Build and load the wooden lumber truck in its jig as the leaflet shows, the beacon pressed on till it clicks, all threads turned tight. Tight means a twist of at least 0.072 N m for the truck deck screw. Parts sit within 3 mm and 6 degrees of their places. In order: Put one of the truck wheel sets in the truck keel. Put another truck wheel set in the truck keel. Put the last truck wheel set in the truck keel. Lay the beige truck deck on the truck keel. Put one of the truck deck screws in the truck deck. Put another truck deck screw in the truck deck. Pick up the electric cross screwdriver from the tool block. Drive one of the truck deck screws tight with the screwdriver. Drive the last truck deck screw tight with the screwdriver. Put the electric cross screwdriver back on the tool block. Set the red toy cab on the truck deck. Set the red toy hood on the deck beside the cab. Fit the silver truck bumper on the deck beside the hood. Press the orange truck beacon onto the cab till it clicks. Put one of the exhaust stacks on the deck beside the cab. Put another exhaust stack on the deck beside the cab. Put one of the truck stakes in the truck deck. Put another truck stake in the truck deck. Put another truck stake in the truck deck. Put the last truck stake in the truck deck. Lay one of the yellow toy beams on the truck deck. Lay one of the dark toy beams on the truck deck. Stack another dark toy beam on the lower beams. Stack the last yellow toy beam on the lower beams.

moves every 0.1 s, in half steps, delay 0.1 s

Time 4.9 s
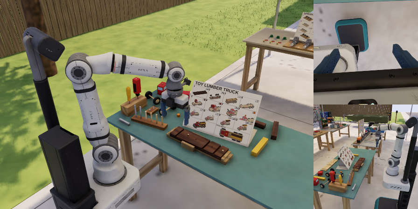C532 R515679503499600500579501438110e424606490

hold
R500494500
R500482500e500484500
R500466500e500466500
R500454500e500454500
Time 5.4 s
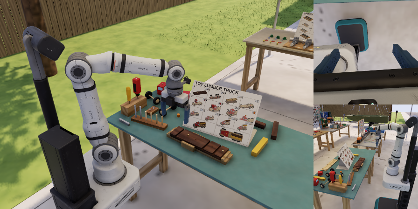C532 R515678503499600500579501438110e424605490

R500448500e500454500
R500448500e500456500
R500452500e500456500
R500456500e500456500
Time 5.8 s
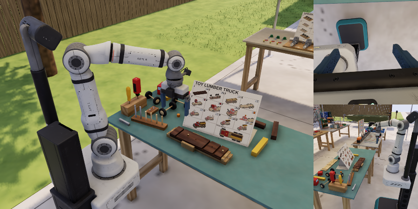C532 R515666503499600500579501438110e423596490

R500456500e500456500
R500458500e500456500
R500462500e502456501
R500474500e502460501
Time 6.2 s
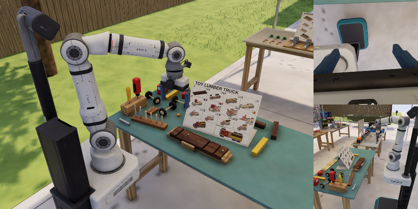C532 R515657503499600500579500438110e423587490

R500490500
hold
hold
hold
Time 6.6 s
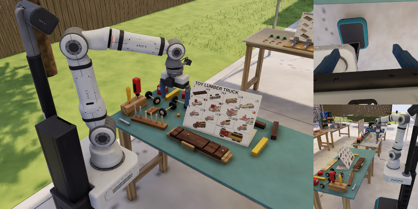C532 R515655503499600500579501438110e424582490

hold
R500502513500496500500
R498506531500490500491
R495522558500482500500
R492538580500474500482
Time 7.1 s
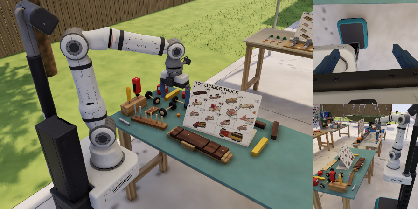C532 R514656506499600500581500441110e424582490

R491550596500470500500
R491556602502468501490
R492558605502466501500
R490560604502466501490
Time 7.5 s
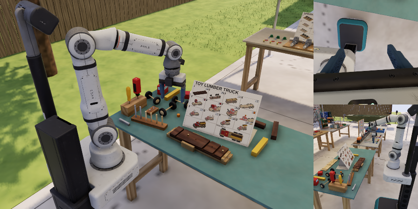C532 R513665524499600499591500458083e430581490

R490562604502468501500
R491562602502468501490
R493562603503468499500
R493562603503466499490
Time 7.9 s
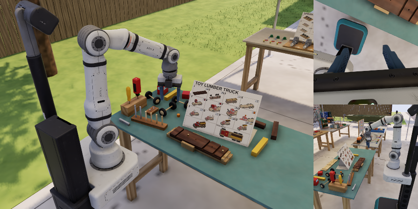C532 R511678545499600499598501480065e441581496

R491564602502466501500
R491564602502468501491
R493564603502468501500
R491564602503468499492
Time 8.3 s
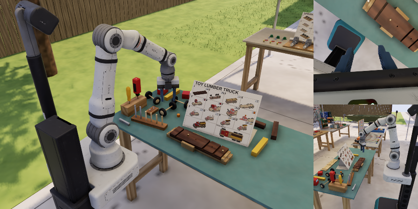C532 R509691565499600499600501503046e452584509

R491564602503468499500
R491566601502468501500
R491566601502468501500
R491566601502468501500
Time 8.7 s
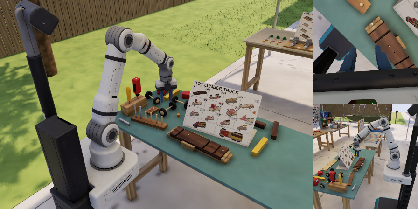C532 R507704586499600499597501525038e461591526

R491566601503468499500
R491568601503468499500
R494568599502468501500
R494568599502468501500
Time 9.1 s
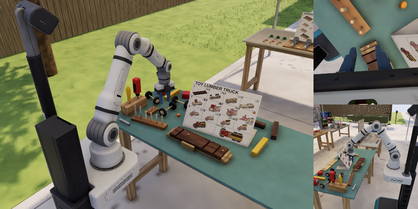C532 R505718606499600499589501546038e467602544

R492570599502468501500
R491570596503470499500
R493568590501472498500
R493564582501474498500
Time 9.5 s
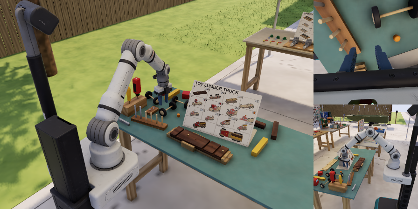C532 R504732626499600499576501564038e470617560

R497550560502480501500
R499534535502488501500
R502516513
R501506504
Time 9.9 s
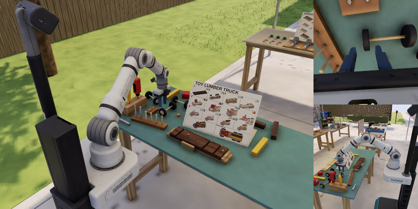C532 R503742639499600499567502575038e471629570

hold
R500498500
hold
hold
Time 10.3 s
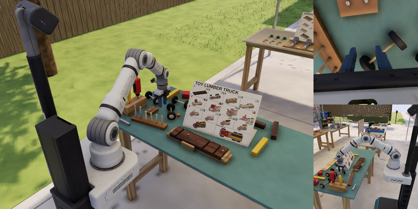C532 R503743639499600499566501575038e471630571

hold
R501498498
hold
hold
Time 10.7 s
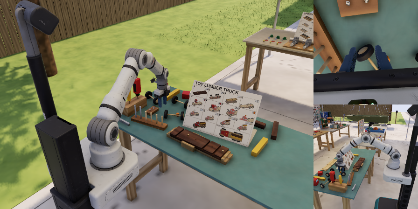C532 R503743639499600499566501575038e471630570

hold
R501492498500506500500
R501486496500514500500
R504482493500528500500
R507484492500542500500
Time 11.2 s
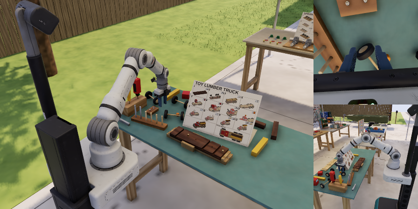C532 R503742639499600499570501572038e471629570

R508488488500552500500
R508492488500556500500
R509496486500558500500
R508498488500560500500
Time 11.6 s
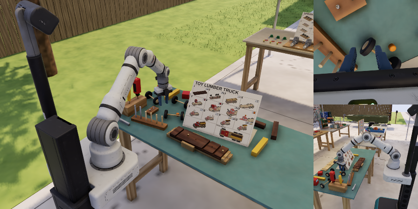C532 R504739637499600499587501549038e472627568

R509502486500560500500
R508506488500558500500
R508510488500554500500
R508514490500548500500
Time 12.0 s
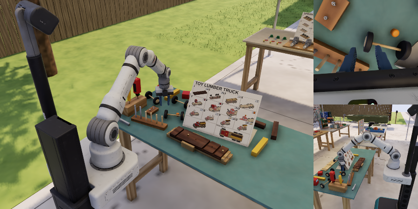C532 R506740634500600500600500504038e472626567

R507516492499536502500
R504516495499522502500
R501510498500510500500
hold
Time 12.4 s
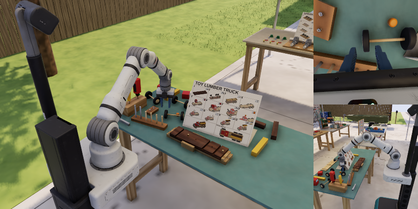C532 R508743633499600499597501477038e474627567

hold
R500500500500500500500
hold
R501510498
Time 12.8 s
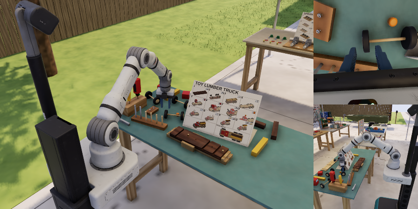C532 R508743633499600500597501476038e474627567

R501520498
R501538498
R500546500
R500542500
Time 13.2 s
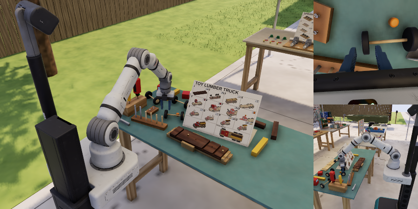C532 R508747632499600500597501476038e475629568

R500528500500500500462
hold
hold
hold
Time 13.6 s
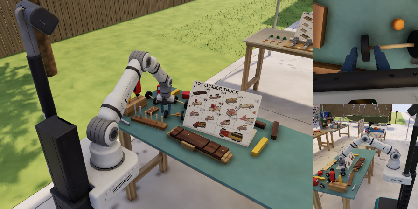C532 R508754632499600499597501476030e476633570

R500500500
hold
R500498500
R500486500
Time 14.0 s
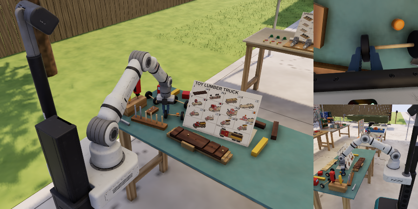C532 R508754632499600499597501476015e476633570

R500468500
R498440493500498500500
R493420483500494500500
R486412461500484500500
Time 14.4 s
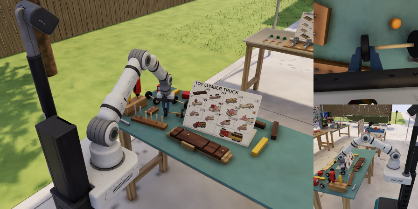C532 R508748632499600499597501476015e475629568

R476416435498472499500
R472430414498464499500
R471442404500458500500
R478458396500454500500
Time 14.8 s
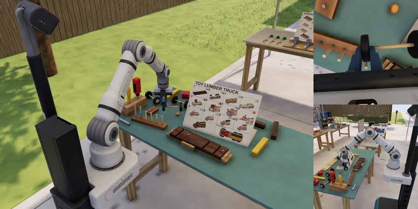C532 R503731621500600500600500493015e470613557

R487468388498450499500
R503480385498448499500
R519488388498446499500
R537502392498448499500
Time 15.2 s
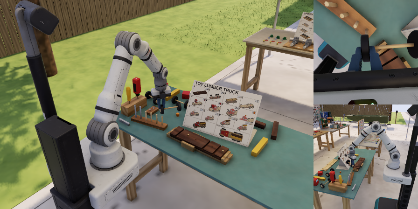C532 R501724599500600500596500528015e466600542

R548514396498448499500
R557528405500452500500
R561542415500456500500
R553560431498464499500
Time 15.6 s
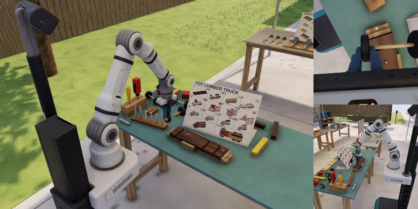C532 R509726577499600500580501560015e470596532

R540570450498474499500
R524560474499486497500
R510542491501494498500
R501520498
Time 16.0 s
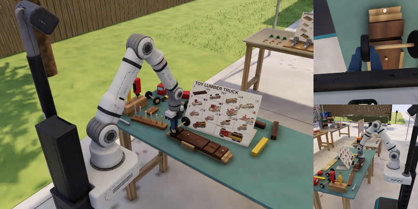C532 R518739567499600499567501574015e480602533

R498508499500500500500
hold
hold
hold
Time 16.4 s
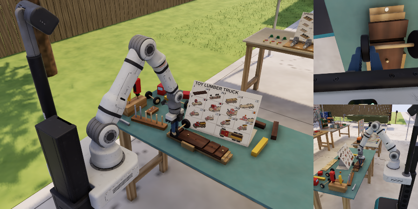C532 R518742566499600499566501575015e482603534

R500502500
R500506500
R500508500
R500510500
R500510500
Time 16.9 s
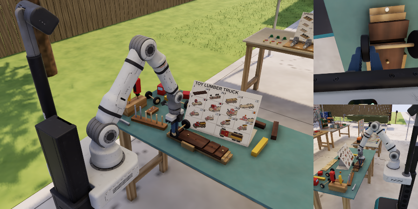C532 R518743566499600499566501575015e482604535

R500510500
R500508500
R498510499
R498510499
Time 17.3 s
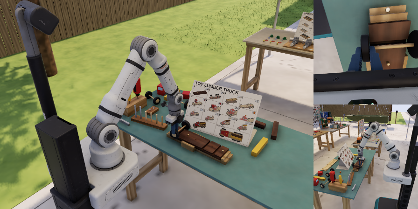C532 R518745566499600499566501575015e483605536

R500510500
R500510500
R500510500
R500510500
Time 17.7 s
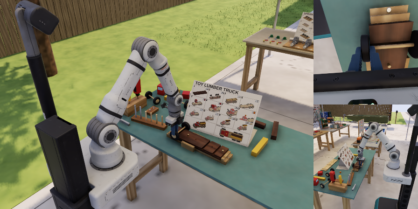C532 R518747566499600499566501575015e485607537

R500510500
R500510500
R500510500
R500508500
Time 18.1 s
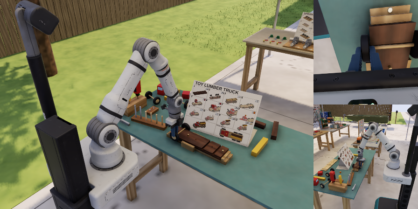C532 R518749566499600499566501575015e486608538

R500508500
hold
R500502500
hold
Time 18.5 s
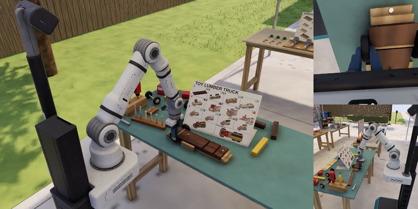C532 R518751566499600499566501575015e487609538

hold
R500502500500500500513
hold
hold
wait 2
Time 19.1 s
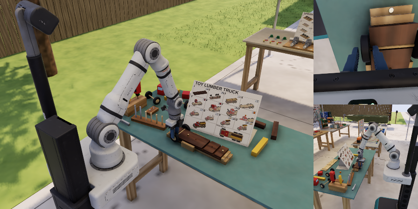C532 R518751566499600499566501575028e487609539

hold
R500492500
R500478500
R498462499
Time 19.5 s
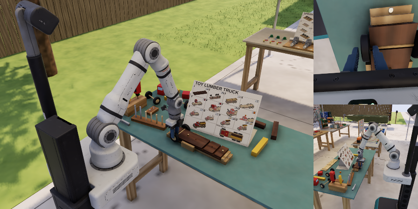C532 R518750566499600499566501575028e486609538

R498450499
R488446511500492500500
R472448526500482500500
R453446545500470500503
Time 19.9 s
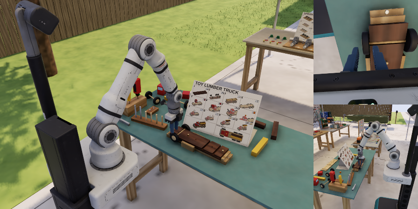C532 R516741568499600500563501577028e481603535

R440442560500460500500
R430440569500454500500
R427442572499452502500
R427444572499452502504
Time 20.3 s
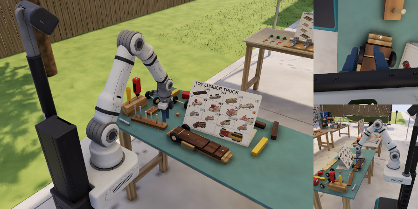C532 R504729580500600499539501592031e470598535

R427446572500452500500
R425446572502452501500
R424448574501452503500
R426448574499450502500
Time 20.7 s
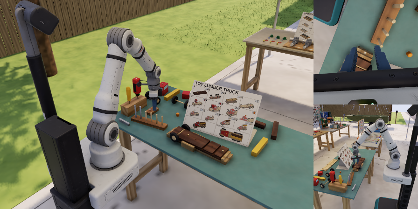C532 R489718595500600499506501600035e459594536

R426452574500450500500
R424452576500450500503
R422454575501450503500
R424458574501452503500
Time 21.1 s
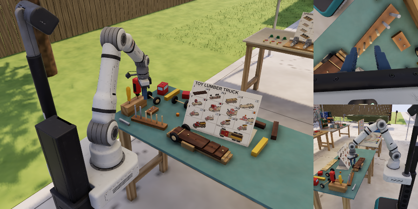C532 R474708611500600499470502596038e451594539

R430466569500454500500
R442476559500460500500
R459490541500472500500
R478498522501486503500
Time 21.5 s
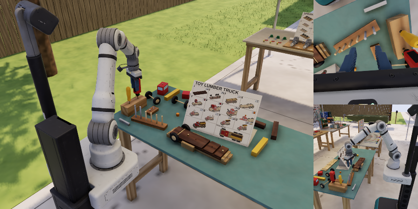C532 R461702624500600498443502582038e445596544

hold
hold
R500500500500500500500
hold
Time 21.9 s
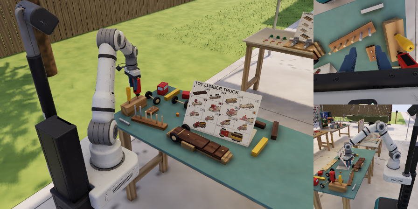C532 R459702626500600499440501580038e445597546

R500500500 B500500503
B500500514
B500500530
R498500499 B500500549
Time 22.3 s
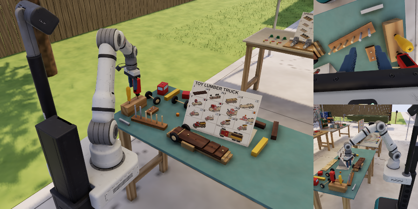C532 R457702626500600499439501579038e444597546

R496500501 B500501568
R496500501 B501502582
B501503594
R498500499 B502504600
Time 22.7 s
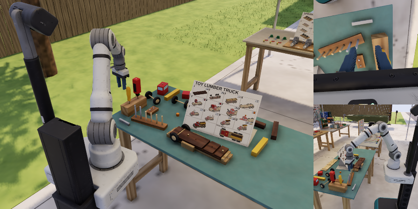C532 R438702628500600499429501570038e437597547

R498500499 B503506605
R498500499500498500500 B504508602
B504508594
R502500501500500500500 B502508580
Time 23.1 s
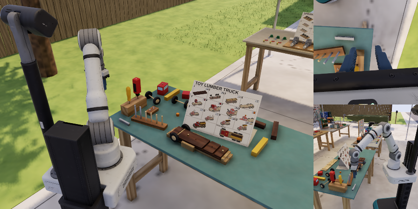C532 R406702627500600499415501553038e423597547

B501510563
B501513543
R501504504
B505513509
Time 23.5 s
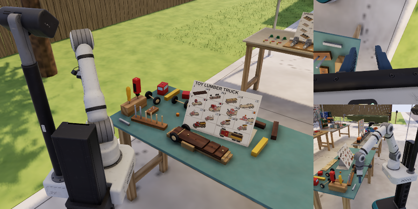C532 R389702623501600499409501542038e415597546

R506498500 B512514493
B521513474
B529512452
R505500504500502500500 B535510431
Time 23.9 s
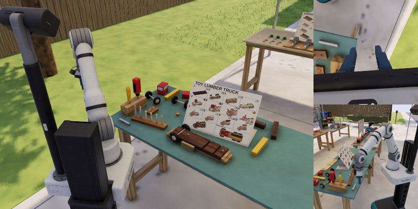C532 R387702626501600499408501539038e414597550

R504500501 B540508413
B545506401
R504500501 B549503390
B551501383
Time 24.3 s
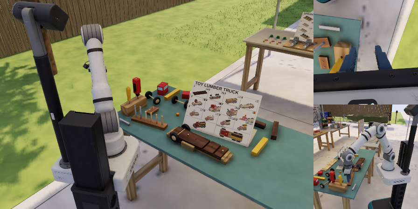C532 R407702647501600499414501550038e423597566

B551499378
R501500498 B552495382
B550493389
B544492396
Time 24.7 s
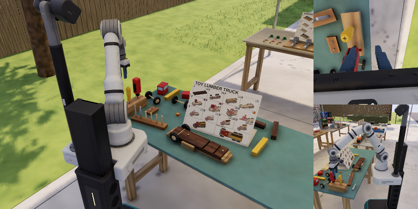C532 R438702666500600499424501565038e442597585

B539488414
R499498497 B534484442
B528482464
R492498497 B520480482
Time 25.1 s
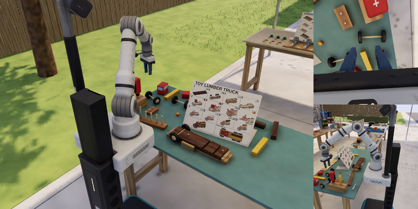C532 R484702679500600499443501582038e464597599

R494498498 B512478497
hold
hold
R498500499
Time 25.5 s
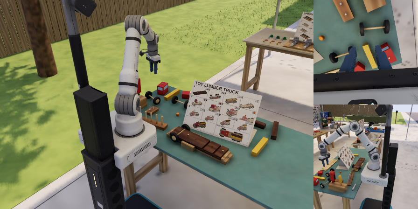C532 R489702681500600499445501584038e470597603

hold
hold
hold
hold
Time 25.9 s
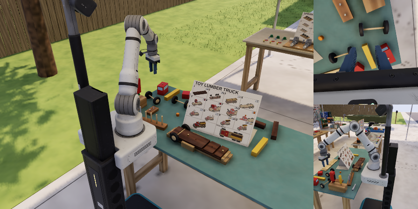C532 R489702682500600499445501584038e470597603

hold
hold
R503514499 B500500500
R503532497
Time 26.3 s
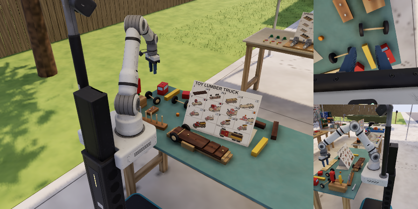C532 R489702682500600499445501583038e469597603

R508564494
R509590492
R511610491
R512616489
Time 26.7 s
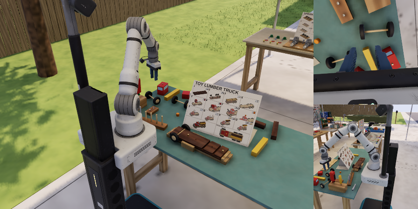C532 R490716680500600499445501583038e471601607

R511614491
R511604491
R508578494
R506550496
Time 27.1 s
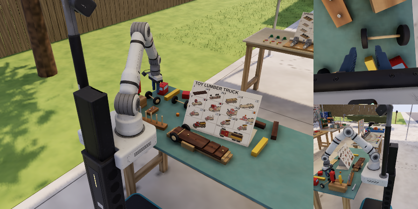C532 R493739678500600499445501583038e475610617

R501522498
hold
hold
hold
R500510500
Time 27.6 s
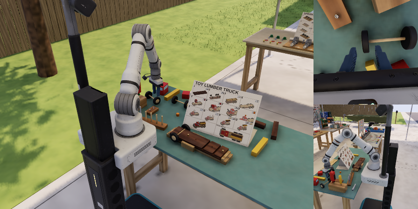C532 R493743678500600499445501583038e476613620

R500522500
R502538501
R502546501
R501542498
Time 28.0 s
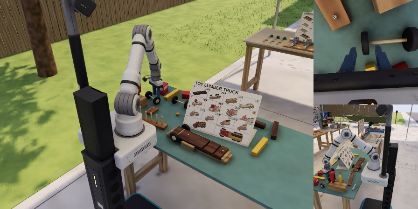C532 R493747678500600499445501583038e477616622

R499528497
R498512499
R500504500
hold
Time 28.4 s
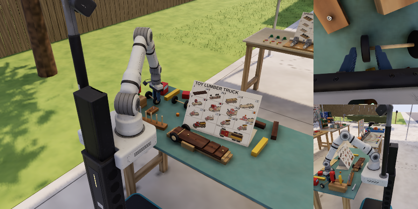C532 R493754678500600499445501583038e478619626

R500500500500498500462
hold
hold
hold
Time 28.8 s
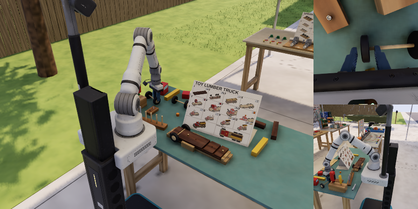C532 R493754678500600499444501583030e478619626

hold
hold
R500496500
R501486498
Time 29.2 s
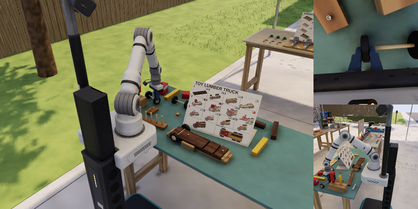C532 R493754678500600499444501583015e478619626

R501468498
R502440494500502500500
R504414487500504500500
R513404467500510500500
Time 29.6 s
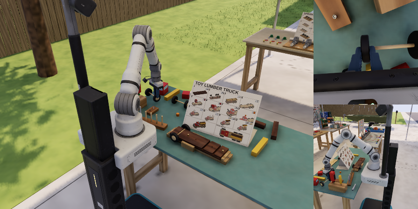C532 R493746677500600499445501583015e477615622

R523408444500514500500
R531420426500520500500
R537430415500522500500
R538442407499524502500
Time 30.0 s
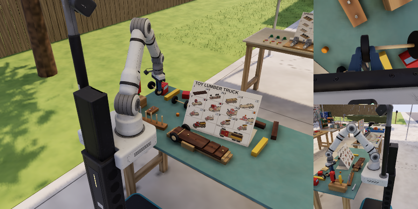C532 R498728666500600500455500589015e477602608

R540450402499526502500
R542458400498526499500
R545464399498526499500
R544470396498528499500
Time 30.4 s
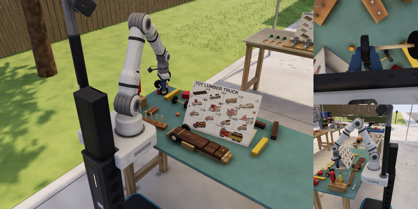C532 R506718646499600500471500596015e477592591

R544474395500528500500
R546478395498528499500
R546482395498528499500
R547486393498528499500
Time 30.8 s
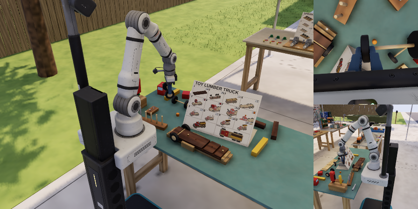C532 R514713627499600500488500599015e476587576

R547490393498528499500
R547494391498528499500
R547498393499528497500
R547502391499528497500
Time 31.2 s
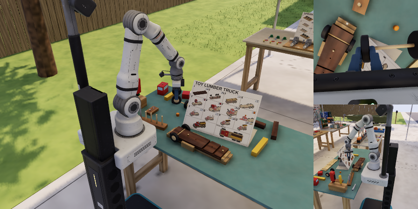C532 R524711603499600500511500599015e475584565

R547504391498528499500
R547510391498530499500
R547514393498528499500
R547520393498528499500
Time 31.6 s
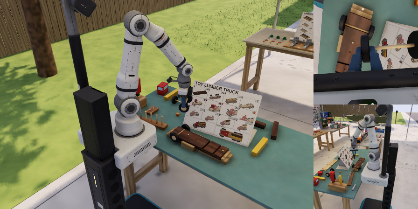C532 R533712581499600500531500595015e476583558

R547524393498528499500
R546530395498528499500
R545538397498526499500
R544546401498526499500
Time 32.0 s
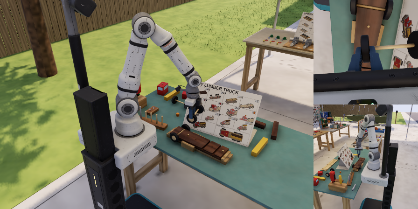C532 R542717560499600500549500587015e483585554

R543556405498524499500
R538570414498522499500
R533584427498518499500
R522594453498512499500
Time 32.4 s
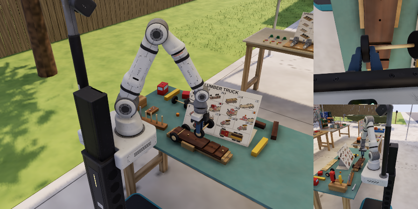C532 R549729542499600500563501578015e498590547

R512594477498506499500
R504574493
R503548499
R503522499501500498500
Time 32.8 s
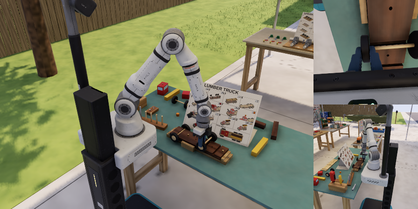C532 R552745537498600500566501575015e515600542

R500508500
hold
hold
hold
R500500500
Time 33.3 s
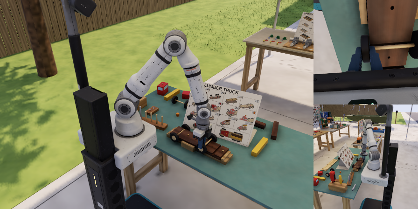C532 R552748537499600500566501575015e518602542

R500502500
R500506500
R500508500
R498508499
R498508499
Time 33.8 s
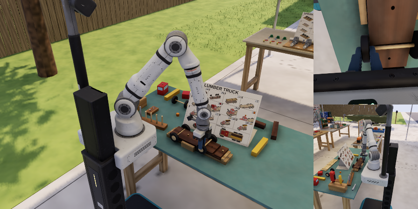C532 R552749537499600500566501575015e519603542

R500510500
R500510500
R500508500
R500504500
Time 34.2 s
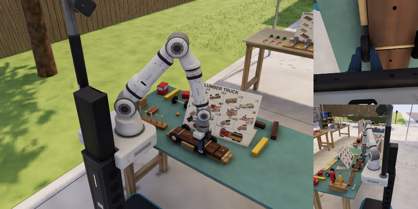C532 R552751537499600500566501575015e520604542

hold
hold
R500502500500500500513
hold
hold
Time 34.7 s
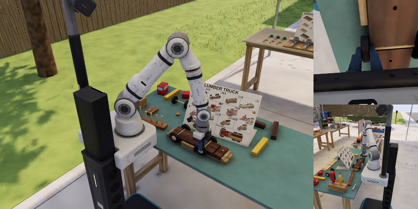C532 R552751537499600500566501575017e521605541

hold
R500492500
R500478500
R499452504
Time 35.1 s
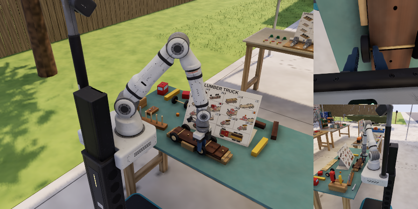C532 R552751537499600500566501575028e521605541

R496424507500502500500
R490408524500510500500
R482404547500518500500
R474412569500524500503
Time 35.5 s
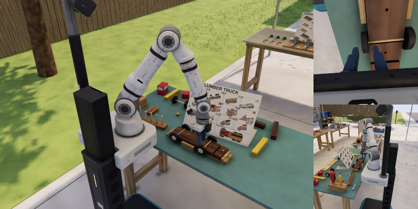C532 R551740538499600500567501574028e509596544

R470422583500530500500
R467432592501534503500
R467438597501536503500
R468444601502538501500
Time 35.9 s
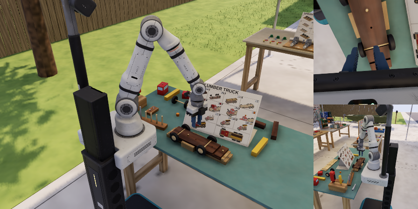C532 R545721555500600499581501558031e490587552

R469450604502538501500
R472456609502538501503
R477460611502540501500
R480464614502542501500
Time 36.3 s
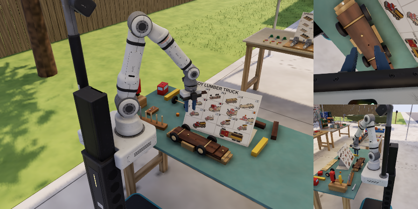C532 R540712573499600499593501538034e478584557

R484466615502542501500
R490472617502542501504
R498476618502542501500
R504482620501544503500
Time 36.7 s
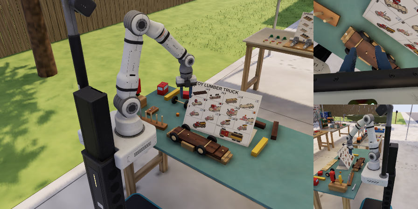C532 R536703599500600499600500506038e476584562

R508486621501544503500
R512492620502542501500
R515496619502542501500
R519504618502542501500
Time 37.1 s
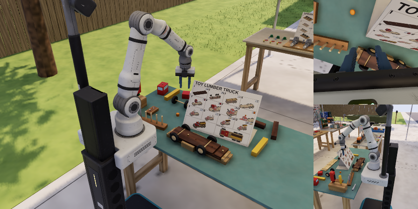C532 R537700623499600499597500476038e481587572

R523512618502542501500
R527524615500542500500
R528538611500540500500
R523558594503532499500
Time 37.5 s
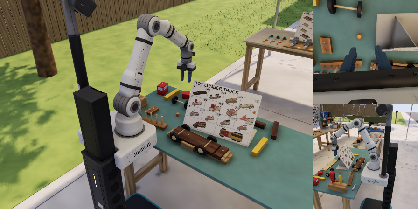C532 R541701643499600499587500452038e490594587

R519578568503524499500
R511596537503514499500
R508610515
R503616505
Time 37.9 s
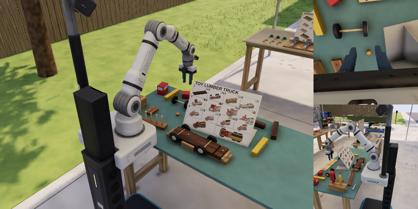C532 R545717661499600499575500434038e497605601

R502612501
R500592500500500500500
R501564498
R500534500
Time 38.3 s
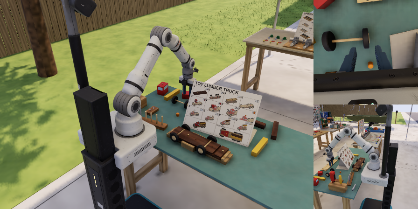C532 R546739661499600499575500433038e504616609

hold
R500502500
hold
hold
R498510499
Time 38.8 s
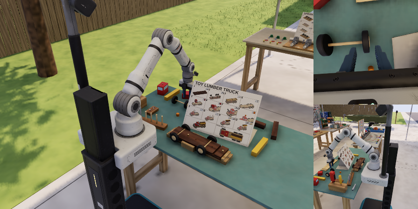C532 R546743661499600499575500433038e505618611

R498522499
R498538499
R500546500
R500542500
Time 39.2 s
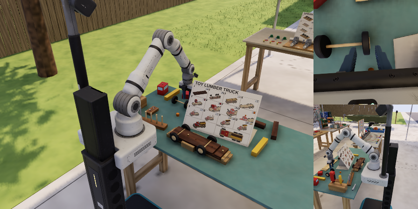C532 R545748661499600499575500433038e506620612

R501528498500500500462
R502512501
R500504500
hold
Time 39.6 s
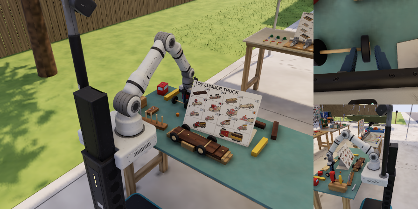C532 R546754661499600499575500433031e508624614

hold
hold
R501496498
R501486498
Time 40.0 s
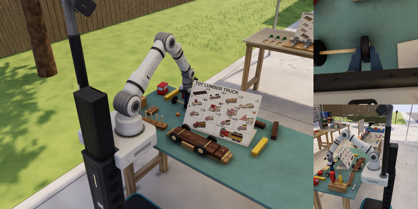C532 R546754661499600499575500433015e508624614

R500468500
R500438500
R498412499
R499392497
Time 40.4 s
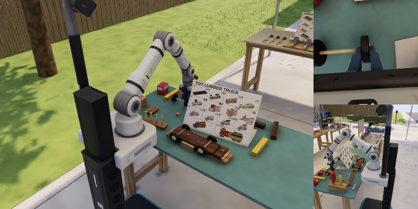C532 R546748661500600499575500433015e506620612

R499386497
R500384500
R499390497
R497408490500498500500
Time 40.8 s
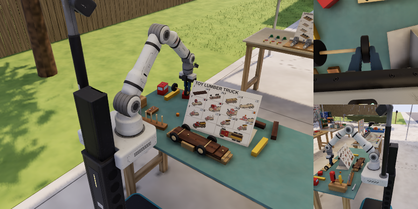C532 R546725661500600499575500433015e500609604

R493432477500492500500
R486458447500482500500
R480476417500474500500
R474490396500468500500
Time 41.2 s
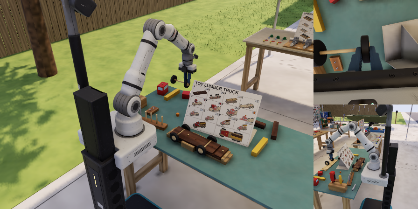C532 R545711658500600499577500436015e494601596

R474496390499464502500
R479504387499462502500
R484506387500462500500
R487508384498460499500
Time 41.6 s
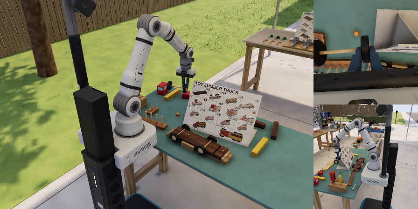C532 R539709634499600500591501459015e489592582

R493510384498460499500
R503514385498458499500
R513514386500458500500
R523516388498458499500
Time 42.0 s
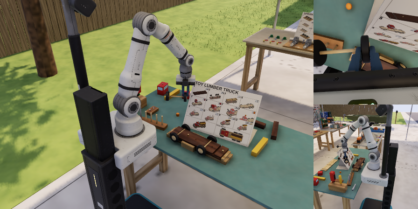C532 R538712611500600500599500487015e484587571

R533516389498458499500
R545518393497458501500
R554518398497458501500
R564520404498458499500
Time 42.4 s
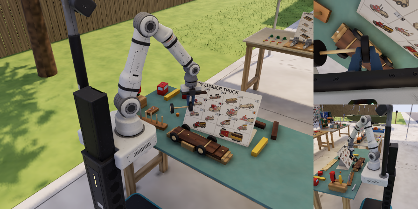C532 R543715588499600500599501517015e487587563

R571520408499460497500
R576522412498460499500
R581524416498462499500
R586526421498462499500
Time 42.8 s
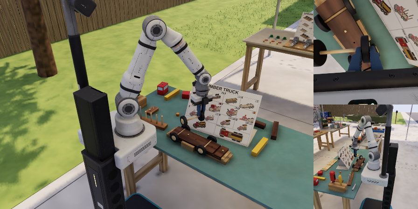C532 R556719569499600500590501544015e497590558

R587526424500464500500
R586532428500464500500
R582538433498468499500
R563550452499476497500
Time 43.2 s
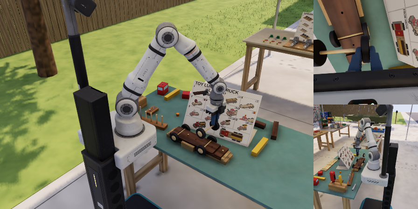C532 R573725554498600500575501566015e511597552

R539560471499486497500
R519578487
R508586496500498500500
R503572499
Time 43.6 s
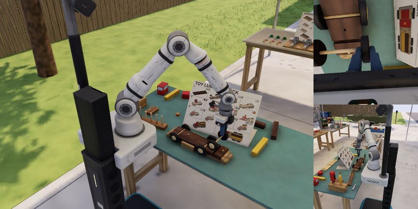C532 R582735547499600500566501575015e523606548

R502546501
R500520500
hold
hold
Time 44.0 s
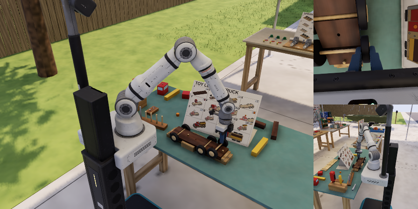C532 R582748547499600500566501575015e530612548

hold
R500500500
R500504500
R500508500
R500508500
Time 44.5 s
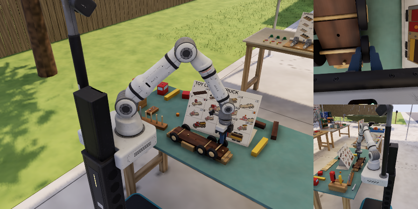C532 R582749547499600500566501575015e530613548

R500508500
R500508500
R500510500
R500510500
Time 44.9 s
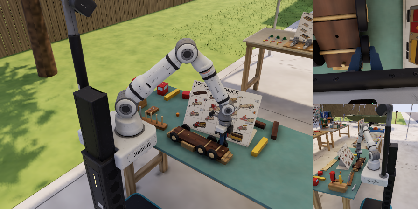C532 R582750547499600500566501575015e531614548

R500508500
hold
hold
R498500499500500500513
hold
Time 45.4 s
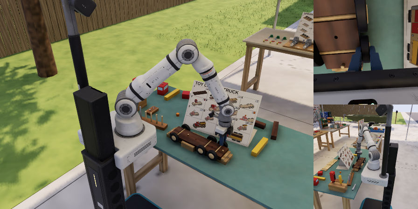C532 R582752547499600500566501575015e532615548

hold
R500500500
R500492500
R500478500
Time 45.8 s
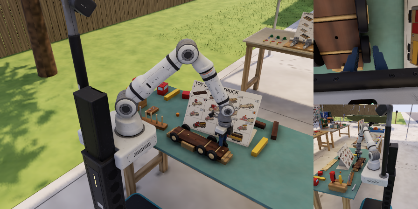C532 R582752547499600500566501575028e532615548

R500452500
R499424502
R502400507
R506388515
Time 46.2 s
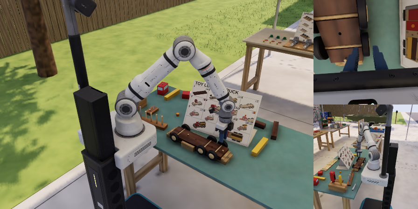C532 R582743547499600500566501575028e526609548

R511386523500500500505
R516388533
R519392544500500500513
R524396555
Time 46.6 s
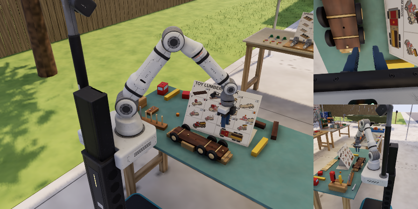C532 R584720551499600500566500575031e515599550

R529404565499500502512
R533414572
R536424582500500500514
R536434588
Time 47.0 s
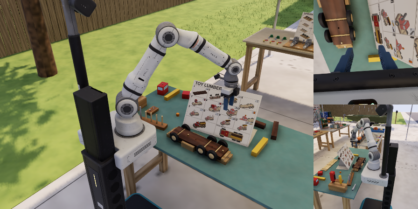C532 R590700564499600499566501575052e509596555

R535444596502500501517
R535456603
R532470610500500500519
R527480613
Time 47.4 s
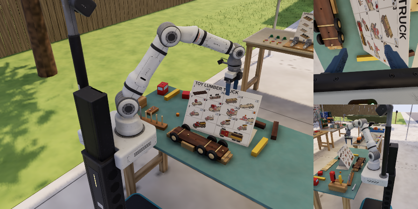C532 R598688583499600499566501575077e512599563

R520494615500500500520
R516506615
R510520615503500499510
R504532613
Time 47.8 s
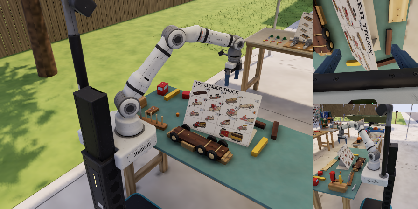C532 R602686603499600499566502575105e518606574

R497544609
R494554606
R491564601
R489572594
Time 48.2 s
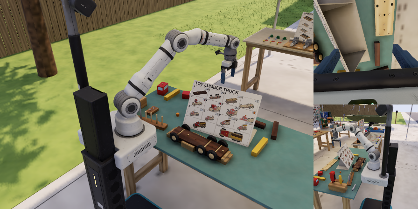C532 R603693626499600499566501575110e523615586

R488580585
R486586578
R487592570
R488598561
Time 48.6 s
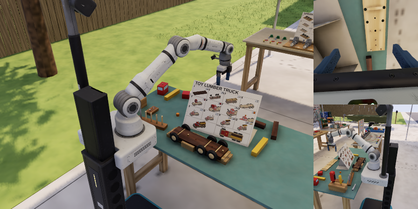C532 R600711647499600499566501575110e526627597

R491604552
R493610544
R495610534
R494606523
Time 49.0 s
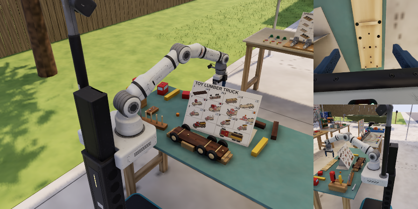C532 R598732658500600499566501575110e529640605

R497588514
R498562506
R500534500
hold
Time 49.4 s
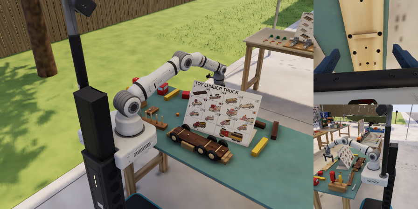C532 R597750661499600499566501575110e532651609

hold
R500498500
hold
R500506500
R500516500
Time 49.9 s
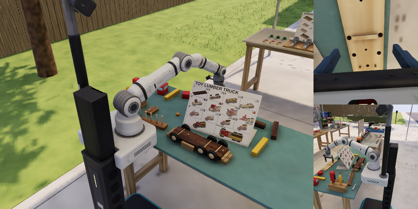C532 R597752661500600499566501575110e532652610

R501532498
R501546498
R498548499
R498538499
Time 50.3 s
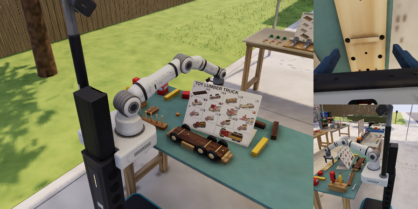C532 R598758661500600499566501575110e533656610

R500520500500500500460
R501508498500500500460
R500500500500500500460
R500498500500500500460
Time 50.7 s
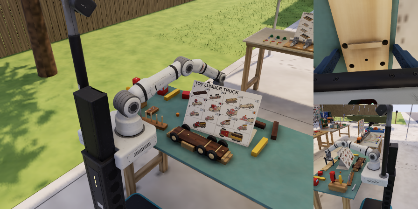C532 R597764661499600499566501575108e533660611

R500498500500500500460
R500500500500500500460
R500500500500500500490
R500500500500500500490
R500492500500500500490
R500480500
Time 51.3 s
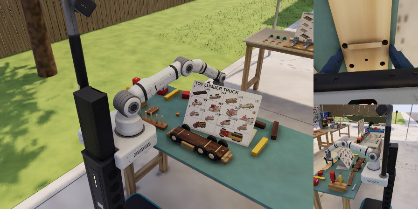C532 R597763661499600499566501575090e533660611

R500454500
R498424499
R499398497
R499386497
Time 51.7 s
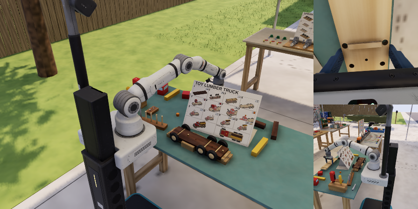C532 R597758661499600499566501575090e532654610

R497384497
R496384494500504500500
R495384490500508500500
R494382485500512500500
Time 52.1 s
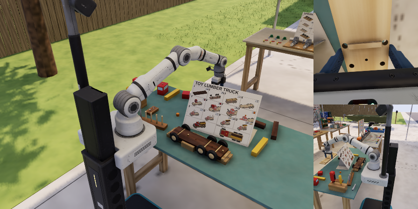C532 R597732661500600499567501574090e529641607

R490384480499516502500
R486386472499522502500
R483392463500530500500
R477394454500538500500
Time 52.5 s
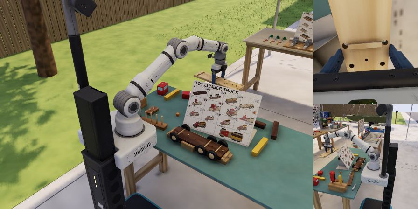C532 R596709657499600499575501566090e524628602

R474400445500546500500
R471408437500554500500
R471422431499558502500
R469432430499558502500
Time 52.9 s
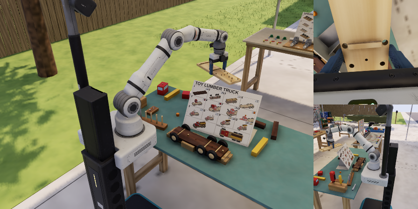C532 R591689646500600500592500539090e516613593

R469444430499558502500
R467452430500560500500
R467460430500560500500
R469464430498558499500
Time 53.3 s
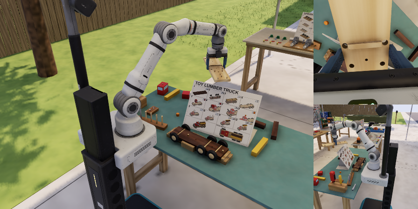C532 R584677632499600500600501497090e507601582

R469472430497558501500
R469476430499560502500
R469480430499560502500
R469484430500558500500
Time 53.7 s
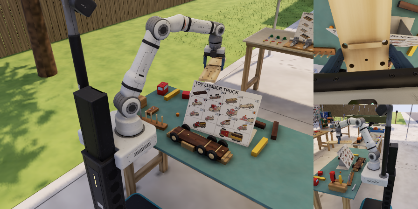C532 R579671620499600499592500461090e498593573

R468490432500558500500
R469494430500558500500
R469498430499560502500
R469502430499560502500
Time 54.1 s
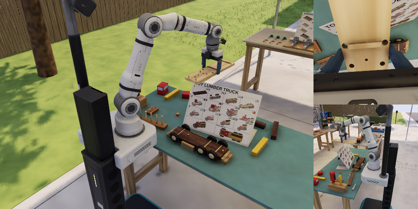C532 R571669604499600500564500423090e489588565

R469508430500558500500
R469514430498558499500
R469518430498558499500
R468524432499560502500
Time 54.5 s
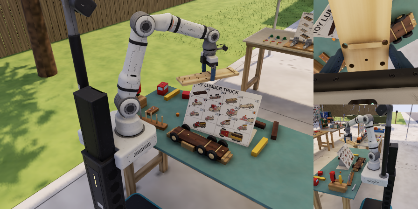C532 R565671590499600500526500403090e481585559

R468532432500560500500
R469542430500558500500
R471556431500558500500
R470570433499558502500
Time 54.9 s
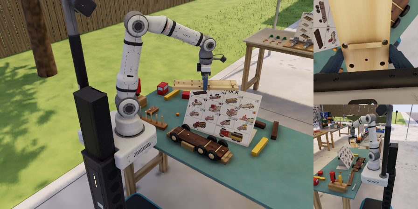C532 R558677575500600500484500401090e475583554

R472584438499552502500
R476594445498544499500
R483602456498536499500
R488606468500528500500
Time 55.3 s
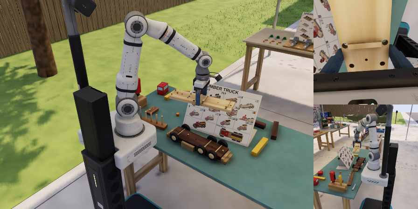C532 R552694563499600500448500414090e476583552

R491610478500520500500
R494612485500512500500
R497612490500506500500
R499612496500504500500
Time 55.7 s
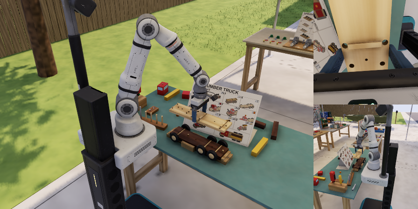C532 R550717557499600500435499424090e490587552

R499608497
R498600499
R500580500
R500556500
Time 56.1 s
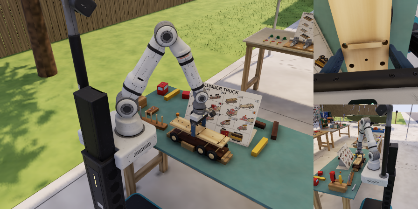C532 R550739557499600500434499425090e510596554

R500530500
hold
R500500500
hold
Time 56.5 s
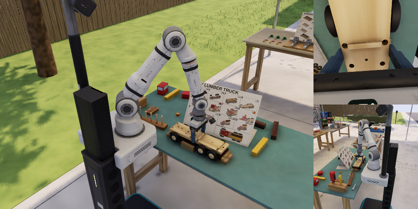C532 R550748557499600500434499425090e517601554

hold
R500500500
R500502500500502500500
R500504500
R500508500
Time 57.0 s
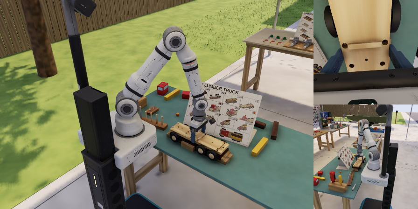C532 R550748557499600500434499425090e517602554

R500510500
R500510500
R500510500
R498510499
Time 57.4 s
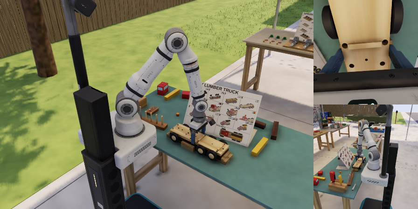C532 R550750557499600500434499425090e519603555

R498508499
hold
R500500500
hold
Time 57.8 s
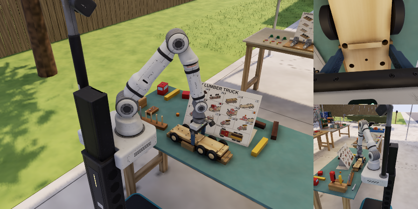C532 R550752557499600500434499425090e520604555

hold
hold
hold
R500502500500500500520
hold
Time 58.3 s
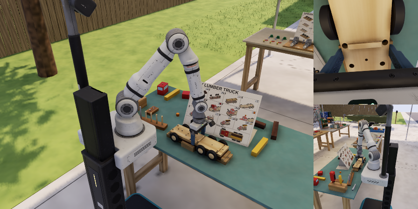C532 R550752557499600500434499425090e520604555

hold
hold
hold
hold
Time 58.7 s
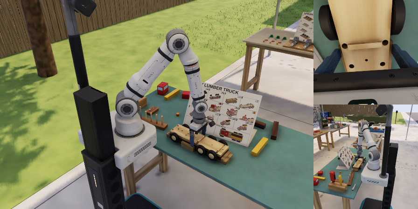C532 R550752557499600500434499425106e521604555

R500496500
R500486500
R500474500
R496466505
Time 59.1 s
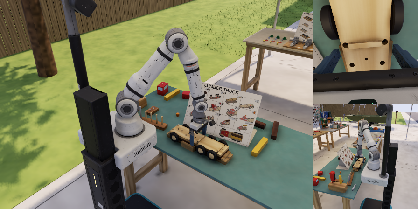C532 R550750557499600500434499425110e520604555

R489466515500496500490
R471472537500490500500
R455482559500484500475
R442490577500482500500
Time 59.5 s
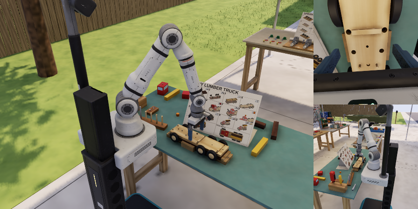C532 R547744560499600500436499423109e513599556

R435494586500478500470
R432496589500478500500
R431498591500476500474
R431500591502476501500
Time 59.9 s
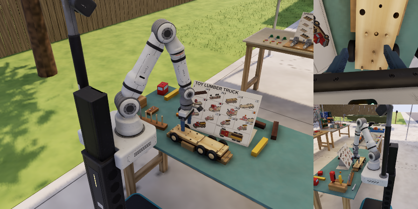C532 R533743579500600499449499414069e506596567

R431500591502476501477
R431500591501478503500
R431502593501478503480
R431506593502478501500
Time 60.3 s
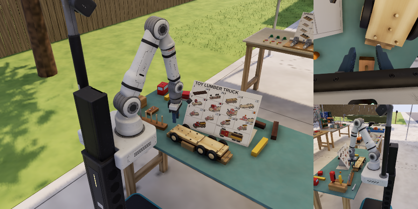C532 R519743597500600499464499407037e498595579

R431506591502476501491
R429506590502476501500
R431506591501478503500
R431508591499478502500
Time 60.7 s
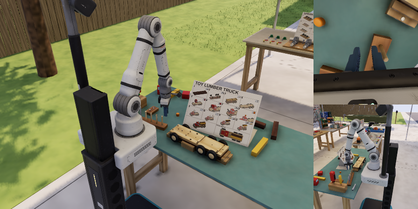C532 R505744615500600499480499402023e489596591

R431510591500476500500
R431512591502476501500
R431512591502478501500
R437514586501480503500
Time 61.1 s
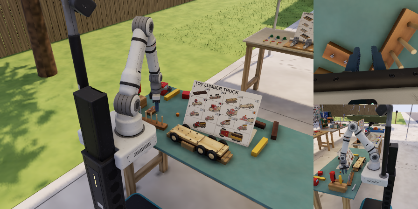C532 R493746631500600499494499400023e480599602

R443518576501480503500
R459518554501486503500
R476516534500492500500
R490510516
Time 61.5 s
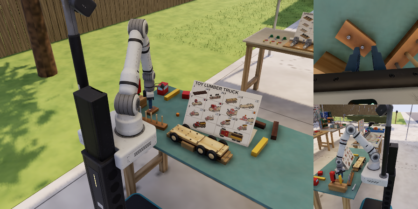C532 R482749647500600499508499400023e473604612

R496504505502498501500
hold
hold
R500506500
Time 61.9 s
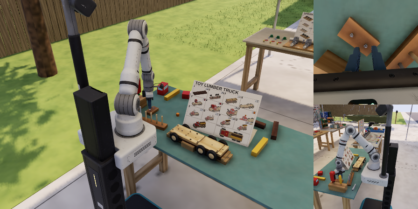C532 R481750648500600499509499400023e472605613

R500516500
R502526501
R502532501
R500528500
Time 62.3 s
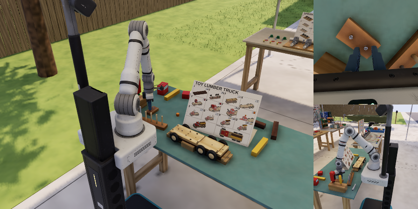C532 R481754648500600499509499400023e473607615

R500520500
hold
R501504498
hold
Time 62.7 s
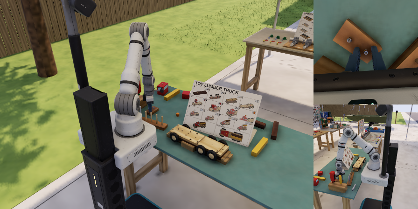C532 R481758648500600499509499400023e474611619

R498500499500500500477
hold
hold
hold
hold
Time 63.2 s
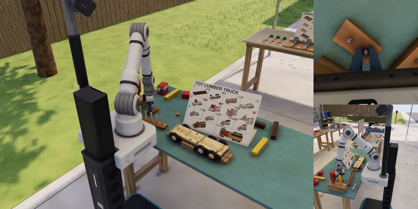C532 R481758648500600499509499400009e474611619

hold
R500492500
R500480500
R503468497
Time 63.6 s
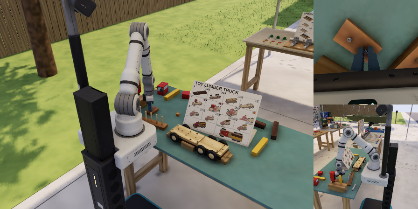C532 R481757648500600499509499400008e474610618

R504460493
R516460478
R532466456500498500500
R550472434500494500500
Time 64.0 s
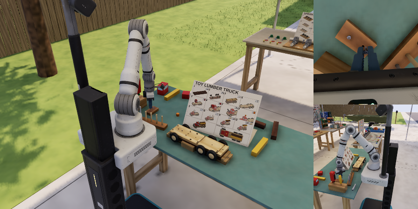C532 R482750646500600499509499400008e473605612

R560476421500494500500
R565478414498494499500
R566480411498494499500
R568482411498492499500
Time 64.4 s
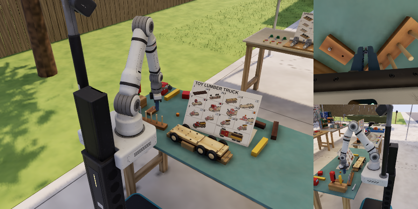C532 R495744629499600500514500401008e480599601

R569486409498492499500
R569486409499494497500
R569488409499494497500
R569488409498494499500
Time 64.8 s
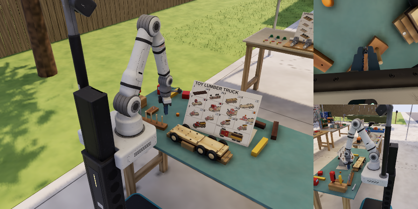C532 R507742613499600500518500402008e488595589

R569490409498492499500
R569492409498492499500
R569492409499494497500
R569494407498494499500
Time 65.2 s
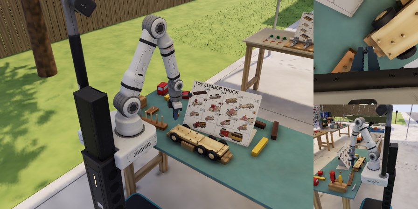C532 R522739593499600500524500403008e495593577

R569496407498494499500
R569498407498492499500
R569500409498492499500
R566504412498494499500
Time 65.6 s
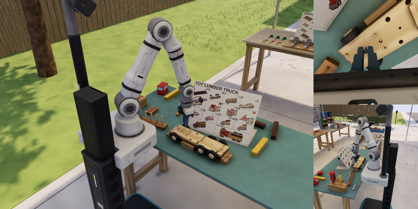C532 R536738574499600500528500404008e501593565

R560508421498494499500
R545512441
R529518465
R513516486
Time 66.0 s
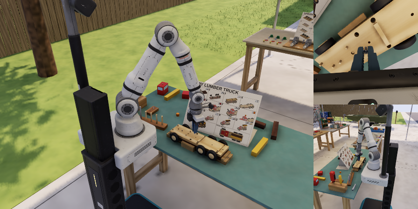C532 R545740561499600500531501405008e508596556

hold
hold
hold
R500502500502498501500
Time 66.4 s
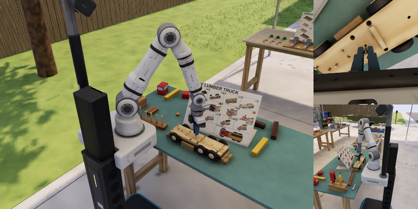C532 R547742559499600499531500405008e511597556

R500506500503498503500
R498510499
R498510499
R499510502
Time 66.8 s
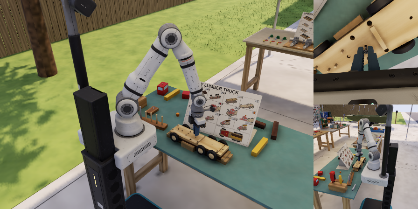C532 R547743559498600501532502405008e512598555

R499510502
R500510500
R500510500
R500510500
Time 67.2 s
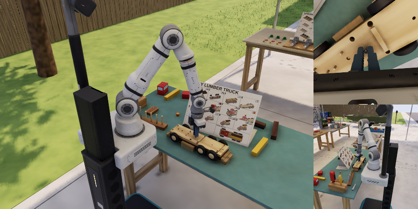C532 R547745559498600501532502405008e514599556

R500510500
R500510500
R500510500
R500508500
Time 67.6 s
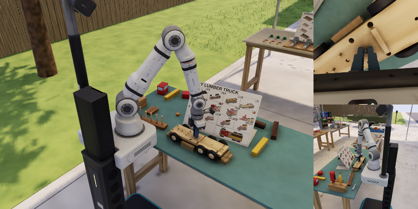C532 R547748559498600501532502405008e516601556

hold
hold
hold
hold
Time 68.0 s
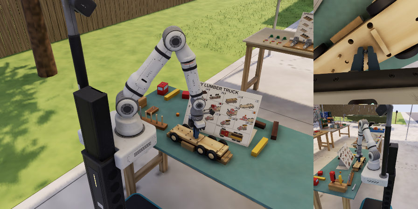C532 R547748559498600501532501405008e517602556

hold
R500500500500500500513
hold
hold
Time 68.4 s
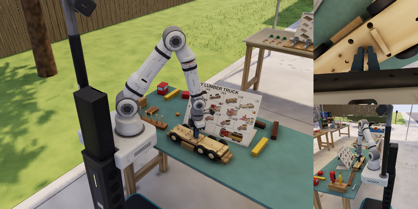C532 R547748559498600501532501405008e517602556

hold
hold
hold
R500494500
R501482498
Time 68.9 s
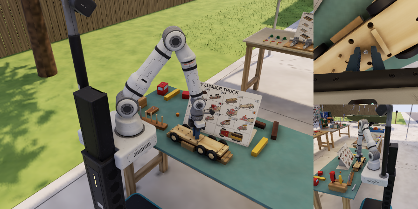C532 R547748560498600501532501405021e517602556

R497472503
R488470517
R476474538
R461482565
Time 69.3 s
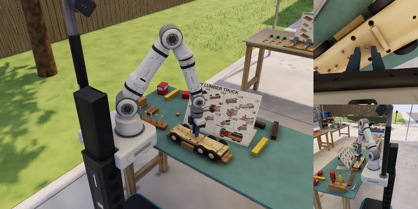C532 R546744561498600501532501405021e513598556

R445490587
R439494600
R436498601
R436500601
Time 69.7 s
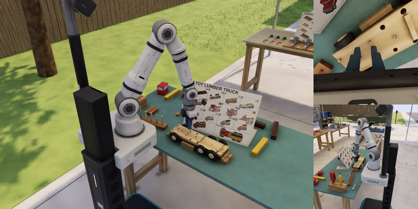C532 R536741576498600500532501405021e505595566

R436502603
R435504605502498501500
R436506603
R436506603
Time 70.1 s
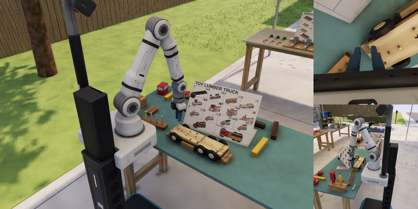C532 R523742597498600500533500406021e498595579

R437506603500500500503
R437508603
R436510603
R436510603502498501500
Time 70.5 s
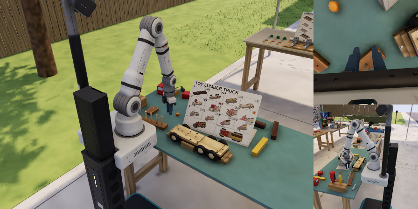C532 R511743617499600499533499406024e490597592

R436512603
R436514603
R437516599
R440518596
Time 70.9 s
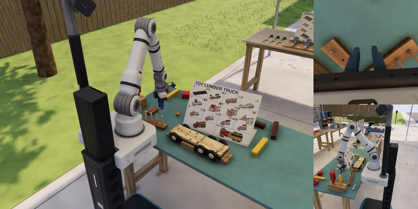C532 R500745635499600499534499406024e482601604

R449520582
R466520558
R481516532500498500500
R494508513
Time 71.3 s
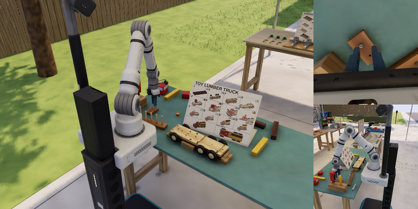C532 R488749654499600499534499406024e476607614

hold
hold
hold
R500506500
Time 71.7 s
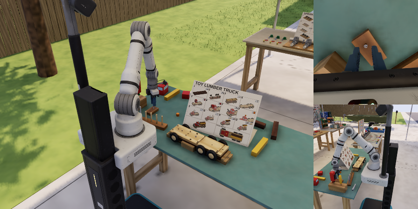C532 R487750656500600499535499406024e476608616

R500516500
R500526500
R500532500
R500528500
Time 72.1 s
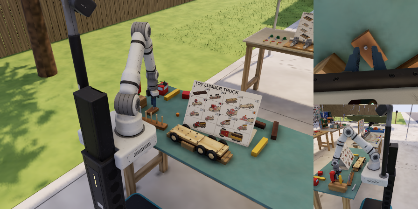C532 R487753656500600499535499406024e476610618

R500520500
R500510500
hold
hold
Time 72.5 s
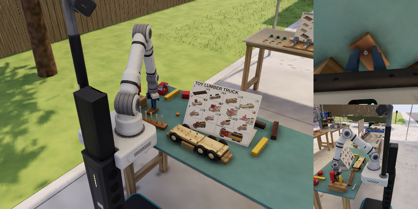C532 R487758656500600499535499406024e477613620

R500498500500500500476
hold
R500500500
hold
hold
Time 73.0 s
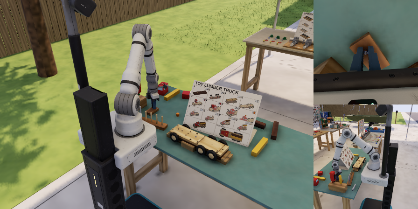C532 R487758656500600499535499406009e477613620

hold
R500498500
R500486500
R501472498
R503462492
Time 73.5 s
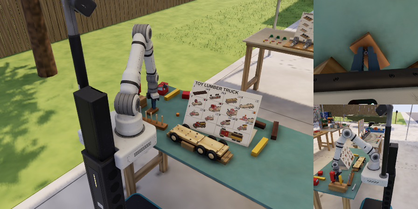C532 R487757656500600499535499406008e477613620

R510460484
R525464464500498500500
R544470439500496500500
R557476418500496500500
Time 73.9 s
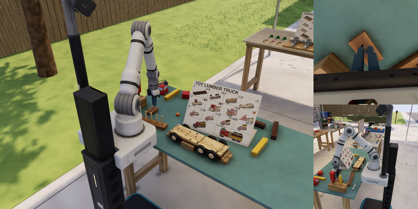C532 R490749653500600499535499406008e477607613

R564478410500496500500
R566480406500494500500
R568482407499494497500
R568486405499494497500
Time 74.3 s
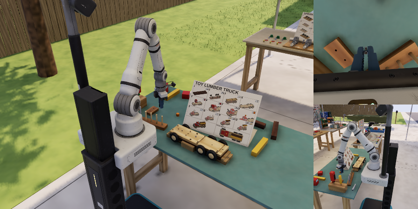C532 R502745635499600500538500408008e485600602

R566488404
R568488405498496499500
R568488405498494499500
R568488405498494499500
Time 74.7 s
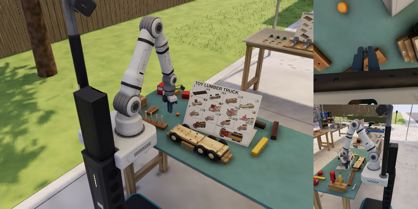C532 R513742618499600500541500409008e492596590

R566490404498494499500
R568492405499494497500
R568492405499494497500
R569492403498494499500
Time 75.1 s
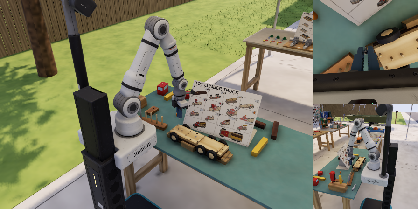C532 R528740597499600500545501411008e499595577

R571494404498494499500
R569496403498494499500
R568496405498494499500
R568496405
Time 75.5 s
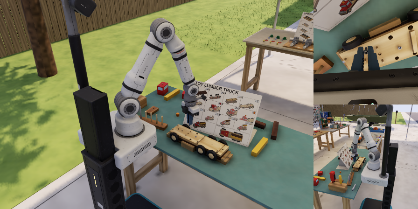C532 R542739577499600500549501413008e505595565

R571498404498496499500
R569502403498494499500
R568504405498494499500
R561508413498494499500
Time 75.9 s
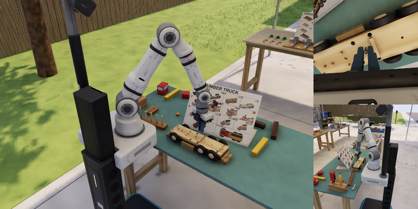C532 R556738558499600500552501415008e511597554

R555512426
R536516449498496499500
R520518473
R507514492
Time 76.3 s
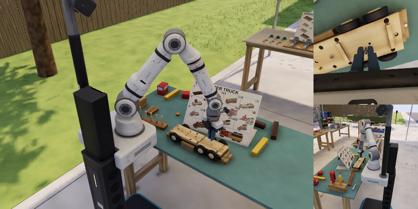C532 R566741543499600500555501416008e518602546

hold
hold
hold
hold
R500504500502500501500
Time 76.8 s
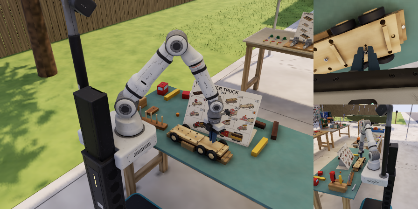C532 R567742542499600500555500417008e519603545

R500508500501500503500
R500510500
R500510500
R500510500
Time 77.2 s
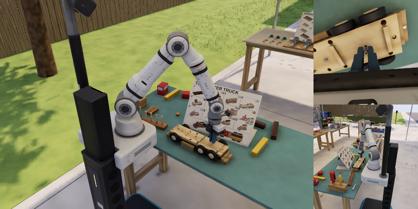C532 R567744542498600500555501417008e521604545

R500510500
R500510500
R500510500
R500510500
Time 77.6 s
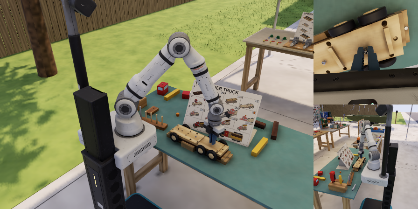C532 R567746542498600500555501417008e522606545

R500510500
R500510500
R500508500
hold
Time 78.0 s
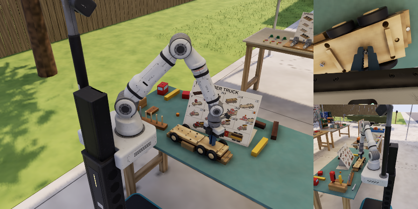C532 R567748542498600500555501417008e524607545

R500502500
hold
hold
R500500500500500500513
hold
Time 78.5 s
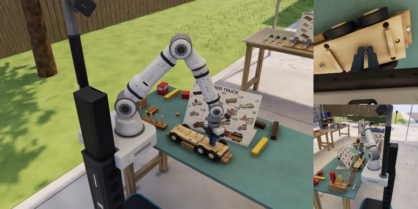C532 R567749542498600500555501417008e524607545

hold
hold
hold
hold
R500492500
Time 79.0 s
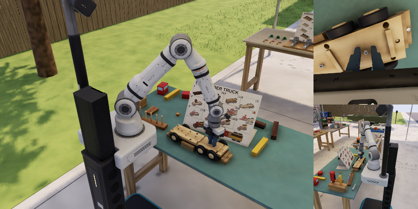C532 R567749542498600500555501417021e524607545

R500478500
R494468506
R484466516
R469466536500498500505
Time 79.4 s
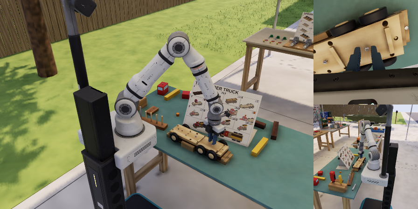C532 R566744543498600500555501417021e521605545

R452462560500496500500
R436462576500496500511
R429462584502496501500
R429464586502494501506
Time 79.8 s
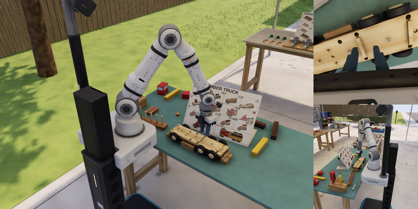C532 R558738553499600500557501418031e512598552

R428466588502494501500
R426468587500494500506
R426468587500494500500
R426468587502494501505
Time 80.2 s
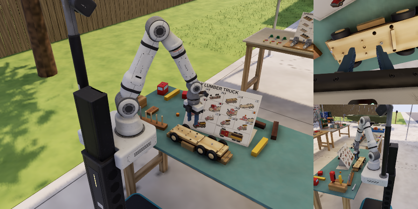C532 R541730573499600499561500421043e498591560

R426468589
R427468589502496501506
R427470589501494503500
R426470589501494503505
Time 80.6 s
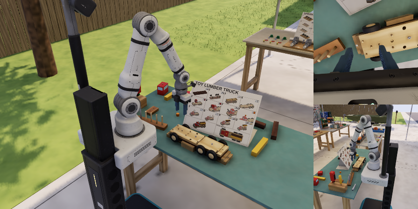C532 R527723590500600500563500423054e485586565

R426470589502494501500
R425470591502494501505
R425470591502494501500
R427470591501496503504
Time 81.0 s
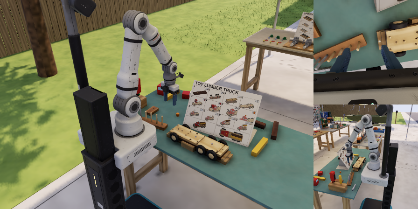C532 R512717608500600499567500425064e474584567

R426472589501496503500
R426472589501494503500
R425472591502494501500
R425474591502494501500
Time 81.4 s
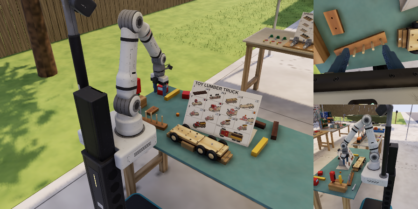C532 R497711626500600499569500428068e468584570

R425474591499494502500
R427474591499494502500
R427474591
R425476591502496501500
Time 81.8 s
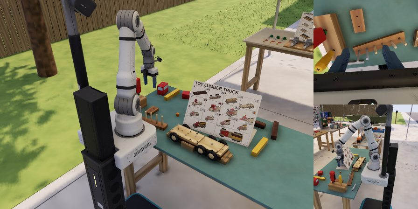C532 R482706644500600499572499431068e464585576

R425478591502494501500
R428482588501494503500
R431484584499494502500
R443490569
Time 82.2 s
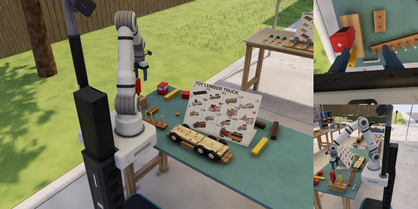C532 R467702662500600499574499433068e461588586

R461498548502496501500
R478502526
hold
hold
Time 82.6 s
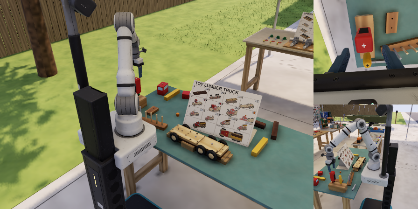C532 R460702671500600499576499435068e458591593

hold
hold
hold
R499510502498500499500
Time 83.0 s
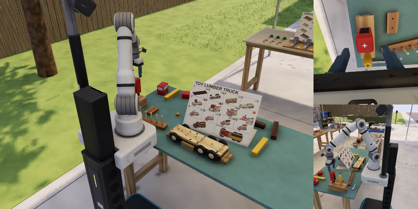C532 R460702671500600499576500435068e458591593

R499524502
R499548502
R499566502
R499570502
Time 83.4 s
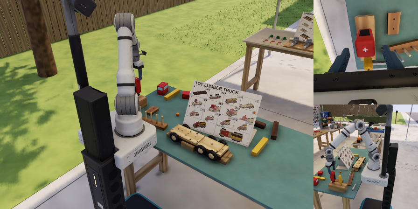C532 R460706671500600499576499435068e458593596

R499564502
R500546500
R501528498500500500500
R500512500
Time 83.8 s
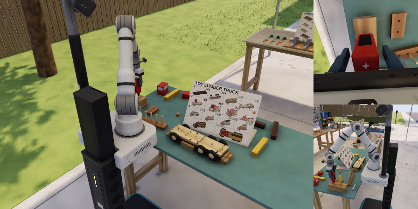C532 R460720671500600498576499435068e458597604

hold
hold
R500498500500500500460
R500498500500500500460
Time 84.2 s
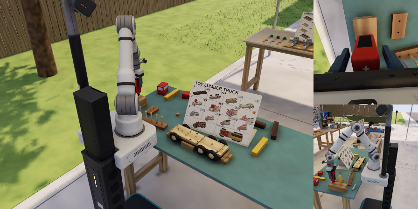C532 R460721671500600498576499435068e458598605

R500500500500500500460
R500500500500500500460
R500500500500500500460
R500500500500500500490
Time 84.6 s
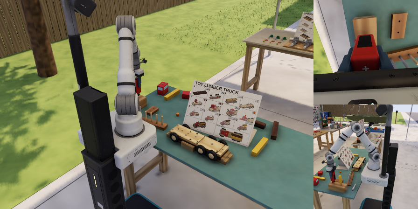C532 R460721671500600498576499435042e458598605

R500498500500500500490
R500484500500500500490
R500466500
R501434498
R501412498
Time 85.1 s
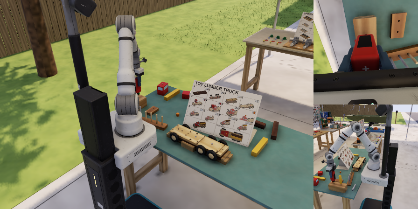C532 R460719671500600498576498435042e458597603

R501414496
R505432491
R520454473
R539470452
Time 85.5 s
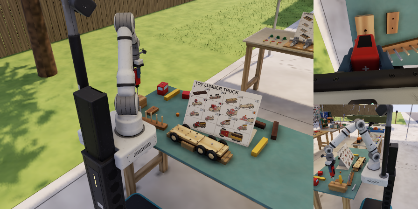C532 R460703671500600498576499435042e458592594

R557480426
R567486413
R574490407
R574490405
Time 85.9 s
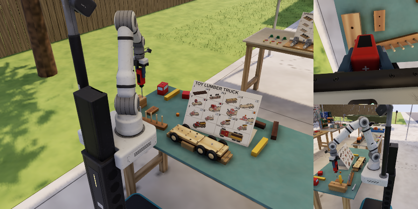C532 R471698658500600499576499435042e461587582

R574492405
R574494407
R574496407500502500500
R576496406
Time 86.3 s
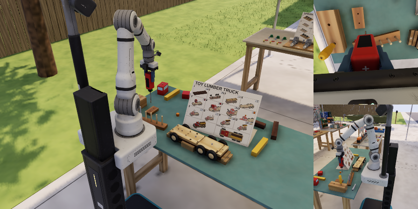C532 R486697638500600499576499435042e462583567

R574496405
R574496405
R576498406
R576498406
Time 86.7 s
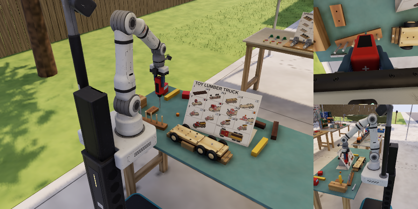C532 R500696619499600499575500434042e461582556

R576498406
R576500406
R574502405
R576502406
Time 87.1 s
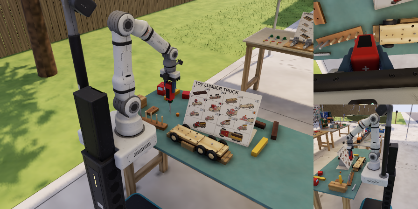C532 R516696600499600500575501434042e459581552

R576502406499502497500
R576502406
R577506404
R576508406
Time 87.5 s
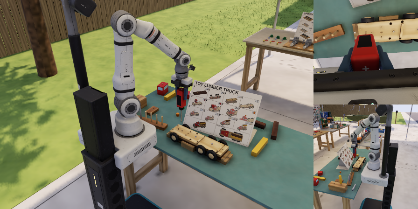C532 R530697581499600500575501434042e463581552

R572510412
R562512424
R541516446
R523516470
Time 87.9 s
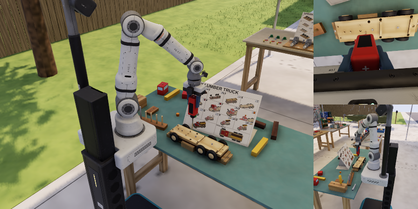C532 R544700563499600500575501434042e472582552

R510510491
hold
hold
hold
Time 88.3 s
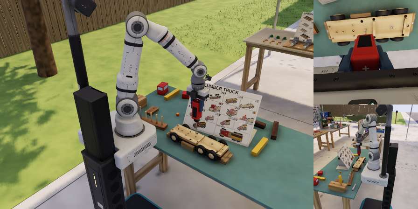C532 R547702559499600500575500434042e476583552

R500502500
R500510500
R500518500
R500520500
R500516500
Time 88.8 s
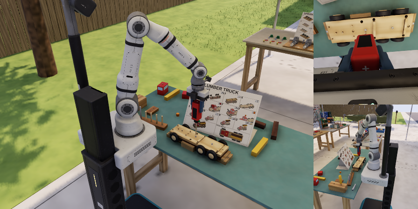C532 R547704559499600500575500434042e478584552

R500512500
R498510499
hold
hold
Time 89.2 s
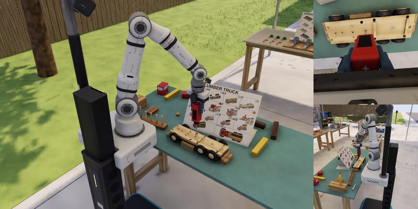C532 R547706560499600500575500434042e480584552

R500508500
hold
hold
hold
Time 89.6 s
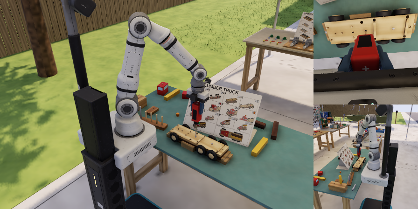C532 R547706560500600500575500434042e480584552

hold
hold
R500508500
hold
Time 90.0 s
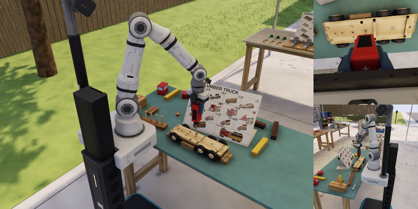C532 R547707560500600500575500434042e480584552

hold
hold
hold
hold
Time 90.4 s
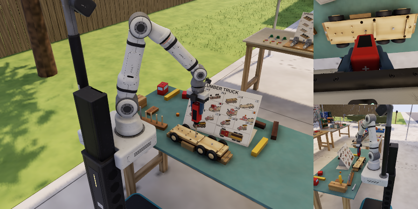C532 R547707560499600500575500434042e480584552

hold
hold
R500508500
hold
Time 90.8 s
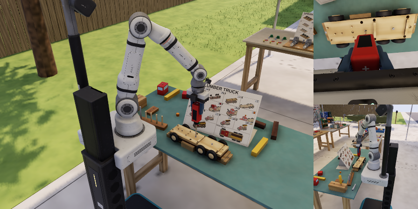C532 R547707560499600500575500434042e480584552

hold
hold
hold
hold
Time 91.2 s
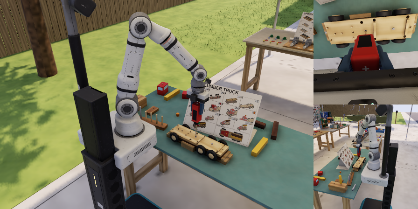C532 R547707560499600500575500434042e480584552

R498508499
hold
hold
R500508500
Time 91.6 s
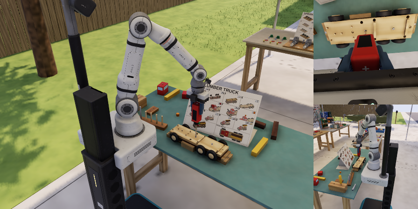C532 R547707560500600500575500434042e480584552

hold
hold
hold
hold
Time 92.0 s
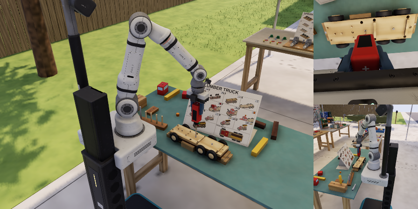C532 R547707560500600500575500434042e480584552

hold
R500508500
hold
hold
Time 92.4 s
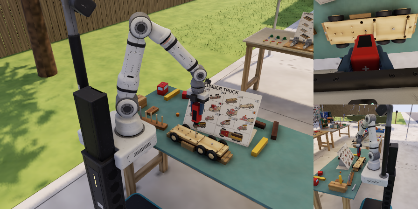C532 R547707560500600500575500434042e480584552

hold
hold
hold
R500508500
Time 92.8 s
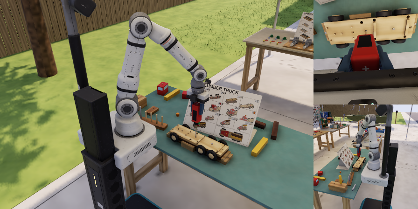C532 R547707560499600500575500434042e480584552

hold
hold
hold
hold
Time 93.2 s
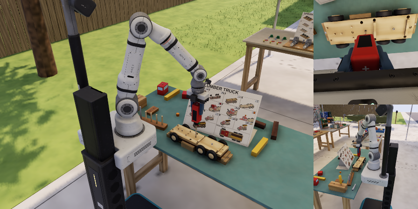C532 R547707560499600500575500434042e480584552

R498508499
hold
hold
R500508500
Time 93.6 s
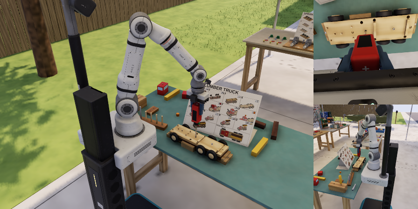C532 R547708560500600500575500434042e480584552

hold
hold
hold
hold
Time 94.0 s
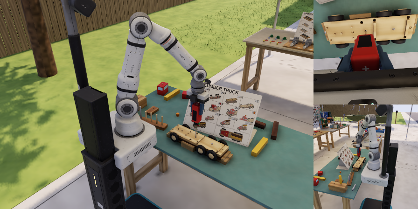C532 R547708560500600500576500434042e480584552

hold
hold
hold
hold
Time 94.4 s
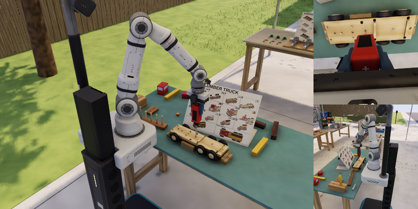C532 R547708560499600500576500435042e481584552

hold
R500504500500498500500
R500502500500492500500
R500500500500488500500
R500500500500490500500
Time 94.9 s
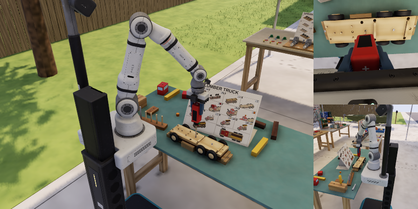C532 R547708560500600500577500436042e480584552

R500498500
R500494500
R500490500
R498484499
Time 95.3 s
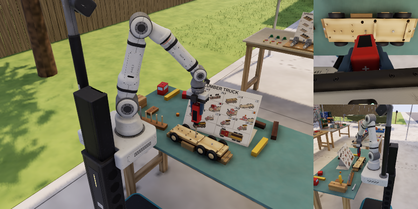C532 R547707560499600500580500441042e480584552

R499478497
R504472495
R521466482500502500500
R539462467499504502500
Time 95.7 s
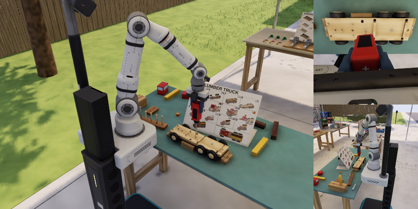C532 R547704559500600500580500441042e477583552

R560468447499508502500
R572482436500510500500
R572500436500510500500
R563512445500508500500
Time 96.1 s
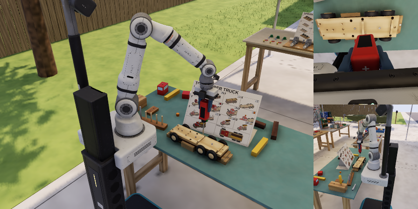C532 R558698550498600500577501437042e483585550

R539520465
R518522485
R503514497499502497500
hold
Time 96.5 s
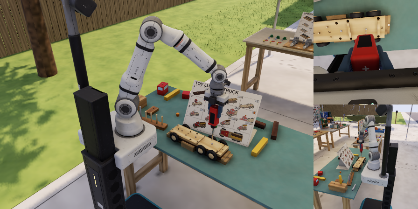C532 R567702542498600500575501434042e492588547

R500498500500500500500
hold
hold
hold
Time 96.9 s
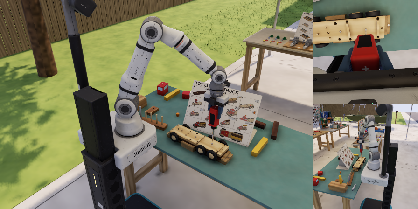C532 R567702542499600500575501434042e493588547

hold
R499502502
R499510502
R499518502
R500520500
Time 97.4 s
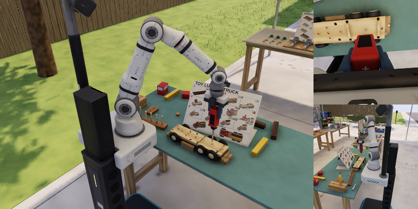C532 R567703542499600500575501434042e494588547

R500518500
R500512500
R500512500
R500512500
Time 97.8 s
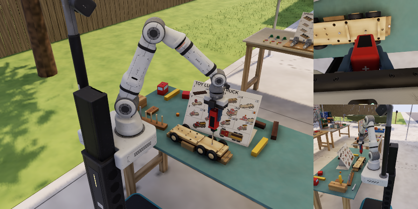C532 R567706542499600500575501434042e495589547

hold
R498510499
R498508499
hold
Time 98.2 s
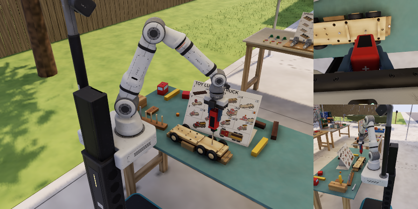C532 R567706542499600500575501434042e496589547

hold
hold
R500508500
hold
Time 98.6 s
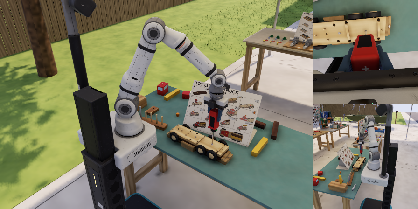C532 R567707542499600500575501434042e495589547

hold
R499510502
hold
R498508499
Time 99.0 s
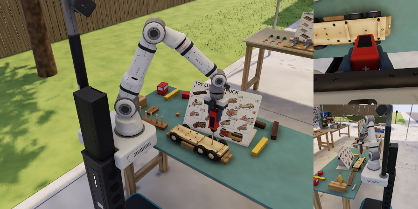C532 R567707542499600500575501434042e496589547

R498508499
hold
hold
R500510500
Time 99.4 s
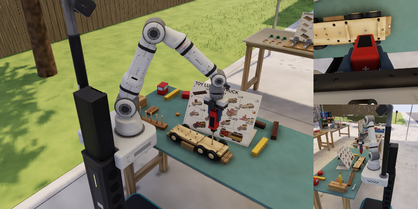C532 R567707542499600500575501434042e496589547

hold
hold
hold
hold
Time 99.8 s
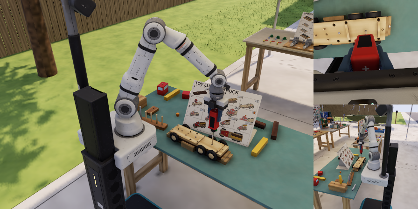C532 R567707542499600500575501434042e496589547

hold
hold
hold
hold
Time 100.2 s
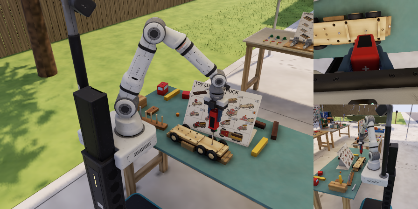C532 R567707542499600500575501434042e496589547

hold
hold
hold
R497510501
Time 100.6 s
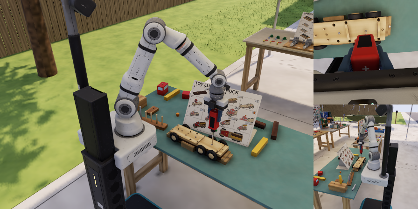C532 R567707542499600500575501434042e496589547

hold
hold
R500508500
hold
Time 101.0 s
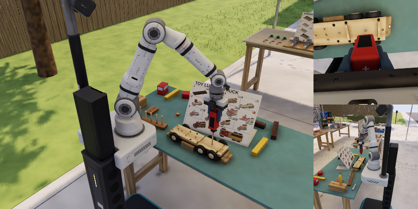C532 R567707542499600500575500434042e496589547

hold
R498510499
hold
hold
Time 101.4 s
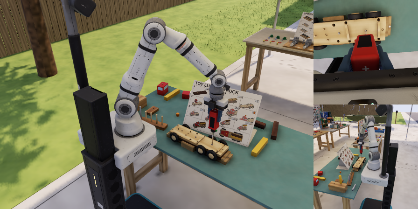C532 R567707542499600500575501434042e496589547

R500508500
hold
hold
hold
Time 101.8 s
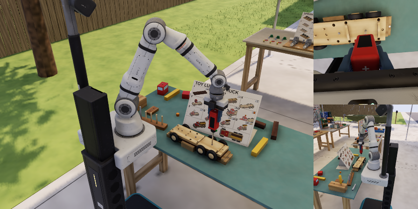C532 R567707542499600500575501434042e496589547

R498508499
hold
hold
hold
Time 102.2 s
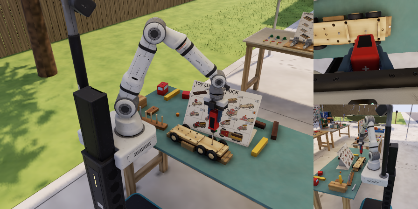C532 R567708542499600500575501434042e496589547

hold
hold
hold
R499510502
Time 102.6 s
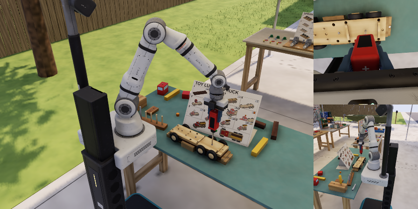C532 R567708542499600500576501435042e496589547

hold
R500508500
hold
hold
hold
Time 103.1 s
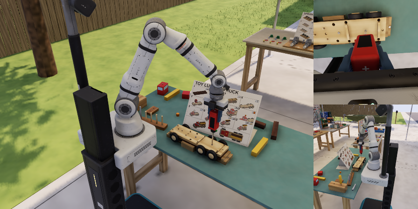C532 R567708542499600500576501435042e496589547

hold
R498506499500498500500
R498504499500492500500
R500502500500490500500
R500502500500490500500
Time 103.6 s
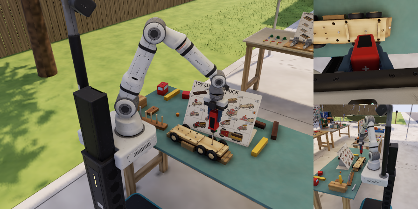C532 R567708542499600500578501438042e496589547

R500500500
R498496499
R500492500
R499486502
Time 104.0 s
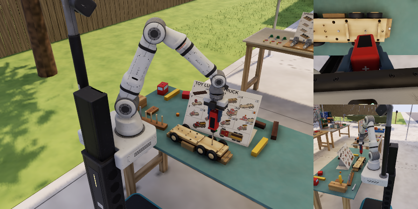C532 R567708542499600500580501440042e496589547

R497478501
R494474506
R479476525
R461480548
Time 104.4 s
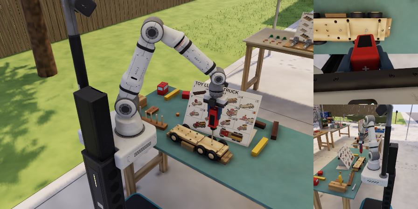C532 R566704543499600500580501440042e493588547

R443484569
R433484581500502500500
R427488585
R426490587
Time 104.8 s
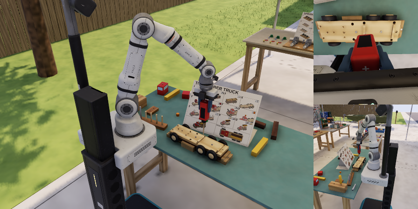C532 R555701557500600499580500440042e483585551

R426492589
R426492589502502501500
R426492589
R426492589
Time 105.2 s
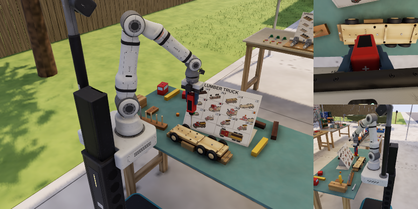C532 R542699573500600499579500439042e471582554

R426494589501502503500
R426494589
R426496589
R426496589
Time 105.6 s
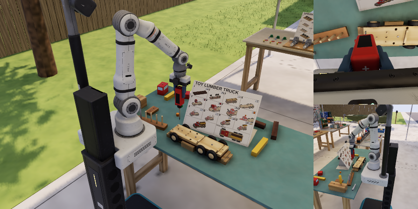C532 R525698593499600499579500438042e464582554

R426496589502502501500
R426496589
R426496589
R426498589
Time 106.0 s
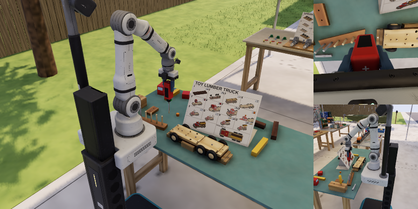C532 R510698611500600499578499437042e462581555

R425498591501502503500
R425498591
R425498591
R426500589502502501500
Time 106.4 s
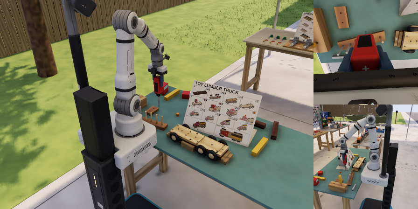C532 R495698629500600499578500437042e463582561

R426500589
R426500589
R425502591499502502500
R425504591
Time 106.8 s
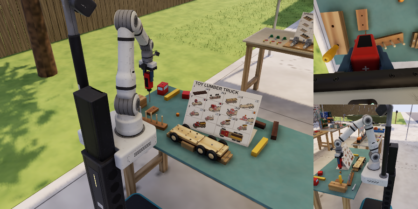C532 R482698644500600499577500436042e463584572

R425504591
R428506588502502501500
R436508576
R450512561
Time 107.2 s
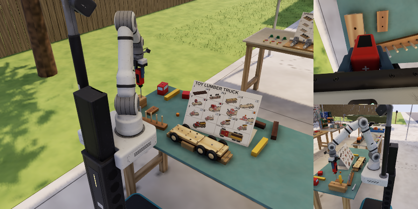C532 R467700662500600499576499435042e460588586

R470516538
R488520517
hold
R500504500
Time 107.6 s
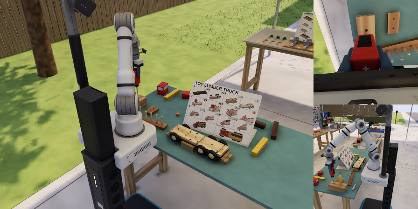C532 R460703671500600499576500435042e458592594

hold
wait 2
R501498496
R502500494
R504502495
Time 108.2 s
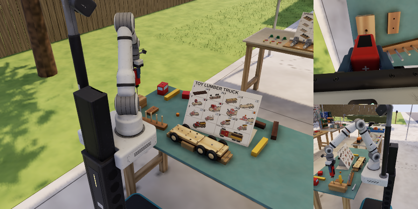C532 R460704671500600499576500435042e458592595

R503504499
R500514500
R498526499
R498534499
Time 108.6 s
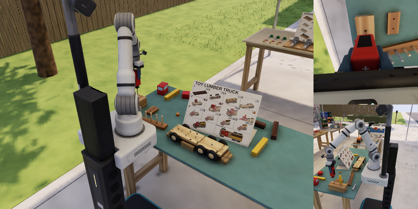C532 R460706671500600499576500435042e458592595

R500536500
R500536500
R500534500
R501534498
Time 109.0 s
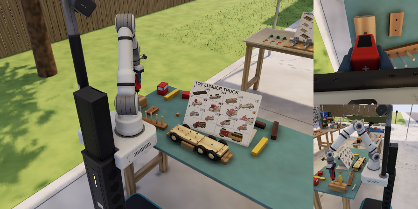C532 R460714671500600499576500435042e458594599

R501532498
R501522498
R500512500
hold
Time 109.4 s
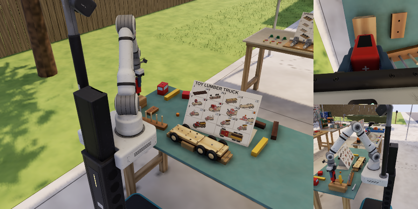C532 R460720670500600499576500435042e458597603

R500500500
hold
hold
R498498499500500500512
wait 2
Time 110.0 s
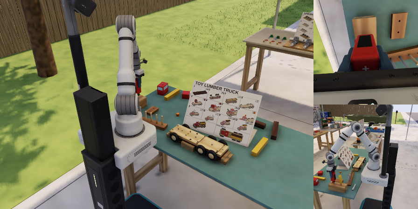C532 R460721671500600499576500435042e458597604

R501498498
hold
hold
R500498500
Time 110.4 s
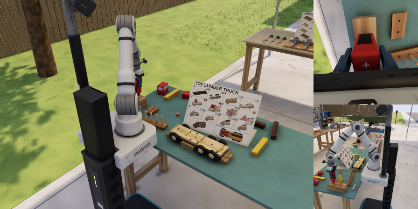C532 R460721670500600499576500435054e458597604

R500488500
R500470500
R500444500
R501426498
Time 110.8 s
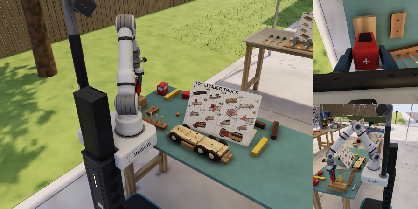C532 R460717671500600499576500435054e458596602

R502428501500502500500
R506444506500506500507
R518474521498518499500
R535498539498530499519
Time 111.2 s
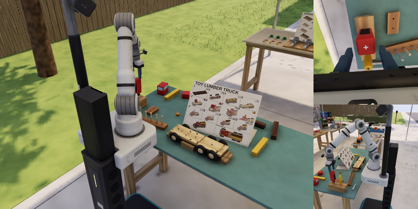C532 R461705671500600500575500434054e458592595

R550520557500544500500
R561532569500554500516
R564538572500558500500
R566542573500558500515
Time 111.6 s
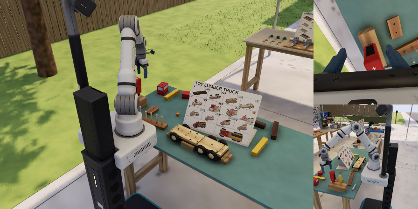C532 R472708683500600499548499412085e462597604

R568544574500558500500
R566548573501560498508
R565550575503560499500
R565552575503558499500
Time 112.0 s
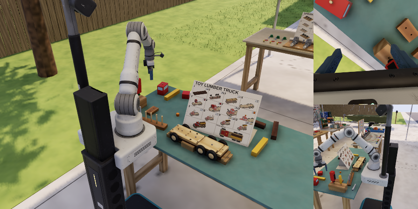C532 R483716696499600498514498401102e469609618

R566554573502558501500
R564558572500556500500
R559558569501552498500
R552554560501546498500
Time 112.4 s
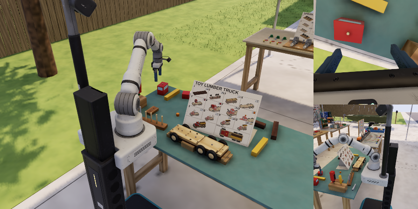C532 R498729713499600498468498405102e477627631

R535544539503532499500
R520532522503518499500
R508514509503508499500
hold
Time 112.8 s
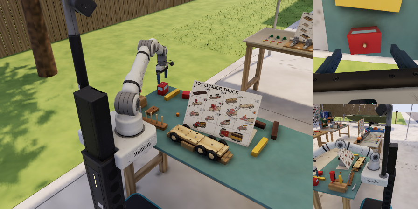C532 R505737720500600499450499413102e482641638

R499498502
hold
R500502500
R500514500
R500530500
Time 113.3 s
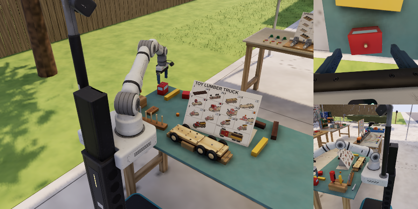C532 R505738721500600499449499414102e482642638

R500550500
R500564500
R500558500
R500538500500500500460
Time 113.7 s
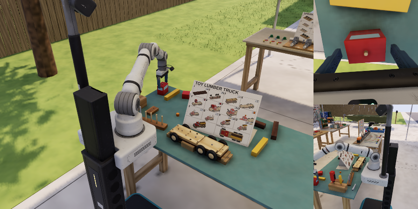C532 R505748721500600499449499414102e482647640

R500516500500500500460
R499506497500500500460
R501500498500500500460
R500498500500500500460
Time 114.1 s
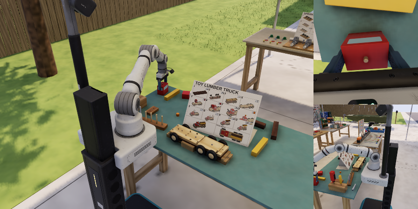C532 R505752720500600499449499414080e483650641

R500498500500500500490
R498496499500500500490
R498486499500500500490
R499472496500498500500
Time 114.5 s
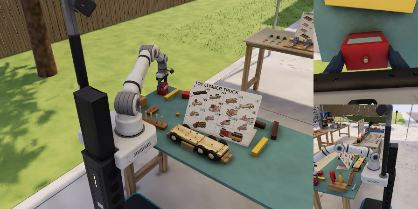C532 R505752721500600499449499414080e483650641

R501458473500486500500
R499452447500472500500
R497450416500458500500
R497456398500448500500
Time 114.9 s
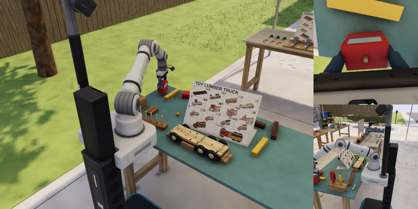C532 R505744714500600499461499408080e482640638

R498462387500442500500
R499468384500438500500
R500472382497438501500
R502474382497438501500
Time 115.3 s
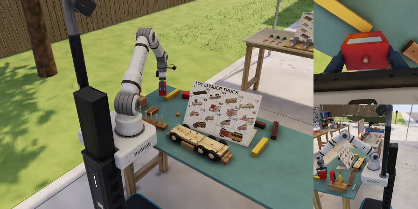C532 R504737691500600500502500400080e482619625

R506476384498438499500
R508478382500438500500
R510480383498438499500
R511480386498438499500
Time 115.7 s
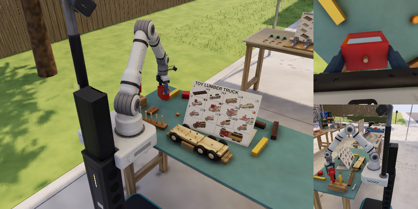C532 R505732667499600500544500410080e481605610

R517482388498438499500
R520484386500438500500
R524486386500438500500
R525486388498438499500
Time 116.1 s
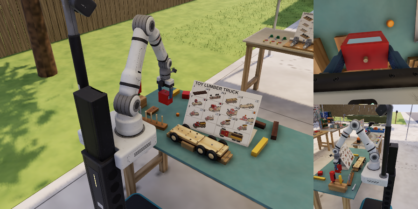C532 R508729646499600500575501434080e481596596

R529488389498438499500
R533490389498438499500
R537492390499438497500
R539492391499438497500
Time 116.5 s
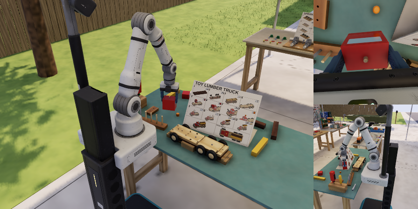C532 R513726624499600500596501472080e482590582

R543494392498436499500
R545496391498438499500
R550498390498438499500
R549500392498438499500
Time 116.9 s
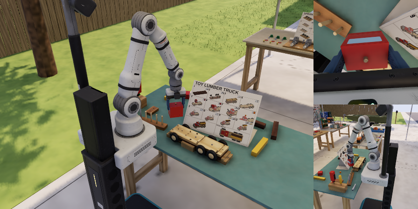C532 R522725599499600500598501521080e483587571

R551504393498438499500
R553508393498438499500
R550516401499444497500
R543524415499452497500
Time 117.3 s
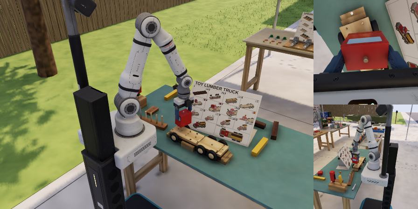C532 R532727577499600500579501561080e488587562

R528528448498468499500
R514528477
R506518494498496499500
hold
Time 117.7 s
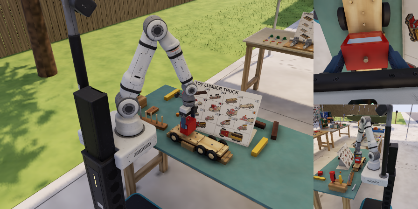C532 R537732568499600500567501575080e496590559

hold
hold
hold
hold
R500500500
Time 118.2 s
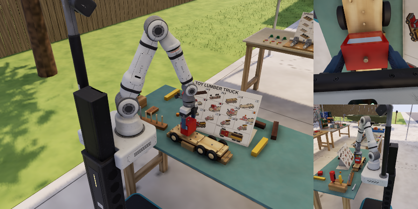C532 R537732568499600500566501575080e497590559

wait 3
R500500500
hold
R499504502
R499506502
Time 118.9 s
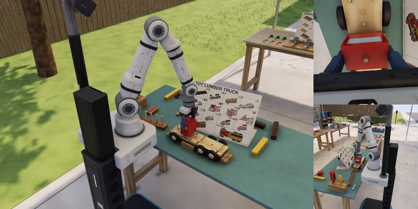C532 R537733568499600500566501575080e497590559

R500510500
R501510498
R500512500
R500512500
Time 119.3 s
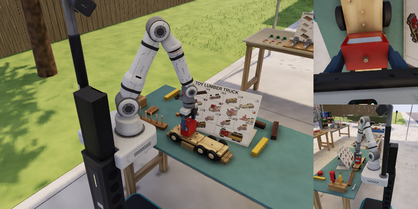C532 R537735568499600500566501575080e499591559

R500510500
hold
R500500500
hold
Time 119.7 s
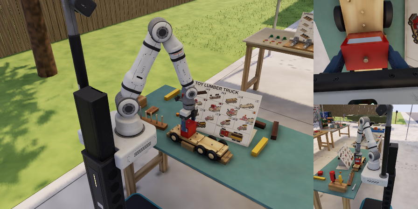C532 R537737568499600500566501575080e501592560

hold
R500502500500500500512
hold
hold
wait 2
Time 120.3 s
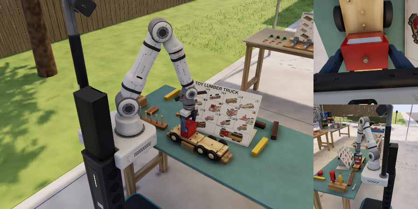C532 R537737568499600500566501575092e502592560

hold
R500490500
R500478500
R499456502
R497436503
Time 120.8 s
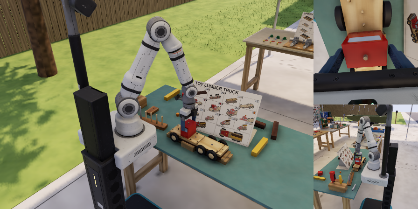C532 R537734568499600500566501575092e500591560

R495428521500498500500
R489434551500494500500
R484450583500492500497
R478466602501490503500
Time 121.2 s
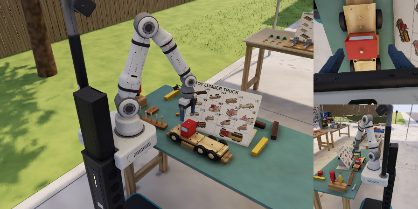C532 R536721575500600499565501576092e486586558

R477478612501488503500
R479488618502488501500
R483494619502490501496
R485500619502488501500
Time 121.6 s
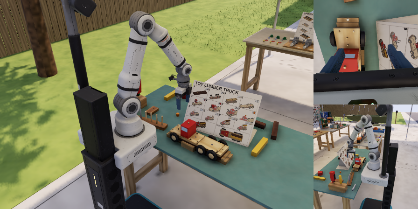C532 R532716597500600499558501581085e482585565

R489506619502488501500
R491510619502488501500
R497512620502488501496
R501514621502488501500
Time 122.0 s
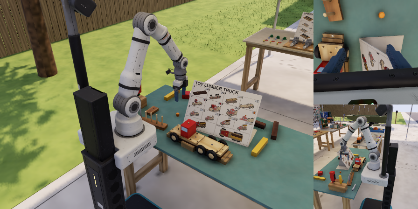C532 R530717621500600499552501586081e485589576

R506520618502488501500
R511522618502488501500
R516524615502488501500
R522526615502490501500
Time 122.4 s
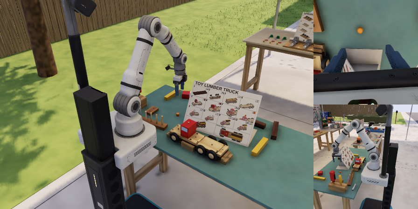C532 R531721645499600499544501590081e490596591

R525532614500490500497
R528534611500488500500
R530536610502488501500
R534538606503490499500
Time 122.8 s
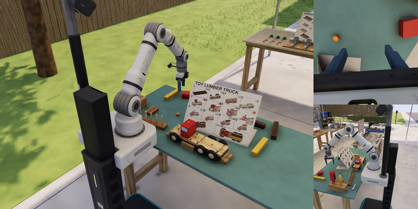C532 R537727668499600498537502593078e495608606

R536546605503490499500
R537552601501490498500
R536558594500490500500
R533564583502492501500
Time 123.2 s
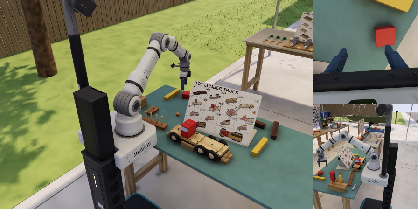C532 R544736689500600498530502595078e501626621

R526562561503494499500
R516550535503496499500
R506530513
hold
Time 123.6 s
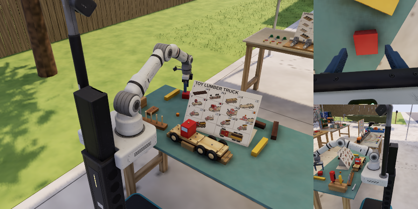C532 R548748700499600499526501597078e505645630

hold
R500502500
hold
R500506500
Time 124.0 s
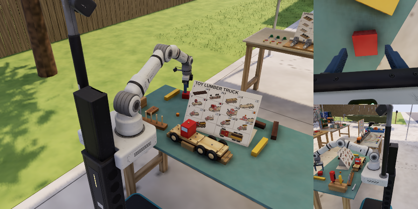C532 R548749700500600499526501597078e505646630

R501514498
R499532497
R500548500
R500550500
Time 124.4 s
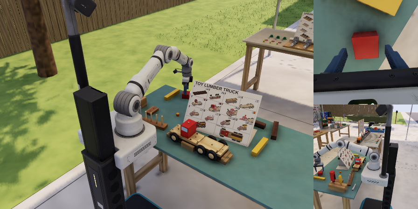C532 R548753700499600499526501597078e506648631

R500538500
R500520500500500500460
R498508499500500500460
R500502500500500500460
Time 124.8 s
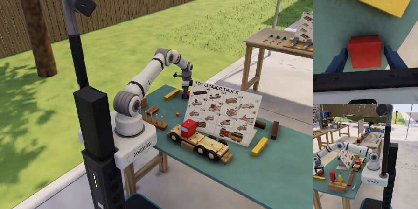C532 R548760700499600499526501597071e507653632

R500498500500500500460
R500498500500500500460
R500498500500500500490
R500492500500500500490
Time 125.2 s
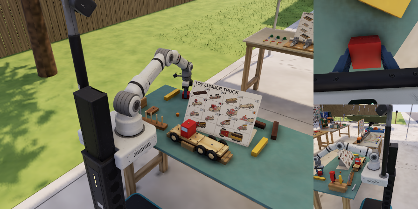C532 R548760700499600499526501597056e507654632

R500480500500500500490
R497470495500508500500
R492466485500520500500
R486466474500536500500
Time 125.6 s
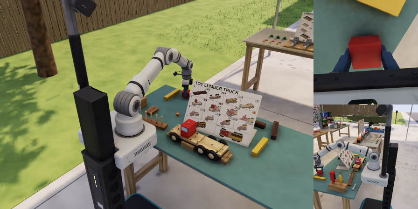C532 R548756700499600499530501595056e506651632

R482464466500550500500
R479464461500556500500
R479464461500560500500
R479466461500560500500
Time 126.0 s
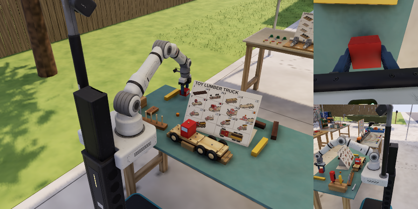C532 R544749693500600500561500580056e504640628

R479468461497560501500
R480468459497560501500
R480470459499560502500
R480470459500560500500
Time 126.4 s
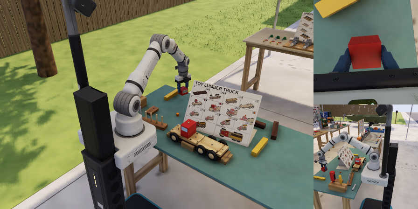C532 R540743685500600499588501547056e501629623

R479470461500560500500
R479470461500560500500
R479472461500560500500
R479472461500560500500
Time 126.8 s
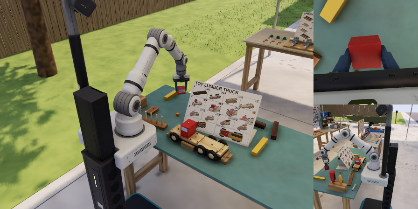C532 R536737677500600500600500506056e498619617

R477474461497560501500
R479474461499560502500
R480474459499560502500
R480474459500560500500
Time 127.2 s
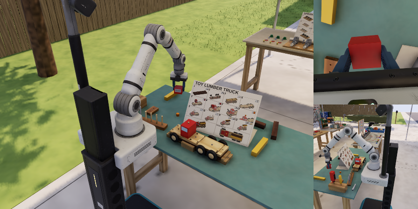C532 R531731669499600500593500464056e495612611

R477474461498560499500
R477476461500560500500
R479476461499560502500
R480476459499560502500
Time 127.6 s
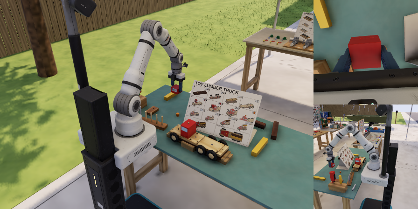C532 R527726661500600500570500428056e491605604

R479476461500560500500
R479478461500560500500
R479478461500560500500
R479480461499560502500
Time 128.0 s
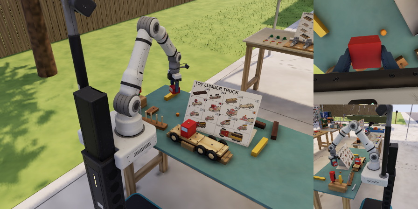C532 R523722653499600500533500406056e487599597

R479482461498560499500
R481486464498558499500
R482488466500554500500
R486496472499542502500
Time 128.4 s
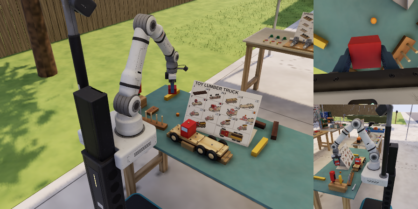C532 R519718646500600499492499400056e483594591

R491506482500526500500
R496510492500512500500
hold
hold
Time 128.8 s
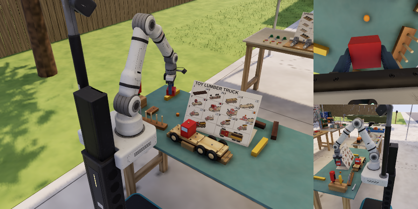C532 R517719642500600499475499403056e482593589

R500500500
hold
B498500496
B492500486
B484500469
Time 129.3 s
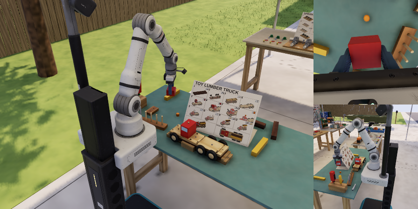C532 R517719642499600499475499403056e482593589

R497498495 B475501449
R501498496 B468501431
B462501414
R501498498 B459501400
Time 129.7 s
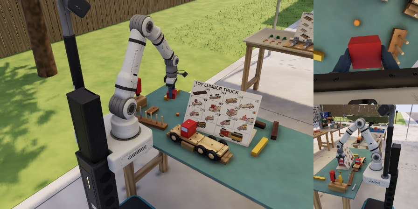C532 R518719633499600499470499405056e479593580

B458501394
R501500498 B460500390
R503500499500502500500 B463501390
B467502394
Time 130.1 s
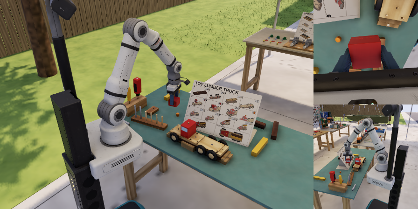C532 R520719609499600500454499411056e473593563

B475501406
B484499424
R506504500 B492501449
R498502506
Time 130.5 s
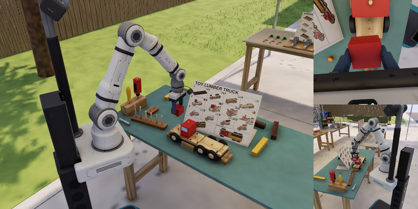C532 R524719582499600500437500422056e470593548

R496498507498498499500
hold
R499500502
hold
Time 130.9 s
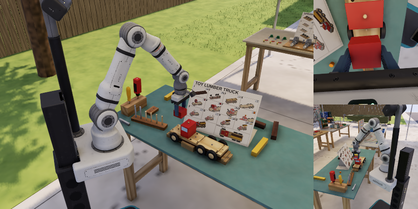C532 R527720578499600499435499424056e471593546

hold
hold
hold
hold
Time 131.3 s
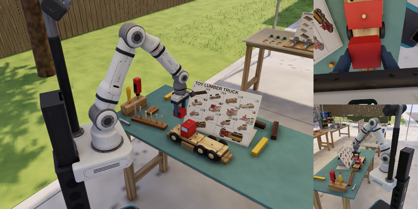C532 R526719578499600499434499424056e471593546

R499510496 B500500500
R501524492500502500500
R503540492
R501550496
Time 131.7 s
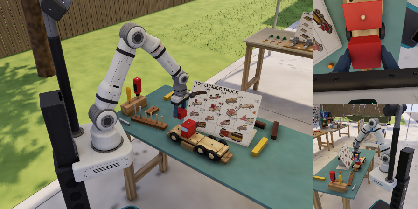C532 R526722577499600499434499425056e472594547

R501568498
R500578500
R500566500
R500542500
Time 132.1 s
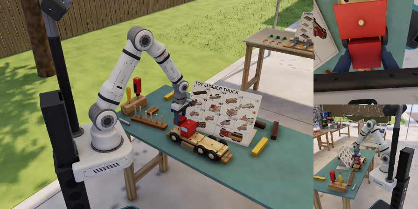C532 R526735577499600499434499425056e480599551

R500518500
hold
R500500500
hold
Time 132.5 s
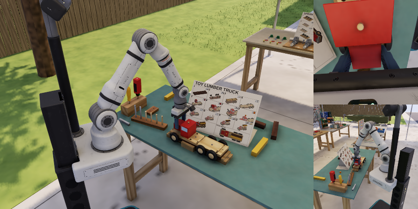C532 R526741577499600499434499425056e484602553

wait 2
R500500500
R500504500
R500508500
R500510500
R500510500
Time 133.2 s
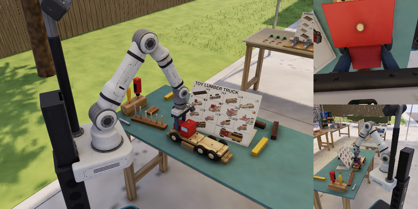C532 R526741577499600499434499425056e484603553

R500512500
R500512500
R500512500
R500508500
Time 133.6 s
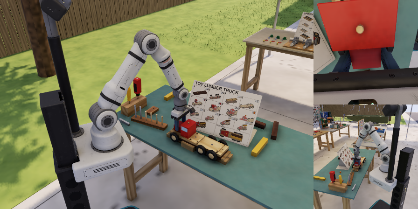C532 R526744577499600499434499425056e486604554

hold
hold
R500500500500500500513
hold
hold
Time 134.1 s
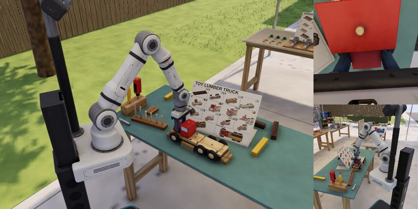C532 R526745577499600499434499425056e487605555

hold
R500498500
R498486499
R498470499
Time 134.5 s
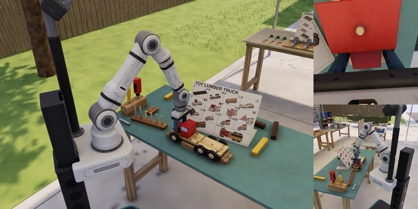C532 R526745577499600499434499425069e487605555

R496446501
R490430503500496500505
R465428516500482500500
R437438531500468500513
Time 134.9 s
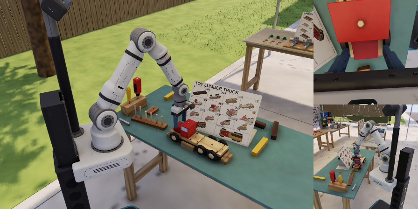C532 R526736577499600499434499425069e480599551

R413458544500456500500
R403474549500450500511
R396488551502448501500
R395496553501446503509
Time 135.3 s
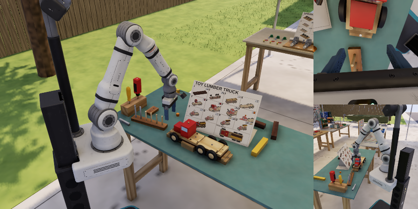C532 R510726585500600499458499409090e466592551

R393506553499446502500
R396512551500446500509
R396516551502448501500
R396520551501448503503
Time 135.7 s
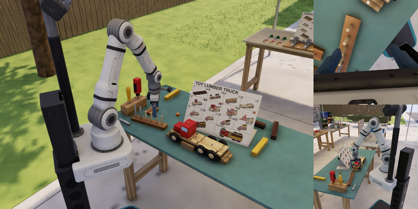C532 R489726596500600499494499400107e456590555

R396526551499448502500
R396532551499448502500
R398536552502448501500
R400542551502450501500
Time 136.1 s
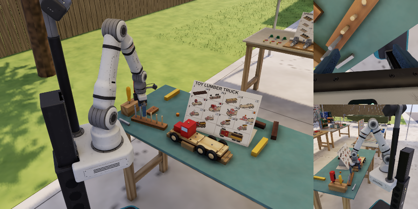C532 R468731606500600499531499405110e449592563

R403548549499452502500
R408556547499454502500
R418564542501458503500
R434568533502466501500
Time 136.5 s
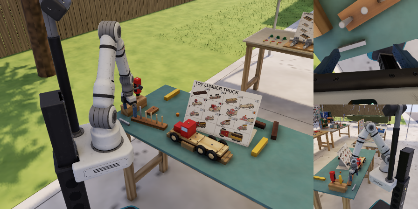C532 R449740616500600499561499421110e441598577

R459558522502478501500
R479542512
R492522504499496502500
hold
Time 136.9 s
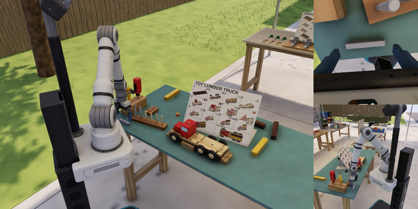C532 R439751620500600499574499432110e436606588

hold
hold
R502508501
R500518500
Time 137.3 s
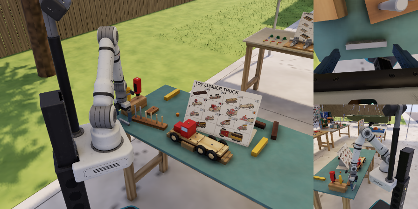C532 R439753621500600499574499433110e436606589

R500532500
R500538500
R500534500
R500524500502500501460
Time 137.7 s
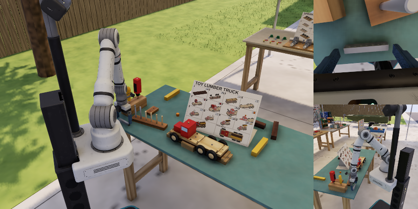C532 R439758621500600499574499433110e437611593

R498512499502500501460
R501504498500500500460
R500500500500500500460
R500498500500500500460
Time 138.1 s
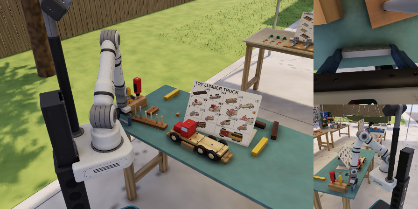C532 R439762621499600499574500433096e437613596

R500498500500500500490
R500498500500500500490
R500486500500500500490
R503470499500502500500
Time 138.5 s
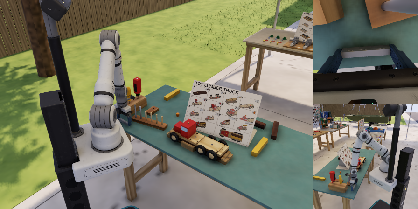C532 R439762621499600499574500433096e437613596

R513444492500508500500
R530424485500518500500
R553414476500528500500
R570420467498538499500
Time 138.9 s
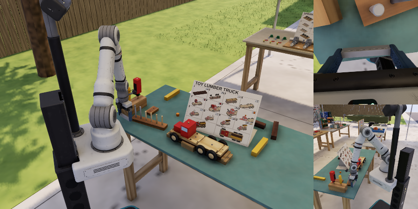C532 R443749619499600500568500427096e438605587

R582428462498544499500
R587436460498548499500
R591444457501550498500
R595452456501552498500
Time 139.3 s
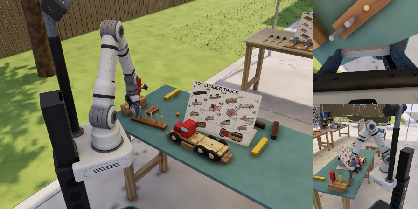C532 R459735611499600500542500409096e445595571

R598458453498554499500
R600462454498554499500
R603468452498556499500
R605474453499556497500
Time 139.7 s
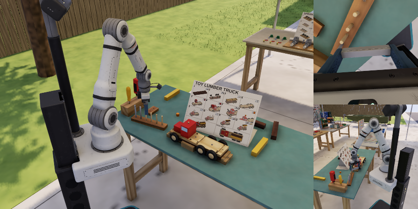C532 R479726602499600500506500400096e451590559

R605482451499556497500
R605490451498558499500
R607502452500558500500
R605514453498556499500
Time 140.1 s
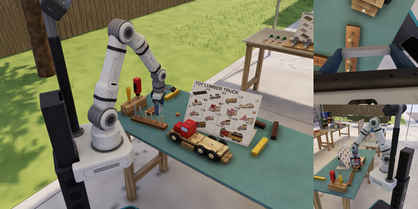C532 R500723592499600500466499406096e459590552

R597534457499552497500
R582554462499544497500
R555574476501528498500
R527582490500514500500
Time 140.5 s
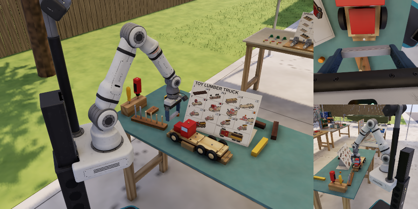C532 R518731583499600500436499423096e472595552

R509568499
R502546501
R500522500501500498500
hold
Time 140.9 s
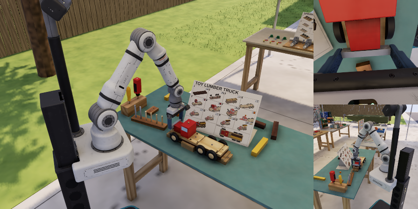C532 R520743583499600500434499425096e482602557

hold
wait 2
R500502500
R500506500
R500510500
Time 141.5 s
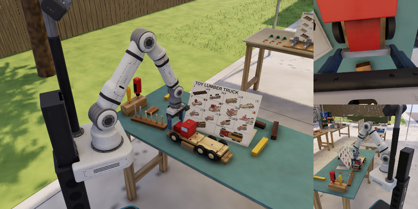C532 R520743583499600500434499425096e482603557

R500512500
R500512500
R500512500
R500512500
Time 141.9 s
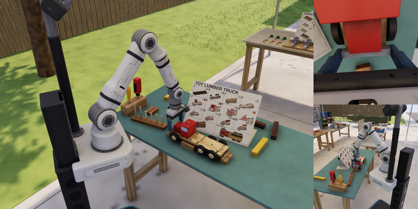C532 R520746583499600500434499425096e483604558

R500510500
R498506499
hold
hold
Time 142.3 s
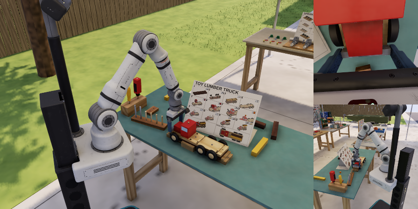C532 R520747583499600500434500425096e485605559

hold
R500502500500500500514
hold
hold
hold
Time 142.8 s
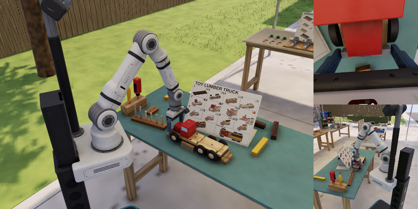C532 R520748583499600500434500425106e485606559

R500490500
R500476500
R497462503
R492452510
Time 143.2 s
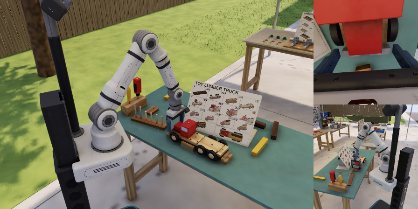C532 R520746583499600500434499425110e484604559

R482454534500500500481
R469464566
R462482593500500500460
R465496609499500502462
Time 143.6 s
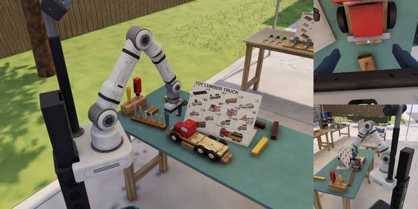C532 R516737590500600500434500425105e476600559

R480510614499500502460
R503520615500500500460
R528530611500498500467
R550536601
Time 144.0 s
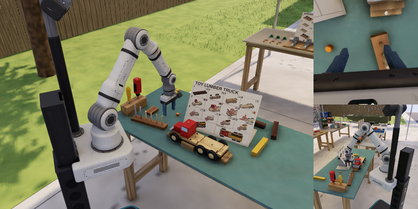C532 R512738612500600499434499425069e474605571

R561544588502500501500
R565550575
R553548556
R535540533
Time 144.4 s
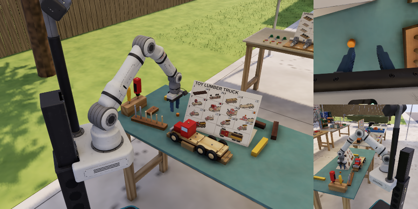C532 R523747631499600499434498425045e482620583

R516526514
R508512503
hold
hold
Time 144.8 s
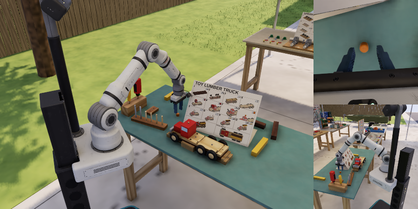C532 R528753636499600499434499425045e486628587

hold
hold
R496504507
R491512514
R491528514
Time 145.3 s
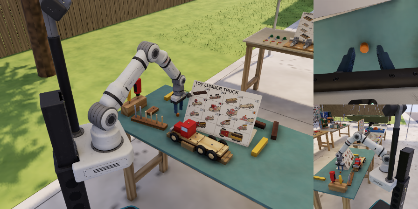C532 R528753636499600499434499425045e486628587

R497540508
R499540502
R502532501
R498518499
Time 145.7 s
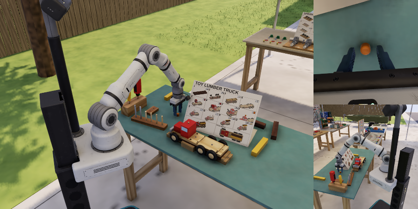C532 R527759638499600499434499425045e487633590

hold
hold
R500498500500500500460
R500500500500500500460
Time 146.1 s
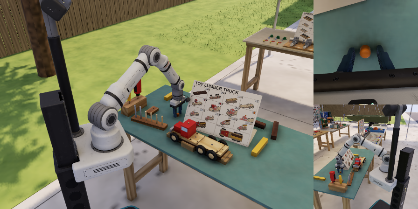C532 R527763638499600499434499425045e487634590

R500500500500500500460
R500500500500500500465
hold
hold
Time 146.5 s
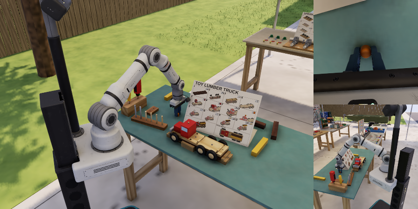C532 R527763638499600499434499425021e487634590

R500498500
R500486500
R499472496
R492456480500498500500
R484444461500496500500
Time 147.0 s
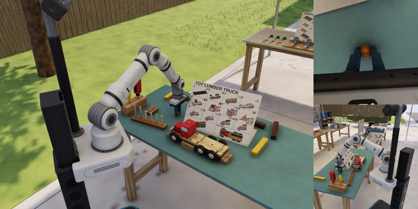C532 R527760638499600499434499425021e487632590

R477436437500494500500
R473436419500492500500
R474438409500490500500
R478440404497490501500
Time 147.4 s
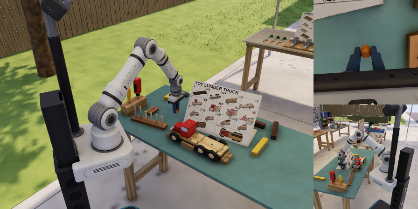C532 R523748626500600500437500422021e482618581

R485442402497490501500
R494444401497490501500
R505448398500490500500
R518450398500490500500
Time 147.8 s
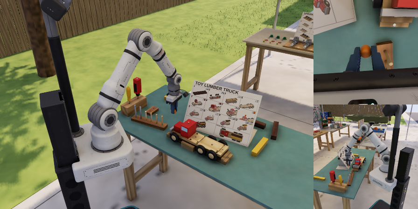C532 R520736607499600500443499418021e477604567

R530454398498490499500
R542458402497490501500
R552464403497490501500
R559470408498490499500
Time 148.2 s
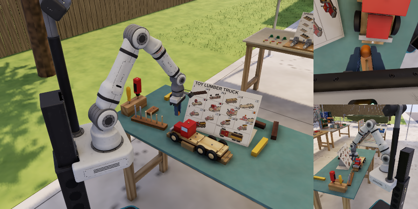C532 R525727586499600500449500414021e475597552

R555484419498490499500
R547498436500492500500
R530514462
R514520484498498499500
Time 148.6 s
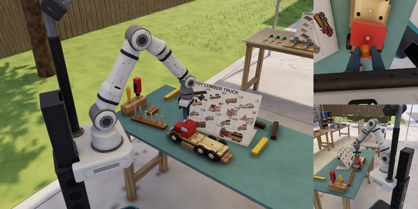C532 R534723571499600500454499411021e478596544

R503516497
hold
hold
hold
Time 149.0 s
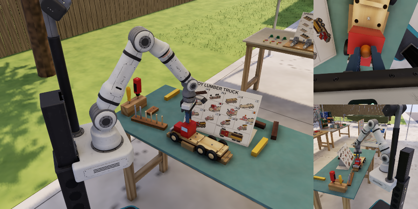C532 R537726568499600499455499411021e480597544

hold
R500502500
R502506501
R502510501
R500512500
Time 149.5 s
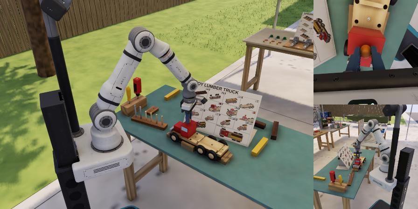C532 R537727568499600499455499411021e481597544

R498512499
R498514499
R500512500
R500510500
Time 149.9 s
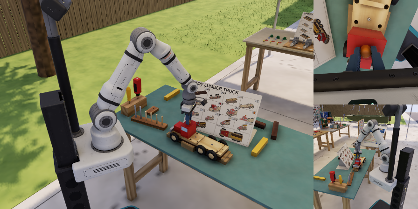C532 R537729568499600499455499411021e482599545

R500514500
R500518500
R500520500
R500518500
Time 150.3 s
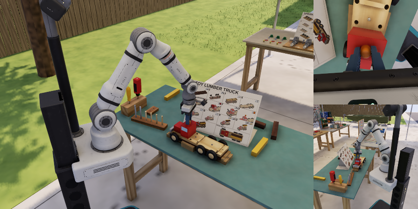C532 R537729568500600499455499411021e483599545

R502500501
hold
R500500500
hold
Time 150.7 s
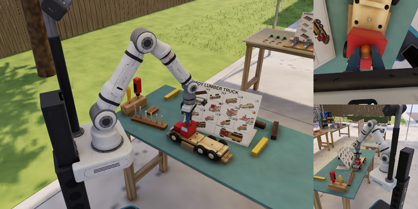C532 R537729568499600499455499411021e483599545

hold
R500500500500500500500
R500500500500500500513
hold
hold
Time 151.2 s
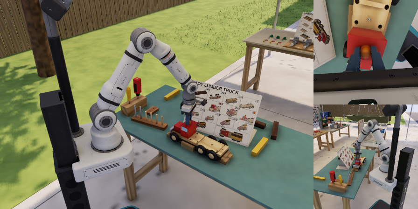C532 R537729568499600499455499411021e482599545

hold
hold
hold
R500496500
R500482500
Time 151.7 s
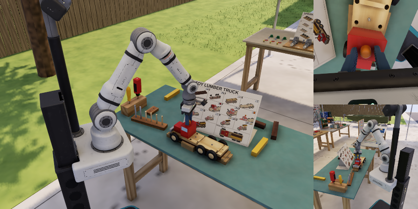C532 R537729568499600499455499411034e483599545

R497470501
R495460503
R483462511500498500500
R463472530
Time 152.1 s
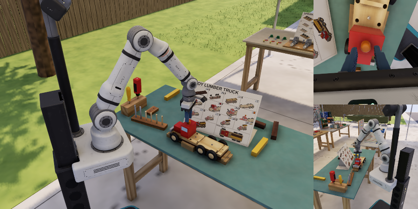C532 R537723568500600499455499411034e479596544

R440484547500496500500
R422492562500494500500
R414496568502492501497
R410500571501492503497
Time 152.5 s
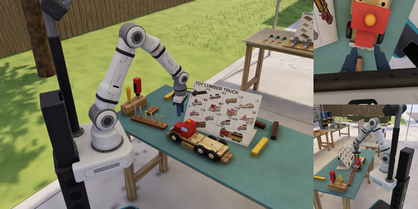C532 R526720577500600499458499409034e471593546

R410502571500492500500
R410504571500492500500
R410506571502494501500
R410508571501494503500
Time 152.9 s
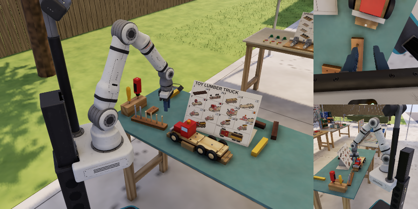C532 R506720593500600499463499407031e462591551

R410510571501494503500
R410512571500492500500
R410514571500492500500
R410516571501492503500
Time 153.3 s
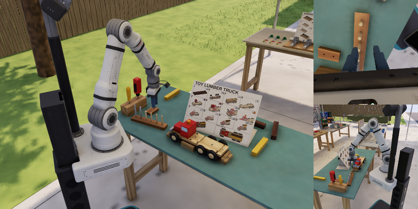C532 R488722607501600499468499405031e456591558

R415518570501494503500
R421520566502494501500
R431522555502494501500
R454520537
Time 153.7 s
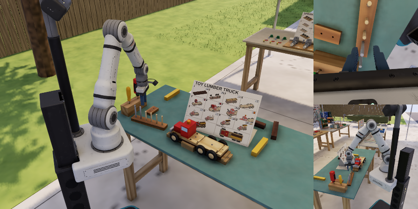C532 R471726621500600499472499404031e450594567

R476516521
R490510509
hold
R500500500
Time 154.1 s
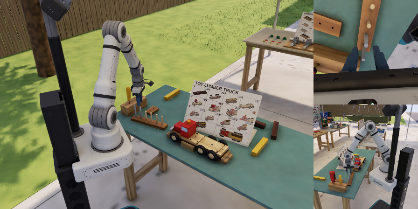C532 R466729625500600499473499404031e447596572

hold
R501502498
R501512498
R501526498
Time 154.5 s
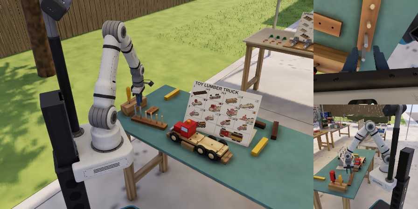C532 R466729625500600500473500404031e448596572

R503540499
R501544498
R500536500
R500520500
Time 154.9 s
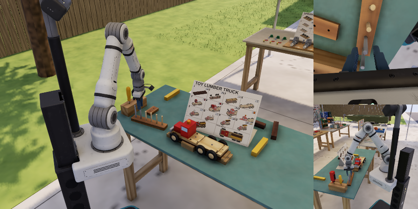C532 R466737624500600499473499404031e449599576

R500508500
hold
hold
R500500500500500500469
hold
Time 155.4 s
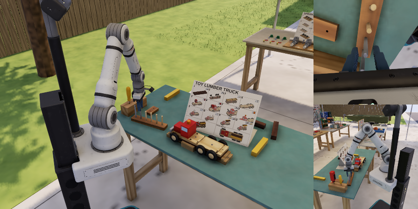C532 R466739624500600500473500404031e450601578

hold
hold
hold
hold
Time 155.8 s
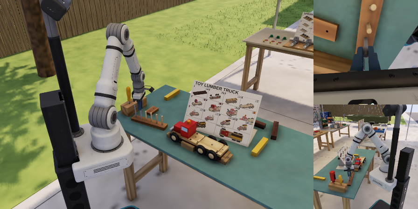C532 R467739624500600500473499404009e450601579

R500494500
R500480500
R500460500
R501430498
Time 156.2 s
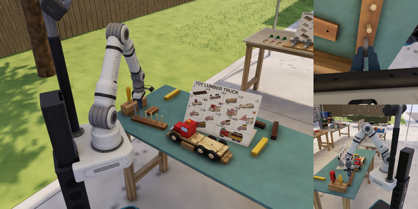C532 R467738624500600500473499404009e450600577

R509408492500496500500
R525398481498492499500
R543404468498488499500
R563416458500482500500
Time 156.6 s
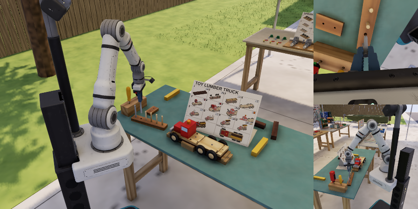C532 R469721623500600500476500403009e447592565

R574428449500478500500
R583438443498476499500
R587446443498476499500
R590454440498474499500
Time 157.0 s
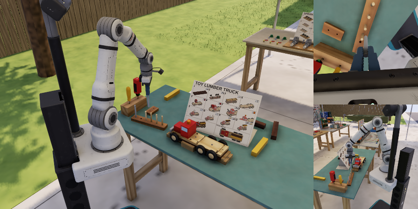C532 R483705613500600500490500400009e447587551

R591458438498474499500
R591462436499474497500
R593466437499474497500
R595470437498472499500
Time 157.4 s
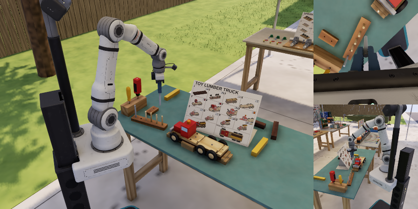C532 R501696601499600500508500400009e449585543

R595472437500472500500
R596478435500472500500
R596482435499472497500
R598488434499472497500
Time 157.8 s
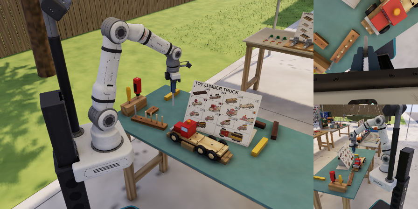C532 R520690588499600500527501404009e454586540

R598496436498472499500
R596508435498472499500
R589528442499474497500
R573554453499480497500
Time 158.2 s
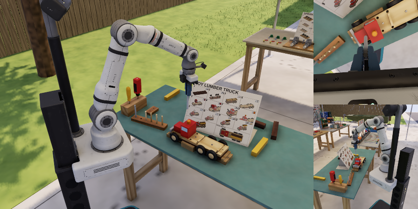C532 R537689576499600500544501410009e464589539

R549578468500488500500
R524602485500494500500
R508612496
R500610500
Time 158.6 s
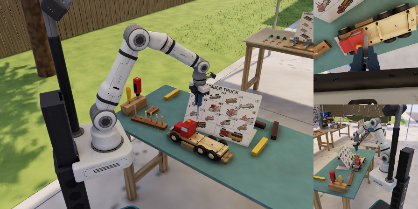C532 R550704567498600500555501416009e477594540

R499594502
R500568500
R500540500
hold
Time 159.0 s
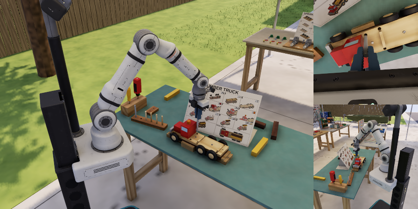C532 R550723567499600500555501416009e486601543

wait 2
R500500500
hold
R500502500
R500504500
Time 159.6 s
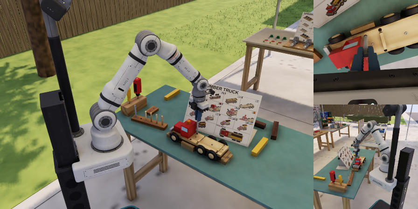C532 R550725567499600500555500416009e487602544

R500508500
R500510500
R500510500
R500510500
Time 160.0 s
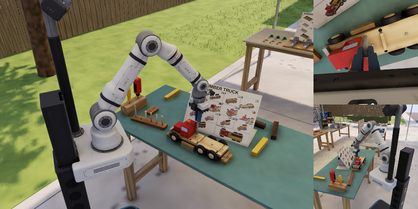C532 R550726567499600500555501416009e488602544

R500510500
R500510500
R500510500
R498510499
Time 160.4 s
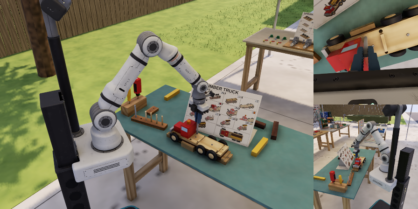C532 R550729567499600500555501416009e489603545

hold
R500502500
hold
hold
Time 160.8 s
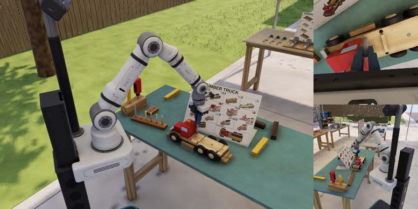C532 R550730567499600500555500416009e490604545

R500502500500500500513
hold
hold
hold
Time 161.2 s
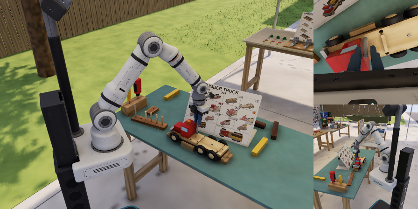C532 R550730567499600500555500416022e490604545

R500494500
R500482500
R500468500
R496458501
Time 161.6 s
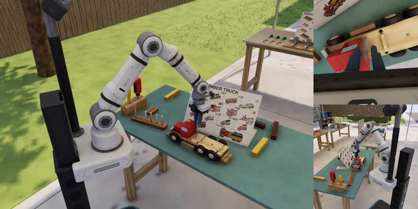C532 R550729567499600500555500416022e489603545

R487458508
R465468522
R443482538500500500503
R423490552500502500500
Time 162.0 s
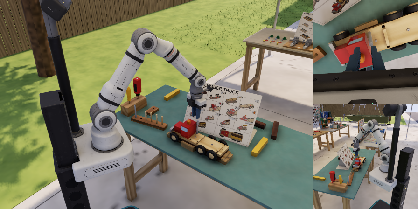C532 R546721570499600500555500416022e484599544

R412494559500502500504
R407498563500502500500
R405500563
R405500563
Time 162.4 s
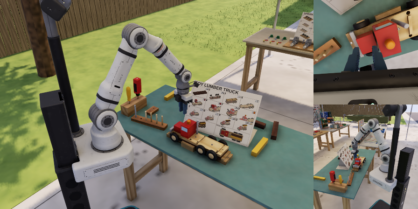C532 R528720582500600499554500416026e474595548

R407502562501502503500
R407504562
R407506563500502500504
R407506563500502500500
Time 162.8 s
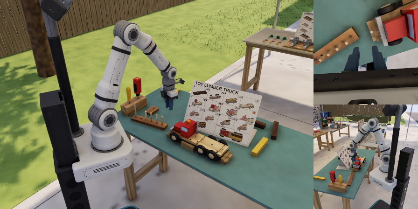C532 R512720593500600499553500415026e464592552

R405508563
R407508562501502503500
R407510563
R407510563502502501500
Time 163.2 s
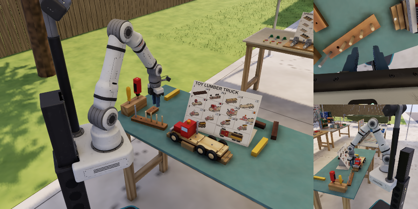C532 R493722606500600499552499414030e456591558

R407512563
R407514562499502502500
R410516560499502502500
R415520558
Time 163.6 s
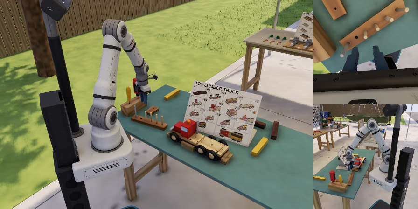C532 R471724620500600499550499414030e449593565

R429520548502502501500
R451518532
R475514519
R491508508
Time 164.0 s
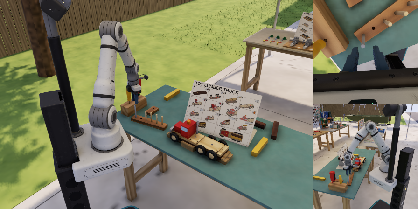C532 R459728629501600499549499413030e444596573

hold
hold
R500510500
R500522500
R500536500
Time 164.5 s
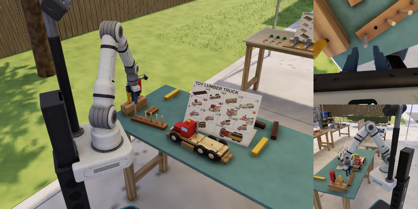C532 R458729629500600500549499413030e444597574

R500544500
R500540500
R500528500
R500512500
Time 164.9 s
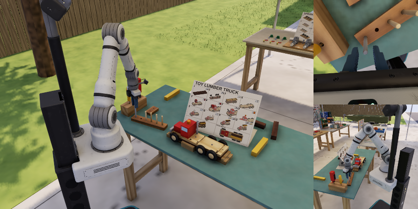C532 R458737629500600499549499413030e445601580

hold
hold
R500500500500500500470
hold
hold
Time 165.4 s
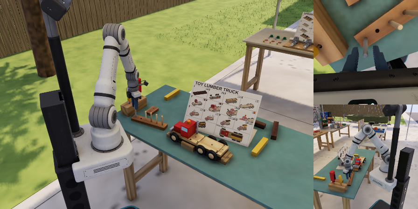C532 R458739629500600499549499413030e445601581

hold
hold
hold
hold
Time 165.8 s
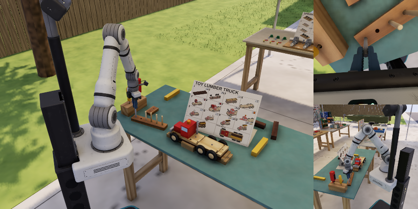C532 R458739629500600499549499413009e445601581

hold
R500492500
R500478500
R503458497
R509436492
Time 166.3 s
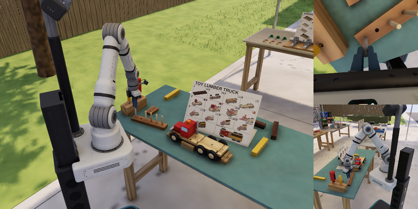C532 R458736629500600499549499413009e445600580

R523422476
R544420458499498502500
R562426443
R571436435
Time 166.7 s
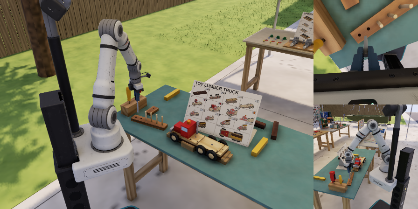C532 R464721624499600500550500413009e445593567

R574444432499498497500
R576450431
R579454428498498499500
R582458426498498499500
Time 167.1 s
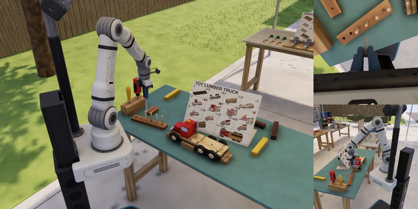C532 R477711612500600500551500414009e446587552

R582462426
R583466425
R584470425498498499500
R585472423
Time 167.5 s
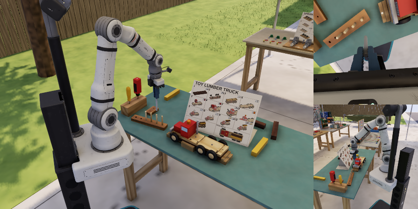C532 R495702595499600500552501414009e447585542

R587476424499498497500
R586480421499498497500
R586486421
R588490422498498499500
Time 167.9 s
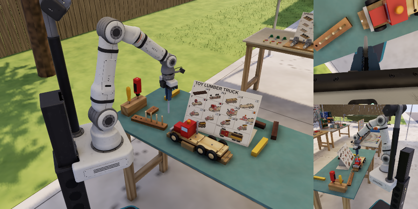C532 R512697579499600500553501415009e450584537

R588496422
R588504422498498499500
R582518426498498499500
R575534435
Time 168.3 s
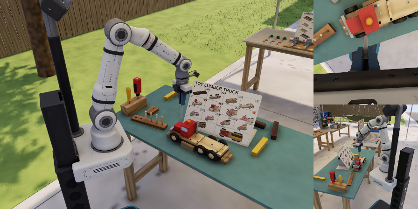C532 R530697563499600500554501416009e457586534

R557554452499498497500
R532574473
R511588491
R503598499500500500500
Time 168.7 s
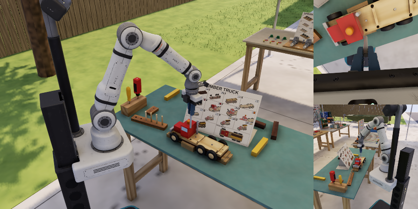C532 R539709555499600500555500416009e469590534

R500586500
R502562501
R500532500
R498512499
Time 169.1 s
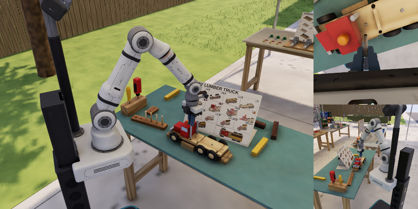C532 R539724555499600500555501416009e479595537

hold
R500500500
hold
R500502500
R499504502
R499508502499500497500
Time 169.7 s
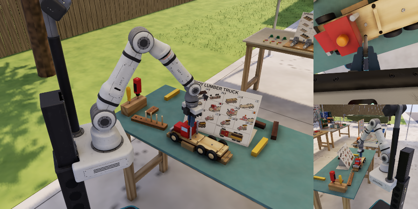C532 R539725555499600500555500416009e481596538

R500510500
R500510500
R501508498
R500508500
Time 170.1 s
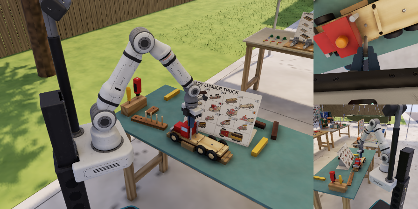C532 R539727555500600499555499416009e482597538

R500510500
R500510500
R500510500
R500508500
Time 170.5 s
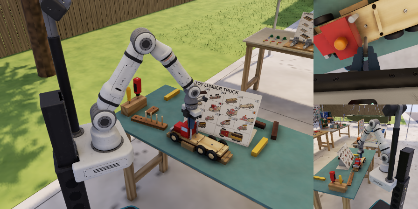C532 R539729555500600499555499416009e483597539

hold
hold
R500500500
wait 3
R500500500500500500513
hold
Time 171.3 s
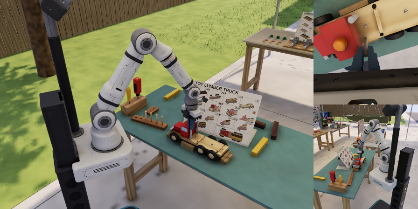C532 R539730555500600499555499416009e483598539

hold
hold
hold
hold
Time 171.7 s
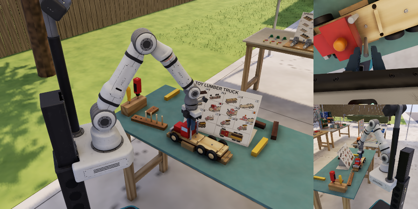C532 R539730555500600499555499416022e483598539

R500494500
R500484500
R498472499
R497460501
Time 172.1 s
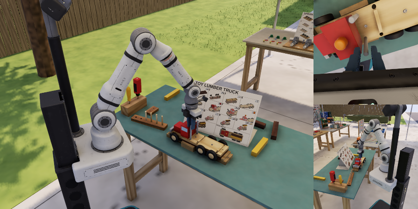C532 R539728555500600499555499416022e482597538

R492458510
R478470528
R460486550500502500504
R445500570
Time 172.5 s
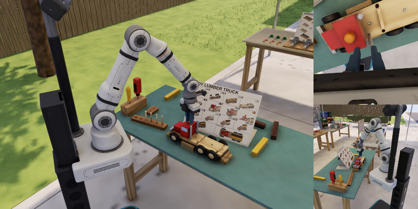C532 R536721559500600499555499416022e477594538

R436508582501504503505
R433514587
R431518586502504501500
R431522586
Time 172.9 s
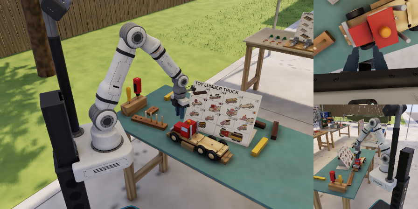C532 R524723575500600499553500415028e472593545

R431524586500504500500
R433528585
R436532582501502503503
R440534577501502503500
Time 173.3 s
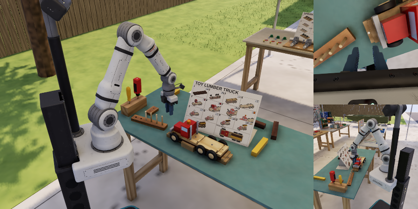C532 R510728593500600499551499414028e468594555

R451534564502502501500
R469530542502502501500
R484522522
hold
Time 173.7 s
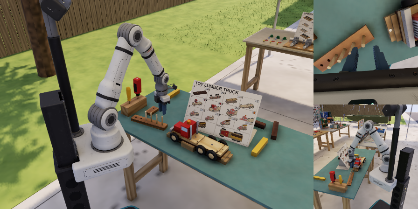C532 R501734604500600499550499413031e467598564

R497502501
hold
hold
R500512500
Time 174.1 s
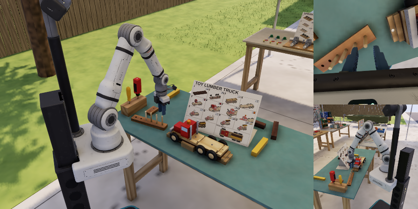C532 R501735604499600499550500413031e467599565

R499526502
R499542502
R500552500
R500546500
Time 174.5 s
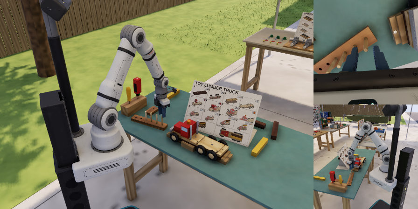C532 R501741605499600499550500413031e469601568

R500530500
R500514500
hold
hold
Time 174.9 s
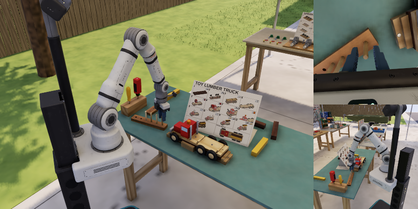C532 R501747604499600499550500413031e473605572

R500498500500500500469
hold
hold
hold
hold
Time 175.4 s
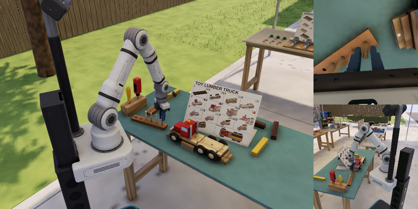C532 R501747604499600499550500413019e473605572

hold
R498498499
R498488499
R500472500
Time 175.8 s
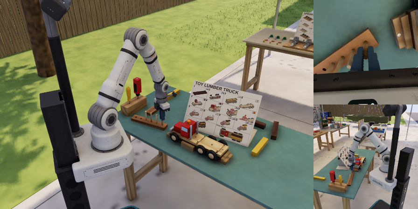C532 R501747604499600499550500413009e473605572

R507448498
R516430497
R539424492
R563426488500498500500
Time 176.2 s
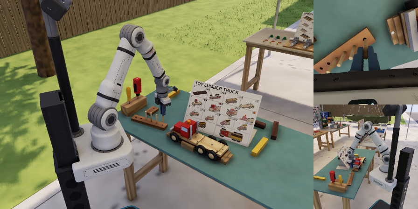C532 R503735604499600500550500413009e469600567

R586436483
R594448479500498500500
R598458472
R598464466498498499500
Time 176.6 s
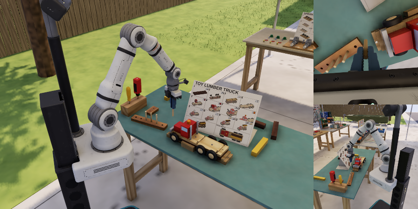C532 R520723600499600500551501414009e471597559

R596472454498496499500
R591478444
R584486433501498498500
R578492425501498498500
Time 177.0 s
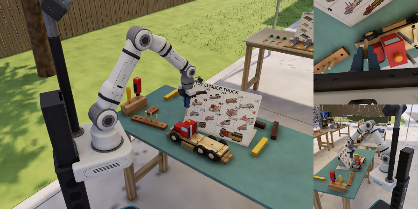C532 R539718591499600500552500415009e478599554

R571502416
R562510411498498499500
R554522409498498499500
R547534412498496499500
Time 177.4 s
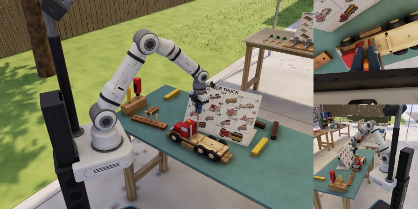C532 R553719573499600500554501416009e485601547

R536552430
R525560451
R512554477
R503538492
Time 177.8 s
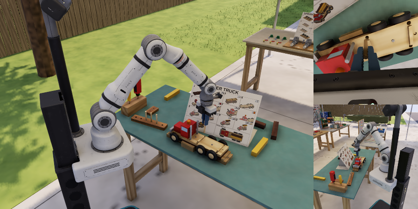C532 R560729560499600500555500417009e494606542

R500518500
hold
R500500500
hold
hold
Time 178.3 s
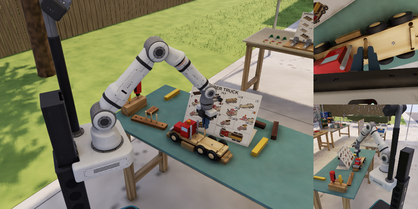C532 R560733560499600499555500417009e496608542

R499502502
R501504503
R501508503
R500510500
R498510499
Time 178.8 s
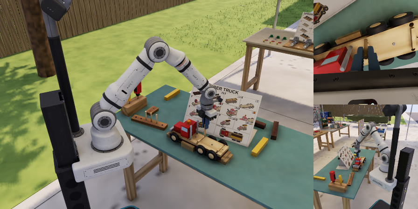C532 R560734560499600499555500417009e497609542

R500512500
R500512500
R500510500
R500508500
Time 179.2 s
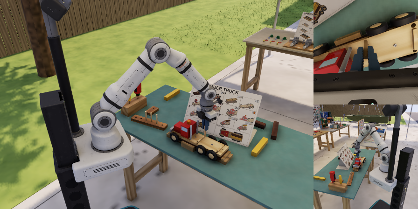C532 R560736560499600499555500416009e498610543

R500508500
hold
R500502500
hold
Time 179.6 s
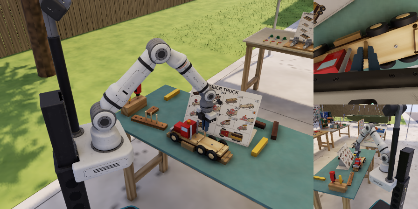C532 R560738560499600499555500416009e499611543

hold
R500502500500500500513
hold
hold
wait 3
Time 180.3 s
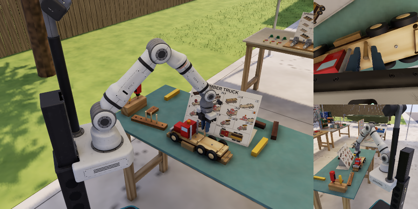C532 R560738560499600499555500416022e499611543

R500492500
R500480500
R498458499
R498432499
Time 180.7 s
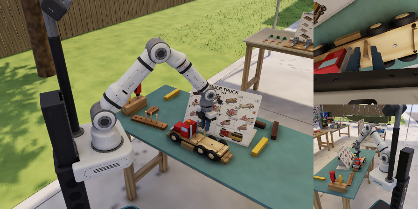C532 R560735560499600499555500416022e498610543

R487426508
R467436523
R442456541500502500503
R422472556
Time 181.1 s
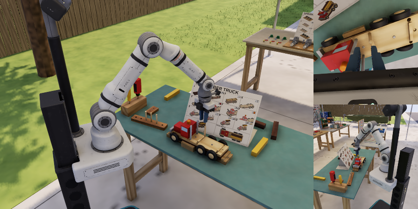C532 R556722563499600499555500416022e490603542

R411486563500502500505
R408494566502502501500
R407500568
R407502568499502502500
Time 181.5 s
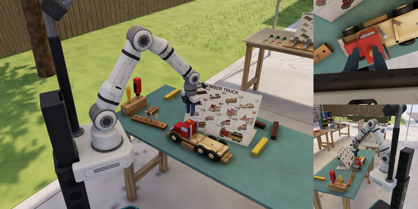C532 R538719576500600500554500416027e479597546

R405506567499504502503
R408510566
R408514566502502501500
R408514566502502501500
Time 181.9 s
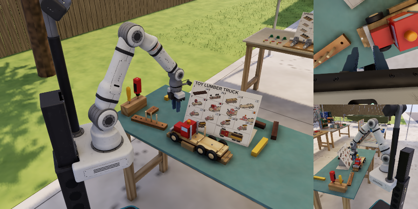C532 R519721590500600499552499414030e469594551

R408520566
R408526566499502502500
R418536561
R430546552502502501500
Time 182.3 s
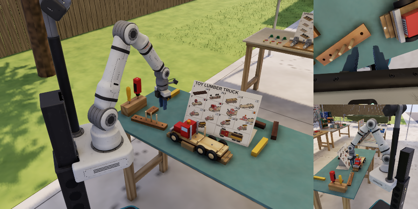C532 R500725603500600499551499414030e463593558

R452550535502502501500
R475542517
R494528506
R500514500
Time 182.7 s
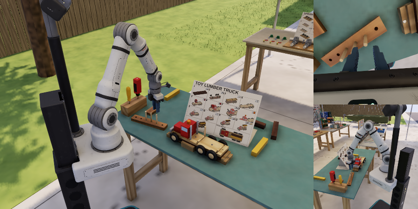C532 R492734609500600499550499413030e462597567

hold
hold
hold
R500510500
R500524500
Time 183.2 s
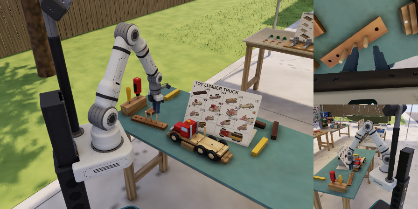C532 R492735609500600499550500413030e463598568

R500542500
R500552500
R500546500
R500530500
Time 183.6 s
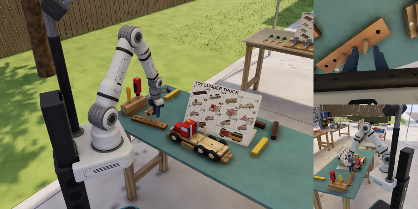C532 R492744609500600499550500413030e466602573

R500514500
hold
hold
R500498500500500500470
hold
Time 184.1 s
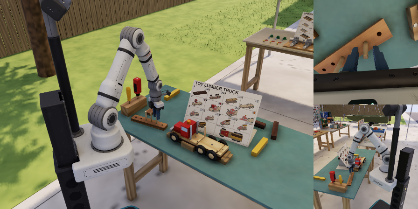C532 R492747609500600499550500413030e468605575

hold
hold
hold
hold
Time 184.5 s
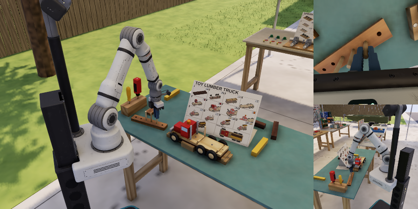C532 R492747609500600499550500413010e468605575

R500498500
R500488500
R501472498
R505456497
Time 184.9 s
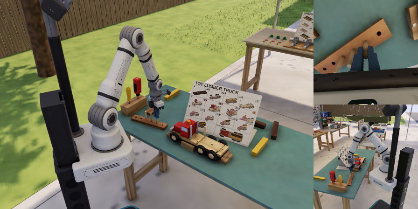C532 R492745609500600499550500413009e467604575

R513448494
R541448486
R569452477
R591460468500498500500
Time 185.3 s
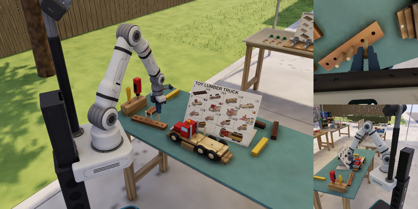C532 R498735608500600500550500413009e465599568

R601464463
R603470459
R601474456498498499500
R600478454
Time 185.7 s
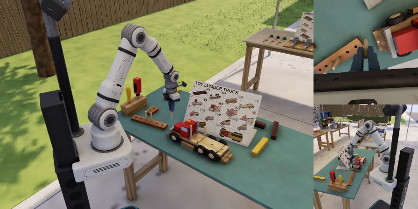C532 R518728600499600500551500414009e471598560

R600480449
R597484444500498500500
R596486440
R594486435
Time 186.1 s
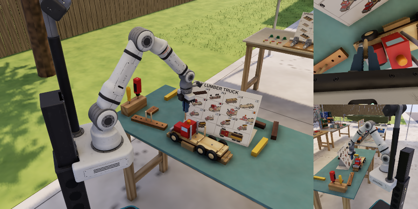C532 R538725589499600500552501415009e480601555

R589488431499498497500
R584492425
R581494422
R577498416500498500500
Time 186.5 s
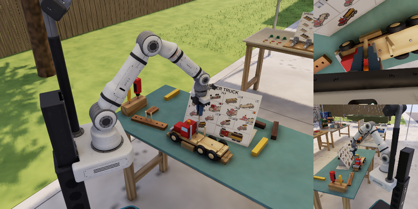C532 R554723577499600500553500415009e489604548

R573498415
R570502412
R569506409498498499500
R565514408
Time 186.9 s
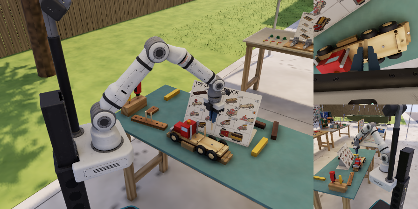C532 R569722560499600500554501416009e497608540

R559520414
R544530433
R530536455
R515538480
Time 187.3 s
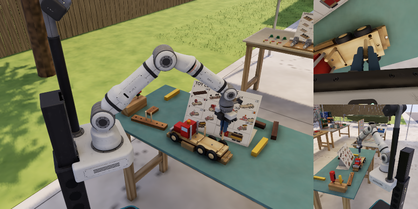C532 R582728541498600500555501416009e505615533

R506532494
R500518500
R498506499
hold
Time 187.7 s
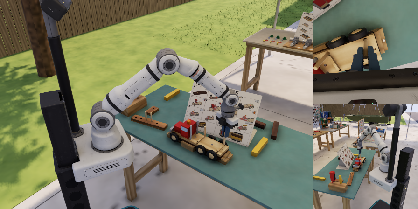C532 R583733540499600500555500416009e508619532

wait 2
R500504500500498500500
R499506502
R499508502
R500508500
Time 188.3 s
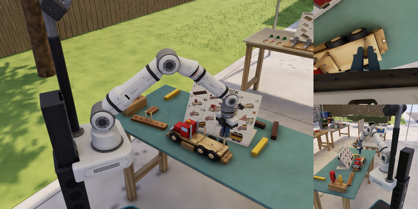C532 R583734540499600500555500417009e509619532

R500510500
R500510500
R500510500
R500510500
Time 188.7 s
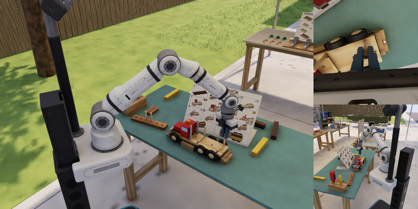C532 R583735540499600500555500417009e509620532

R500510500
R500510500
hold
hold
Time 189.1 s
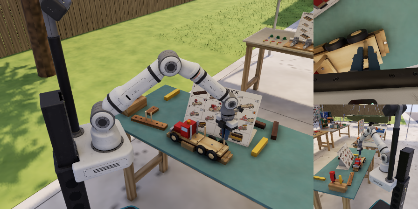C532 R583738540499600500555500417009e510622532

R500502500500500500513
hold
hold
hold
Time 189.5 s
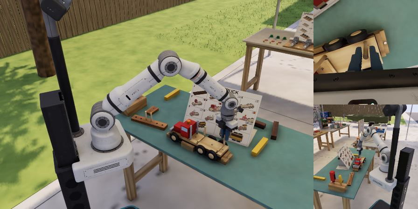C532 R583738540499600500555500417020e510622532

R498496499
R498486499
R500472500
R500454500
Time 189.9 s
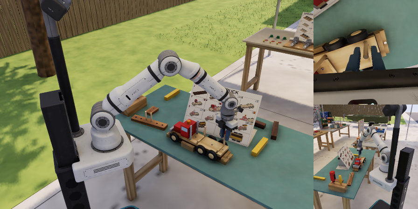C532 R583737540499600500555500417022e510621532

R495444503
R478448516
R455460533500502500503
R431472553
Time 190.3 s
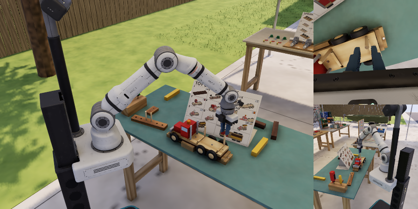C532 R581727541499600500555500417022e505616532

R416478562
R407486568502502501500
R407490568
R407494568
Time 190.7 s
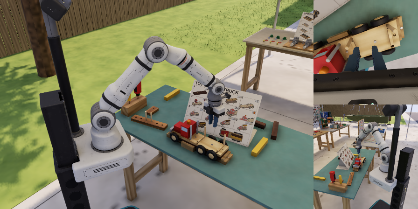C532 R566723553500600500554500416025e494606537

R409496570500502500503
R407500570
R407502570
R407502568499502502500
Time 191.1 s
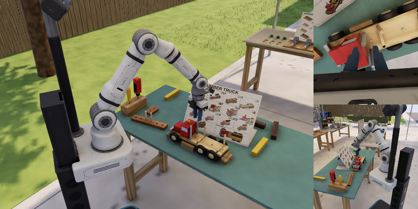C532 R547722567500600500553500415028e483599543

R409504570
R407506570
R407508568502502501503
R407510568
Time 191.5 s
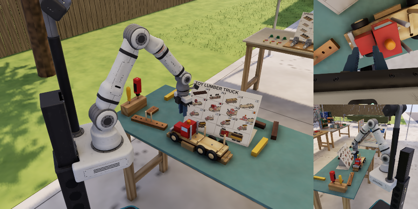C532 R528723581500600499552499415028e474595549

R409512568
R409514570
R409516570501502503500
R407520568
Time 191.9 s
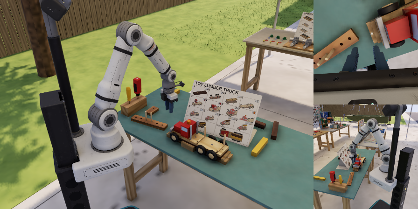C532 R509725595500600499551499414031e466594556

R410524567502502501500
R415528564500502500500
R426532557
R449532540
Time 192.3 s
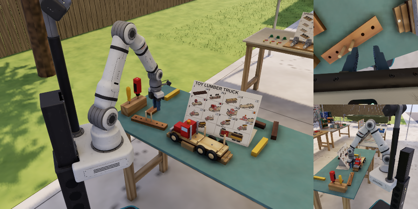C532 R491730609500600499550499413031e460595564

R473526523
R490514509
hold
hold
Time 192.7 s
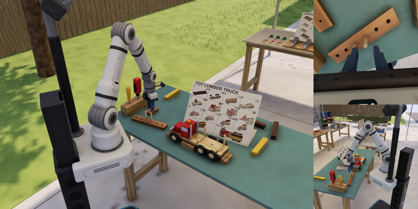C532 R484735614500600499550499413031e458598571

R501500498
R501502498
R500512500
R500524500
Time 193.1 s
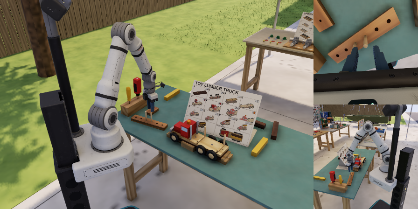C532 R484735614500600499550499413031e458598571

R500542500
R500552500
R500546500
R500530500
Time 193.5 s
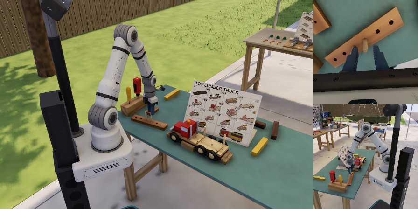C532 R484743614500600499550499413031e461602576

R500514500
R500504500
hold
R500498500500500500469
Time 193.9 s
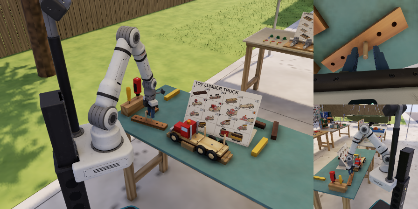C532 R484747614500600499550499413031e463605578

hold
hold
hold
hold
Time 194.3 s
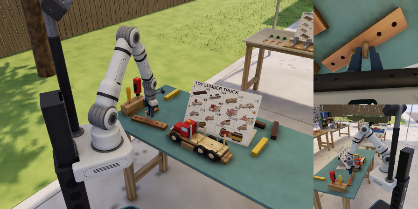C532 R484747614500600499550499413011e463605578

hold
R498498499
R498486499
R501472498
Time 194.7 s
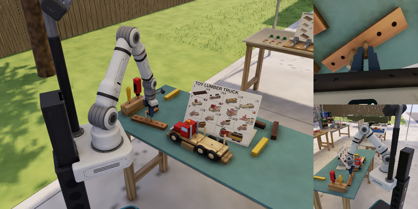C532 R484746614500600499550499413009e463604578

R501452492
R501438479
R502432452
R505436423
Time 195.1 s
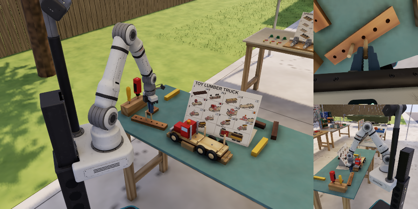C532 R484736612500600499550499413009e459599572

R510446402500498500500
R513456394
R515464393
R521468393498498499500
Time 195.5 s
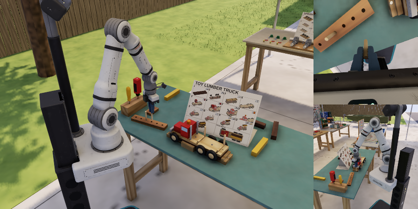C532 R485726595500600500551500414009e454589554

R532472395
R542476396498498499500
R553480400
R566484406498498499500
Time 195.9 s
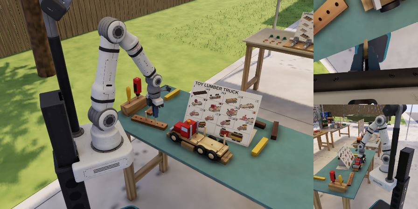C532 R492720571499600500552501414009e451585539

R582488420498496499500
R593492432
R601498444
R608502454498498499500
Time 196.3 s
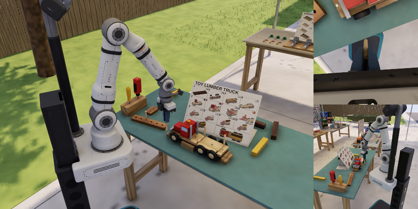C532 R506718557499600501553501415009e455585533

R613508466
R615514473498498499500
R615524480
R609532484
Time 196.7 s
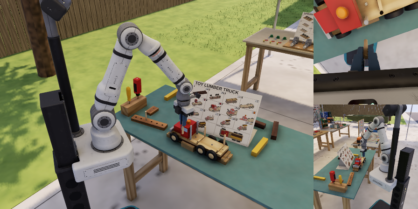C532 R531720549498600500554501416009e469590533

R589546488501498498500
R564554492
R535550497
R515538501
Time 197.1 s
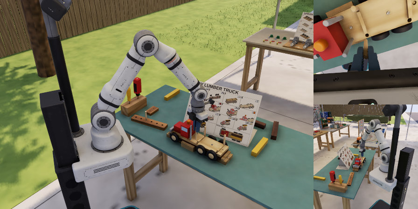C532 R547729546499600500555501416009e486599534

R502520501
hold
hold
R500500500
hold
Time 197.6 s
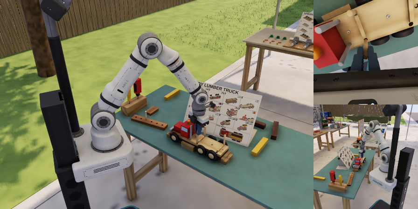C532 R547733546499600500555501416009e490602535

R500504500
R500506500
R500508500
R500508500
R500510500
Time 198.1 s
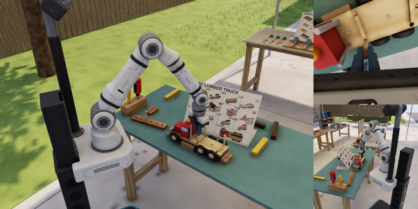C532 R548734546499600500555501416009e491602535

R501510498
R500510500
R500510500
R500510500
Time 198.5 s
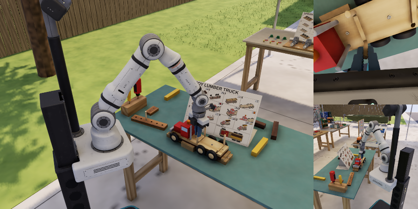C532 R548736546499600500555501416009e492603535

R500510500
hold
hold
R500502500500500500513
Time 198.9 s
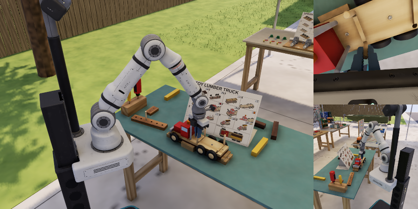C532 R548737546499600500555501416009e493604535

hold
hold
hold
hold
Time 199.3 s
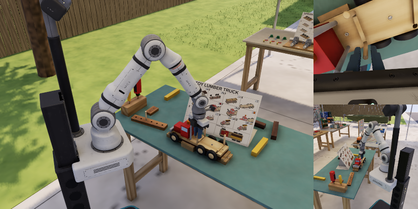C532 R548738546499600500555501416022e493604535

hold
R500496500
R500486500
R500472500
R497450501
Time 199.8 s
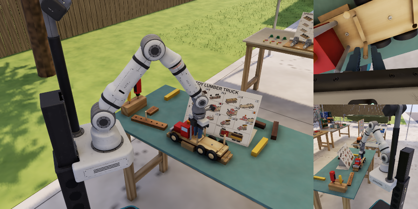C532 R548737546499600500555501416022e492604535

R494432504
R476424521
R456430542500500500503
R440444560
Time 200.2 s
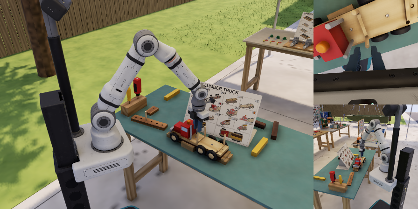C532 R546725548499600500555501416022e484597534

R430458569499502502500
R424472574
R423480577500502500500
R422488579500502500500
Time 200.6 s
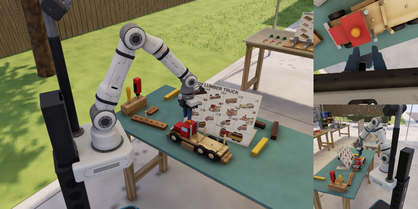C532 R533715561499600500554500416025e471591538

R421492579502502501504
R421498579502502501500
R421504579502502501504
R422508579
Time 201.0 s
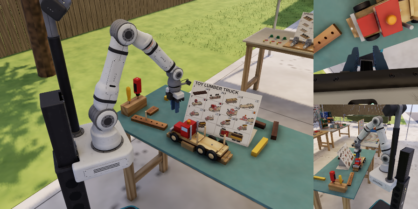C532 R517713577500600499553500415029e461588542

R422512579501502503500
R422516579
R421520579499502502500
R423526577500502500500
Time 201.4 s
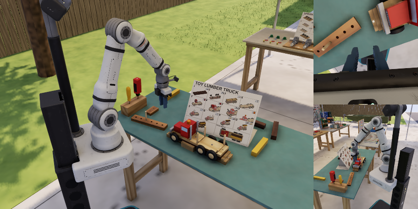C532 R501715593500600499552500414030e456588549

R425532578502502501500
R426540574
R429548571501502503500
R439556562
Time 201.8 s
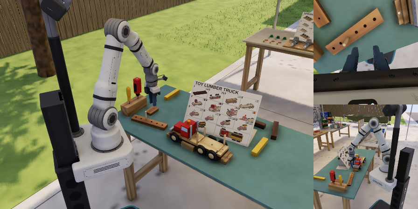C532 R486721609500600499551499414030e453591559

R451560551
R470552532
R486538516
R496520505
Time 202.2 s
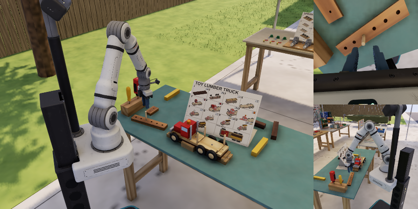C532 R476732619500600499550499413030e453597571

hold
hold
hold
R500512500
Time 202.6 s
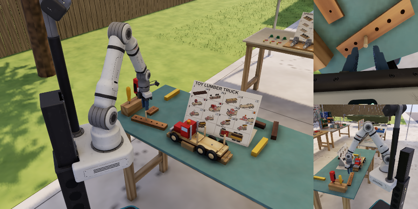C532 R475735619499600499550500413030e454598573

R500524500
R500542500
R500552500
R500546500
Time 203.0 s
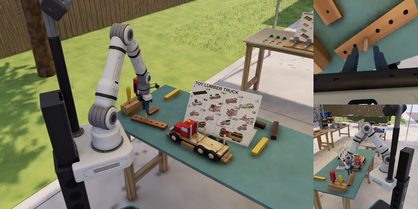C532 R475741619499600499550500413030e455600576

R502530501
R500514500
R500504500501502498500
hold
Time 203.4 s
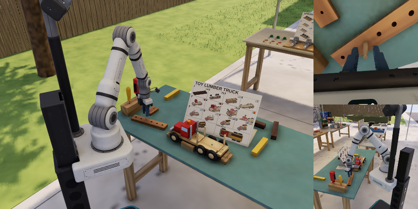C532 R475747619499600499550500413030e458605581

R500500500500500500470
R501500498
hold
hold
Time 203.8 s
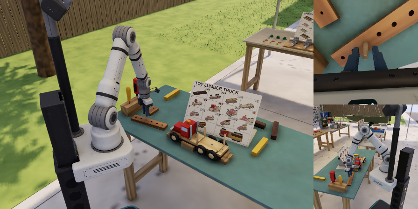C532 R475747619500600499550500413022e457605581

hold
hold
R500498500
R500486500
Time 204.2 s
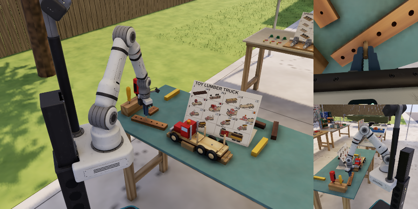C532 R475747619500600499550500413009e458605581

R500470500
R504442495
R511420487
R529412472
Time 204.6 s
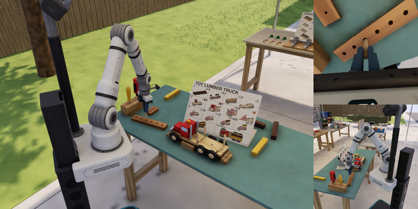C532 R476739619500600500550500413009e456601577

R545416454
R560428440
R567438434498498499500
R572448431
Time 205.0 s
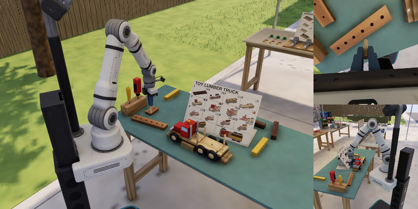C532 R485722609499600500550500413009e454592561

R575454428
R576460424500498500500
R579466423
R579470423
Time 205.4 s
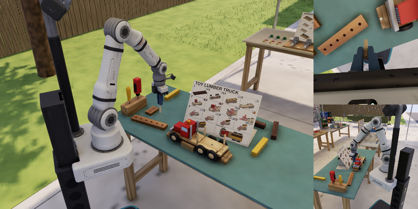C532 R500713594499600500551501414009e455588549

R581476424499498497500
R581480422
R582484420498498499500
R584488421
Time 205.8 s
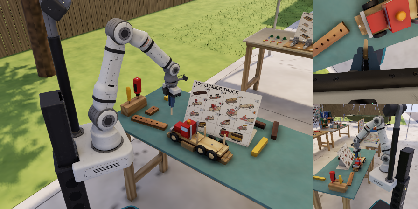C532 R514709581499600501552501415009e458587541

R583492423498498499500
R584496421
R582500420
R582506420
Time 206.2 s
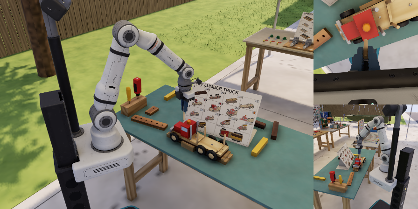C532 R533707563499600501553501415009e465588537

R582510420498498499500
R581516422
R581520422
R581528424499498497500
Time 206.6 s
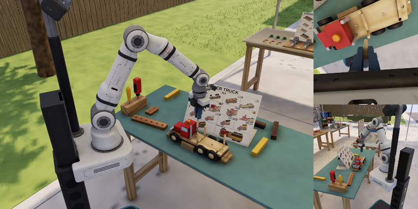C532 R549709547498600500554501416009e476593533

R578536425
R574548430
R568562436500498500500
R550576452
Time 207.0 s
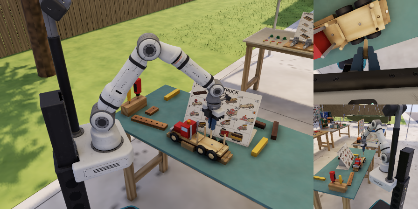C532 R565717532499600500554501416009e489600527

R532580469
R515564486
R505544497
R500522500
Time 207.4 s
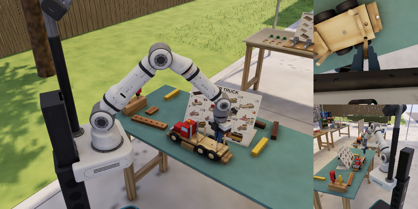C532 R571731526499600500555501417009e501610524

hold
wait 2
R499500502
R499502502
R500506500
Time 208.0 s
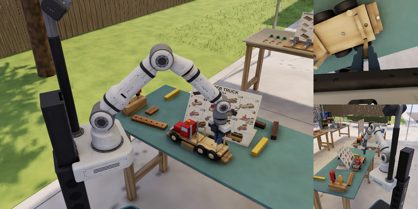C532 R571733526499600500555501417009e502611524

R500508500
R500510500
R500510500
R500510500
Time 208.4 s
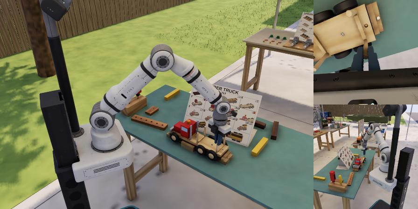C532 R571735526499600500555501417009e503612524

R500510500
R500510500
R500510500
R500508500
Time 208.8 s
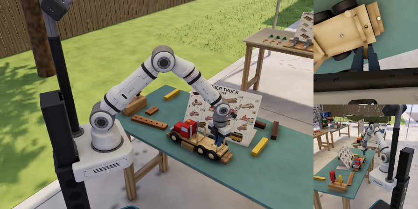C532 R571737526499600500555501417009e504613524

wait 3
R500502500
R500502500500500500513
hold
hold
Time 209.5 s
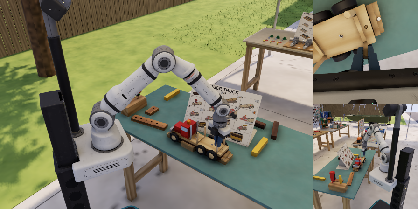C532 R571738526499600500555501417009e504614524

hold
hold
hold
R498492499
R500478500
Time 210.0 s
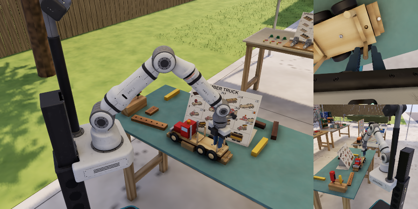C532 R571738526499600500555501417022e504614524

R500460500
R499446502
R491448514
R481458538500498500500
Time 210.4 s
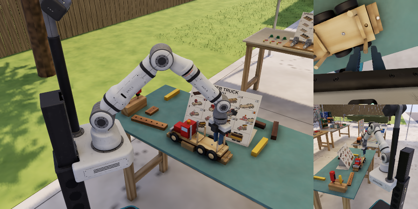C532 R571733526499600500555501417022e501610524

R469470566500496500504
R461478590500494500500
R453482602500492500507
R449486607500492500500
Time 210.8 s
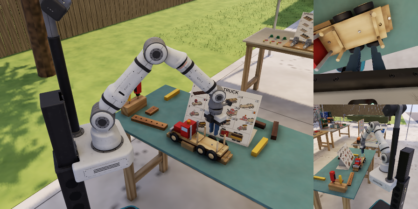C532 R565724538499600500557500418022e495605530

R449488607500492500500
R449492607502492501500
R449492605502492501505
R446494604502494501500
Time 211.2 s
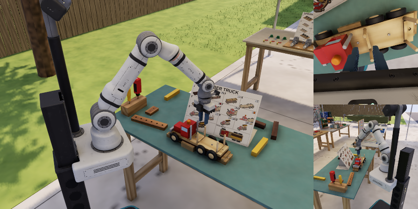C532 R555722560500600500562500421029e488601540

R446494604500494500503
R443494605500492500500
R443496605501492503503
R442498603501492503500
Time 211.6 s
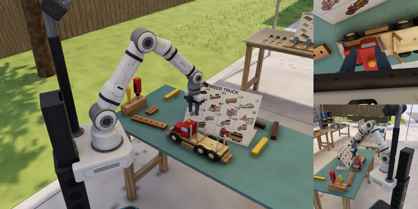C532 R546721579500600499565500424037e482600550

R441500600502492501503
R438498602500492500500
R436498601502494501500
R436500601502494501500
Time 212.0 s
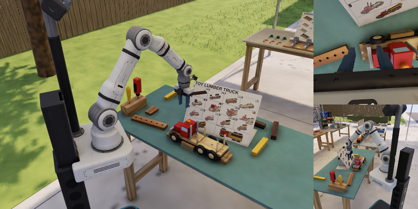C532 R532720602500600499570500428043e477600559

R436502596502492501505
R432502595500492500500
R430502595500492500503
R429502596502492501500
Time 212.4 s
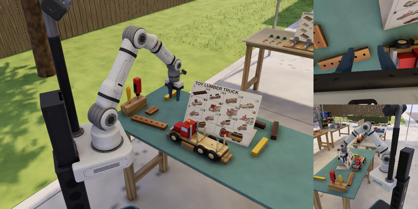C532 R519721622500600499573500432048e471602569

R428502594502492501500
R427504591502494501500
R425504591500494500500
R423506590500492500500
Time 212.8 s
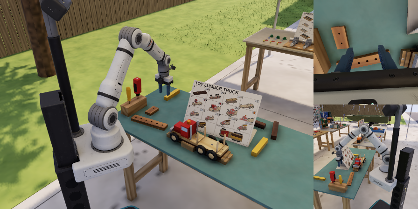C532 R504721642500600499577500436051e465606579

R421506589500492500500
R422508588502492501500
R421508585501492503500
R421508585501492503500
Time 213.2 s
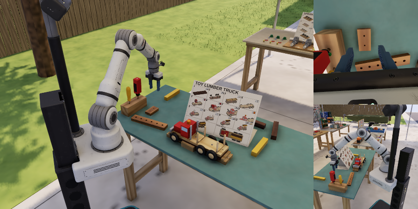C532 R491722658500600499580499439051e458612589

R419510584500494500500
R417512584500494500500
R417514584502492501500
R417516582502492501500
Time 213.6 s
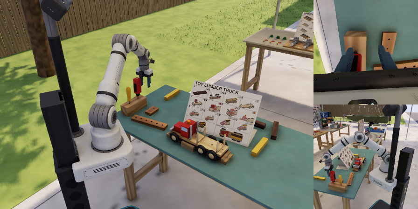C532 R474724675500600499582499443051e451620599

R421518579502492501500
R424522574500494500500
R440524560500496500500
R459524539502496501500
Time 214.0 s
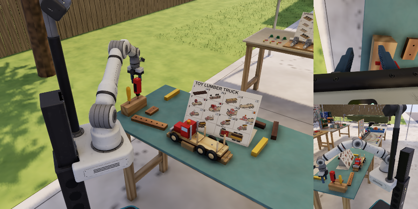C532 R456728694500600499586499448051e443633610

R481518519
R494508506
hold
hold
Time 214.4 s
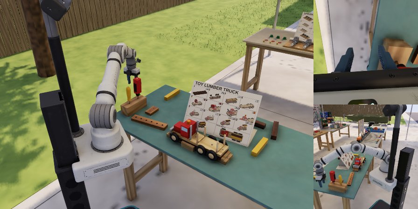C532 R450732699500600499587500450051e441639613

hold
B502500498
B509500494
B520500486
B530499476
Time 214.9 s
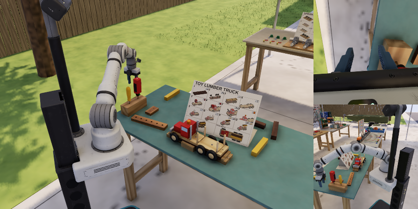C532 R451732700500600500587500450051e442639614

R508502501 B537499468
B542499461
R500500500 B545498457
B545497455
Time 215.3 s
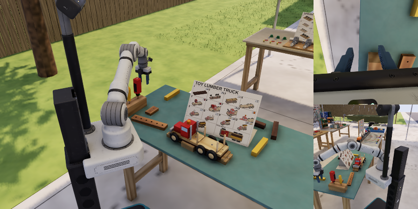C532 R475732703500600500584500446051e460639617

B541497456
B536496463
B528495472
B518494485
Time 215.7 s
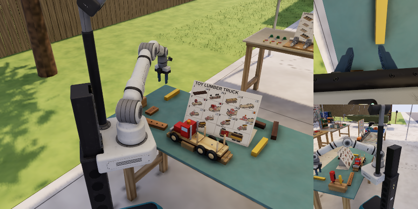C532 R505732703500600500579500438051e486639620

R494498500
hold
hold
hold
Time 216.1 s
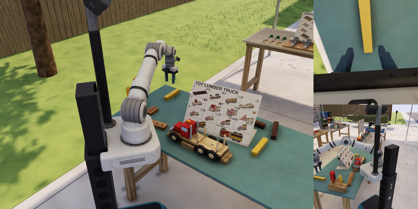C532 R518732703500600500576500435051e493639620

hold
R498500499
hold
hold
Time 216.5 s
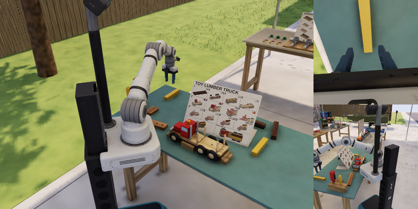C532 R518732703500600500576500435051e493639620

hold
hold
R500510500 B500500500
R500522500
R499546497
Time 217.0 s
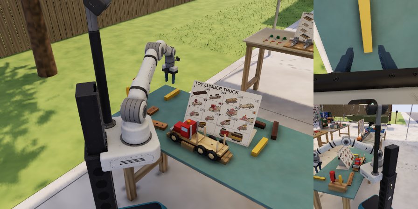C532 R518733703500600500576500435051e493640620

R498564493
R499584491
R499588491
R498584493
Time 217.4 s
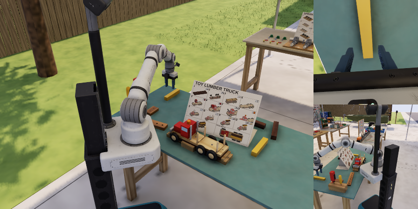C532 R518745701500600500576500435051e494644622

R501568498
R500546500
R499528502
R498512499
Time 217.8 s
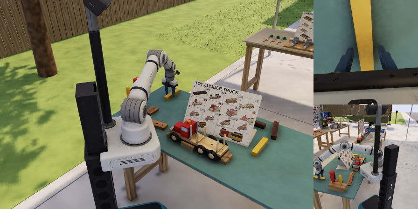C532 R518759701500600499576500435051e495652624

R500504500
hold
R500500500500500500460
R500500500500500500460
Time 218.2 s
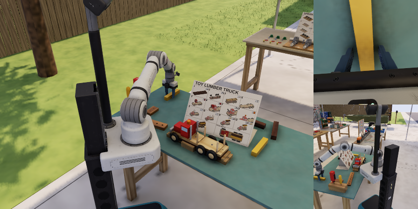C532 R518761701500600500576500435051e495654625

R498500499500500500460
R500498500500500500460
R500498500500500500465
hold
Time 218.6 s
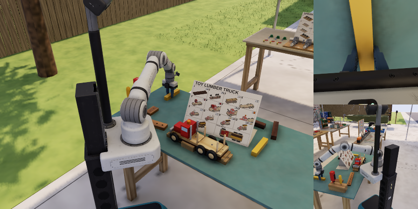C532 R518761701500600500576500435030e495654625

R501498498
R501486498
R499468496
R496442480500504500500
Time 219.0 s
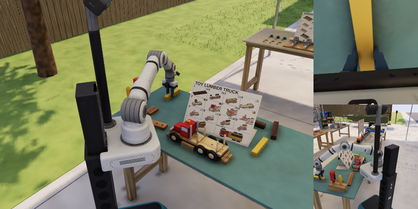C532 R518760701500600500576500435029e495653625

R491426459500510500500
R488420435500518500500
R486426417500522500500
R486434404498526499500
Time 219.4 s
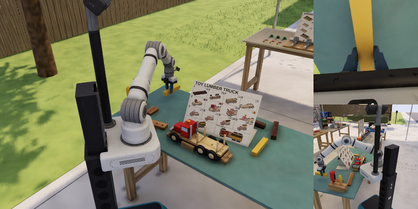C532 R516745691500600500570500428029e493637619

R483440399497526501500
R485446396497528501500
R488452392499528502500
R490456391500530500500
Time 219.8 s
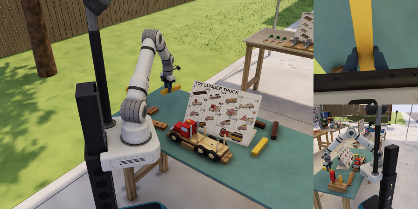C532 R513735673500600500557500418029e491616605

R493458390498530499500
R496460389498530499500
R500462388497530501500
R506466388499532502500
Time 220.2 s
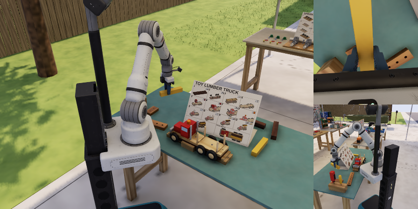C532 R512725648500600500537500407029e488601589

R511468387500532500500
R517470388498532499500
R523472389498532499500
R531476390498534499500
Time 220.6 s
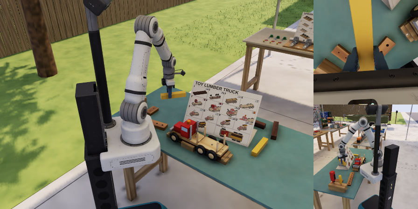C532 R514718625500600500515500401029e486591571

R537478390498534499500
R543480392498534499500
R549482394498532499500
R554486396498532499500
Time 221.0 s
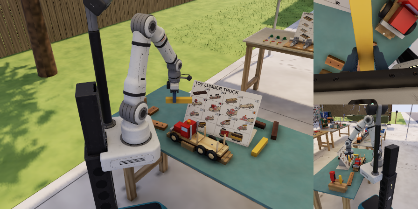C532 R521714603499600500491500400029e484586556

R560490398498532499500
R565492402498532499500
R569496403498532499500
R573500404498532499500
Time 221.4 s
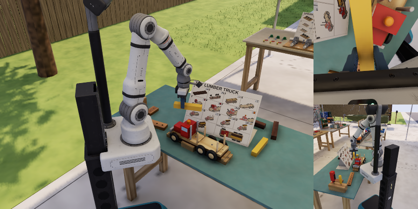C532 R533712583499600500468500405029e483584546

R576504407498532499500
R579510411498532499500
R580518413498530499500
R579530415498528499500
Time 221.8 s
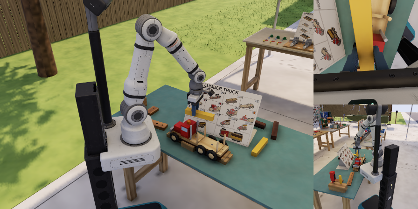C532 R548714564499600501448500415029e489584542

R573544421498526499500
R556562441498520499500
R536576463498512499500
R520588484499506497500
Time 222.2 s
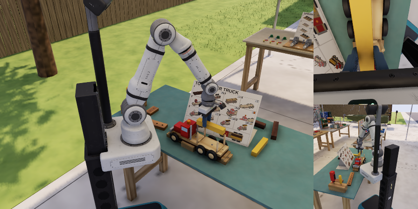C532 R560724550498600500435499424029e504589540

R508592494
R503574499
R502548501
R500522500
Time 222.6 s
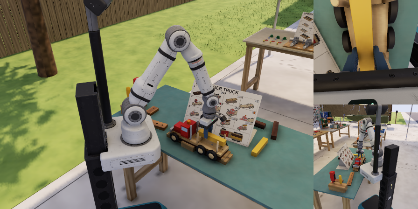C532 R561739549499600500433499425029e520597542

hold
R500500500
hold
R501500503
R504502506
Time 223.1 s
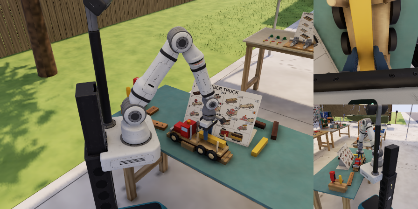C532 R562742549499600500433500425029e522599542

R507506511
R506510508
R503510503
R500506500
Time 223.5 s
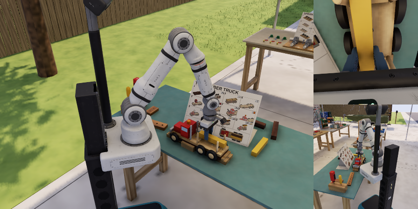C532 R563744551499600500434500425029e524600543

hold
hold
hold
R498500499500500500510
R498500499500500500509
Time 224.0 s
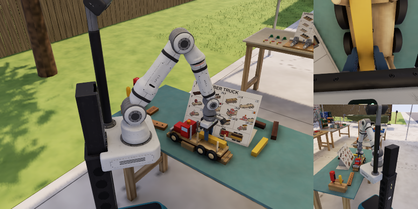C532 R563744551499600500433500425029e524600543

hold
hold
R500498500
R500486500
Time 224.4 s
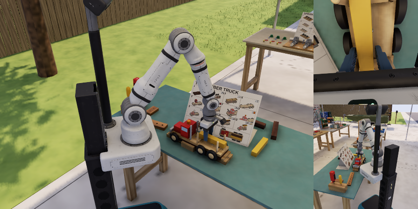C532 R562744550499600500433500425038e524600543

R500472500
R502456501
R506448500500502500503
R525440500500508500500
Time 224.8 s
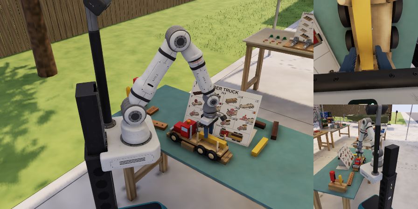C532 R563738551500600500433500425038e520598543

R546434501499516502506
R567426502500522500500
R578424501500526500504
R584422501500530500500
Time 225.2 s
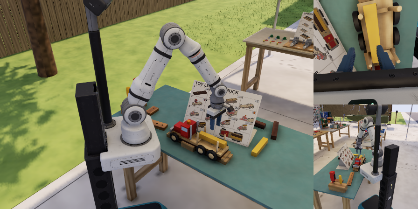C532 R573724551499600500425500434048e514594541

R588424502500530500504
R590426503500530500500
R590428503500530500500
R592428502500532500500
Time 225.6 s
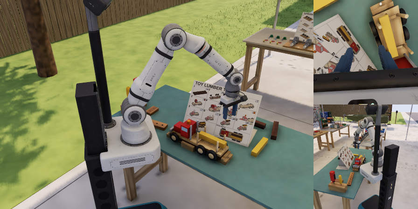C532 R591708551499600500413499452052e516595540

R592432502500532500500
R590440501500530500500
R583450503500528500500
R563468502500522500500
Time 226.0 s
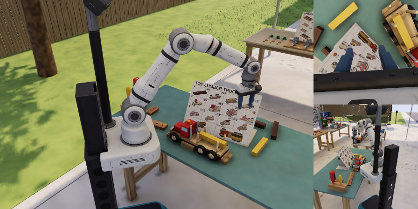C532 R608696551499600500405499469052e524600540

R540488501501514498500
R519498500
hold
hold
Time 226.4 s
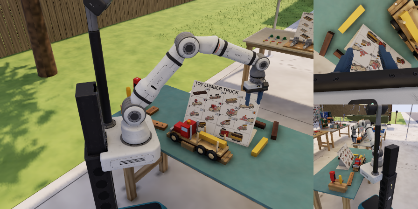C532 R618693552499600500402499480052e530604541

hold
B497500500
B489500500
B478500500
B467500500
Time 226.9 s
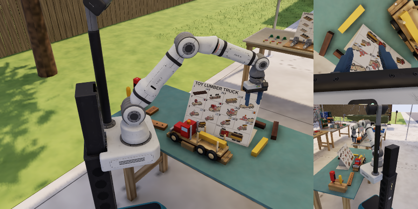C532 R617693551499600500402499480052e528604540

B457500500
B450500500
B445500500
B443500499
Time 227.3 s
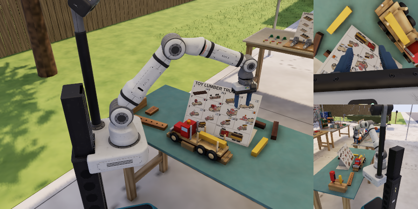C532 R600693548499600500402499480052e512604537

B444500499
B449500499
B456500499
B465500499
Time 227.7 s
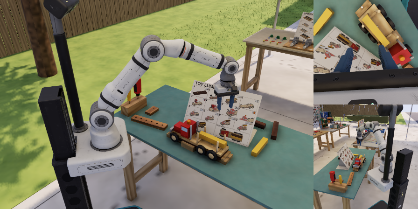C532 R578692544499600500402499480052e490604533

B476500499
B488500499
B496500496
B499500490
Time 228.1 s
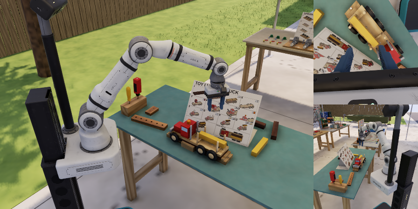C532 R567692542500600500402500480052e480604531

B500500481
R497498497500502500500 B501500471
B501499461
B501499450
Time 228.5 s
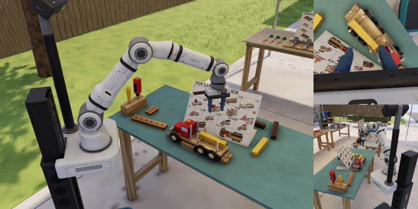C532 R568692537499600500401499483052e480604529

B500498440
R499498497 B500497431
B500496423
B501495414
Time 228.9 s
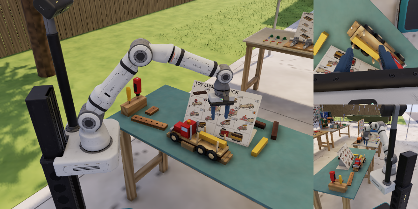C532 R569692520499600500400499495052e481604521

R501500498 B500494406
B501492401
R499500497 B500489395
B501487390
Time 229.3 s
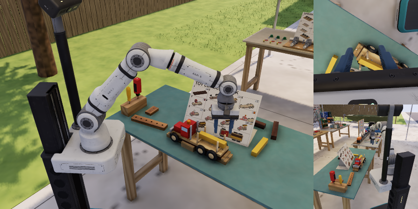C532 R567692495499600500401499510052e480604508

B500486387
B501482386
R501500498 B501479388
B500478387
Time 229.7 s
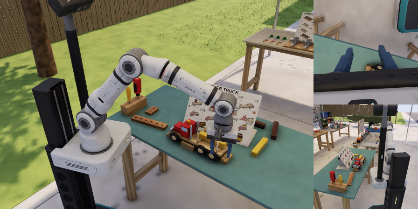C532 R555692453499600500407499537052e475604491

B499475388
B500470396
B500466404
B499465404
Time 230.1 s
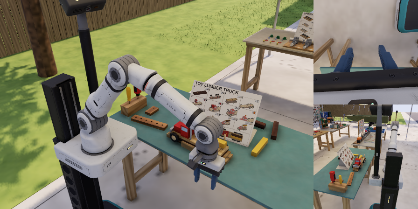C532 R533692416500600501421499561052e467604474

B499461411
B500456421
R501504496 B499455422
B499453419
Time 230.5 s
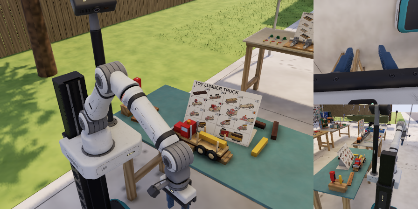C532 R509692392500600501436499577052e457604462

B502449425
B503447433
B505446429
B508444442
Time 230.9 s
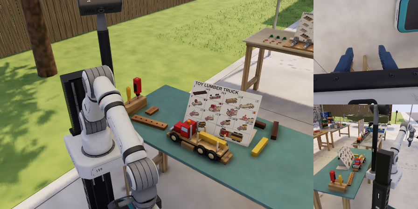C532 R482693375500600501453499588052e446604456

R501502498 B508443456
B507442467
B507440480
R501500498 B505439491
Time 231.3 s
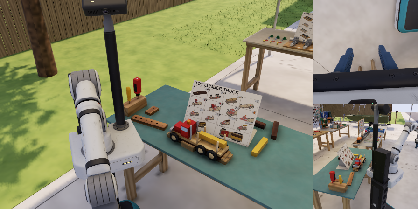C532 R460692365500600501468499595052e437604450

B504438498
B504438500
R500500500 B505438505
B507438511
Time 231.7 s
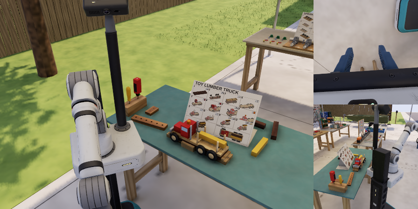C532 R457692363500600501470499595052e436604448

B510438522
R502500501 B512438535
B515438547
R501498503500498500500 B518439561
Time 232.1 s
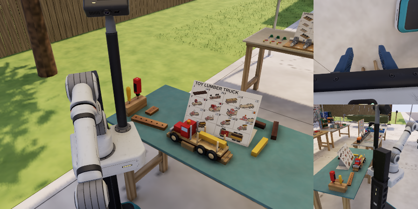C532 R457693359500600501470499595052e437604445

R504500501 B521440573
B523442582
R502500501 B526443592
B528446598
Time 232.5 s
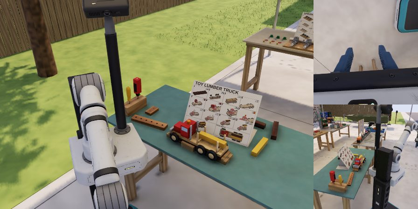C532 R471693357500600501463499593052e444604441

R502500501 B530448605
R502500501 B533451613
B536454619
B539458625
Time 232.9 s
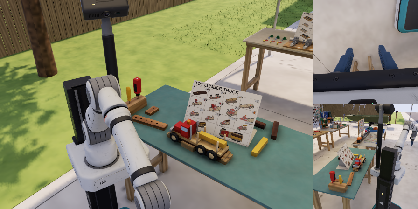C532 R496693357500600501450499586052e457604437

R504502501 B542461631
R504502501 B543463635
B545467639
B547472644
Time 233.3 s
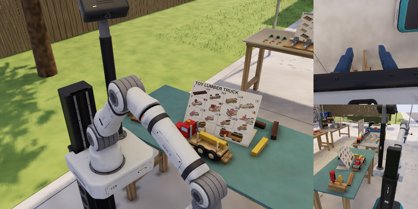C532 R530693364500600501434499575052e476604434

R504500501 B548476649
B548479655
B549485655
R501500503 B550491653
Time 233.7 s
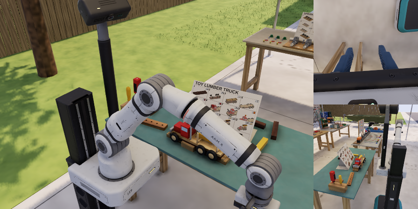C532 R563693377499600501420499560052e499604435

B549493658
B546496662
B546504654
B546511641
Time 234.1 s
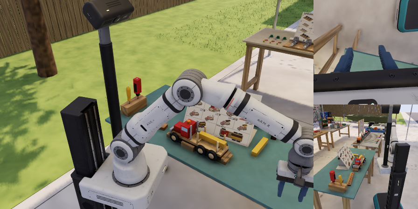C532 R607692408499600501405499532052e526604442

B545514638
B546518630
B549525606
B547527597
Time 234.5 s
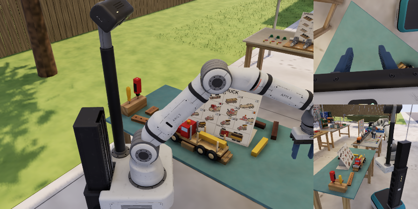C532 R637692455499600500400499499052e550604461

B545528599
R493492496 B547534587
B546537577
B543537581
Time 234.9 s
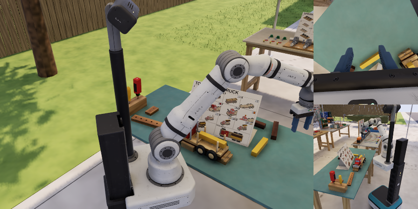C532 R654692498499600500404500474052e567604481

B541539580
B542545566
R504506506 B538546565
B534546567
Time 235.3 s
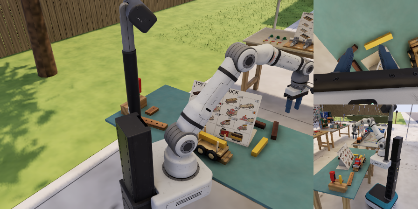C532 R661692538499600500412499453052e580604502

B532550556
B528553547
B525553549
R499498497 B523555545
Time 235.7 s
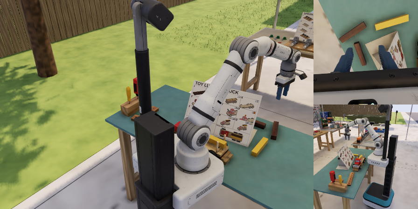C532 R660693570499600499422499438052e587604520

B520558538
B517559533
B514560527
B511562519
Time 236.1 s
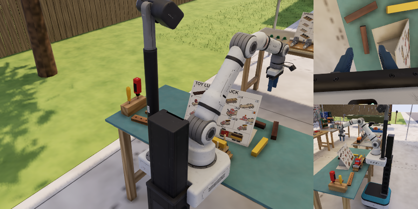C532 R656693593499600499430499428052e590604534

R501500498 B508563512
B504564505
B501565497
hold
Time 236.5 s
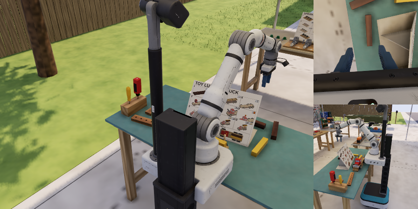C532 R653693605499600499436499424052e591604542

hold
R503500499500502500500
hold
hold
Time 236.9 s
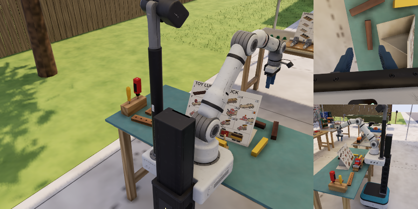C532 R657693600499600499432499427052e593604539

hold
hold
hold
hold
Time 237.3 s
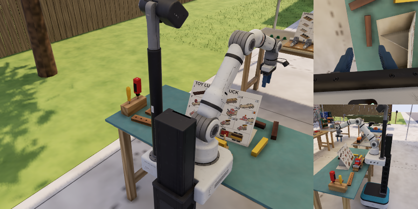C532 R652692605499600499435499424052e590604542

hold
R496510499 B500500501
R488524504
R475554517500498500500
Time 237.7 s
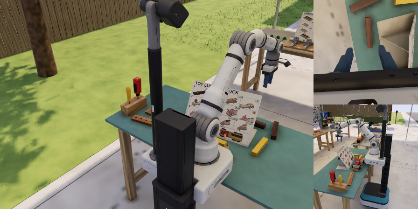C532 R655693603499600500433499426052e592604541

R473578516
R473594510
R478604509
R478608507500502500500
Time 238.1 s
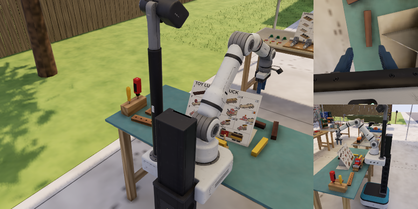C532 R648707607499600499435499424052e591607546

R481608506
R482608504500502500500
R481608506500502500500
R480602508
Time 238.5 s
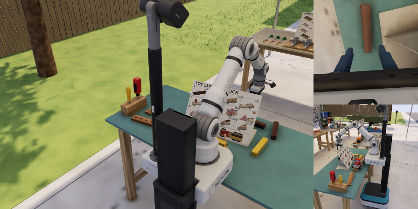C532 R643730609499600499435499424052e595615553

R483590507
R488566504
R493542502
R498518499
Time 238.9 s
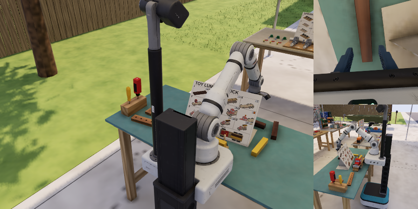C532 R640747610499600499434498425052e598624559

R498506499
R500500500
hold
R500502500
R500512500
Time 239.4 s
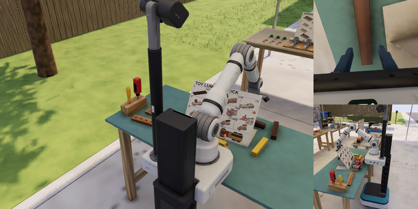C532 R640751611499600499434499425052e598625560

R500526500500502500500
R500532500
R500528500
R500516500
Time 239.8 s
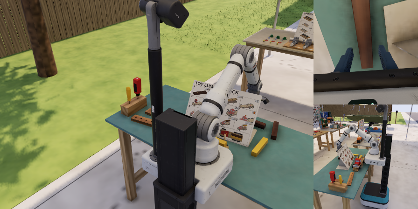C532 R640755611499600499434499425052e600628562

hold
hold
R498498499500500500460
R500498500500500500460
R500500500500500500460
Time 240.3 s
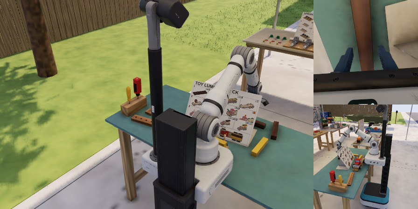C532 R640757611499600499433499425052e600629562

R501500498500500500460
R501500498500500500460
hold
hold
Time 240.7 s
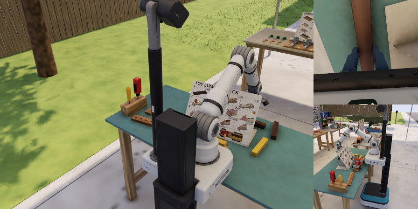C532 R640757610499600499434499425030e600629562

hold
R500496500
R498484499
R498466499
R498436499
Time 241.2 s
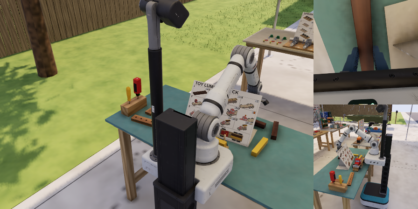C532 R640755610499600499434499425029e600629562

R500408500
R500390500
R499382497
R499380497
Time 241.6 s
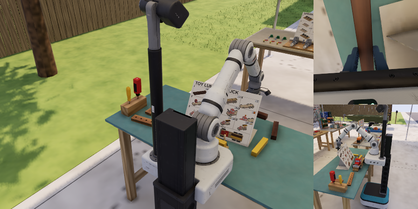C532 R640740611500600499433499425029e596619557

R499378497
R495380496
R488382492
R474388483
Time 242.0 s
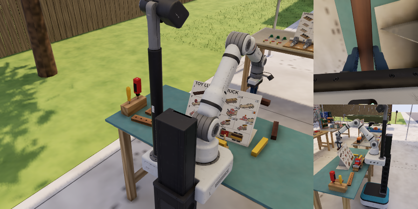C532 R639712610499600499433499425029e589608549

R459394471
R444404460
R430416451
R420434443
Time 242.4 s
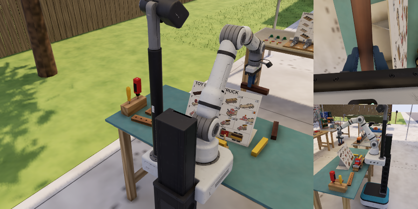C532 R630691604500600499433499425029e579597538

R413448439
R408466435
R404482434
R402504433
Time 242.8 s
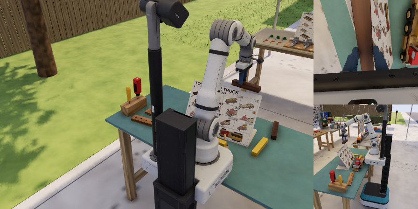C532 R612682591500600499433499425029e565587523

R404520434
R409540438
R416554442
R427574448
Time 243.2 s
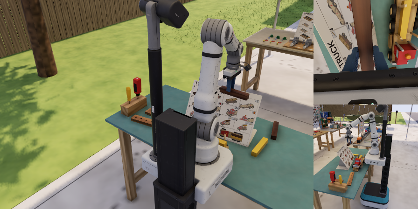C532 R593687578500600499434499425029e554582509

R439586456
R455596470
R470594482
R484574490
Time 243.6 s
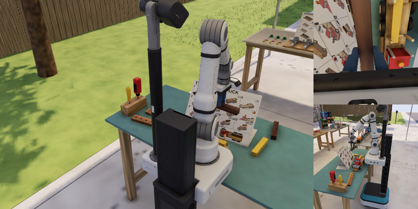C532 R582702571500600499434499425029e552582508

R495548496
R499522497
hold
hold
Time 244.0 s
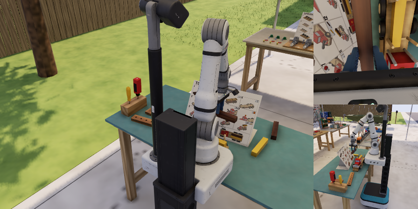C532 R580714569499600499434499425029e555584515

hold
R504498499 B497500502
B488500502
B477500502
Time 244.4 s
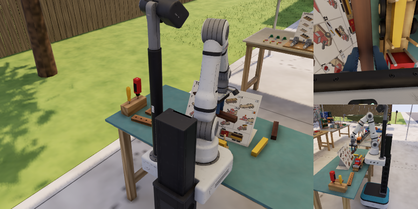C532 R580714569499600499434499425029e555583515

B466500502
B458500502
B453500502
B453500501
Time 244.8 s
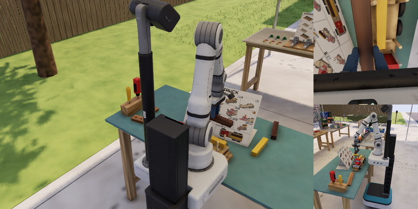C532 R572714559499600499434499425029e547584505

B456500501
B464500501
B474500501
hold
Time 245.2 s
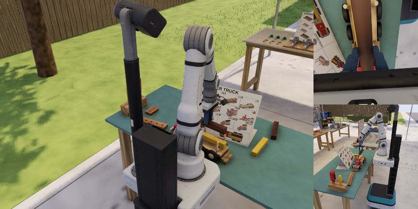C532 R561713546500600499434499425029e535583492

hold
hold
R500500500
hold
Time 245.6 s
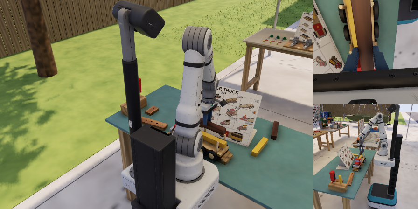C532 R559714544499600499434499425029e533584490

hold
hold
R500508500 B500500500
R498518499
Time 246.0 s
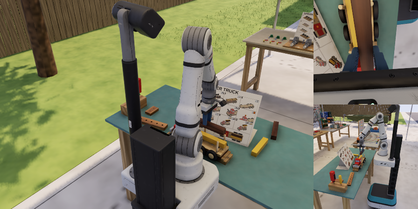C532 R559714544500600499434499425029e533583489

R499534502
R499542504
R499538502
R498526499
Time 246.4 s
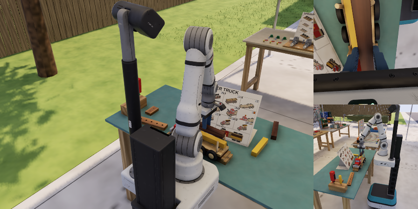C532 R559721544499600499434499425029e536585495

hold
R500502500
hold
hold
R500502500
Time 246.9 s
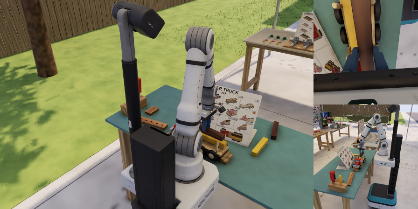C532 R558723544500600499434499425029e537586498

R500508500
R500518500
R500528500
R501534498
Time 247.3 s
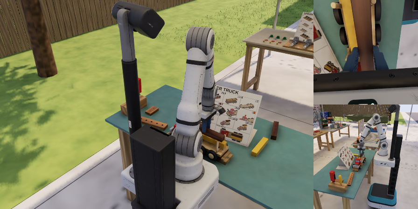C532 R559725544500600499434499425029e538587500

R500534500
R500534500
R498534499
R501534498
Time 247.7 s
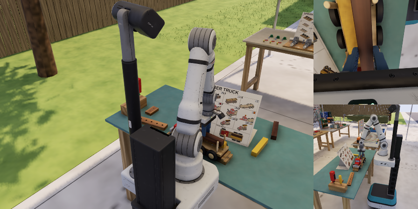C532 R559733544499600499434499425029e541590507

R501532498
R500522500
R498512499
R500504500
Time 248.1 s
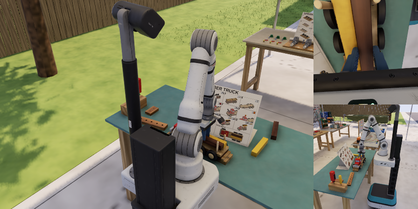C532 R558739544499600499434499425029e544593513

hold
R500500500
hold
R500500500500500500510
R500500500500500500509
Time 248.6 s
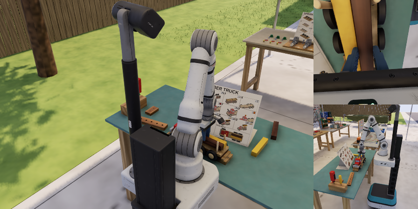C532 R558739544500600499434499425029e544593513

hold
hold
R500498500
R500488500
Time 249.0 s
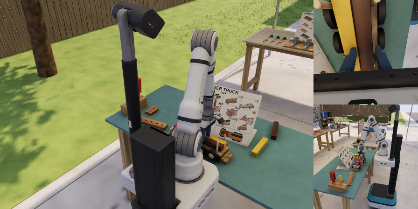C532 R558739544500600499434499425038e544593513

R503474499500498500500
R522462493500492500500
R546456484500482500503
R575462477500470500500
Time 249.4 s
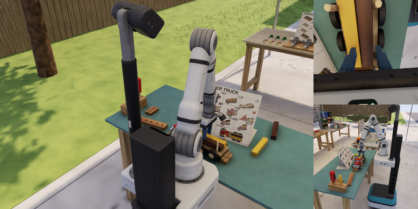C532 R560735543500600499435499424038e543591509

R596470473500462500504
R606480473500458500500
R610488474498456499500
R611494477499454497500
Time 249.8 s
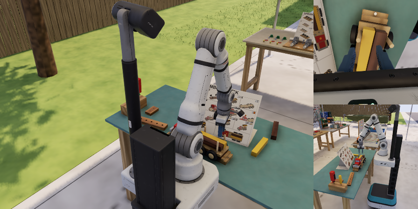C532 R580728538499600500459499409042e548589501

R611496483499454497505
R613500490498452499500
R613504498498450499500
R613508509501450498500
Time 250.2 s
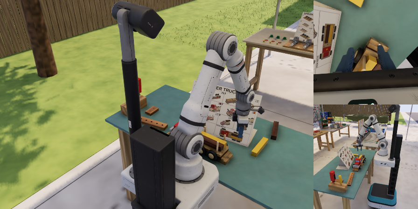C532 R600727535499600499487499401047e559592500

R611510516501450498504
R607512528501448498500
R603516539498448499500
R599518550498450499500
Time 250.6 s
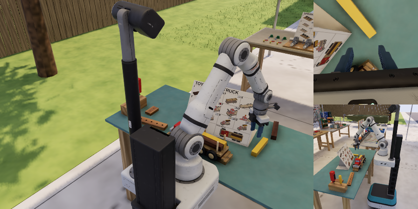C532 R625730539499600500527500404051e572600503

R595520557501452498500
R588522564501452498500
R582524570501454498500
R576528576500454500500
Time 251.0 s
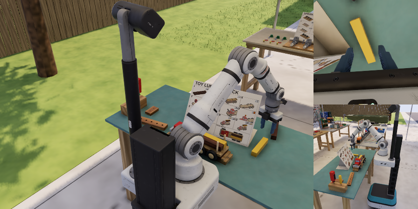C532 R644734551499600499558500419051e585612511

R572530579500456500500
R570534581503458499500
R566538579503460499500
R558546572501464498500
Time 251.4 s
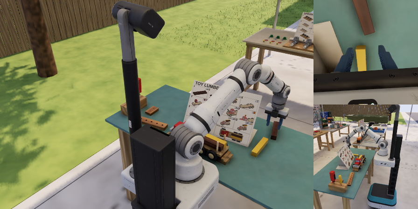C532 R658740565499600499578500438051e594630520

R550548564501470498500
R532542543501480498500
R516532520503490499500
R504516506
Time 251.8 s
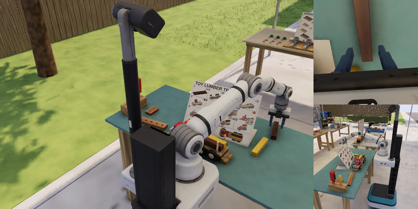C532 R668749577499600499590500456051e601650527

R501504503
R499500502500500500500
hold
hold
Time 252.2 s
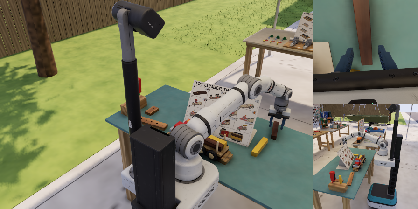C532 R668751578499600499590500457051e601652528

R498510499
R498522499
R498538499
R500546500
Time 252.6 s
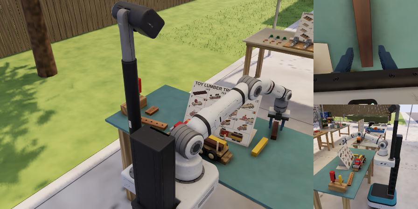C532 R668754578499600499590500457051e601654528

R500540500
R500528500
hold
hold
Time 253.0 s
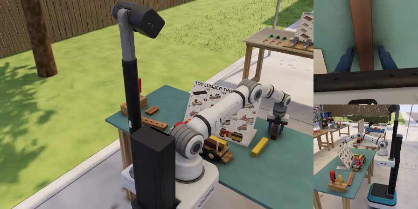C532 R668761578499600499590500457051e602659529

hold
R500500500500500500460
R500500500500500500460
R500500500500500500460
R498500499500500500460
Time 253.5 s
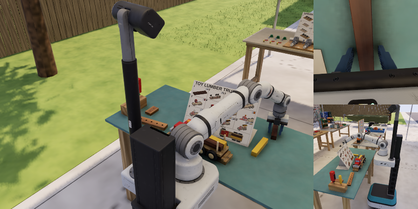C532 R668762578499600499590500457045e603659529

R498500499500500500464
hold
hold
hold
R500492500
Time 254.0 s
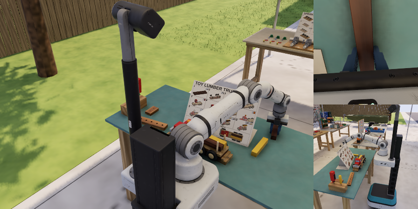C532 R668762578499600499590500457029e602659529

R500482500
R498470489500498500500
R491464470500494500500
R483460446500488500500
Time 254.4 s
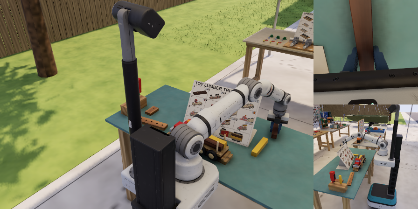C532 R668758577499600499591500458029e602656528

R474460421500482500500
R467460404500478500500
R464460399500474500500
R461462398500474500500
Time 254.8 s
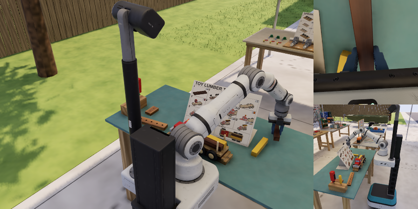C532 R662750561500600500596500471029e600638521

R458466399497472501500
R453466402497472501500
R448466404498470499500
R440464410500468500500
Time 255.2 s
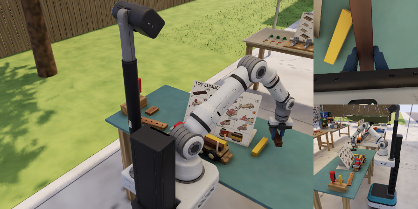C532 R653743540500600500600500490029e595622510

R431464416499466502500
R423464429499466502500
R412466443497464501500
R402466460498462499500
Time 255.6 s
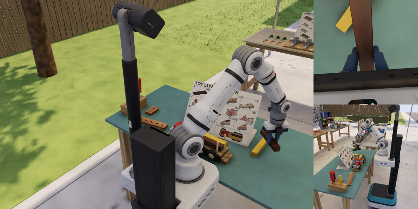C532 R641737526500600500599500511029e585607499

R396468477500462500500
R393472498499464502500
R391474511499466502500
R392476525499468502500
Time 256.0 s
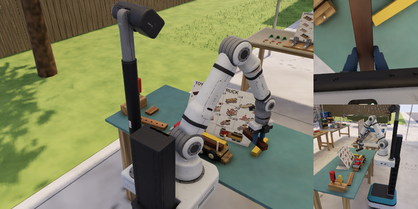C532 R617729521500600499592500540029e571596495

R394480534499468502500
R395484542499470502500
R397486548502472501500
R398488552502474501500
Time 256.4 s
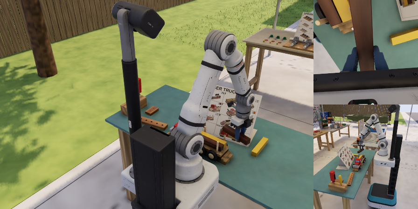C532 R595726528500600498581501559029e556590495

R398490552501474503500
R409498551501476503500
R426506543501482503500
R452520530501488503500
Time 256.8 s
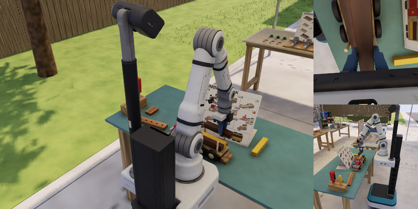C532 R578724536500600499570501571029e546587497

R478538516
R494548506
R501544503500500500500
R499528502
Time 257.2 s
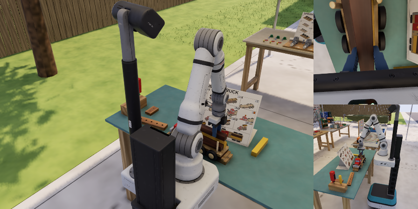C532 R572732540499600499566501575029e547590504

hold
R500502500
hold
hold
R504502506
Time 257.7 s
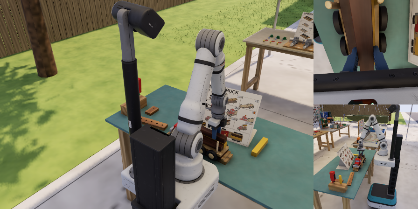C532 R572735540500600499566501575029e549592507

R507506511
R506510508
R503510505
hold
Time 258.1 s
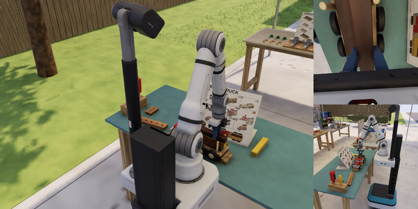C532 R573736542499600499566501575029e550593509

hold
hold
R499500497500500500510
R499500497500500500509
hold
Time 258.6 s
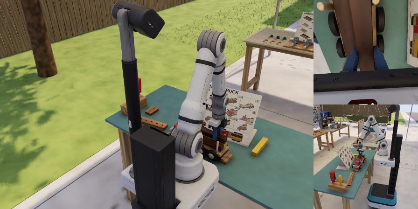C532 R573737542500600499566501575029e551593510

hold
R500492500
R500476500
R502460501500502500500
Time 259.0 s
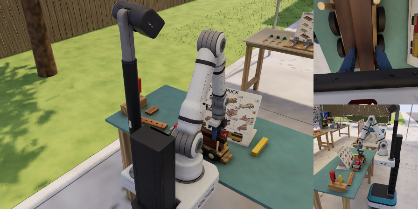C532 R573736542500600499566501575038e551593509

R506448500500506500500
R522454499500516500503
R545470498500534500500
R566488499500550500506
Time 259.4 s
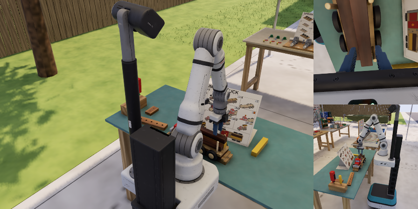C532 R574727542500600499570501571038e547589502

R577502498500558500500
R579512497500562500503
R581518498500562500500
R582522500498562499504
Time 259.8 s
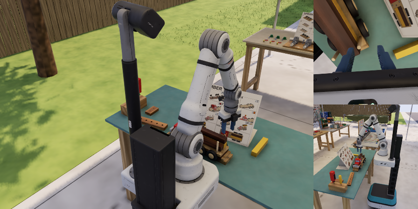C532 R587726541499600500589501545047e553591502

R580526500498562499500
R581530498501562498500
R581534498501562498500
R581538498500562500500
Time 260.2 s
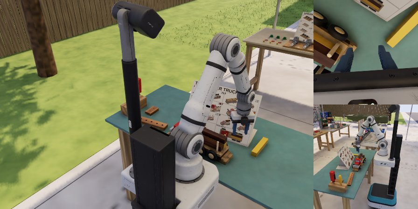C532 R605732541499600499600501496051e565597506

R581544498500562500500
R578550499501560498500
R575554498501558498500
R559552499500546500500
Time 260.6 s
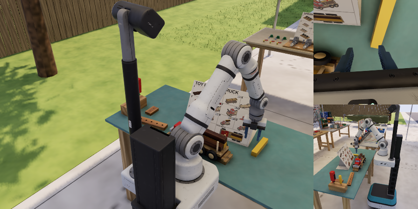C532 R622741541499600499589501454051e578606509

R536544500500528500500
R517528499499514497500
R504512499
hold
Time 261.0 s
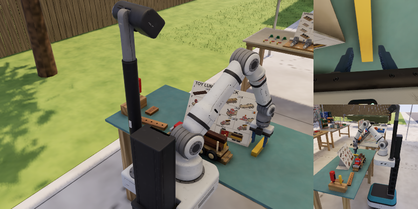C532 R630750540499600499575500434051e587615512

hold
hold
R498512499
R498526499
R498534499
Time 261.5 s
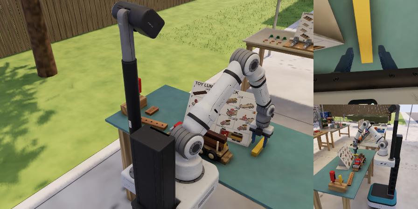C532 R630751541500600499575500434051e587615512

R500530500500500500460
R500516500502500501460
R500504500502500501460
R501500498500500500460
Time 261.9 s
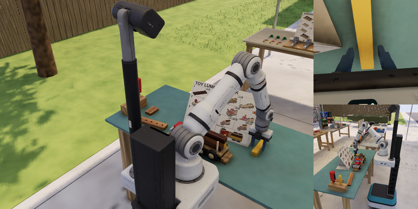C532 R630757541499600499575500434044e590619514

R500500500500500500465
R500500500
R500498500
R500488500
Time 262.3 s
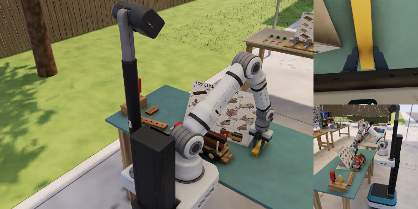C532 R630757540499600500575500434029e590619514

R497472497500498500500
R487452481500490500500
R477436463500480500500
R464432444500470500500
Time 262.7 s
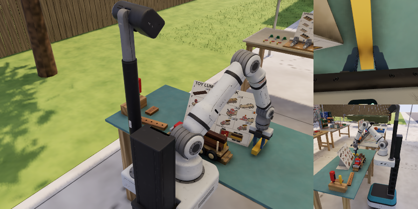C532 R630754540499600500576500435029e587615511

R454434431498462499500
R445438424498456499500
R441442425500452500500
R435444429499448502500
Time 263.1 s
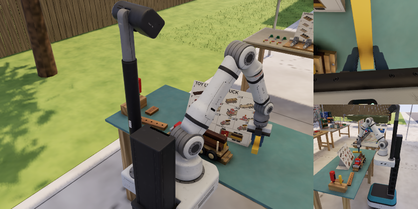C532 R621739526500600499590500457029e577602501

R429448440499444502500
R424450455498442499500
R422454474498442499500
R420458494500442500500
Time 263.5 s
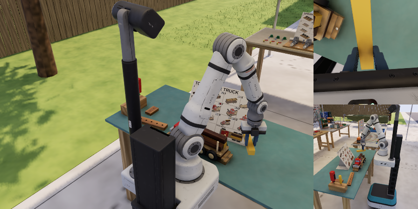C532 R607728514500600500600500495029e562591490

R419464515499442502500
R416468535499442502500
R415474551499444502500
R417482565502444501500
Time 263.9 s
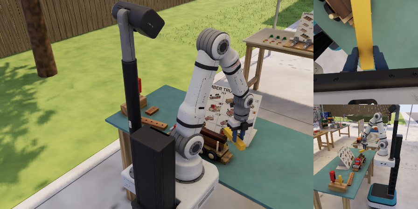C532 R590720516500600499594501535029e546585486

R419492572501446503500
R428506570501454503500
R441518562501462503500
R463526540502476501500
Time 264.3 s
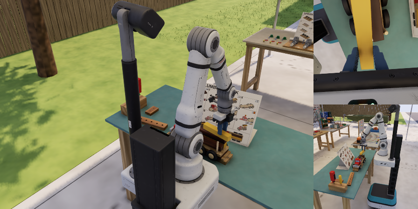C532 R574718529500600499574501567029e539584488

R485526520
R496518505
hold
R500500500500500500500
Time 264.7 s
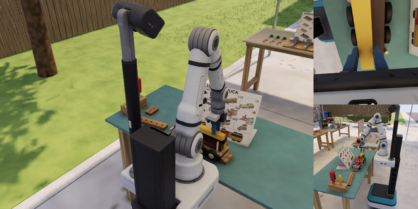C532 R569723534500600499567501575029e541585494

hold
hold
R497502501
R496506499
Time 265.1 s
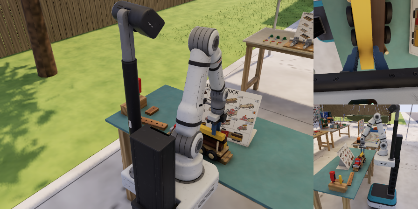C532 R569723534500600499567501575029e541585494

R498516499
R500526500
R500532500
R500530500
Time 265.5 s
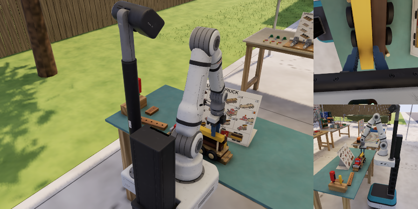C532 R569726534500600499567501575029e543586497

R499522497
R500514500
R500506500
hold
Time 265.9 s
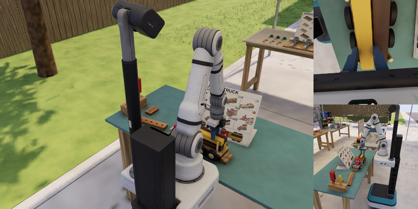C532 R569731534500600499567501575029e546588501

hold
R500500500500500500510
R500500500500500500509
hold
hold
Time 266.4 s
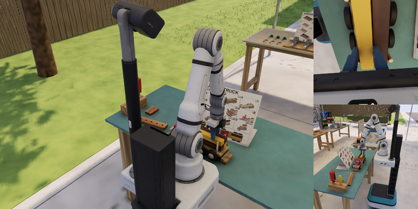C532 R569732534500600499567501575030e546589501

hold
hold
R500492500
R500480500
R500456500
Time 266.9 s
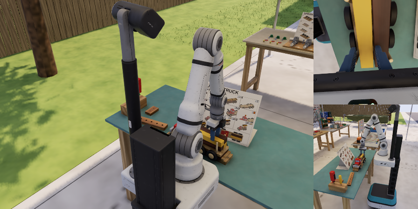C532 R569731534500600499567501575038e545588501

R499430497
R499408497500500500507
R499394497
R500392500499500502518
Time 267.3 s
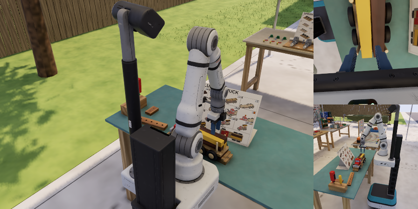C532 R569718534500600499567500575038e537584489

R500398500
R500418500500500500510
R500442500
R500468500
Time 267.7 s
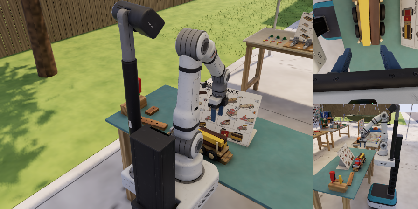C532 R569698534500600500567500575060e527581474

hold
hold
hold
hold
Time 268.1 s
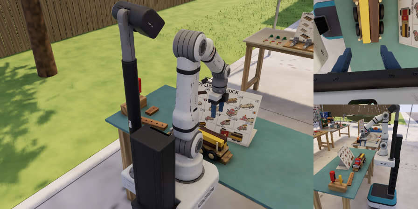C532 R569694534500600500567500575060e525581472

B496500500
B487500500
B478500500
R495498496500500500500 B474500500
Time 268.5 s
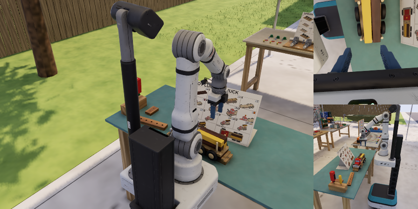C532 R567694532500600499567501575060e524581470

B479500500
R501500503
hold
hold
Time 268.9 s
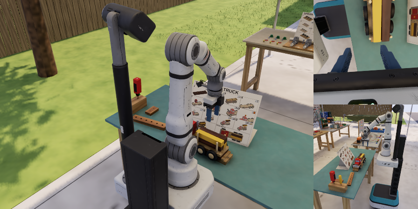C532 R562694526500600499567501575060e519581464

hold
hold
hold
R502494501500506500500
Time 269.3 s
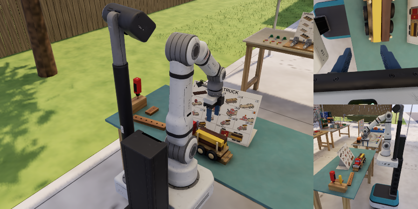C532 R562694526500600499567501575060e519581464

R501490498500512500486
R502500494500528500500
R504516493500544500471
R507532492500556500500
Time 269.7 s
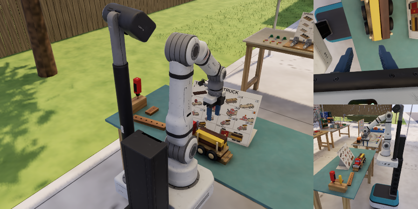C532 R562694526500600499576501565048e519581464

R507538492500562500472
R507544492500562500500
R507546492500562500474
R508550490500562500500
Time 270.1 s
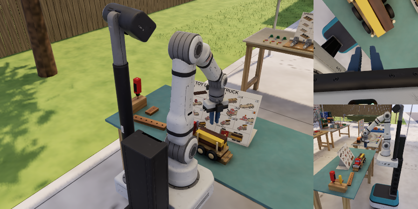C532 R564702524500600499596501527012e522581467

R508550490500562500500
R508554490500562500500
R507556492500562500500
R507560492500562500500
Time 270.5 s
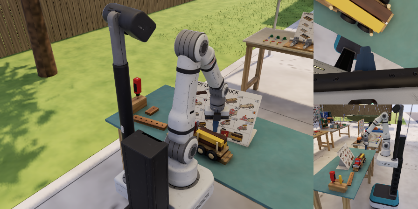C532 R565713522500600499599500483000e527582474

R507564492500560500500
R507572492500552500500
R506576494500542500500
R503564497500524500500
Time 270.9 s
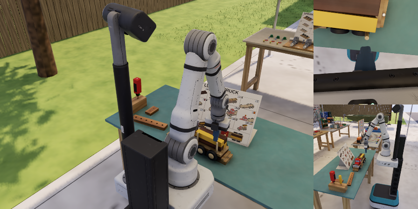C532 R566724521499600499586500449000e536585485

R500544500
R498522499
R500508500
R503500503
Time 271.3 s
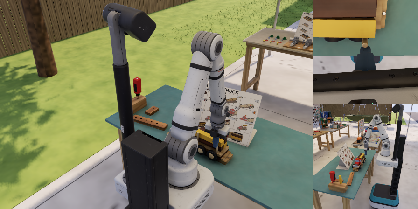C532 R567734520499600499580500440000e544590493

R508498509
R509500511
R507500511
R504500508
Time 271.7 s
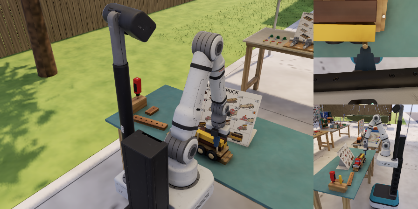C532 R568735522499600499580500440000e544590494

hold
R499500497
R496498494
R496488494
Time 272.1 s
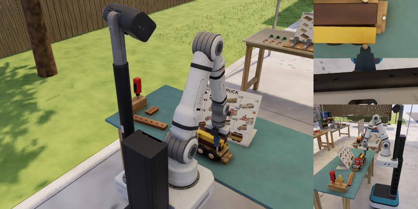C532 R568735522499600499580500440000e545590494

R497474495
R499458497
R499452497
R500466500
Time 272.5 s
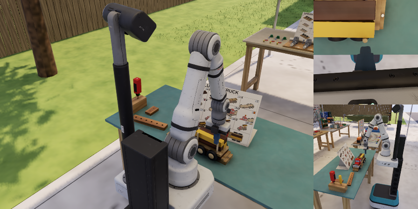C532 R568729522499600499580500440000e541588490

hold
hold
hold
hold
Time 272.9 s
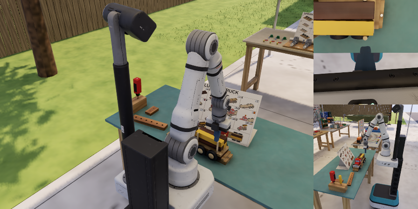C532 R568726522499600499580500440000e538586486

hold
hold
R498500499
hold
hold
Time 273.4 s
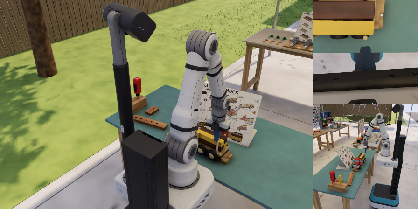C532 R568726522499600499580500440000e538586486

hold
R500486500
R500470500
R500442500
R499418497500502500518
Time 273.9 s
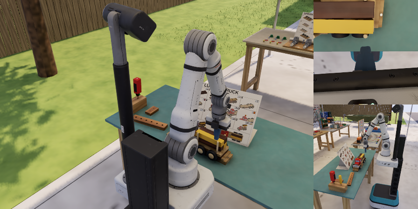C532 R568723522499600499580500440000e536585484

R498398499
R498392499500500500540
R500396500500498500540
R501406498500500500540
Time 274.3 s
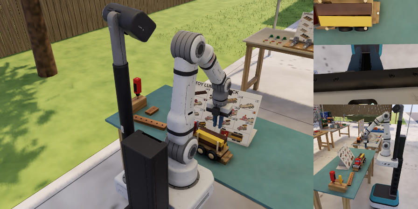C532 R568701522500600499580500440021e524582470

R501430498500500500535
R500454500
R501480503
hold
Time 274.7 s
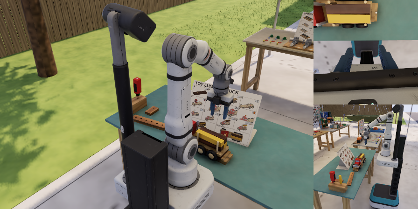C532 R568688521500600500580500440057e516581461

R500500500
hold
hold
hold
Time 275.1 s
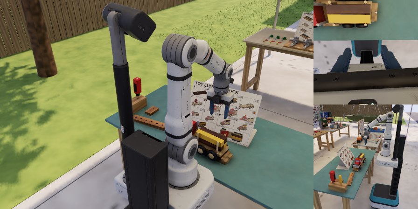C532 R568688522500600500580500440061e516581461

hold
hold
hold
hold
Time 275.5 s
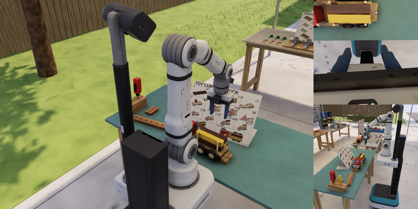C532 R568688522500600500580500440061e516581461

done
